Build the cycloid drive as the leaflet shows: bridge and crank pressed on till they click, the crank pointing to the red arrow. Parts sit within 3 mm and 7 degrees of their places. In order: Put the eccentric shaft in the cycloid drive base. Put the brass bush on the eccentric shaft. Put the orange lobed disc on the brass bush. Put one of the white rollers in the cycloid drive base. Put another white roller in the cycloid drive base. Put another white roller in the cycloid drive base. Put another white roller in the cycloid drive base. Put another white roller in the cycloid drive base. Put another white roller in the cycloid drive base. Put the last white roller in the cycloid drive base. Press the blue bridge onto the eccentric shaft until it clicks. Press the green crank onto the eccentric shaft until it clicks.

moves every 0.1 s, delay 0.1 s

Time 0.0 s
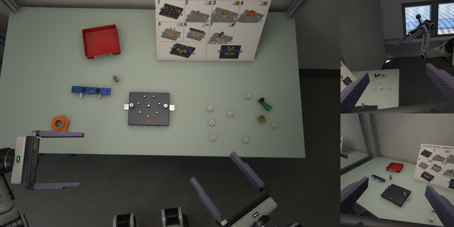C579 R531689249445535576584522550128e604731191 L439694253600507503503493400128e370741197

hold
R502503502499501499500 L501502502500499501500
R506507504498502497500 L503506504500497503500
R512513508495504495500 L507513509500493505500
R519520512493506493500 L510519514500489508500
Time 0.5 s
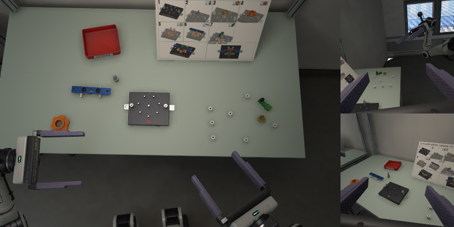C579 R533691251448538577585521548128e605731191 L440696255599510506507494400128e370741197

R523525515491508491500 L511523517500487510500
R525527516490509491500 L512525518499486511500
R526528516489510491500 L512525518498486511500
R527528515488510491500 L512525518497485511500
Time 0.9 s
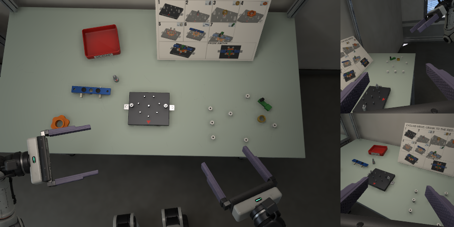C579 R543702257463555575593515534128e607727188 L445706262594525525527495404128e367742194

R527527515488510492500 L511525518497485511500
R526527515488510493500 L511525518497485511500
R525527515488510493500 L511526518496485510500
R526527515487510493500 L511525518495486510500
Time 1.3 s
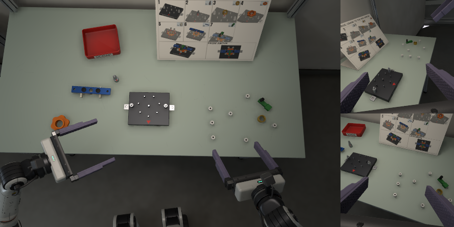C579 R555714264482572567598509517128e611717184 L451718270580541543549497413128e365739194

R525525514487510494500 L510525517494486510500
R524523512488511495500 L510525516494485509500e514497516
R519519509491509497500 L510525516494485509500e518498518
R512513507494506498500 L509525516493485509500
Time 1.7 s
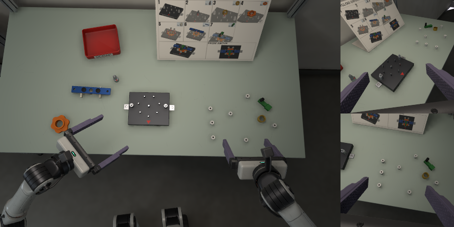C579 R566725270499584554600501500128e613690177 L455729278562556555567498426128e369737199

R506507505497503499500 L510524516492485508500
R502502502 L509523514493486507500
L507519511494489506500
L505512507496492505500
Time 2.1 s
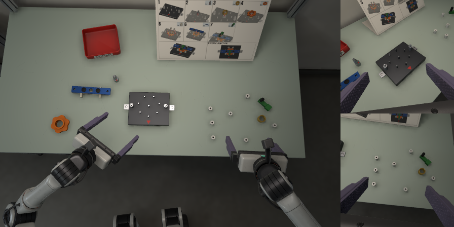C579 R569728272502587550600500496128e611681177 L459739284542569559582499442128e379735208

R499500500 L503506504498496503500
L501503501
hold
hold
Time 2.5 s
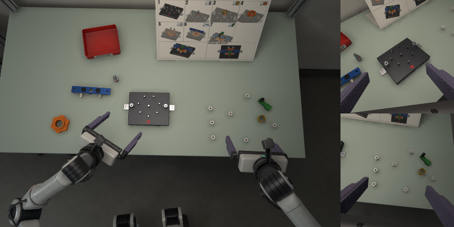C579 R568728272502586550600500497128e611682177 L460742286537572559585501447128e383734211

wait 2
R501500499
R503500499500501500500
R505500499
R507500498500502501500e501503496
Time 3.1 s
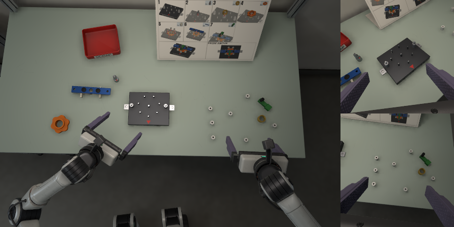C579 R569728271502586550600500496128e611683177 L460742286537572559585501447128e383734211

R509501497500503501500e502504494
R509501497500503501500e502507496 L500500500500499500500
R509502497500502501500e503509495
R509502496500502501500
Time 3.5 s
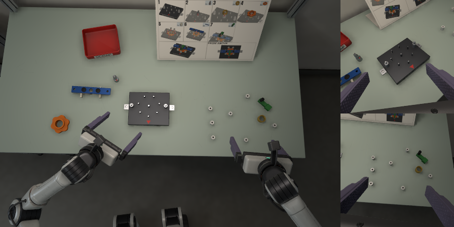C579 R572728270502586550600502493128e612685175 L460742286536572559585500447128e383734211

R507502496500503501500
R506503497499502502500e502512499 L500500500
R505504497499502502500e502514500
R503504498e502515501
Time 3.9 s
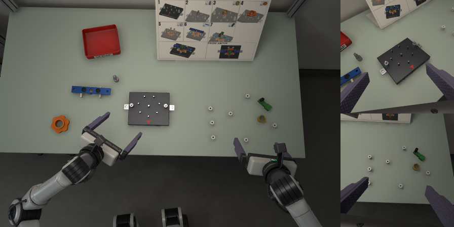C579 R576729269502587550599504489128e613690174 L460742286536572559585501447128e383734211

R500503498500500501500e502516503
R498503500e501514505
R496502501e501511507
R494502501499499500500e500511509
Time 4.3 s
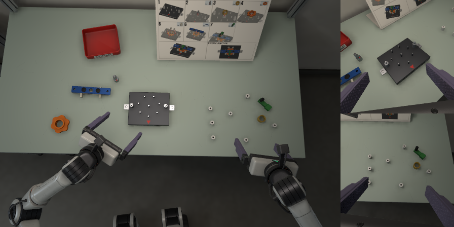C579 R576731268500587550599506489128e614696174 L460742286536572559585501447128e383734211

R494500502499498500500e499509510
R493500503500498500500
R493499503500498499500
R493498503500498498500e498506511
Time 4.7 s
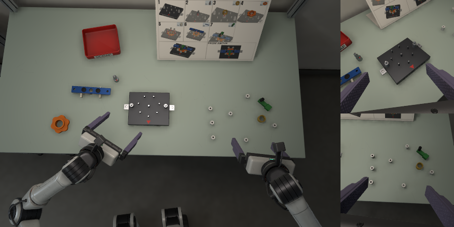C579 R573731269499587549599506491128e613700178 L460742286536572559585501447128e383734211

R493497504500498498500e498501509 Le500499500
R493496503500498498500e498500508
R494495503501498498500e498499508 Le500500501
R495496503500498498500e497499506
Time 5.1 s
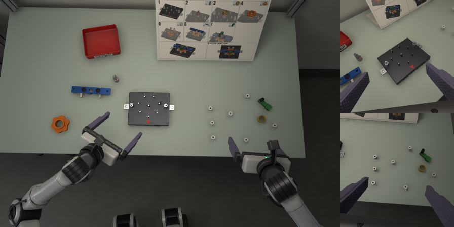C579 R570730270500587549600504494128e612702183 L460742286536572559585501447128e383734211

R496496502500498498500e497500506
R498498501e498499504
R499498501500499499500e499499502
Re499500501
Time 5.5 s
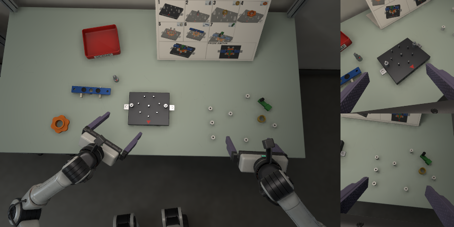C579 R569728271501587550600501496128e612701186 L460742286536572559585501447128e383734211

R499500500
hold
hold
hold
L498503508500499499460
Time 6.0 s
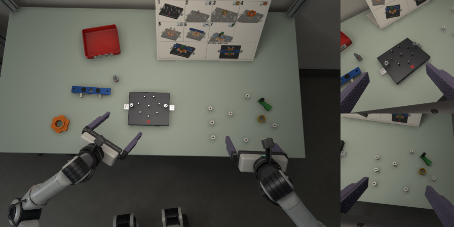C579 R568728271501587550600500497128e612701186 L460742286536572559585501447128e383734211

L495506518500496499460
L490510531501493499460
L487514541502490499500
L484516547503488499460
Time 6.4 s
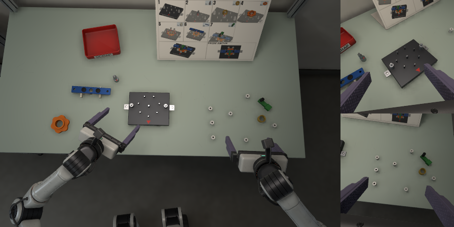C579 R568728271501587550600500497128e612701186 L458744294534571562588500452109e384734212

L483516550504488499460
L483516552504488499467
L483516552504487499500
L483516549504487499500
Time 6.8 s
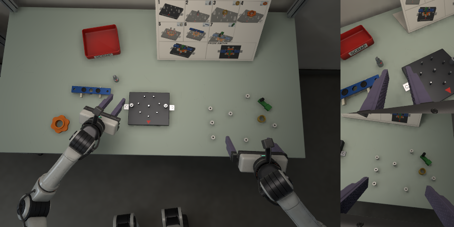C579 R568728271501587550600500497128e612701186 L451752315523568569595500469037e391734215

L485515544504489499500
L488510534503492499500
L492506522502494500500
L496502511
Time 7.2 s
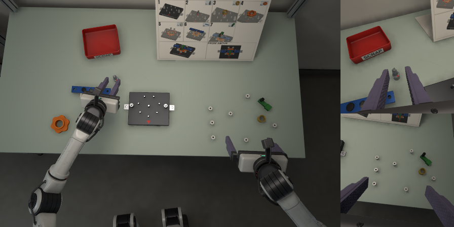C579 R568728272501587550600500497128e612701186 L444758334513566574599499484037e401731219

hold
hold
hold
L501507505
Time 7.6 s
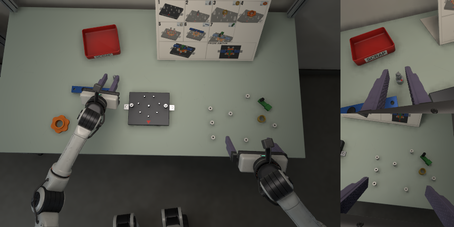C579 R568728271501587550600500497128e612701186 L443759337510565576599500487037e403730220

L502513509e506496503
L502519511e509497503
L501522511501500500500e513501502
L501519507e510503500
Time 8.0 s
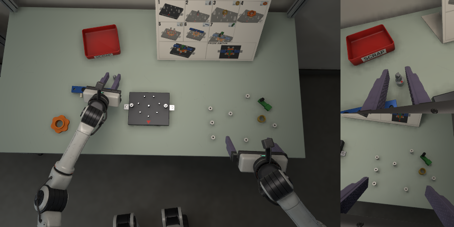C579 R568728271501587550600500497128e612702186 L444766341510565576599500487037e405729221

L500512503e504502500
L500505501
L500501500
hold
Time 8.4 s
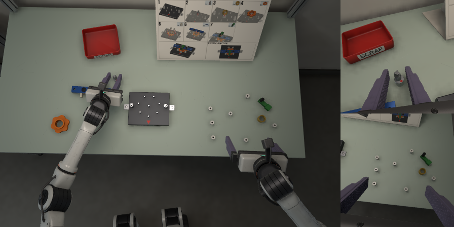C579 R568728271501587550600500497128e612702186 L444770342510564576599500487037e408730221

hold
L500501500500500500464
hold
L500500500
hold
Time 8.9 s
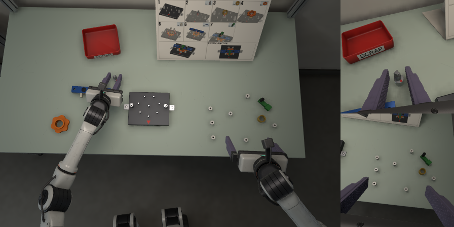C579 R568728271501587550600500497128e612702186 L444770342510564576599500487037e408730221

hold
hold
L500499500
L501493499
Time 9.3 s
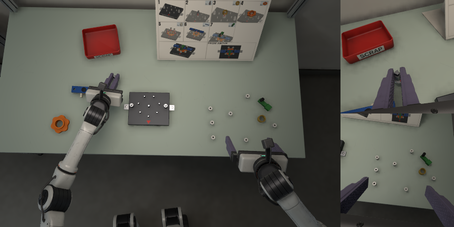C579 R568728271501587550600500497128e612702186 L444770342510564576599500487014e408730221

L503485498500501500500
L508474493500503500500
L515467488500506500500
L523467481500510500500
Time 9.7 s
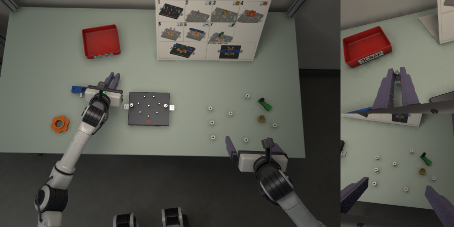C579 R568728272501587550600500497128e612702186 L447762340513564576599500483014e406729222

L530473476500513500500
L536483472500515500500
L539492469499517500500
L541501467499517500500
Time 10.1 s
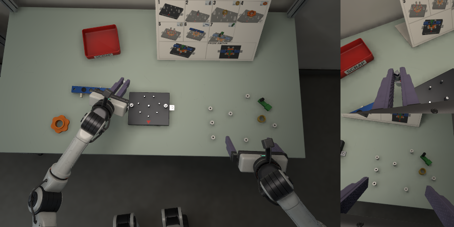C579 R568728271501587550600500497128e612702186 L461752329527564572593500464014e401728221

L540507467500517499500
L536514470500516499500
L530518474499513500500
L521517482499509500500
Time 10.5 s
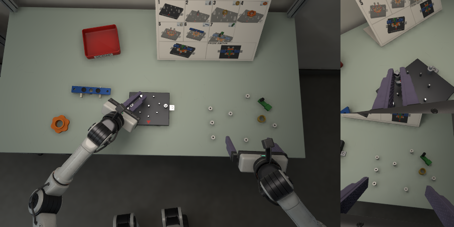C579 R568728271501587550600500497128e612702186 L477756315544564563582500443014e399733219

L513512490500505499500
L506506495
L502502498500501500500
L500500500
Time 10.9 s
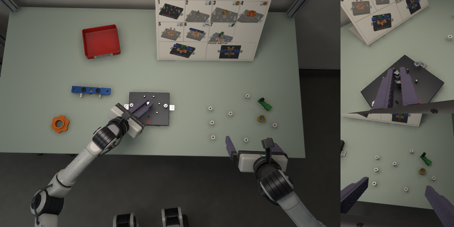C579 R568728271501587550600500497128e612702186 L482760311548564560578500438014e400736217

hold
hold
L499501500
L498503500
L499504500
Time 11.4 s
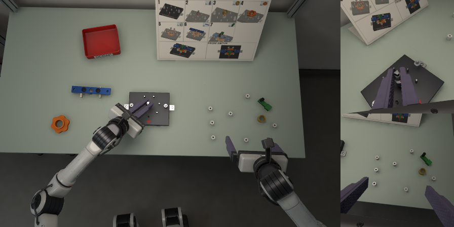C579 R568728271501587550600500497128e612702186 L481761311548564560578500437014e400736217

L500505500
L500505500
L499506500
L500506500
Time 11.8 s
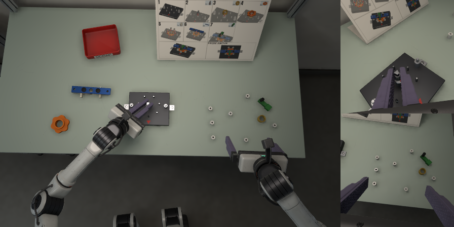C579 R568728271501587550600500497128e612702186 L481763311548564560578500437014e400737217

L500505500
L500505500
L500504500
L500502500
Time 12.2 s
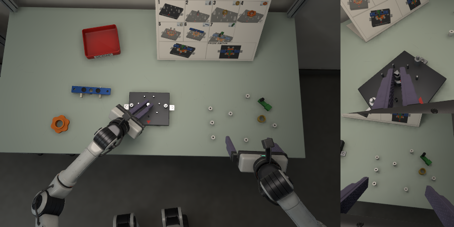C579 R568728271501587550600500497128e612702186 L481765311548564560578500437014e400738216

hold
hold
R504505504501501500460 L500501500500500500520
R510512508501501500460
R518521514501502500460
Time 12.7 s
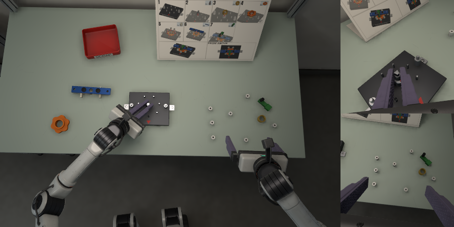C579 R569729272501586550600500496128e612702186 L481765311548564560578500437014e400738216

R524528519502503500500
R528533522503503499460
R530535523504503499461 L500498500
R530535524504503500500 L498493499
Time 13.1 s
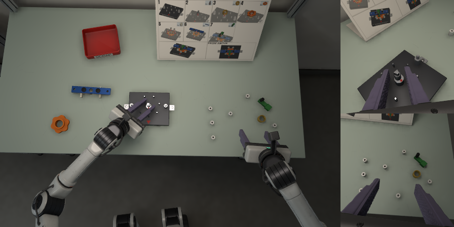C579 R579741280504585552600500493071e613702182 L481766311548564560578500437034e400738216

R530535524503503500500 L494486497500499501500
R529534523503503499500 L485479492499496501500
R526531521503502499500 L476476486498493501500
R519522516503502500500 L466477480497491502500
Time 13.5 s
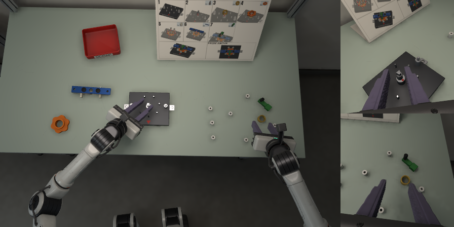C579 R592756290506583555599500489050e613704182 L478760309546565561580500439034e397737216

R513514510 L458479476496489502500
R506507505501501499500 L455481474496488502500
L454483473496488502500
R500500500 L453488473496488502500
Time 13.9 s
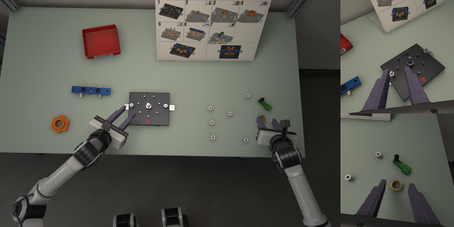C579 R598763295508582557599500487050e612705184 L461750299535568564588500453034e384734212

L453493472496487502500
L452498471495487502500e476500482
L451501470495487502500
L451502470495487501500
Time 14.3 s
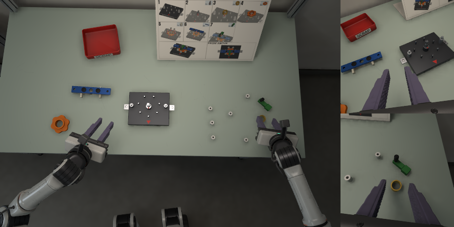C579 R598763295508582557599500487050e612705184 L440746287520573566596500470034e372733205

L451502470495487501500
L452502470494487501500
L452502470494487501500
L451502470495486501500
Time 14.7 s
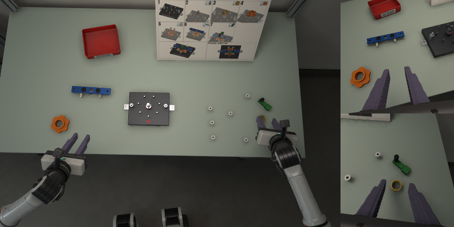C579 R598763295508582557599500487050e612705184 L419747274507577563599499490034e361732193

L451502469495486500500
L452501469495487500500
L452500469495487500500
L452499469495487500500
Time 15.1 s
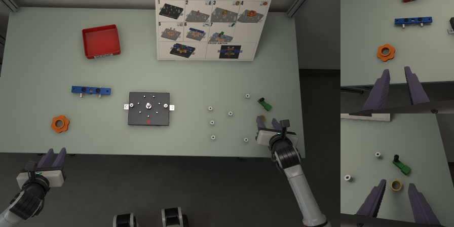C579 R598763295508582557599500487050e612705184 L398747260495581558600499510034e350728179

L453498470495487499500
L455497471495488499500
L459497473496489499500
L469498480497491500500
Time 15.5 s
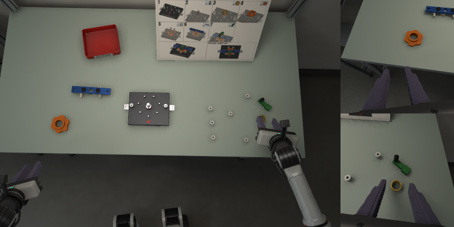C579 R598763295508582557599500487050e612705184 L377746247485585551596499529034e342717160

L480498487498494500500
L490499494
L497500498499499500500
hold
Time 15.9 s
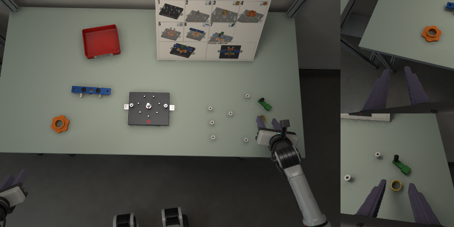C579 R598763295508582557599500487050e612705184 L368745240481586547593500538034e340707149

hold
R500506505
R501513509
R501521511e498503512
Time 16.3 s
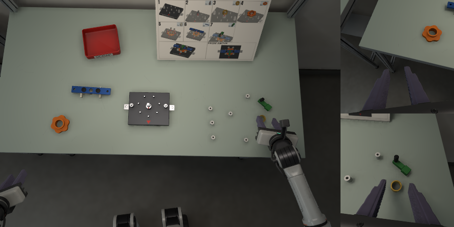C579 R598764296508582557599500486050e612706185 L368745240481587546593500538034e340708149

R502523511
R501518508
R500513502
R500505500
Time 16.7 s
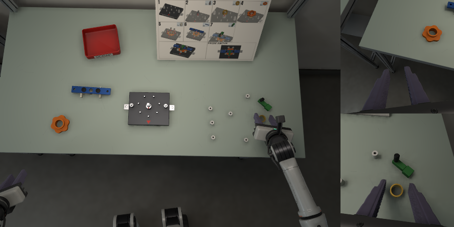C579 R598773300508582557599500487050e610708190 L368745240481587546593500538034e340708149

R500501500
R500500500
hold
R500500500500500500460
R500500500500500500460
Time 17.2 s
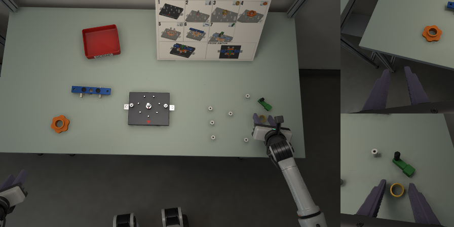C579 R598775300508582557599500487050e610708190 L368745240481587546593500538034e340708149

R500500500500500500460
R500500500500500500460
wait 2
R500499500
R499493500
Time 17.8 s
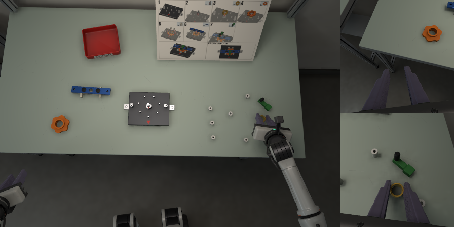C579 R598775300508582557599500487028e610708190 L368745240481587546593500538034e340708149

R495486499500499500500
R485480496
R475477494500498500500
R464477493500497500500
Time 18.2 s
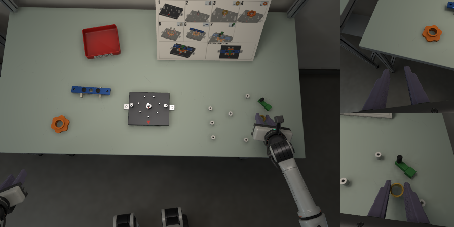C579 R595769300507582557599500488028e611707189 L368745240481587546593500538034e340708149

R456480491499496501500
R452482490499495501500
R452483491500495500500
R451487494500496500500
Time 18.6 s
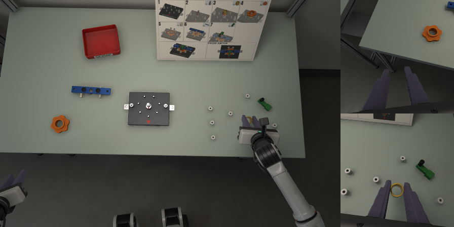C579 R577760296504582557600500493028e610706191 L368745240481587546593500538034e340708149

R450491498500496500500
R449496502500495500500e486502529
R448499504500494500500e483503531
R447499505500494500500
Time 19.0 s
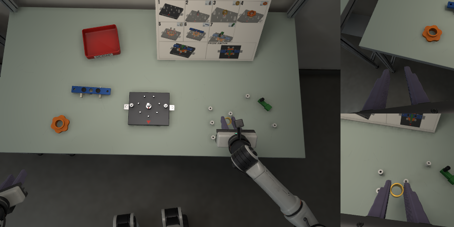C579 R555756294500582558600500500028e606708201 L368745240481587546592500538034e340708150

R447500504500494501500 L500500500
R448500505500495501500
R448500505500495501500
R448500506500495500500
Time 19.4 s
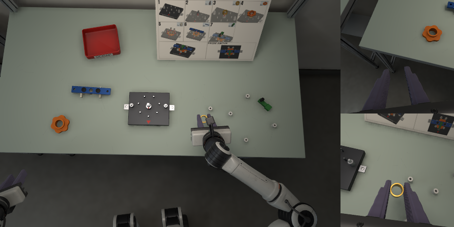C579 R532756296495582557600500508028e596711215 L368745240481587546593500538034e340708150

R448500508500494500500
R449499511501495500500e464500528
R450498514501495500500e462498526
R451498516500495500500e461499523
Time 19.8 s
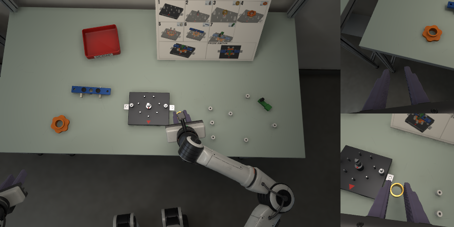C579 R509756300491582557599500516028e581712228 L368745240481587546593500538034e340708150

R452499518500496501500e460500520
R456501517501496501500e463500516
R461502515501496500500
R473503511501497500500
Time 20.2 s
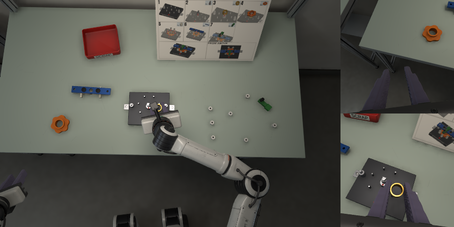C579 R488756308487582556597500522028e563712237 L368745240481587546592500538034e340708149

R485503507
R494503503
hold
hold
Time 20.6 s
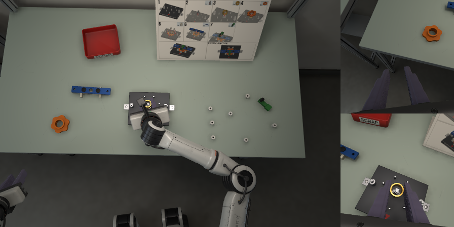C579 R479757311486582556597500525028e555712240 L368745240481587546593500538034e340708149

hold
hold
R501501501
R502502501
R501504501
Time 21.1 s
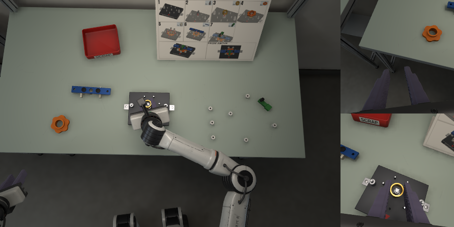C579 R480757311486582556597500525028e555712240 L368745240481587546593500538034e340708149

R500505500
R500506500
R500506500
R500506500
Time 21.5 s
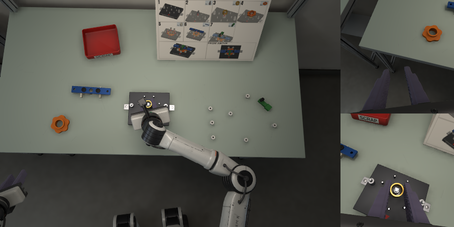C579 R480760311486582556597500525028e556713239 L368745240481587546593500538034e340708149

R500505500
R500505500
R500505500
R500505500
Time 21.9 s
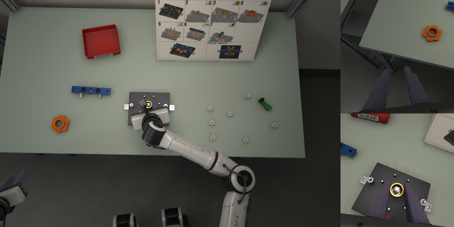C579 R480762311486582556597500525028e556714239 L368745240481587546593500538034e340708149

R500506500
R500506500
R500505500
R500505500
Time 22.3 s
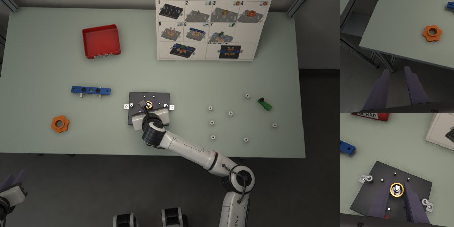C579 R480765311486582556597500525028e556716239 L368745240481587546593500538034e340708149

R500505500
R500505500
R500505500
R500506500
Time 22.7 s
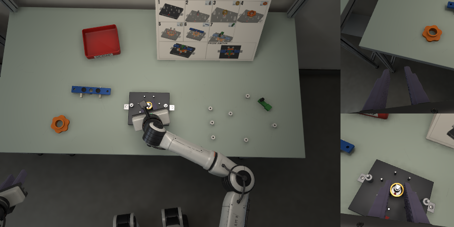C579 R480767311486582556597500525028e556717239 L368745240481587546593500538034e340708149

R500506500
R500505500
R500504500
hold
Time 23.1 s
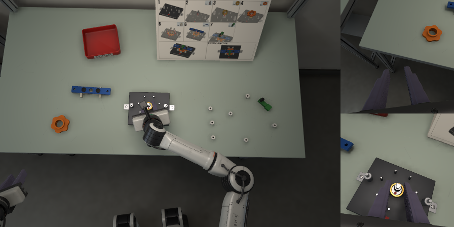C579 R480769311486582556597500525028e556718238 L368745240481587546593500538034e340708149

R500501500
hold
hold
R500500500500500500512 L503502507501501500528
L508505516
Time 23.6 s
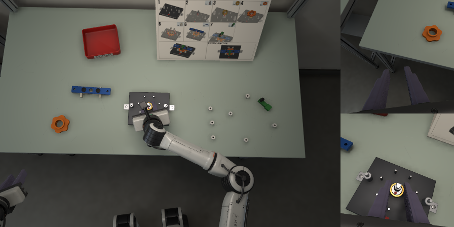C579 R480770311486582556597500525028e556718238 L368745241481586547593500538034e340708149

L513509528502502501500
L518512539503503502500
L521514545504503502500
R500499500 L523514547504504501500
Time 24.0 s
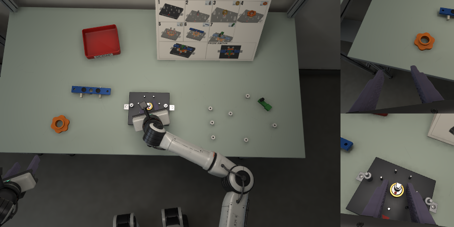C579 R480770311486582556597500525040e556718238 L374750255482585550594500534062e343721164

R500492500 L523514548504504501500
R500484500 L523514548505504502500
R503474499 L522513546505503502500
R508466499500499500500 L520512541505503501500
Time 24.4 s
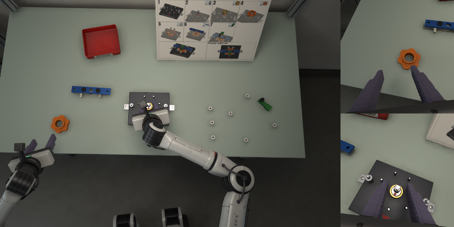C579 R480765311486582556597500525040e556717239 L384756276483582555596501529062e353731182

R518468498501498500500 L515509531504503500500
R530477497501497500500 L509505520
R540485496501495501500 L504502510502501500500
R547491495501494501500 L501501503
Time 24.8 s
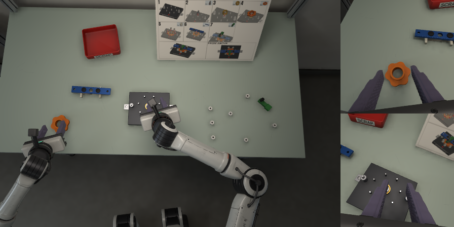C579 R490752310483581557596499529040e564712237 L390760288484579559597500526062e360735191

R550494494502494501500 L500500500
R550495494502494501500
R550495495502494501500e540496469
R550495495501494501500e537495467
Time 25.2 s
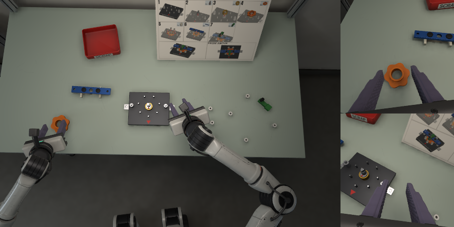C579 R512750308477578557593500538040e584711226 L390760288484579560597500526062e360735191

R550494494501494501500e533495466
R550494494502495501500e530495465
R547494495502495501500
R542495495501495500500
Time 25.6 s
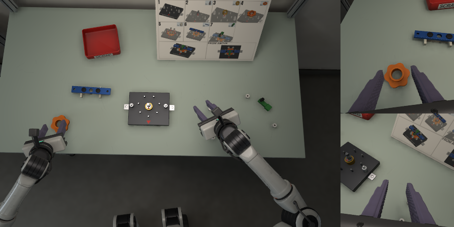C579 R534747305471576558589500545040e599709211 L390760288484579560597500526062e360735191

R532496497501496500500
R520498498
R510500499500499500500
hold
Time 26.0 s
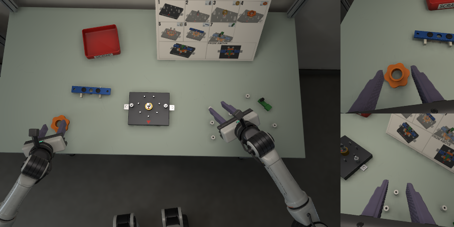C579 R546745304467575557587500550040e605708202 L390760288484579560597500526062e360735191

hold
hold
L499504503500502500500
L497510506500504500500
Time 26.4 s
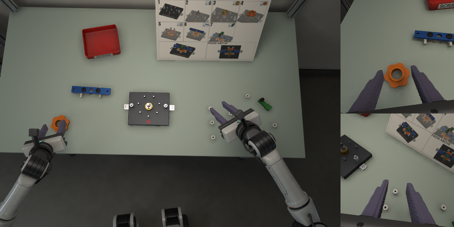C579 R547746304467576557587500550040e605708201 L390760288485579560597500525062e360735191

L496517508500506500500
L496522509500507500500
L496523508500506500500
L497521506500505500500
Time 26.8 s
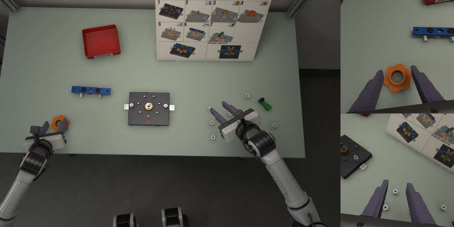C579 R547746304467576557587500550040e605708201 L388768292490579561599500517062e360736189

L499514503
L500508501
hold
L500501500
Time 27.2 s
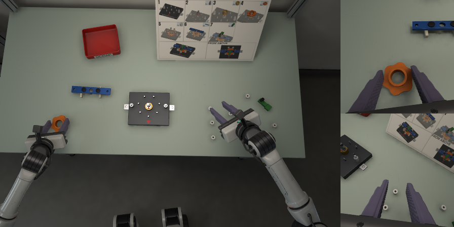C579 R547746304467576557587500550040e605708201 L388773293492579561599500513062e360738187

hold
hold
L500500500500500500460
L500500500500500500460
L500500500500500500460
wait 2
L500500500500500500460
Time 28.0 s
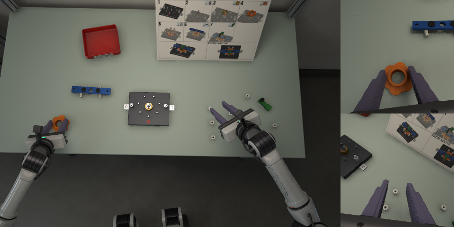C579 R547746304467576557587500550040e605708201 L388773293492579561599500513041e360738187

L500498500
L502493500
L506485501500501500500
L516478504500502500500
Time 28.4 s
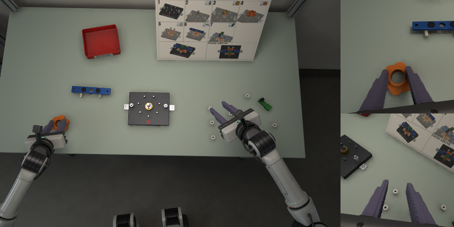C579 R547746304467576557587500550040e605708201 L388772293492579561599500513040e360738187

L526473506500503500500
R500500500 L537472507500504500500
L545475508500505500500
L549481509500505500500
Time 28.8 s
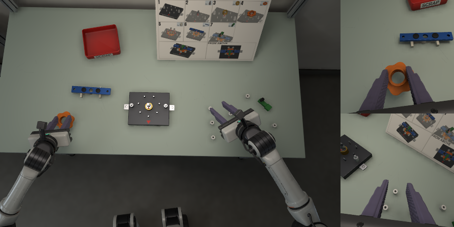C579 R547746304467576557587500550040e605708201 L399761295495579561600500509040e364735195

L550486510500505500500
L552492510500506500500
L553496510500506500500
L554498511501506500500
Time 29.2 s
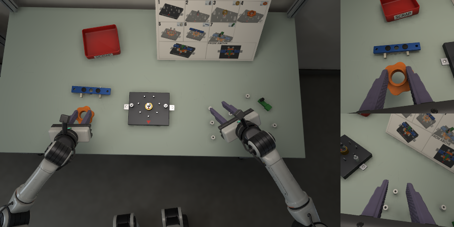C579 R547746304467576557587500550040e605708201 L421755299500579561600500501040e376733207

L554498511501506500500
L554499510500506499500
L553498510500506499500
L553496510501506500500
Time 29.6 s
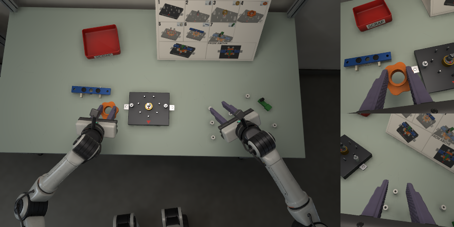C579 R547745304467576557587500550040e605708201 L445754304505579561600500492040e391731217

L553494510501506500500
L552494509500506500500
L548496509500506499500
L537505507501504499500
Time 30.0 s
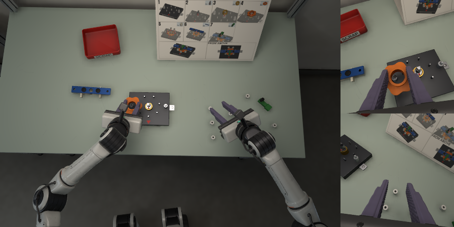C579 R547746304467576557587500550040e605708201 L469752309510579560599500483040e408726223

L524513505501503499500
L512520502
L504522501
L501517500
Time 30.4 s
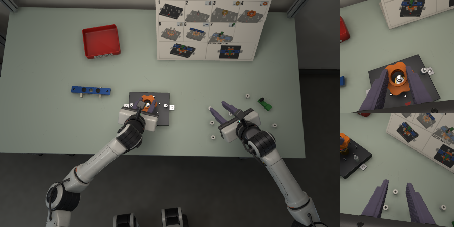C579 R547745304467576557587500550040e605708201 L480757311514579560598500478040e417725223

L499510500
L499504500
hold
hold
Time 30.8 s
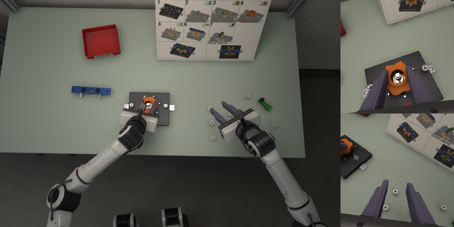C579 R547745304467576557587500550040e605708201 L480762311514579560598499478040e416728223

hold
L501501499
L501503499
L501505500
L501505500
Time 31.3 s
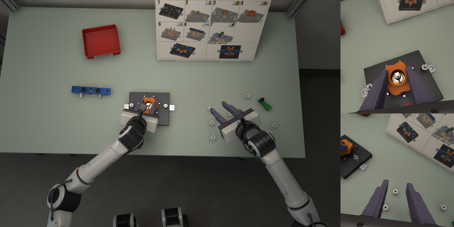C579 R547746304467576557587500550040e605708201 L481763311514579560598499478040e416728222

L500505500e498498501
L500505500e497496502
L499505500
L499505500
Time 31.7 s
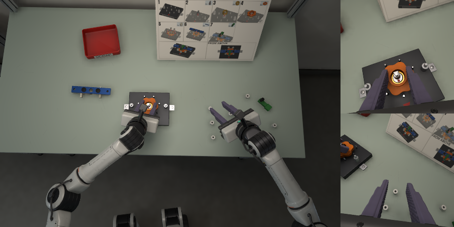C579 R547746304467576557587500550040e605708201 L481766311514579560598500478040e416728223

L500506500
L500506500
L500505500
L499504500
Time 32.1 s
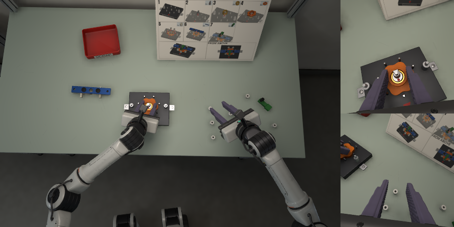C579 R547745304467576557587500550040e605708201 L481768311514579560598499478040e415729222

hold
hold
R499506502500500500494 L500502500499500501510
R498514504 L500502500499500501508
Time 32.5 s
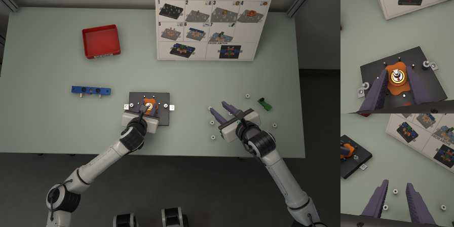C579 R547746304467575557587500550040e605708201 L481768311514579560598500478040e415729222

R497524507 L500501500500500500500
R496532510 L500501500
R495538511
R495539511 L500500500
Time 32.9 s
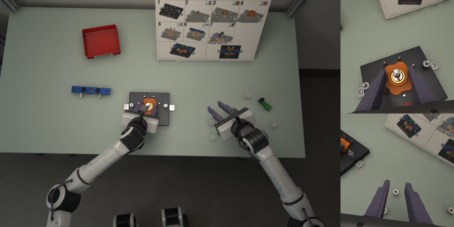C579 R545757307467576557587500550034e604711203 L481769311514579560598500478048e416729222

R497535508 L500493500
R498528505 L498485500
R499517502 L493478496500499500500
R499509501 L485475491499498500500
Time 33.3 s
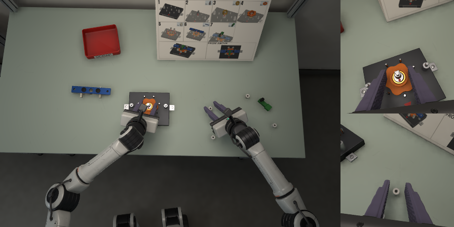C579 R544772310467576557587500550034e601716206 L480765311513579560598500478048e415728223

R500504500 L474479484499496500500
L464487478499494500500
L458493474498494500500
L456495473498493501500
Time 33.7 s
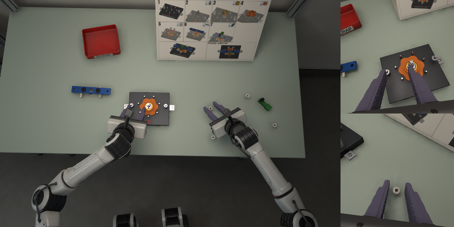C579 R544773310467576557587500550034e601717206 L467756303510579560599500485048e405727222

L455496473498493501500
L455496472497493500500
L455496472497493500500
L455496472497493501500
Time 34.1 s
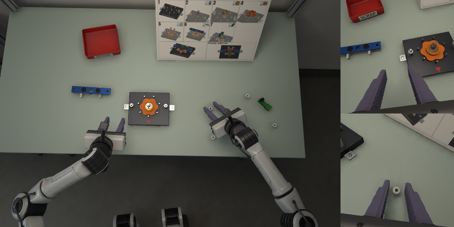C579 R544773310467575557587500550034e601717206 L448754291503581559600499495048e388729216

L455496473498493501500
L455496473498493500500e465493479
L455496472497492500500e464490477
L454495472497492500500
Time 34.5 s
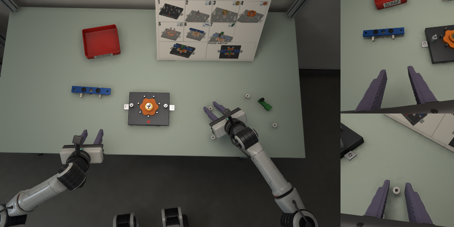C579 R543773310467575557587500550034e601717206 L428752278497582557600500506048e373729207

L455496472498493500500
L455496472498493500500
L455495472497493500500
L455496472497493500500
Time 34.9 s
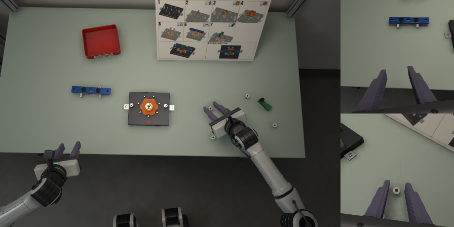C579 R543773310467575557587500550034e601717206 L408750266491584554599500516048e359726194

L455496472498493500500
L455495472498493500500
L455495472498492500500
L456495473498493500500
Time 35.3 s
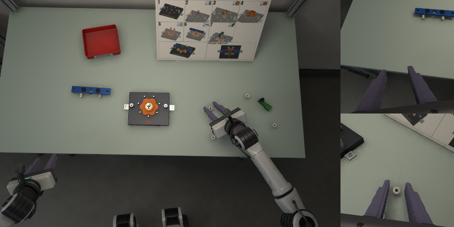C579 R543773310467575557587500550034e601717206 L388747253486585551596500527048e347721176

L458495474498493500500
L462496476498494500500
L472497482498496500500
L482498489499497500500
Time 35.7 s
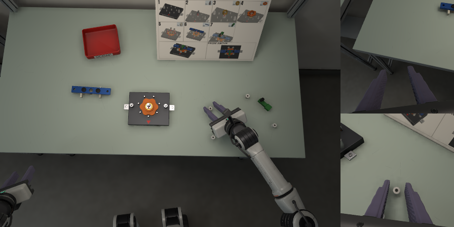C579 R543773310467575557587500550034e601717206 L371746242482586547593500536048e340710155

L491499495
hold
L500500500
hold
R500500500500500500466
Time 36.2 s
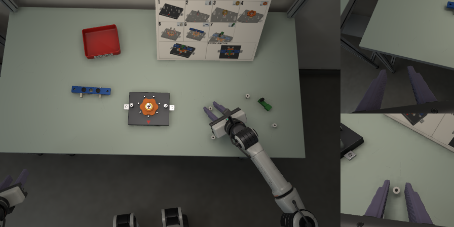C579 R544773310467576557587500550034e601717206 L368745240481587546593500538048e340705149

hold
hold
hold
hold
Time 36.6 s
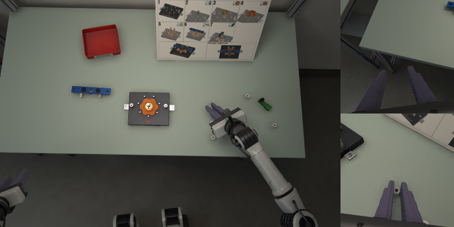C579 R544773310467576557587500550015e601717206 L368745240481587546593500538048e340706149

hold
R500499500
R498493500
R496484500500499500500
R489473501500497500500e498490506
R481464502500494500500
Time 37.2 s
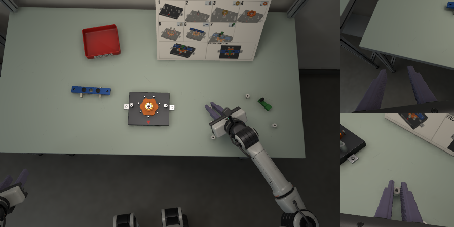C579 R542768310467576556586500551015e601716206 L368745240481587546593500538048e340706149

R472460501500492500500
R467459501500490500500
R462465501499489500500
R458472502500488500500
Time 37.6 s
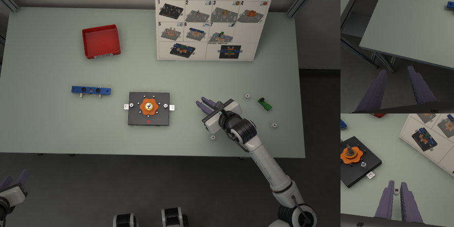C579 R529751311460575552579500562015e598712212 L368745240481587546593500538048e340706149

R452483502500486500500
R448491502500485501500
R446497502501484501500
R446500502501484500500
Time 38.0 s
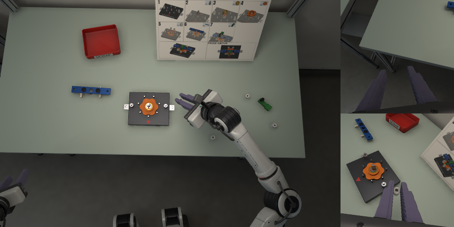C579 R508744312449576541563500577015e587710224 L368745240481587546593501538048e340706149

R446504502500484500500
R448508502500485500500
R451516502501486500500
R455523501501487500500
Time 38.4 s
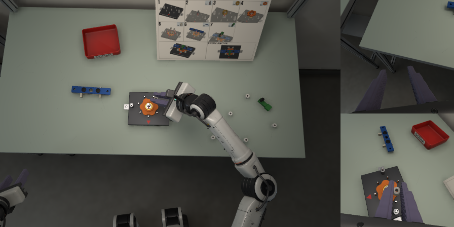C579 R484747313441576528543500590015e570712234 L368745240481587546593501538048e340706149

R462529501500489501500
R470530501500491501500
R481525501501495500500
R492517500501498500500
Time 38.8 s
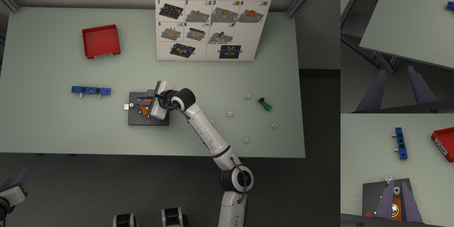C579 R469759313437575518527501596015e554716239 L368745240481587546593500538048e340706149

R498509500
hold
R500500500
hold
hold
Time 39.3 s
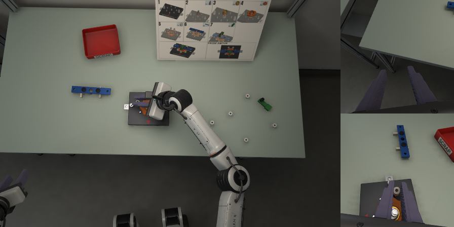C579 R467763313436575518527500596015e552719239 L368745240481587546593500538048e340706149

R500502500
R500504500
R500505500
R500505500
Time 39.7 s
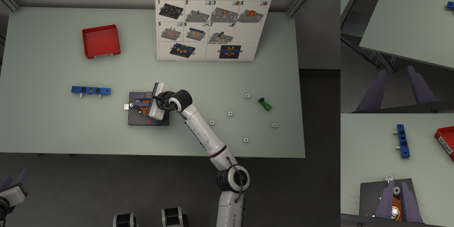C579 R467764313436575518527500596015e552719239 L368745240481587546593500538048e340706149

R500506500
R500506500
R500506500
R500505500
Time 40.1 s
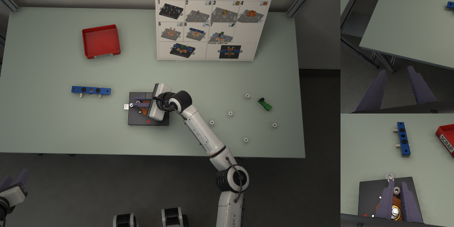C579 R468766313436575518527500596015e552720239 L368745240481587546593500538048e340706149

R500504500
R500504500
hold
hold
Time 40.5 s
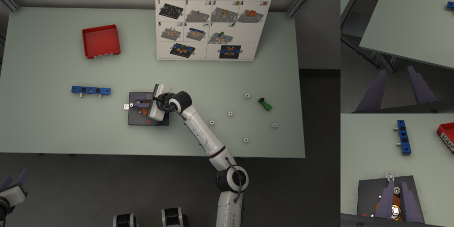C579 R468768313436575518527500596015e552721239 L368745240481587546593500538048e340706149

hold
R500500500500500499510
R500500500500500499506
R500500500500500500500
hold
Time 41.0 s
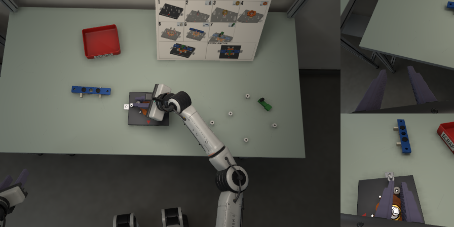C579 R467768313437576518527500596015e552721239 L368745240481587546593500538048e340706149

hold
hold
R500496500
R500489500
R501479500
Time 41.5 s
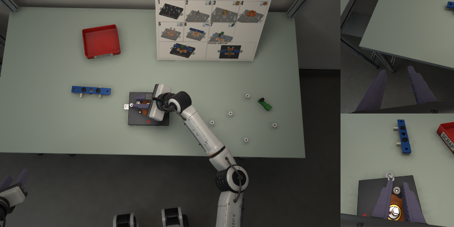C579 R468768313437576518527500596021e552721239 L368745240481587546593500538048e340706149

R504469499500501500500
R513469497499505499500
R525478494499509498500
R536490490499512498500
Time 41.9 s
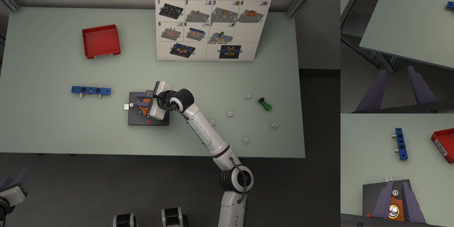C579 R470756312438576520530500595021e556715239 L367745240481587546593500538048e340706149

R546500488499514498500
R550505486498516498500
R551505486498516498500
R551505486498516497500e539494474
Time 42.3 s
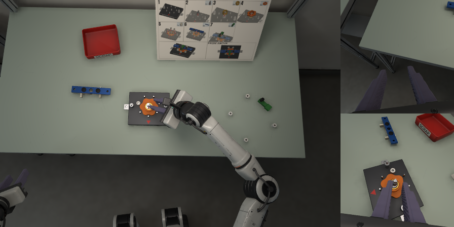C579 R489754307446578531550500587021e575714231 L368745240481587546593500538048e340706149

R552505485497517497500e536492473
R552504485497517498500e533492472
R552504485497516498500
R551505485497516498500
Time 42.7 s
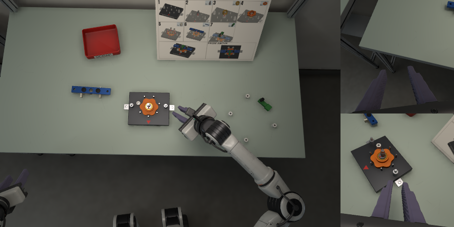C579 R512756301458581542571500571021e592712219 L368745240481587546593500538048e340706149

R551507485497517498500
R550509485497516498500
R547510486497515498500
R538510489498512498500
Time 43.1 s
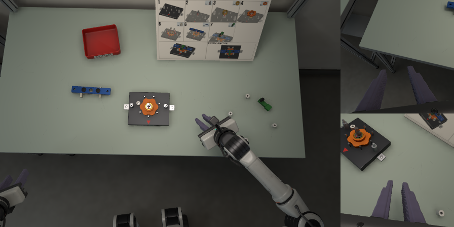C579 R535759294472583548586500551021e603710205 L368745240481587546593500538048e340706149

R526507492498508499500
R515504495499505500500
hold
hold
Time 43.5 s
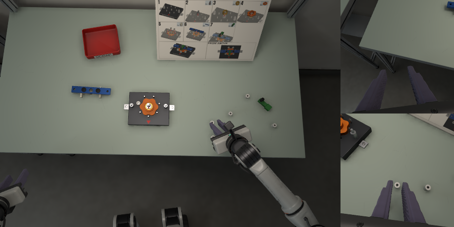C579 R547762290479585549592500538021e607709198 L368745240481587546593500538048e340706149

hold
hold
R498506505500500499513
R496513509
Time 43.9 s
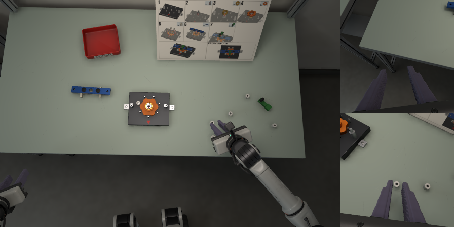C579 R547762290479585549592500538021e607709198 L368745240481587546593500538048e340706149

R495520511
R496523511
R498520507
R499512503
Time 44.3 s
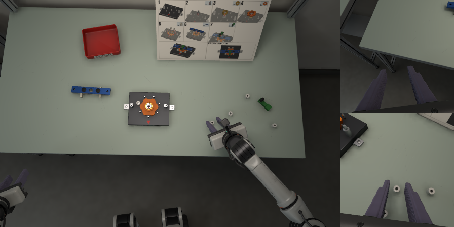C579 R545770295480585549592500538034e605712202 L368745240481587546593500538048e340706149

R500505500
hold
R500500500
hold
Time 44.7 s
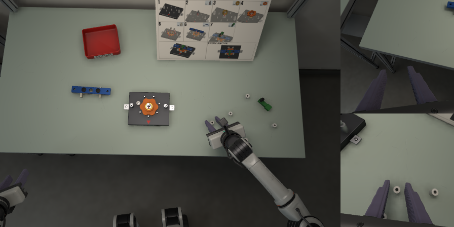C579 R545773295480585549592500538034e604713203 L368745240481587546593500538048e340706149

R500500500500500500466
hold
hold
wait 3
R500499500
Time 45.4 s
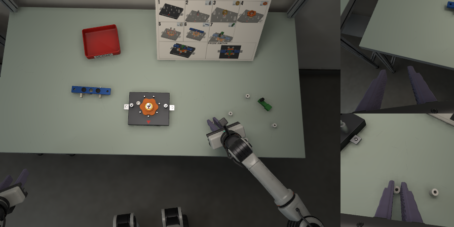C579 R545773295480585549592500538015e604713203 L368745240481587546593500538048e340706149

R499492502
R496484504
R489477511
R481472519500499500500e486494523
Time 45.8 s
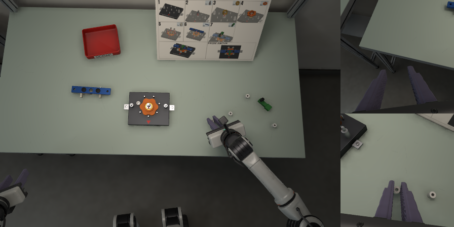C579 R544769297480585549592500538015e604712203 L368745240481587546593500538048e340706149

R473471526500498500500
R467474530500498500500
R461481528500498500500
R456487524501497500500
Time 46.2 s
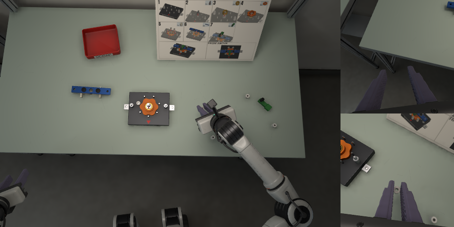C579 R531757308478585548591500541015e595710216 L368745240481587546593500538048e340706149

R451494520501497500500
R448499516501497500500
R448502510501497500500
R450504504501497500500
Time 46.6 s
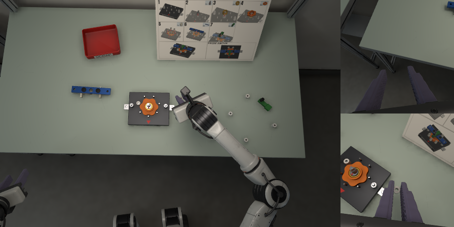C579 R509755316476585547589500545015e578710230 L368745240481587546593501538048e340706149

R457510497501497500500
R465516492500497500500
R478517492
R490515496
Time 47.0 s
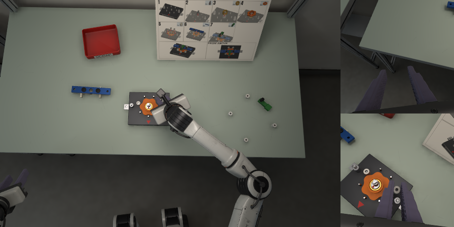C579 R491760315475585546587499549015e567712236 L368745240481587546593500538048e340706149

R497509498
hold
hold
hold
R500501500
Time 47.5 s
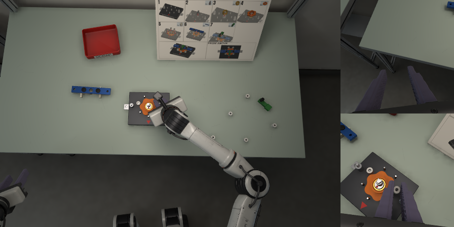C579 R490763314474585546587500549015e566714236 L368745240481587546593500538048e340706149

R501503500
R500505500
R500505500
R500505500
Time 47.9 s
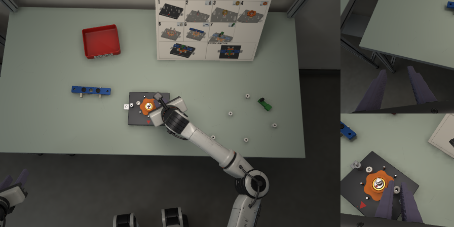C579 R490765314474585546587500549015e566714236 L368745240481587546593500538048e340706149

R500505500
R500506500
R500506500
R500505500
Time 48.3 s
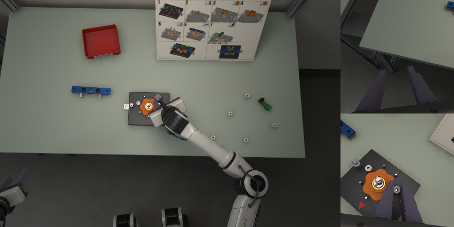C579 R490767314475585546587499549015e566715236 L368745240481587546593500538048e340706149

R500504500
R500503500
hold
hold
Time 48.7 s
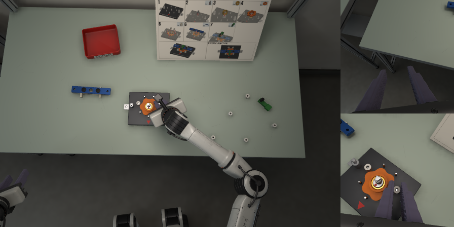C579 R490768314474585546587500549015e566716236 L368745240481587546593500538048e340706149

R500500500500500500510
R500500500500500500507
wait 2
R500500500
R500494500
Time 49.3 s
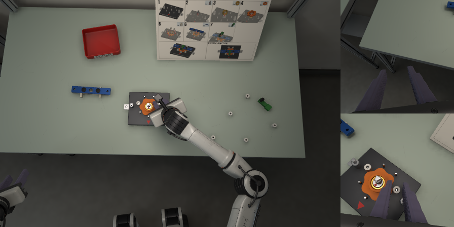C579 R490768314474585546587500549022e566716236 L368745240481587546593500538048e340706149

R502486500
R508478500501502500500
R517476500501504501500e512487497
R529482497500506501500e522489491
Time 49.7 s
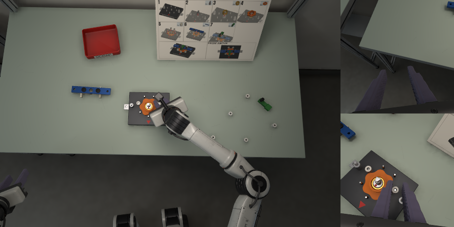C579 R492763314475585547588499548022e567714235 L368745240481587546593500538048e340706149

R538490492501508500500
R543496485501509500500
R545499479500509501500
R544500475500508501500
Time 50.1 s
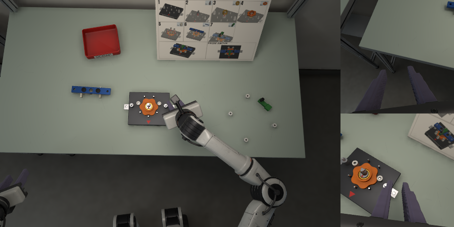C579 R507757310480584551593499538022e579711229 L368745240481587546593500538048e340705149

R543500473501507500500
R542501471501507500500
R540503470500508500500
R537505467500507500500
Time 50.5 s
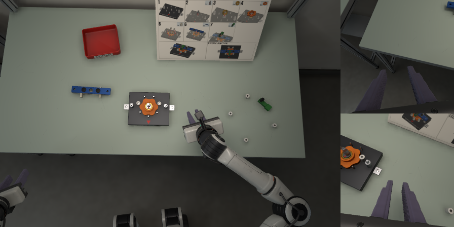C579 R526757298485582555596500527022e595711215 L368745240481587546593500538048e340705149

R533507464500506500500
R529508464500506500500
R525508467500505500500
R518507475500503500500
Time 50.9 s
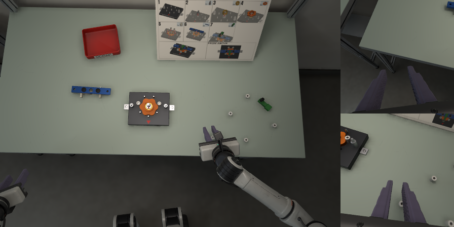C579 R541760283491582557599500517022e607709198 L368745240481587546593500538048e340705149

R512505484499502500500
R506502492499501500500
hold
hold
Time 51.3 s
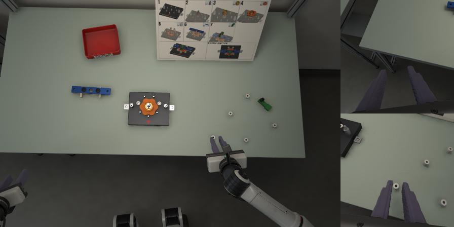C579 R547762275492582557599500513022e611706189 L368745240481587546593500538048e340705149

hold
R499507505500500500513
R498514509
R498521511
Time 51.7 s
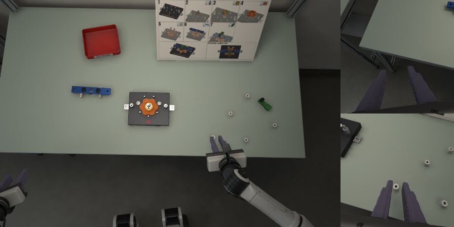C579 R547764276492582557599500513022e610707190 L368745240481587546593500538048e340705149

R498523511
R499519507
R499512503
hold
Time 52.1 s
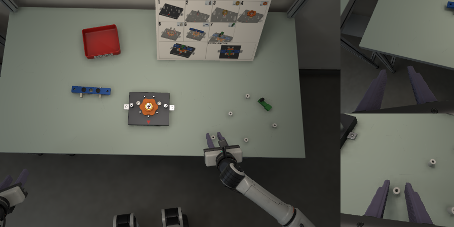C579 R546773280492582557599500513035e609710194 L368745240481587546593500538048e340705149

hold
hold
R500500500500500500466
hold
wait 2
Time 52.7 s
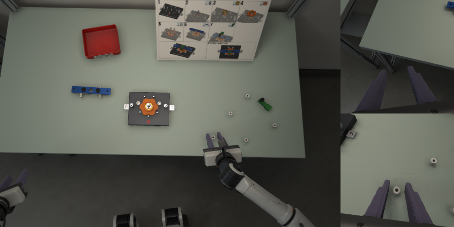C579 R546773280492582557599500513032e609710194 L368745240481587546593500538048e340705149

hold
hold
R499496501
R498490502
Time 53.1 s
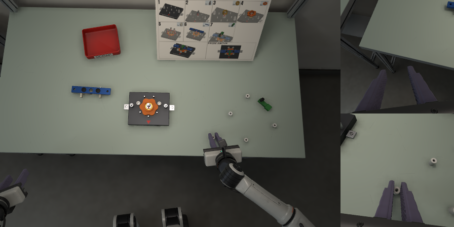C579 R546773280492582557599500513015e609710194 L368745240481587546593500538048e340705149

R494482508e496496510
R487475517
R480473526
R474475533
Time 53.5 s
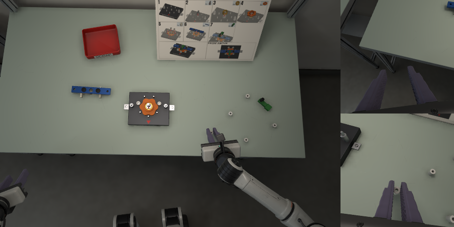C579 R542764286492582557599500513015e607709198 L368745240481587546593500538048e340706149

R470478537
R466482537
R462488534
R458494531e462498536
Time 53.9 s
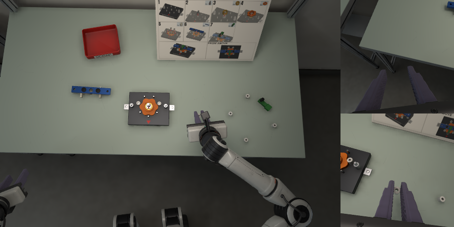C579 R528756301492582556599500513015e594710216 L368745240481587546593501538048e340706149

R456498530
R455499530
R454502527501501500500
R454504524
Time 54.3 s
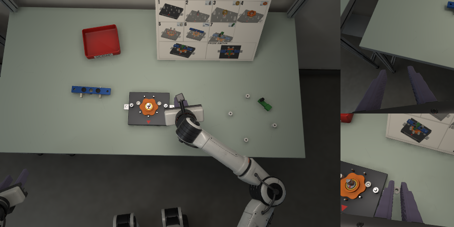C579 R508755315493582556599500513015e576710232 L368745240481587546593501538048e340706149

R455509519
R458516512
R467519506
R479516503
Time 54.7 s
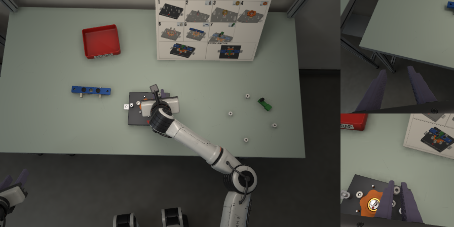C579 R489760321493582556599500512015e556711239 L368745240481587546593501538048e340706149

R489510501
hold
hold
hold
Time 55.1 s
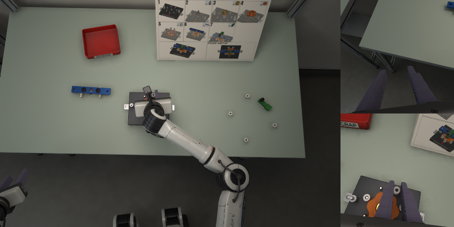C579 R485763322493582557599500512015e551713240 L368745240481587546593500538048e340706149

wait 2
R500502500
R500504500
R500505500
R500505500
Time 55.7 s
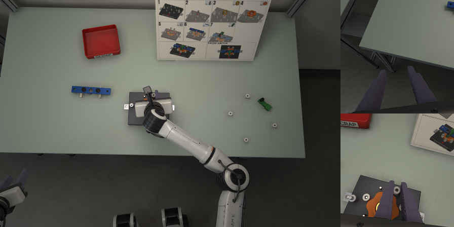C579 R485764322493582557599500512015e551714240 L368745240481587546593500538048e340706149

R500505500
R500506500
R500506501
R500505500
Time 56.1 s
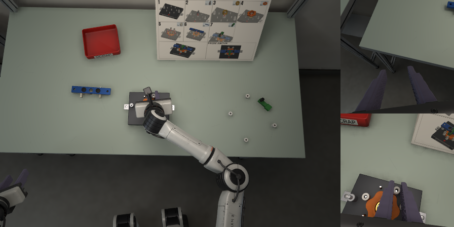C579 R485766322493582557599500512015e551715240 L368745240481587546593500538048e340706149

R501505500
R501505500
hold
hold
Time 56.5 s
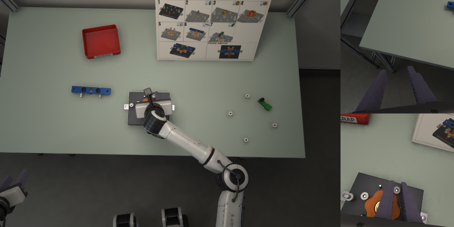C579 R485768322493582557599500512015e551716240 L368745240481587546593500538048e340706149

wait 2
R500501500499500500520
hold
R500501500500500500500
hold
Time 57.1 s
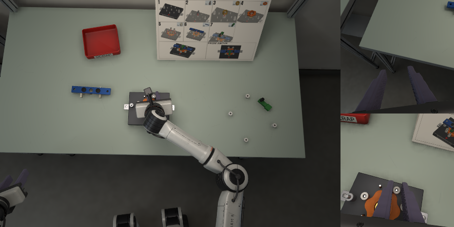C579 R485769322493582556599500512030e551716240 L368745240481587546593500538048e340706149

hold
hold
R501496500
R503490500
R511484497
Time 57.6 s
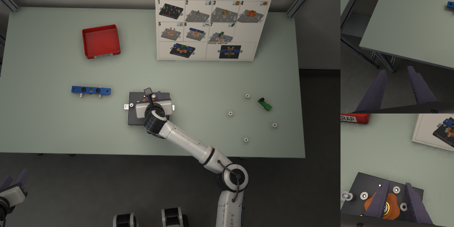C579 R485768322493582557599500512035e551716240 L368745240481587546593500538048e340706149

R523480494500501500500
R535481491500502500500
R545485488500502500500
R551491486500502500500
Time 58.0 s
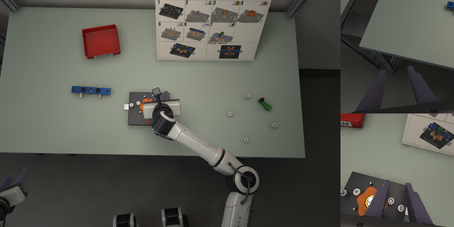C579 R495760319494582557599500511035e560713238 L368745240481587546593500538048e340706149

R552495485499502500500
R552498485499503500500e542495476
R553500486
R553500486500502500500
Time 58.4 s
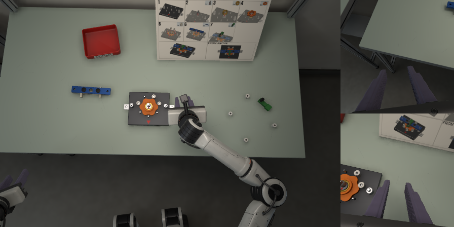C579 R517757313495582557600500507035e580711229 L368745240481587546593500538048e340706149

R553501486499503500500
R552503485499503499500
R552504486500502499500
R551507486500502500500
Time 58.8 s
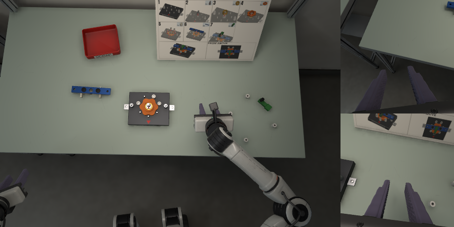C579 R541758307498582557600500504035e595710215 L368745240481587546593500538048e340705149

R549510486499503500500
R540509489
R527506493500501500500
R516504496
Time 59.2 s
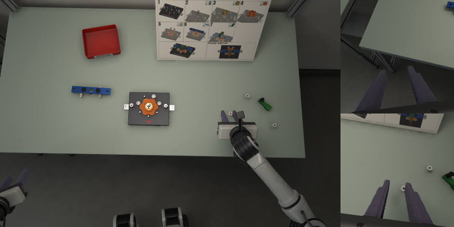C579 R562761301500582557600500501035e605709201 L368745240481587546593500538048e340705149

hold
hold
hold
R500506505
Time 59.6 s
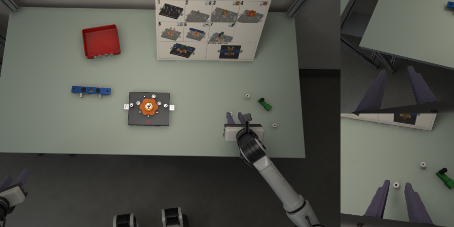C579 R566762300500582557600500500035e607709198 L368745240481587546593500538048e340706149

R500513510
R499520512
R499524512
R500519508
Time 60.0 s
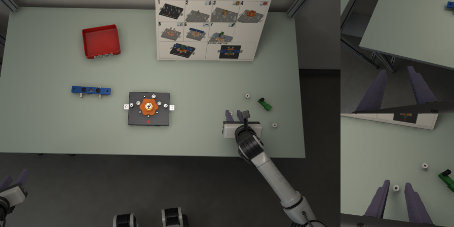C579 R565767303500582557600500500035e605711201 L368745240481587546593500538048e340706149

R500512502
R500505500
hold
hold
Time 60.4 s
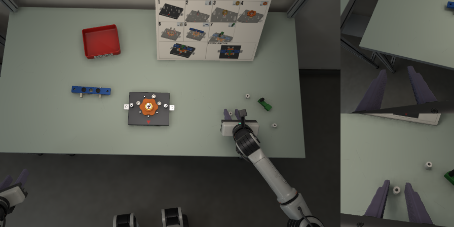C579 R565773305500582557600500500035e604713203 L368745240481587546593500538048e340706149

hold
R500500500500500500466
hold
hold
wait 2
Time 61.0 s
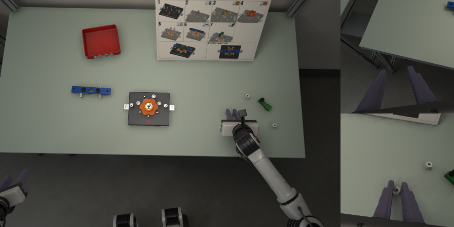C579 R565773305500582557600500500015e604713203 L368745240481587546593500538048e340706149

hold
R499496500e500495501
R497490500
R491482500
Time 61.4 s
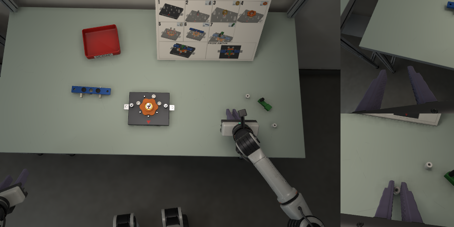C579 R565772305500582557600500500015e604712203 L368745240481587546593500538048e340705149

R481475499500499500500
R470472498500497500500
R461473498500496500500
R456477498499496500500
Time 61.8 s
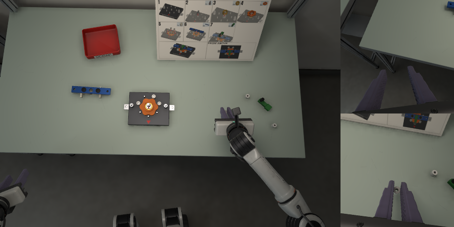C579 R555761305498582558600500503015e603710206 L368745240481587546593500538048e340705149

R452483498499496500500
R450489498500496500500
R449495498501496500500e479499524
R448498498500495500500
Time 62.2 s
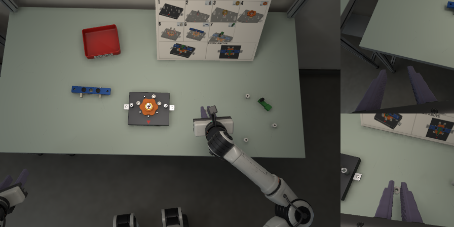C579 R534755304495582557600500509015e595710216 L368745240481587546593501538048e340705149

R447500497500495500500
R447501497500495501500
R448502497500495501500
R448504498500496500500
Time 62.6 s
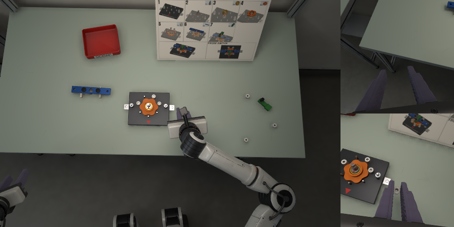C579 R510755303490582556599500516015e583711227 L368745240481587546593500538048e340706149

R449508498500496500500
R452512498500496500500
R456514497501496500500e469504513
R465513498501496501500
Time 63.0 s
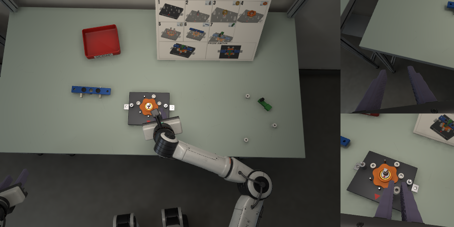C579 R488759302488582555598500522015e567713235 L368745240481587546593501538048e340706149

R478511499
R490508499
R496503499
hold
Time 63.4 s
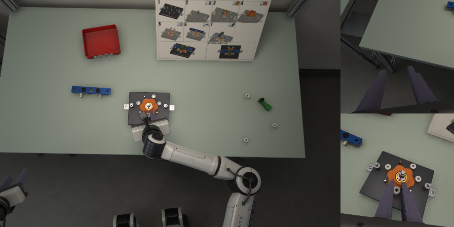C579 R480763301485582555597500525015e560715238 L368745240481587546593500538048e340706149

R500500500
hold
R500501500
R500502500
R499504500
R500505500
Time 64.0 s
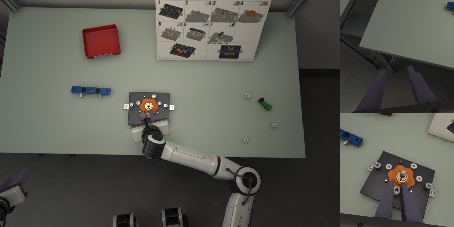C579 R480764301485582555597501525015e560715238 L368745240481587546593500538048e340706149

R500506500
R500506500
R500507500
R500505500
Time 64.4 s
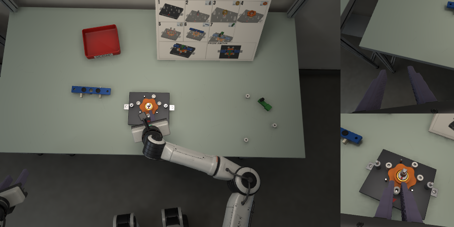C579 R480766301485582555597500525015e560716238 L368745240481587546593500538048e340706149

R500505500
R500505500
R500503500
R500501500
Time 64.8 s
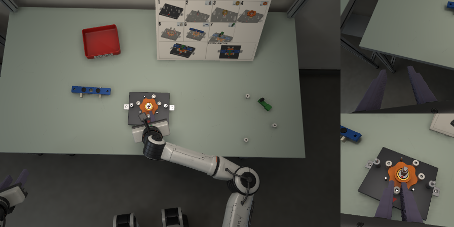C579 R480768301485582555597500525015e560717237 L368745240481587546593500538048e340706149

hold
hold
R500501500500500499520
hold
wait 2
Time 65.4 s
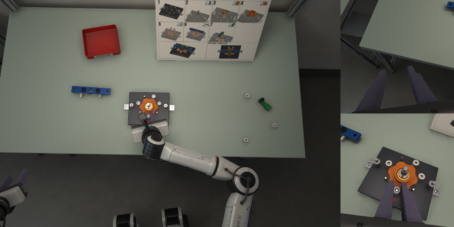C579 R480768301486582556597500525015e559717238 L368745240481587546593500538048e340706149

hold
hold
R501496500
R503491499
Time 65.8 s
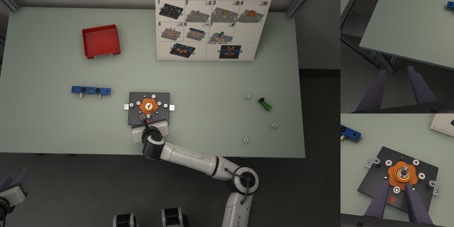C579 R480769301486582556597500525035e559717238 L368745240481587546593500538048e340706149

R510485497500501500500
R521481494500502500500
R533481491500504501500
R543486489500505500500
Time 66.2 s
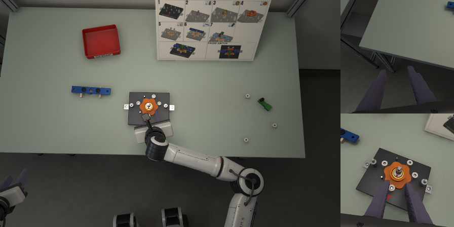C579 R484763299487582556597500524035e564715237 L368745240481587546593500538048e340706149

R548491487499505500500
R551494486499506500500
R552496486500506500500e538493474
R551498485500506499500
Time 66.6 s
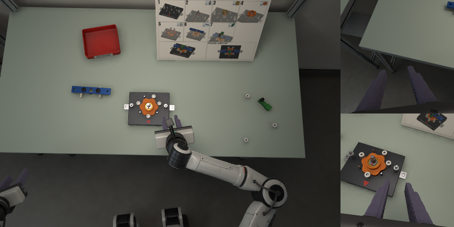C579 R505758294491582557599500515035e580713228 L368745240481587546593500538048e340706149

R551499485499506499500
R551500486499506500500
R551501486500506500500
R551501485500506500500
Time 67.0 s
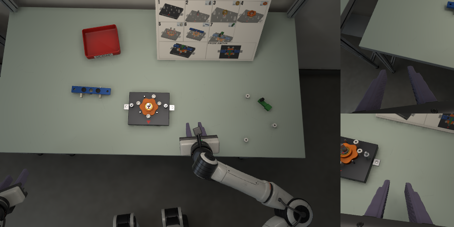C579 R528757287496582557600500507035e597710214 L368745240481587546593500538048e340706149

R551501485499506500500
R551501486499505499500
R551503486500505499500
R551506486500506500500
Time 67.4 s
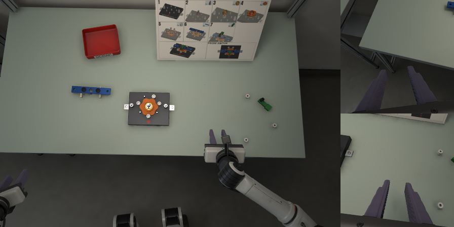C579 R550758281501582557600500498035e608707195 L368745240481587546593500538048e340706149

R549508486500506500500
R546508487500505500500
R538507489499504500500
R527505492499503500500
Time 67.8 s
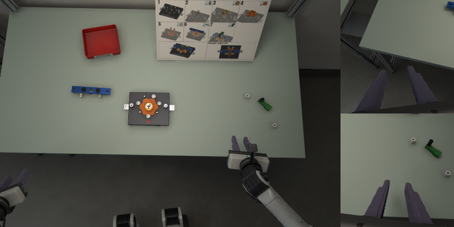C579 R572761275505582557599500490035e614702176 L368745240481587546593500538048e340706149

R515503496500502499500
R506501498
hold
hold
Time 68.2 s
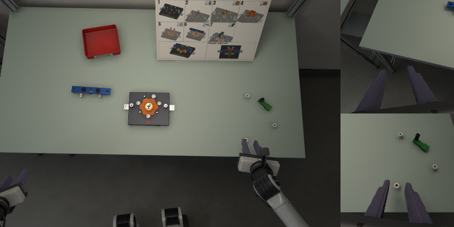C579 R580762273508582557599500487035e614700171 L368745240481587546593500538048e340706149

hold
R500506505
R501513510
R502521512
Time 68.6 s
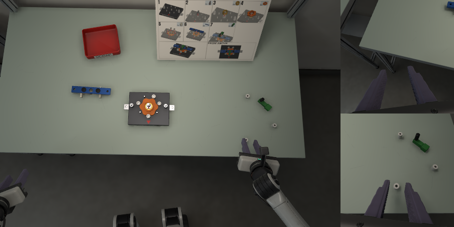C579 R580764274508582557599500487035e614700172 L368745240481587546593500538048e340706149

R502524512
R501519508
R500512502
hold
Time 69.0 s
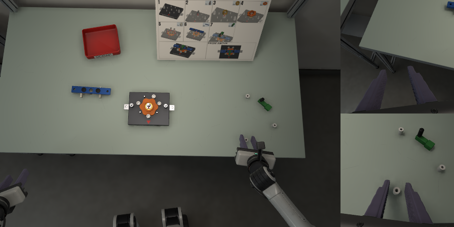C579 R581773278508582557599500487035e614703177 L368745240481587546593500538048e340706149

R500501500
hold
hold
R500500500500500500466
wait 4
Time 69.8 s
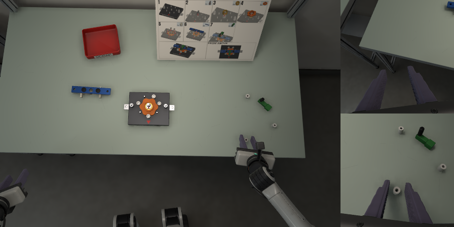C579 R581773278508582557599500487035e614703177 L368745240481587546593500538048e340706149

hold
R500499500
R499494500
R496487501
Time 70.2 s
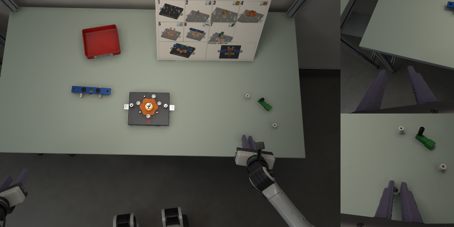C579 R581773278508582557599500487015e614703177 L368745240481587546593500538048e340706149

R487479504500498500500
R476474507500496500500
R466473510500495500500
R460476513500494500500
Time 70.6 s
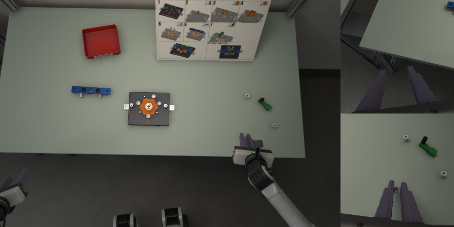C579 R575765280506582557599500490015e613703179 L368745240481587546593500538048e340706149

R456480514500493500500e490505535
R454484514500492500500e487502537
R452490514500492500500
R451496514500492500500
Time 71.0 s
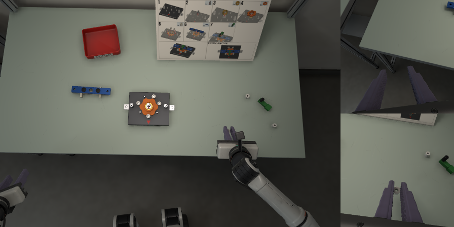C579 R556756285500582557600499500015e609706194 L368745240481586546593500538048e340705149

R450498515500492501500
R450499515501492501500
R450500515501492500500
R449501515500492500500
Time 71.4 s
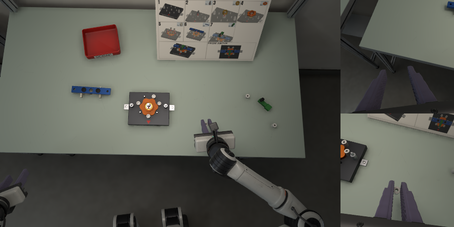C579 R534754292493582557599500513015e599709211 L368745240481587546593501538048e340706149

R450502515500491500500
R451504514501491500500e470502527
R451507514501492501500e470502524
R452509514501493501500
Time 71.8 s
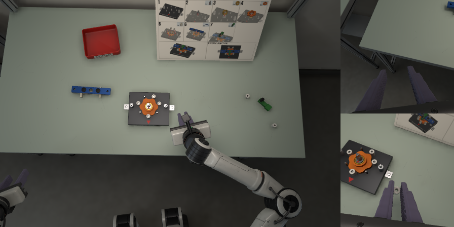C579 R512756298486582555597499525015e586711225 L368745240481587546593501538048e340706149

R456512512500493500500
R462514510500494500500
R473512507501495501500
R485509504
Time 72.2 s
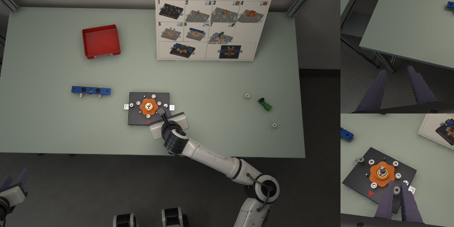C579 R492761304481582553594499535015e571713233 L368745240481587546593500538048e340705149

R494505502
hold
hold
hold
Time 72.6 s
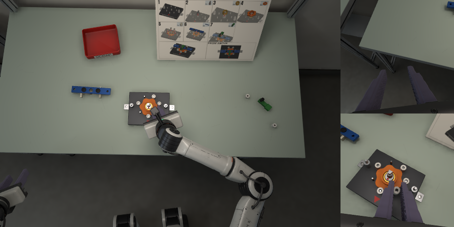C579 R488763305479582554593500537015e569715235 L368745240481587546593500538048e340705149

hold
R501502500
R501504500
R500505500
R500506500
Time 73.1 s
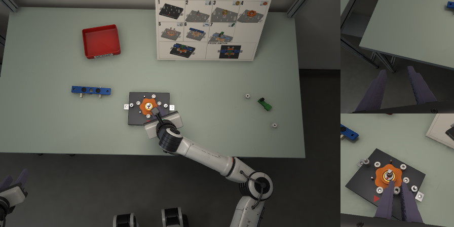C579 R488764305479582554593500537015e569715234 L368745240481587546593500538048e340705149

R500506500
R500506500
R500506500
R500505500
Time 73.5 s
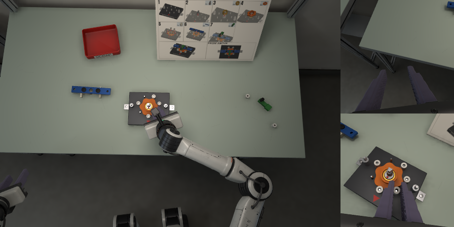C579 R488767305479582554593500537015e569716234 L368745240481587546593500538048e340705149

R500504500
R500503500
hold
hold
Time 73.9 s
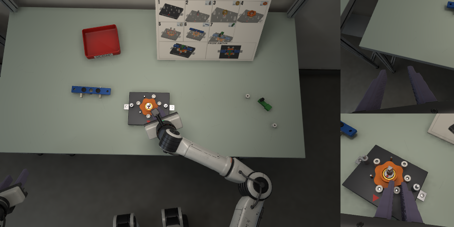C579 R488768305479582554593500537015e569717234 L368745240481587546593500538048e340705149

R500501500499500499510
R500501500499500499506
R500500500500500500500
hold
R501499500
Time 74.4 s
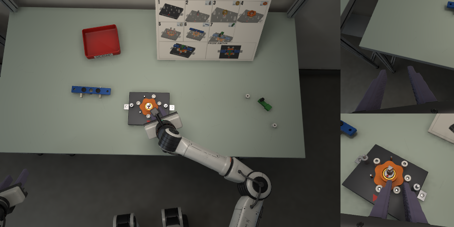C579 R488769305479582553593499537025e568717234 L368745240481587546593500538048e340705149

R503494500
R506487500
R518482498500503500500
R531482496500505500500
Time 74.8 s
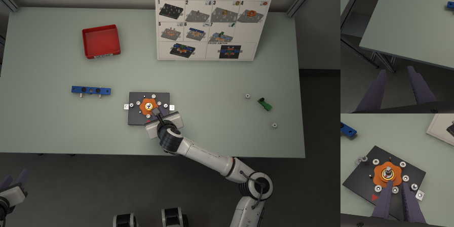C579 R489766305479582553593500537021e570716234 L368745240481587546593500538048e340705149

R543486494500506500500
R551490493500508500500
R554492493500509500500e533491477
R555494493499508500500
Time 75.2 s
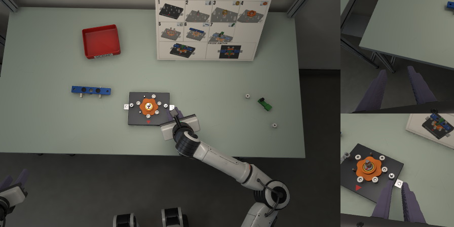C579 R507759302484582556596500528021e582713227 L368745240481587546593500538048e340705149

R555496493499508500500
R555499492499509500500
R555500492500509500500
R555500493500508499500
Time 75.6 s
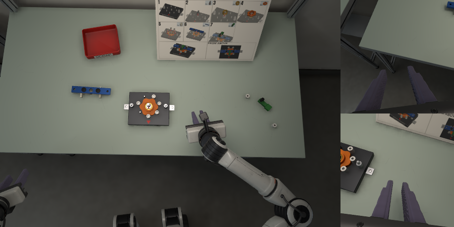C579 R532757299491582557599500515021e596710215 L368745240481587546593500538048e340705149

R555501492500508499500
R555500492500509500500
R555500493500509500500
R555500493499508500500
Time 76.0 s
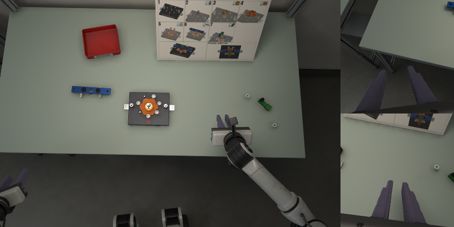C579 R556757296499582558600500502021e606708200 L368745240481587546593500538048e340705149

R555501492499508500500
R555503492500509500500
R555505492500509499500
R554507492500508499500
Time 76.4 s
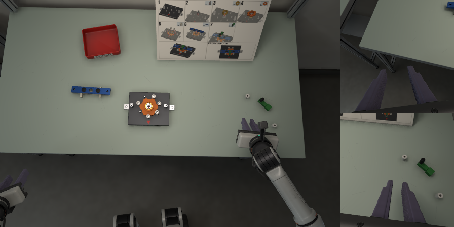C579 R581758292506582557599500489021e611705187 L368745240481587546593500538048e340705149

R552508493500508500500
R548508493500508500500
R536505494500506500500
R524503496500504500500
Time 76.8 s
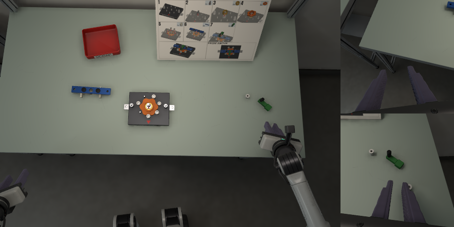C579 R603761289513582556597500477021e613703179 L368745240481587546593500538048e340705149

R512502498
R503501500
hold
hold
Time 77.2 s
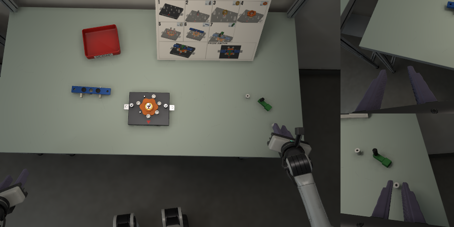C579 R610762288515582555597500474021e614702177 L368745240481587546593500538048e340705149

hold
hold
R501506505500500500514
R502513509
R503520511
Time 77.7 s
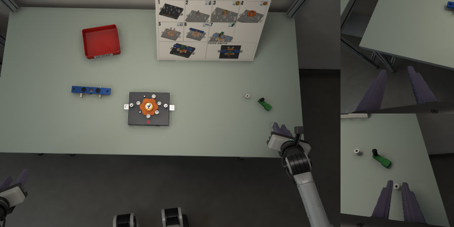C579 R610764290515582555597500474021e613702178 L368745240481587546593500538048e340705149

R504524511
R502520507
R501512502
R501505500
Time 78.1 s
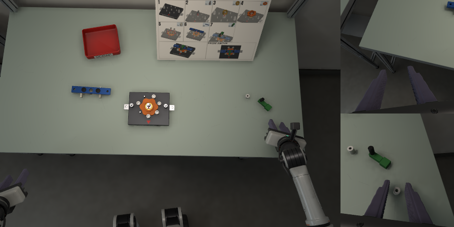C579 R611773293515582555597500474035e612705183 L368745240481587546593500538048e340705149

R500501500
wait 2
R500500500500500500466
hold
R500500500
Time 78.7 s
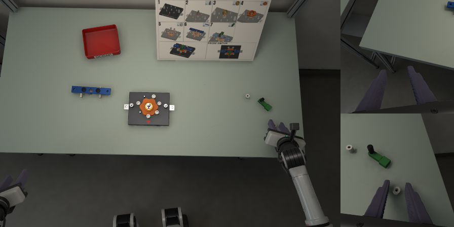C579 R611773293515582555597500474035e612705183 L368745240481587546593500538048e340705149

hold
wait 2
R500499500
R498493501
R494486503
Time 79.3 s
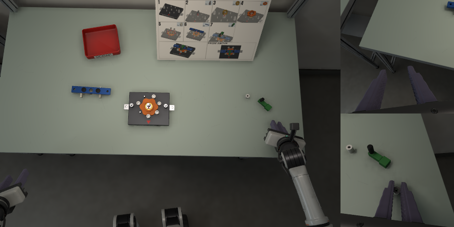C579 R611773293515582555597500474015e612705183 L368745240481587546593500538048e340705149

R485480508500498500500
R475477514500496500500
R464477520500496500500e494503523
R457480524500495500500e491502529
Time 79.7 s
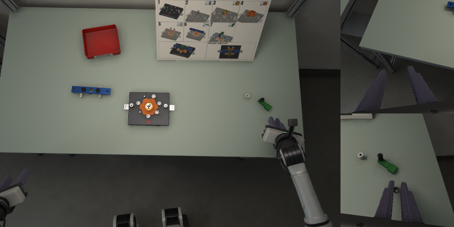C579 R605765297513582556597500477015e612706186 L368745240481587546593500538048e340705149

R454482525500495499500
R453484523500495500500
R452487521500494500500
R450491518500494500500
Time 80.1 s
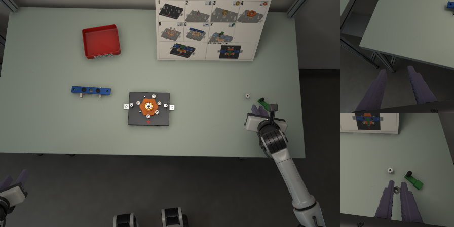C579 R585757307509582556599500484015e606707199 L368745240481587546593500538048e340706149

R448496514501495500500
R447499512501495500500
R446500511500494500500
R445500511500494501500
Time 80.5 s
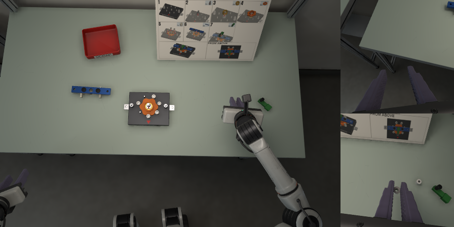C579 R562755314505582557600500492015e598708212 L368745240481587546593500538048e340706149

R446500511500494501500e475500526
R446500511500494500500e473498526
R446500511500494500500
R446500511500495500500
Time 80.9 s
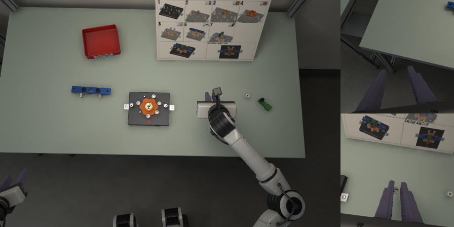C579 R538755319499582557600500502015e587709224 L368745240481586546593501538048e340706149

R446499510501495501500
R446501509501494500500
R446503507500494500500
R446505503500494500500
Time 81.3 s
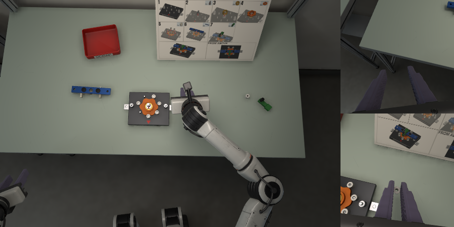C579 R514755323494582557600500510015e572709234 L368745240481587546593501538048e340706149

R446508499501494500500
R447510497501494501500
R450512496500494501500
R456512496500494500500
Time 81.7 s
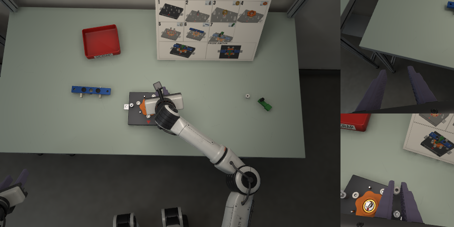C579 R490758323489582556598500519015e556711240 L368745240481587546593501538048e340706149

R469511497
R482508498501498501500
R492505499
R497501500500499500500
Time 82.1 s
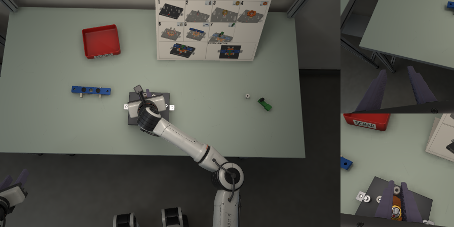C579 R476763322486582555597500524015e546713241 L367745240481587546593500538048e340706149

hold
hold
R501500500
R501502500
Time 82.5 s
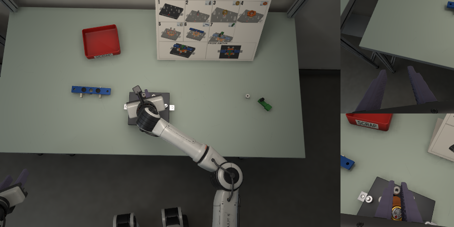C579 R475763322485582555597500525015e546713241 L368745240481587546593500538048e340706149

R500504500
R500505500
R500505500
R500506500
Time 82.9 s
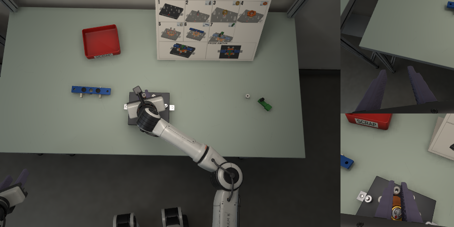C579 R475765322485582555597500525015e546714241 L368745240481587546593500538048e340706149

R500506500
R500506501
R500505500
R500505500
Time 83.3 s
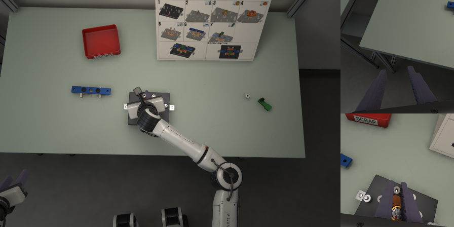C579 R475767322485582555597500525015e546715241 L368745240481587546593500538048e340706149

R500505500
hold
hold
R500501500499500500515
hold
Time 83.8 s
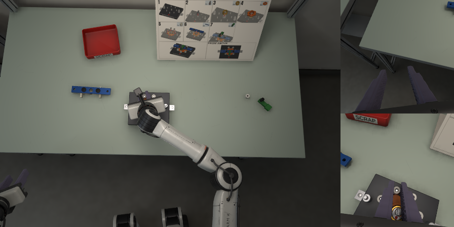C579 R475768322485582556597500525015e546716241 L368745240481587546593500538048e340706149

hold
hold
hold
R500500501
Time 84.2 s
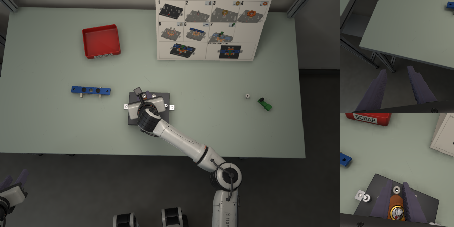C579 R475769322485582555597500525030e546716241 L368745240481587546593500538048e340706149

R501496500
R503489499500501500500
R510481497500502500500
R520474493500504500500
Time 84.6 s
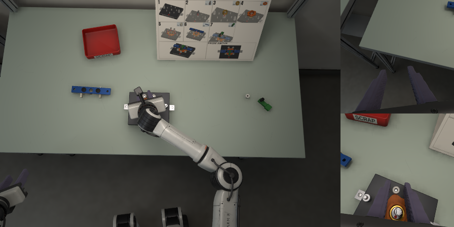C579 R476767322486582555597500525030e546715241 L368745240481587546593500538048e340706149

R532472488500505500500
R541473485499506500500e535486493
R546477483499508500500e537487490
R547479483499508499500e536488488
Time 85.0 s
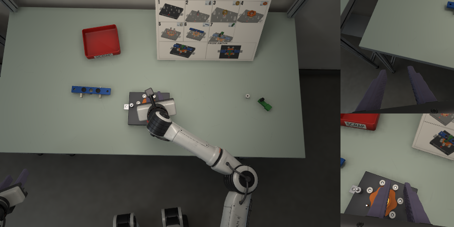C579 R489755317490582556598501518030e558710239 L368745240481587546593500538048e340706149

R549484482499508499500
R550490481498509500500
R552495481498509500500
R553499480499509499500
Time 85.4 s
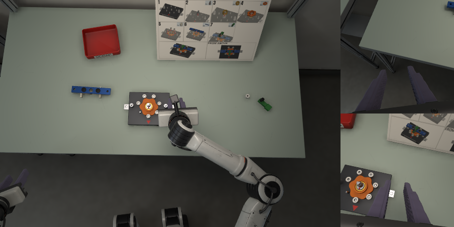C579 R510748309497583556600501505030e575706232 L368745240481587546593500538048e340706149

R553501480499509499500
R552501480498509500500
R552501480498509500500
R553501480499509500500
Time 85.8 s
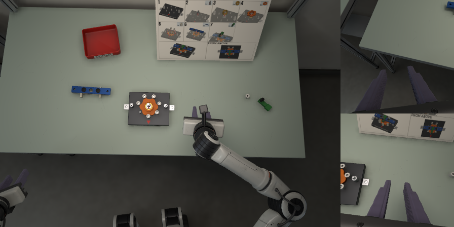C579 R533747300504583555600500492030e590706221 L368745240481587546593500538048e340706149

R553500480499509500500
R552499481499509500500
R552500481499509499500
R552499480499509499500
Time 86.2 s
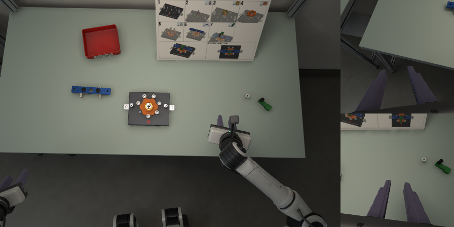C579 R556747292511584553598501478030e603706206 L368745240481587546593500538048e340706149

R550497480499508500500
R548497481499508500500
R540498485499507500500
R528499490499505500500
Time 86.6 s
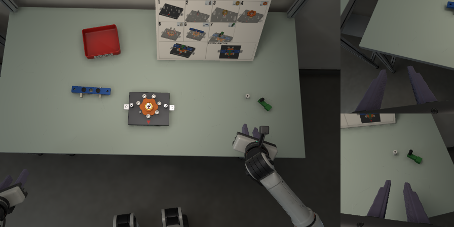C579 R579746283518584551594500466030e610704190 L368745240481587546593500538048e340706149

R516500494499503500500
hold
hold
hold
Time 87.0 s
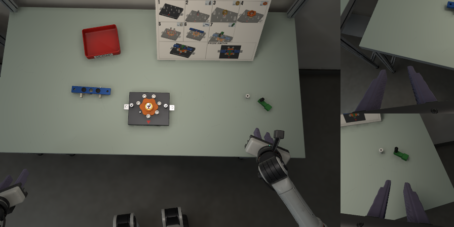C579 R587746280520585549592500462030e612703184 L368745240481587546593500538048e340706149

hold
hold
B509500500
B523500500
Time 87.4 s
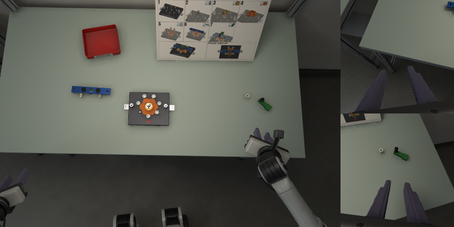C579 R587746280520585549592500461030e612703184 L368745240481586546593500538048e340706149

B538500500
B549500500
B555500500
B554500499
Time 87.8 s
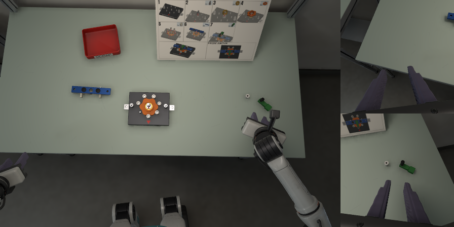C579 R584746298520585549592500462030e610703199 L365745258481586546593500538048e338706163

B547500499
B536500500
B521500500
hold
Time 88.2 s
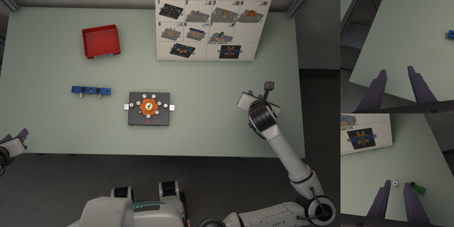C579 R582746317520585548592500461030e607703220 L363745278481587546593501538048e335706185

hold
hold
R500500500
hold
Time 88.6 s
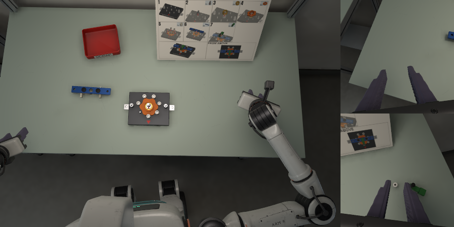C579 R582746317520585549592500461030e607703221 L363745277481586546593500537048e335706186

hold
R501506502500500500505
R502513505
R503524508
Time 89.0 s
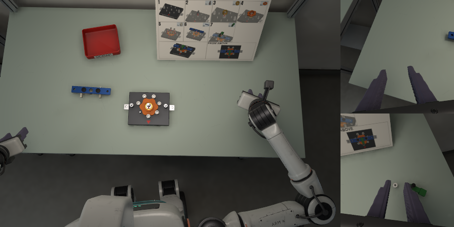C579 R582748317520585549592500461030e607703221 L363745278481587546593500537048e335706186

R504532510
R504538512
R504539512
R503535509
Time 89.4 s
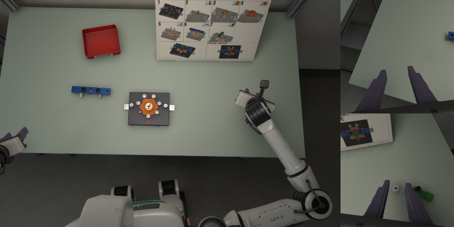C579 R584762322520585548592500461035e607705223 L363745278481587546593500537048e335706186

R502527505
R501518502
R501509501
R500504500
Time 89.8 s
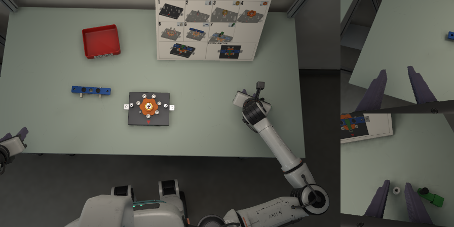C579 R585773324521585549592500461035e606707225 L363745278481587546593500537048e335706186

hold
hold
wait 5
R500500499500500500466
hold
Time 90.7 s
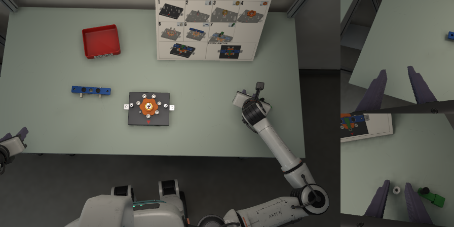C579 R585773324520585549592500461035e606707225 L363745278481587546593500537048e335706186

R500500500
hold
hold
hold
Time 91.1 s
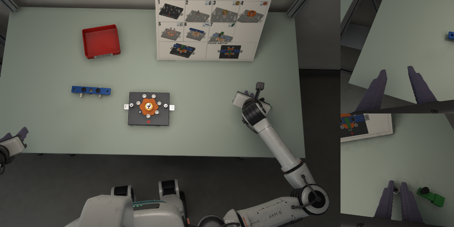C579 R585773324520585549592500461015e606707225 L363745278481587546593500537048e335706186

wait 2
R499496499
R498490499
R492484496
R482479491
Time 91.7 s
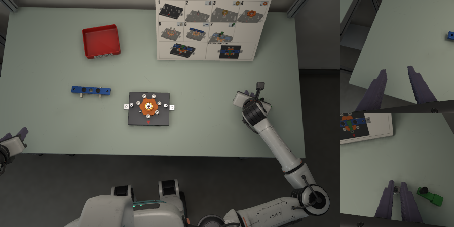C579 R584771324520585549592500461015e606707225 L363745278481587546593500537048e335706186

R472477486
R463479482
R458482480
R456483480
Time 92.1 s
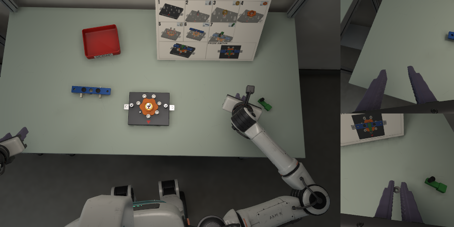C579 R570761317520585549592500461015e606706226 L363745278481587546593500537048e335706186

R455485481e491499524
R453489483e488501529
R451493486
R450498489
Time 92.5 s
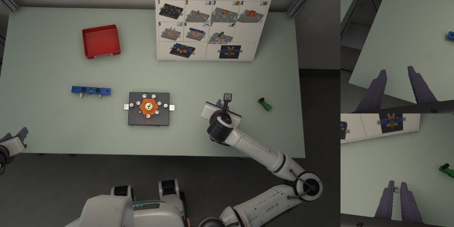C579 R550755309520585549592500461015e602707236 L363745278481587546593500537048e335706186

R450499491
R449500491
R448500490e462494541
R448500491e460481538
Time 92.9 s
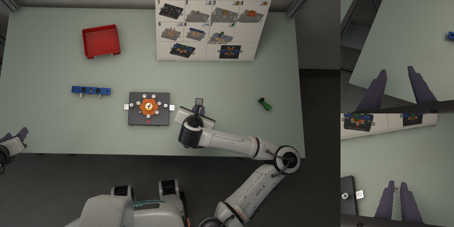C579 R528755304520585549592500461015e589710255 L363745278481587546593501537048e335706186

R449500492e457475535
R449502493e454472529
R449502497e451469524 Le500502500
R449502501e449471519
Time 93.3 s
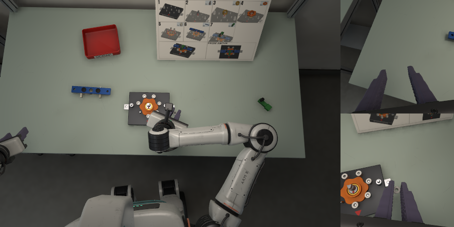C579 R505755301521585549592500461015e569700270 L363746278481587546593501537048e335706186

R449503504e448474514
R449505506e449483510
R454507507e454496507
R462512506e463506505
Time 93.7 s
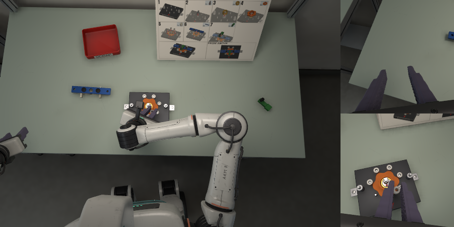C579 R483757303521585549592499461015e545689277 L363745278481587546593501537048e335706186

R473515504
R485514502
R494510501
R499505500
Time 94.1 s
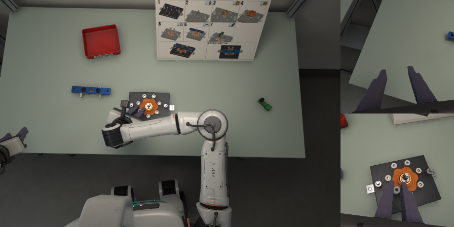C579 R473763305521585549592500461015e533692279 L363745278481587546593500537048e335706186

hold
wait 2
R500501500
R499503500
R499505500
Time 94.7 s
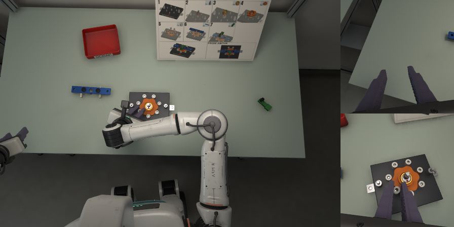C579 R473763305520585549592500461015e532693279 L363745278481587546593500537048e335706186

R500506500
R500506500
R500506499
R500506499
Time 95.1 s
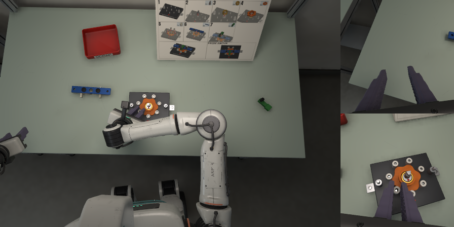C579 R472766305520585549592500461015e532694279 L363745278481587546593500537048e335706186

R500506500
R500505500
R500504499
hold
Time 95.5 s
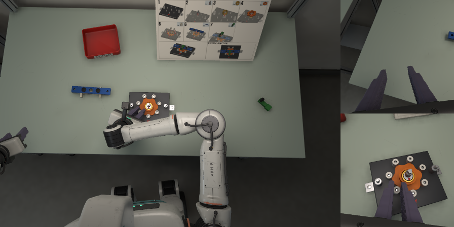C579 R472768305520585549592500461015e532695279 L363745278481587546593500537048e335706186

hold
R500501500500500500510
R500501500500500500506
hold
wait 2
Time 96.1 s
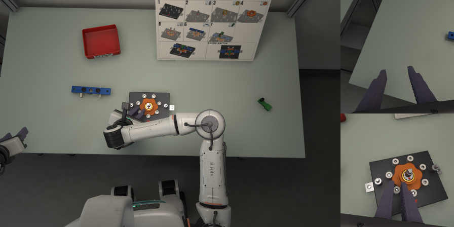C579 R472769305520585549592500461019e532696279 L363745278481587546593500537048e335706186

hold
R500498500
R500493500
R498488501500498500500
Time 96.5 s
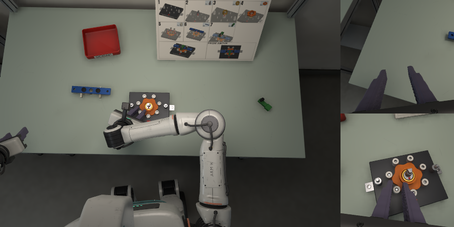C579 R472768305520585549592500461021e532696279 L363745278481587546593500537048e335706186

R495484503500494500500
R491483505500491499500
R487487507501487499500
R484491509501483500500
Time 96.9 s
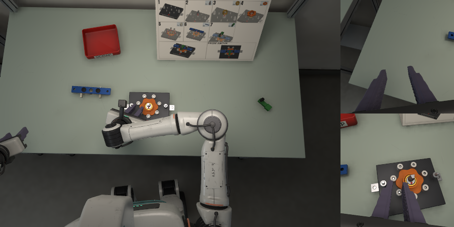C579 R469761306516584551596500471021e532692279 L363745278481587546593500537048e335706186

R484493509501482500500
R484493509501482500500
R483494509501482501500
R482495509501482501500
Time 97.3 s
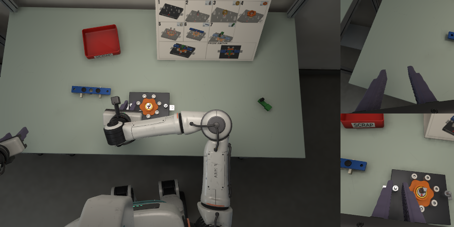C579 R462758310501584555600500498021e535690278 L363745278481587546593500537048e335706186

R483497508501482500500
R483499508501482500500
R483500508501482501500e507499499
R483500508501483501500e507501500
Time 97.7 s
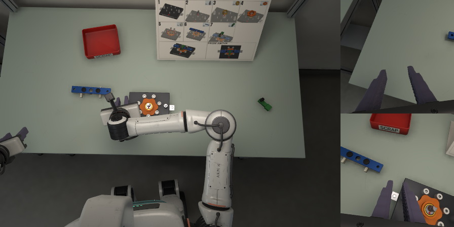C579 R454757314486583554597499526021e538691278 L363745278481587546593500537048e335706186

R484499508501483501500e507503500
R483500507501482501500
R483500507501482501500
R483499506501482501500
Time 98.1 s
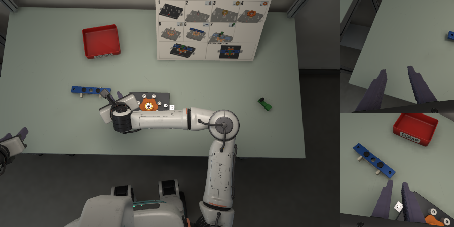C579 R447757317471582549586500551021e540692278 L363745278481587546593500537048e335706186

R484500506501482501500
R484500506500482501500
R484500506500482501500
R483500506501482501500
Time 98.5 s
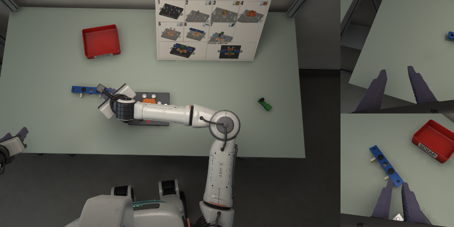C579 R440757320458581540569500572021e541694278 L363745278481587546593500537048e335706186

R483501506501482501500
R484502505501482501500
R485503506501482502500
R485505506501482501500
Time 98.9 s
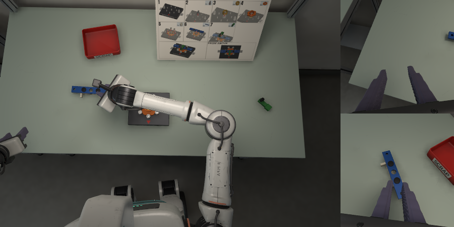C579 R433758322448581528547500588021e539698279 L363745278481587546593500537048e335706186

R484506505501482501500
R484506505501482501500
R486506505500483501500
R487505504500484501500
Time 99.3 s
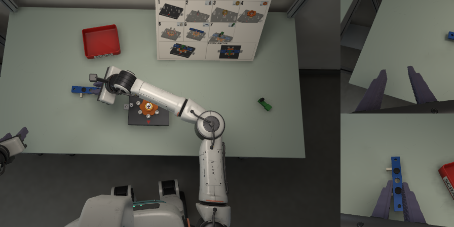C579 R426760325441580513522500598021e532705279 L363745278481587546593500537048e335706186

R491504503501488501500
R494503502501493501500
R497501501501497501500
hold
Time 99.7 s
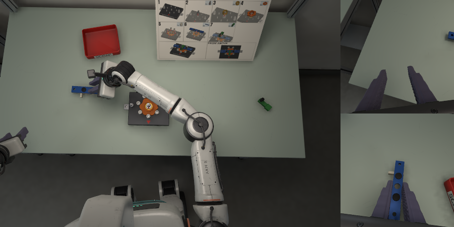C579 R422762326438579504506500600021e524709279 L363745278481587546593500537048e335706186

R501500501500500500500
R501500501
hold
R500500499500500500530
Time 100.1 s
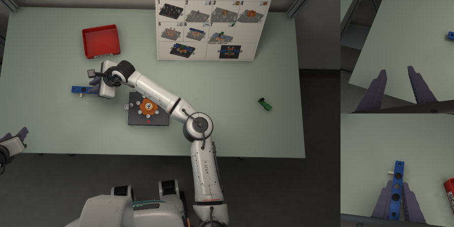C579 R422762326438579503506500600021e524710279 L363745278481587546593500537048e335706186

R500500500
hold
hold
hold
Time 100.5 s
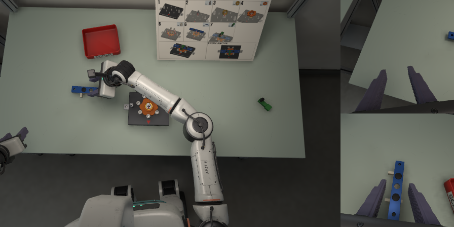C579 R422762326438579503506500600051e524710279 L363745278481587546593500537048e335706186

hold
R499501500
R495506500
R491513501
R488520502
R488523502
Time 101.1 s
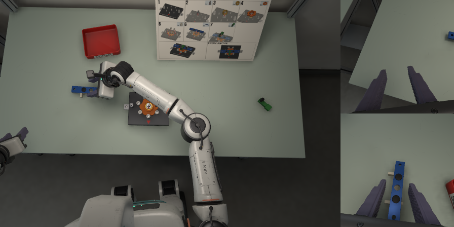C579 R420765326438579503506500600051e521711278 L363745278481587546593500537048e335706186

R493519501
R498512501
R500506501
hold
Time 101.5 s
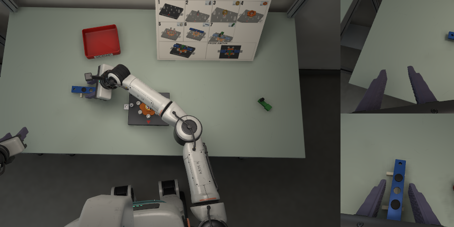C579 R417773327438579503506500600051e516715277 L363745278481587546593500537048e335706186

hold
hold
R500500500500500500460
R500500500500500500460
R500500500500500500460
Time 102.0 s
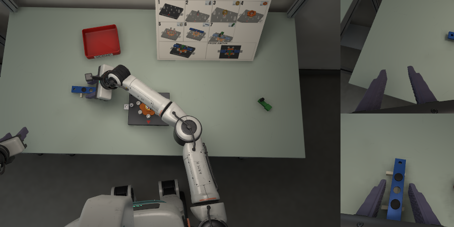C579 R417773327438579503506500600050e516715277 L363745278481587546593500537048e335706186

R500500500500500500460
hold
hold
R500496500
R500489500
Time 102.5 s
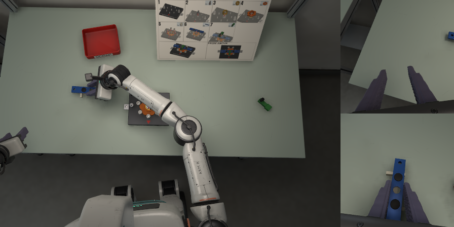C579 R417773327438579503506500600027e516715277 L363745278481587546593500537048e335706186

R504481499
R510474497
R520472495500499500500
R531476491
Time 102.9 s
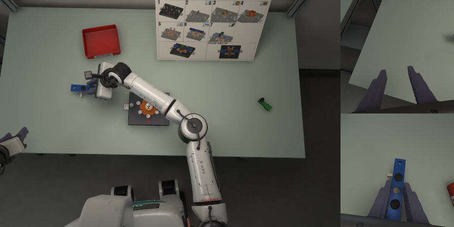C579 R420764326438579504506500600027e520711278 L363745278481587546593500537048e335706186

R540482489
R545488487499498500500
R547492486e550493495
R548495486499498500500e548494492
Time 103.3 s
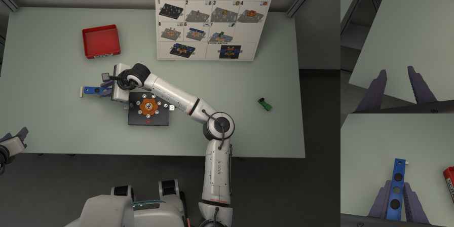C579 R438757321438579503504500600027e540708279 L363745278481587546593500537048e335706186

R548497486e545500489
R548497486
R548497486499498500500
R547496486
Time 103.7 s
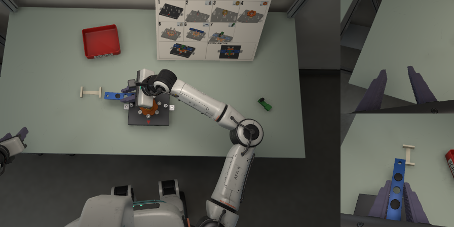C579 R459755315438579502503500600027e561707274 L363745278481587546593500537048e335706186

R542499487500498499500
R535505490
R524509493499499500500
R513510496
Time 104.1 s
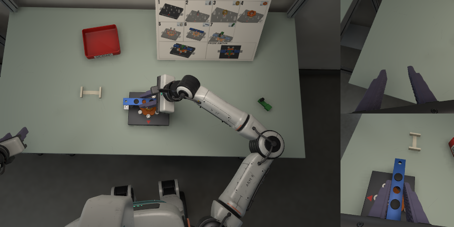C579 R476756310439579501501499600027e576707266 L363745278481587546593500537048e335706186

R505508499
R501504500
hold
hold
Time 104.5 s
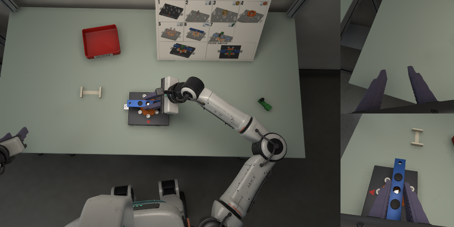C579 R478759310438579500501500600027e579709264 L363745278481587546593500537048e335706186

hold
R500500500
R500502501
R501503501
R501504500
R500505500
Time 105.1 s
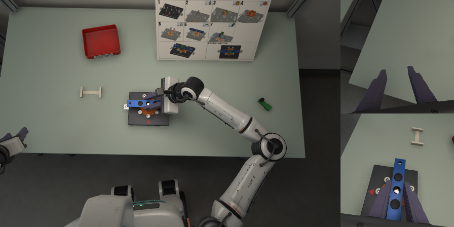C579 R478760310438579500501500600027e579709264 L363745278481587546593500537048e335706186

R500505500
R500505500
R500505500
R500505500
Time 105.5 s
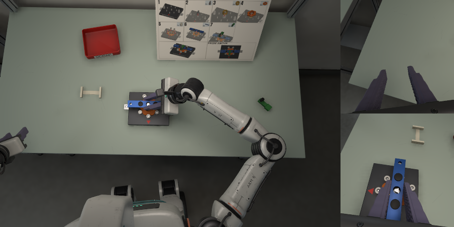C579 R478762310438579500501500600027e579710263 L363745278481587546593500537048e335706186

R500505500
R500505500
R500504500
R500504500
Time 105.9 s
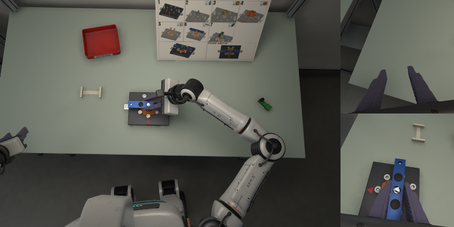C579 R478764310438579500501500600027e579711263 L363745278481587546593500537048e335706186

R500504500
R500503500
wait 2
R500504500
R500507500
R500510500
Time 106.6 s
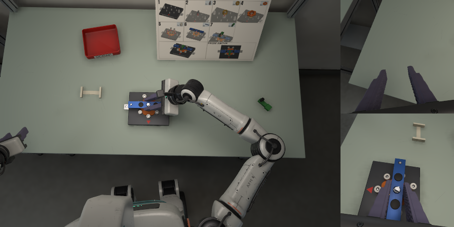C579 R478765310438578500501500600027e579712263 L363745278481586546593500537048e335706186

R500513500
R500515500
R500517500
hold
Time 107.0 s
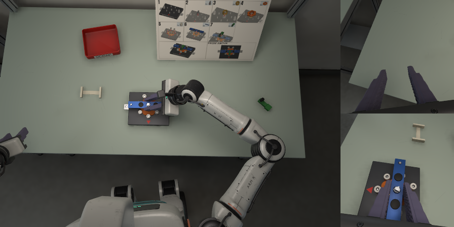C579 R478765310437578501501500600027e579713263 L363745277481586547593500537048e335706186

R500515500
R500511500
R500505500
R500500500
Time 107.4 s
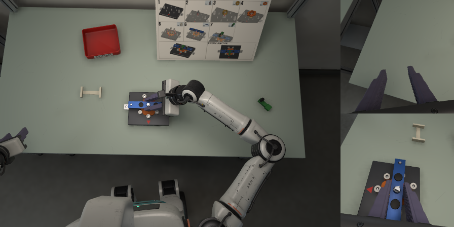C579 R478766310437578501501500600027e579713263 L363745277481586546593500537048e335706186

R500496500
hold
hold
hold
R500495500
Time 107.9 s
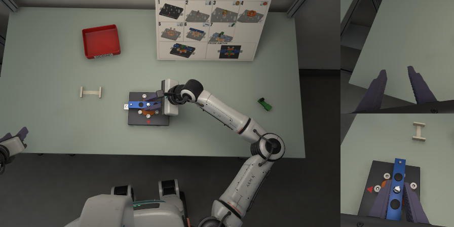C579 R478766310439579500501500600027e579712263 L363745278481587546593500537048e335706186

hold
hold
R500499499
hold
hold
hold
R500500500500500500500
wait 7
R500500500500500500519
hold
hold
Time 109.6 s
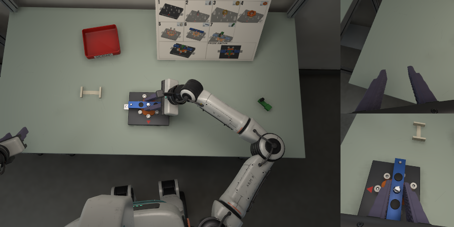C579 R478766310439579500501500600027e579712263 L363745278481587546593500537048e335706186

hold
R500500500
R501493500500501500500
R503485500500502500500
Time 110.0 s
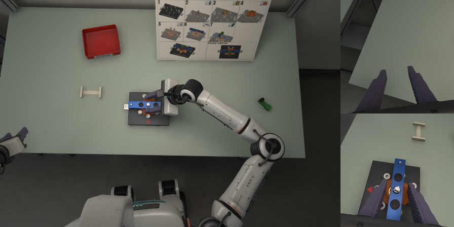C579 R478765310439579500501500600046e579712263 L363745278481587546593500537048e335706186

R510483500500506500500
R517485501500510500500
R524490503500514500500
R529496504500517499500
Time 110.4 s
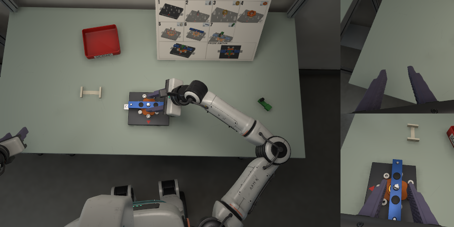C579 R482759310439579506510500600046e583709260 L363745278481587546593500537048e335706186

R532499503499518499500
R532498503499518499500
R533499504500518499500
R532499504500519499500
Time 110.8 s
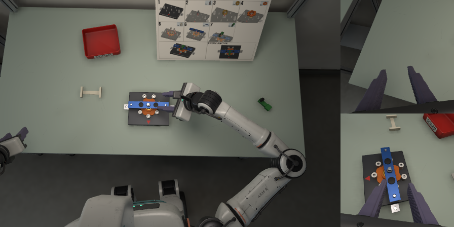C579 R496757312444580522536500593046e593707250 L363745278481587546593500537048e335706186

R532500503499519499500
R533500503499518499500
R533500503499518499500
R533500502499519499500
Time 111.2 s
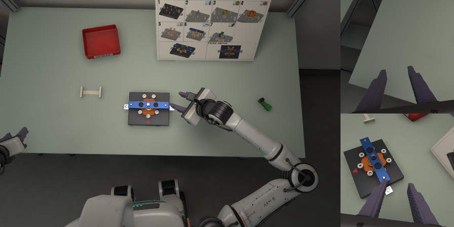C579 R510757313453580536561500579046e599706240 L363745278481587546593500537048e335706186

R533501502499519499500
R534501503499518499500
R534500503499518499500
R533500502500519499500
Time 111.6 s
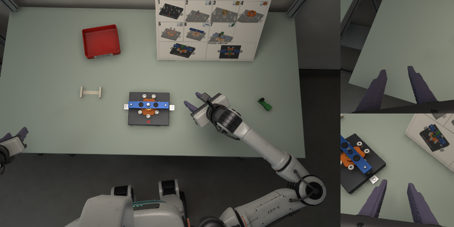C579 R525757314466581547581500558046e604705232 L363745278481587546593500537048e335706186

R533500502500519499500
R534500502499518500500
R534500501499518500500
R534500501499519499500
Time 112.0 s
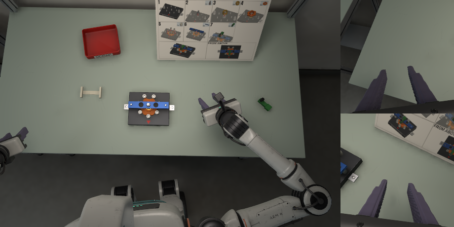C579 R540757315481582554594500533046e606704226 L363745278481587546593500537048e335706186

R534501501499519499500
R534501501499519500500
R534500500499519500500
R534500500499518500500
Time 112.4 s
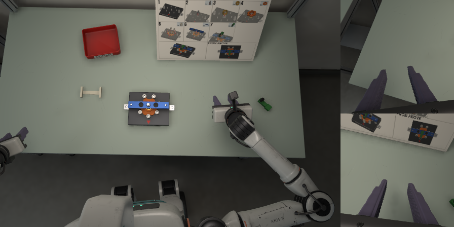C579 R555757316497583556600500505046e607704222 L363745278481587546593500537048e335706186

R534500500499518499500
R534501500499519499500
R533501500499519500500
R534502499499519500500
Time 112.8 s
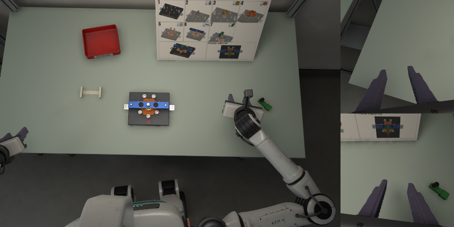C579 R570757316513583554597500476046e608704220 L363745278481587546593500537048e335706186

R534502499499519500500
R533501499499518500500
R531501499499517500500
R529501499500517500500
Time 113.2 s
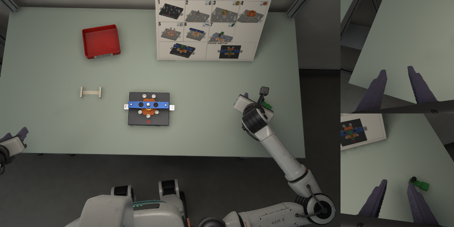C579 R585758315527584547587500450046e608704221 L363745278481587546593500537048e335706186

R522501499500513500500
R514501499500508500500
R507500499500504499500
hold
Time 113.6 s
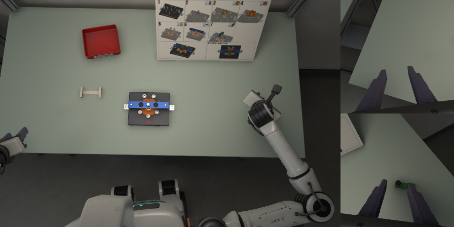C579 R595758315535585540575501434046e607704222 L363745278481587546593500537048e335706186

R500500500
hold
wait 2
R500500501
hold
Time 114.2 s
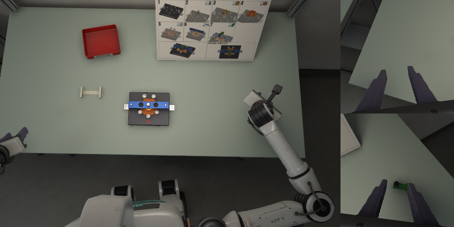C579 R596758315536584540574500433046e607704222 L363745278481587546593500537048e335706186

hold
hold
R502505502500500501486
R504511505
R506517507499500500500
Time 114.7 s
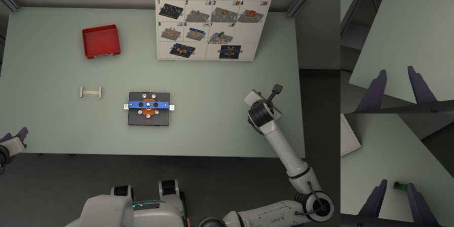C579 R596759315535585540574500433046e607704222 L363745278481587546593500537048e335706186

R507522508
R506523507
R504521505
R503514502
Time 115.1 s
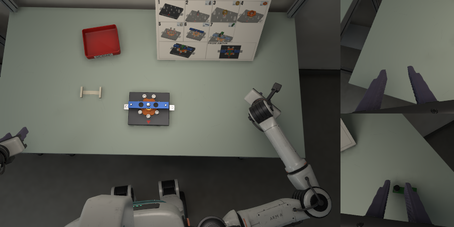C579 R599768319535585539574500433032e606706224 L363745278481587546593500537048e335706186

R501507501
R500503500
hold
hold
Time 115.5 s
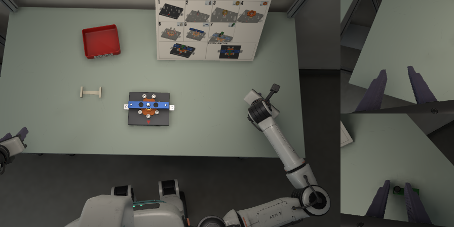C579 R599772319536585539574500433032e606706225 L363745278481587546593500537048e335706186

hold
R500500499500500500468
hold
R500500500
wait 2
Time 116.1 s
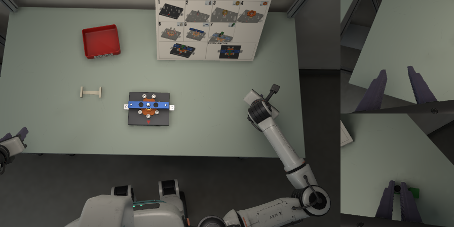C579 R599772319535585539574500433013e606706225 L363745278481587546593500537048e335706186

hold
R499496500
R498490500500499500500
R494485499500496500500
R487480499500492500500
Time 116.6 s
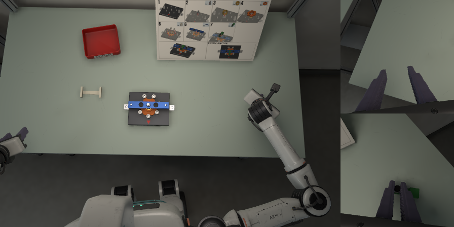C579 R599770319535585540575500434012e606706225 L363745278481587546593500537048e335706186

R479480498500489500500
R471483498500485500500
R468486497500483500500
R467486497500482500500
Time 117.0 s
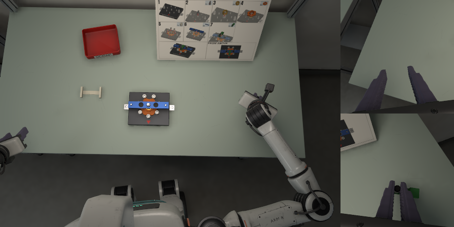C579 R588762318527585546587500450012e607705222 L363745278481587546593500537048e335706186

R467486497500482500500
R467487497500482501500
R467489497500482501500
R467492496500482500500
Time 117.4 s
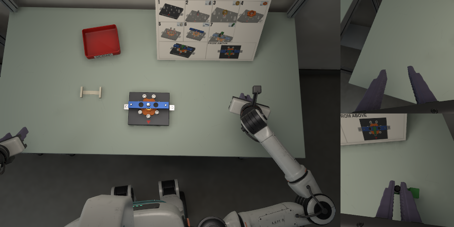C579 R574755317513585552597500475012e608704220 L363745278481587546593500537048e335706186

R466494496500483500500
R466497496500483500500
R466499496499482500500
R467500496499482501500
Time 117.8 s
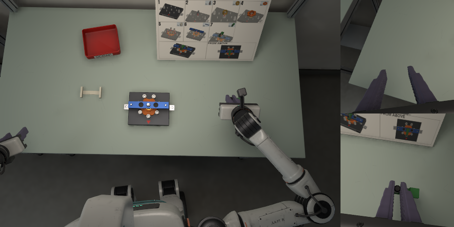C579 R559753315500585553600499502012e607704221 L363745278481587546593500537048e335706186

R467500495500482501500
R467500495500482500500
R466500495500482500500
R467501495500482500500
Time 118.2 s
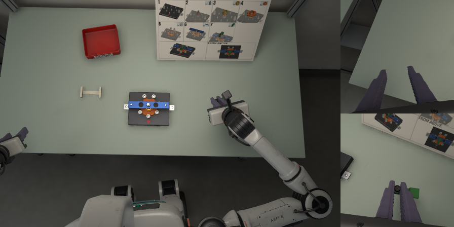C579 R544753313485585551596499529012e606705225 L363745278481587546593500537048e335706186

R467501494500482501500e497499511
R467500494500483501500e496499512
R467499494500483500500e494500516
R467500494500482500500
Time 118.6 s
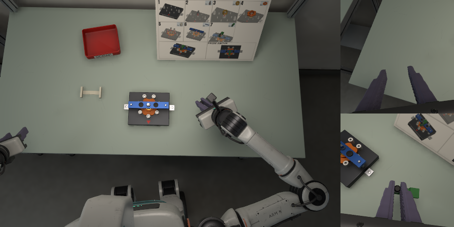C579 R529754310472585545584500554012e605705230 L363745278481587546593500537048e335706186

R467500494500482501500
R468500494500482501500
R468499494500482500500
R467499494500482500500
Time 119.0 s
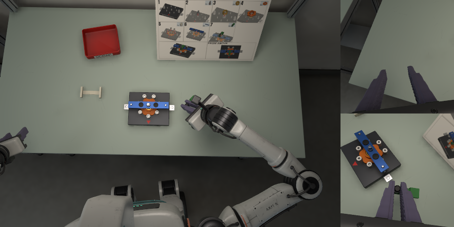C579 R515754307460585535566500575012e601706237 L363745278481587546593500537048e335706186

R467500493500483500500
R468500493500483500500
R469499493500482500500
R468499493500482501500
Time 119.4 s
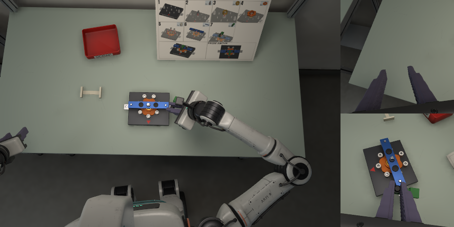C579 R500753304453585523544500590012e595708247 L363745278481587546593500537048e335706186

R468499493500482501500
R469499493500483500500e481500521
R471500493500484500500
R473502494500485500500
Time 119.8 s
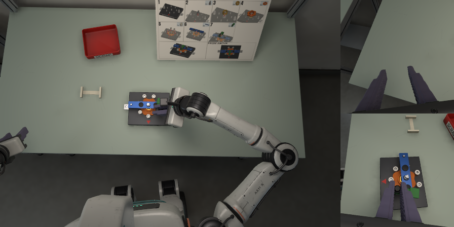C579 R486753301448585509518500598012e587709257 L363745278481587546593500537048e335706186

R479503495501488500500
R487504497501492500500
R493503499500496501500
hold
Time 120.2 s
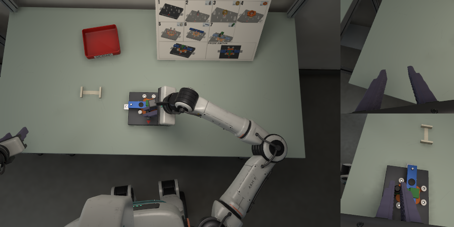C579 R478755299447585501502499600012e579710263 L363745278481587546593500537048e335706186

R500500500500500500500
hold
hold
R500501500
R501502500
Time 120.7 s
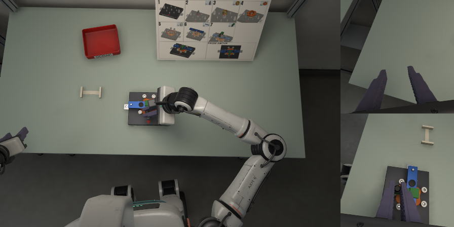C579 R478755299447585501501500600012e579710263 L363745278481587546593500537048e335706186

R501504500500499500500
R501505500
R500505500
R500505500
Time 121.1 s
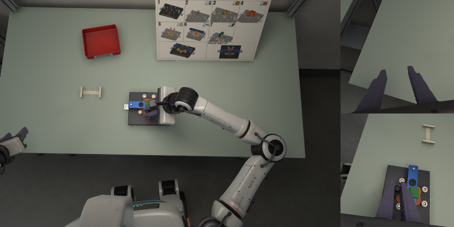C579 R478756299447585500500500600012e579711263 L363745278481587546593500537048e335706186

R500505500
R500504500
R500502500
hold
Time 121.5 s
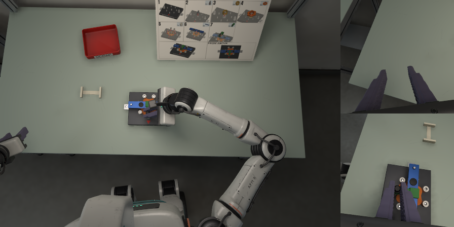C579 R478758299447585501500500600012e579712263 L363745278481587546593500537048e335706186

hold
R500503499
R500505499
R500507500
R500509500
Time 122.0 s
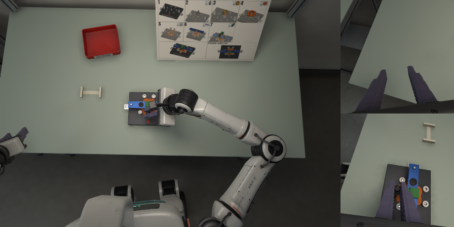C579 R478758299447585502500498600012e579712263 L363745278481586546593500537048e335706186

R500510500
R500511500
hold
R500510500
R500506500
R500502500
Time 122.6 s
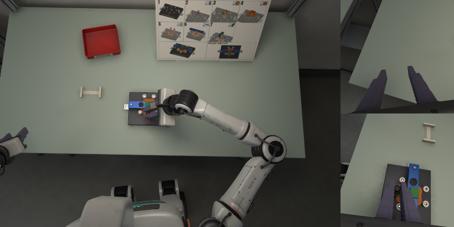C579 R478759299446584502500498600012e580712263 L363745277481586547593500537048e335706186

R500498500
R500494500
R500493500
hold
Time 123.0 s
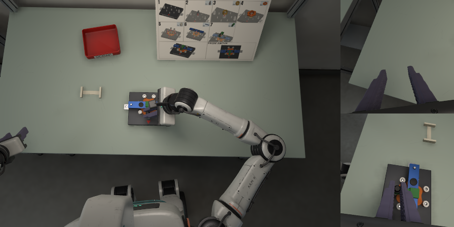C579 R478758299447585500500500600012e579712263 L363745278481587546593500537048e335706186

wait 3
R500499500
R500501500
hold
hold
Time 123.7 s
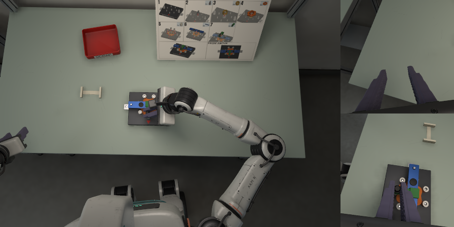C579 R478758299447585500500500600012e579712263 L363745278481587546593500537048e335706186

R500501500500500500540
R500501500500500500540
R500501500500500500540
R500501499500500500540
R501501499500500500530
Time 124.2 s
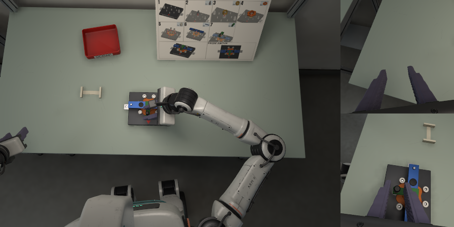C579 R478758299447585500500500600040e579712263 L363745278481587546593500537048e335706186

R501500500
hold
hold
hold
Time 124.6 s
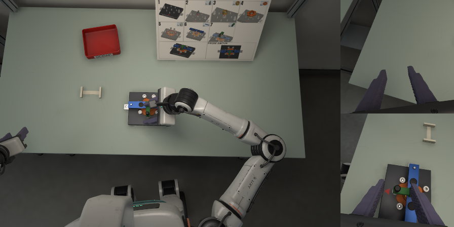C579 R478758299447585501501500600069e579712263 L363745278481587546593500537048e335706186

hold
R500499500
R500494499
R501487497
R503478493
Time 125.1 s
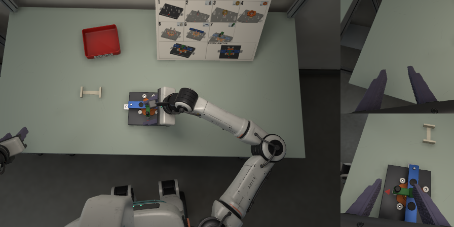C579 R478756299447585500500500600070e579711263 L363745278481587546593500537048e335706186

R504471487
R506466480
R508464476e510481493
R509467475
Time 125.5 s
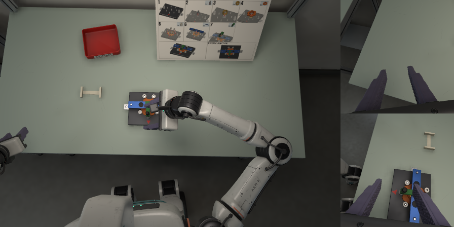C579 R481743292447585501501499600070e582707262 L363745278481587546593500537048e335706186

R508472476
R506479482
R504486489
R501494495
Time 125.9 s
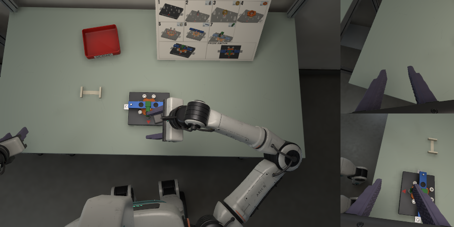C579 R484731283447585501501499600070e586701258 L363745278481587546593500537048e335706186

hold
R500500500
hold
hold
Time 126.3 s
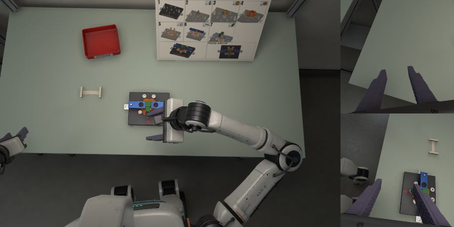C579 R484731282447585501501500600070e586700258 L363745278481587546593500537048e335706186

hold
hold
hold
hold
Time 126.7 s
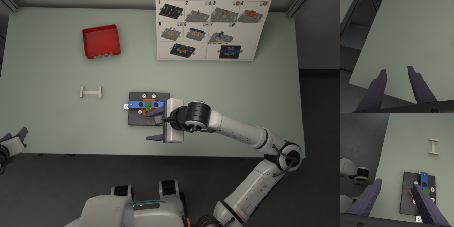C579 R484731282447585501501500600070e586700258 L363745278481587546593500537048e335706186

done
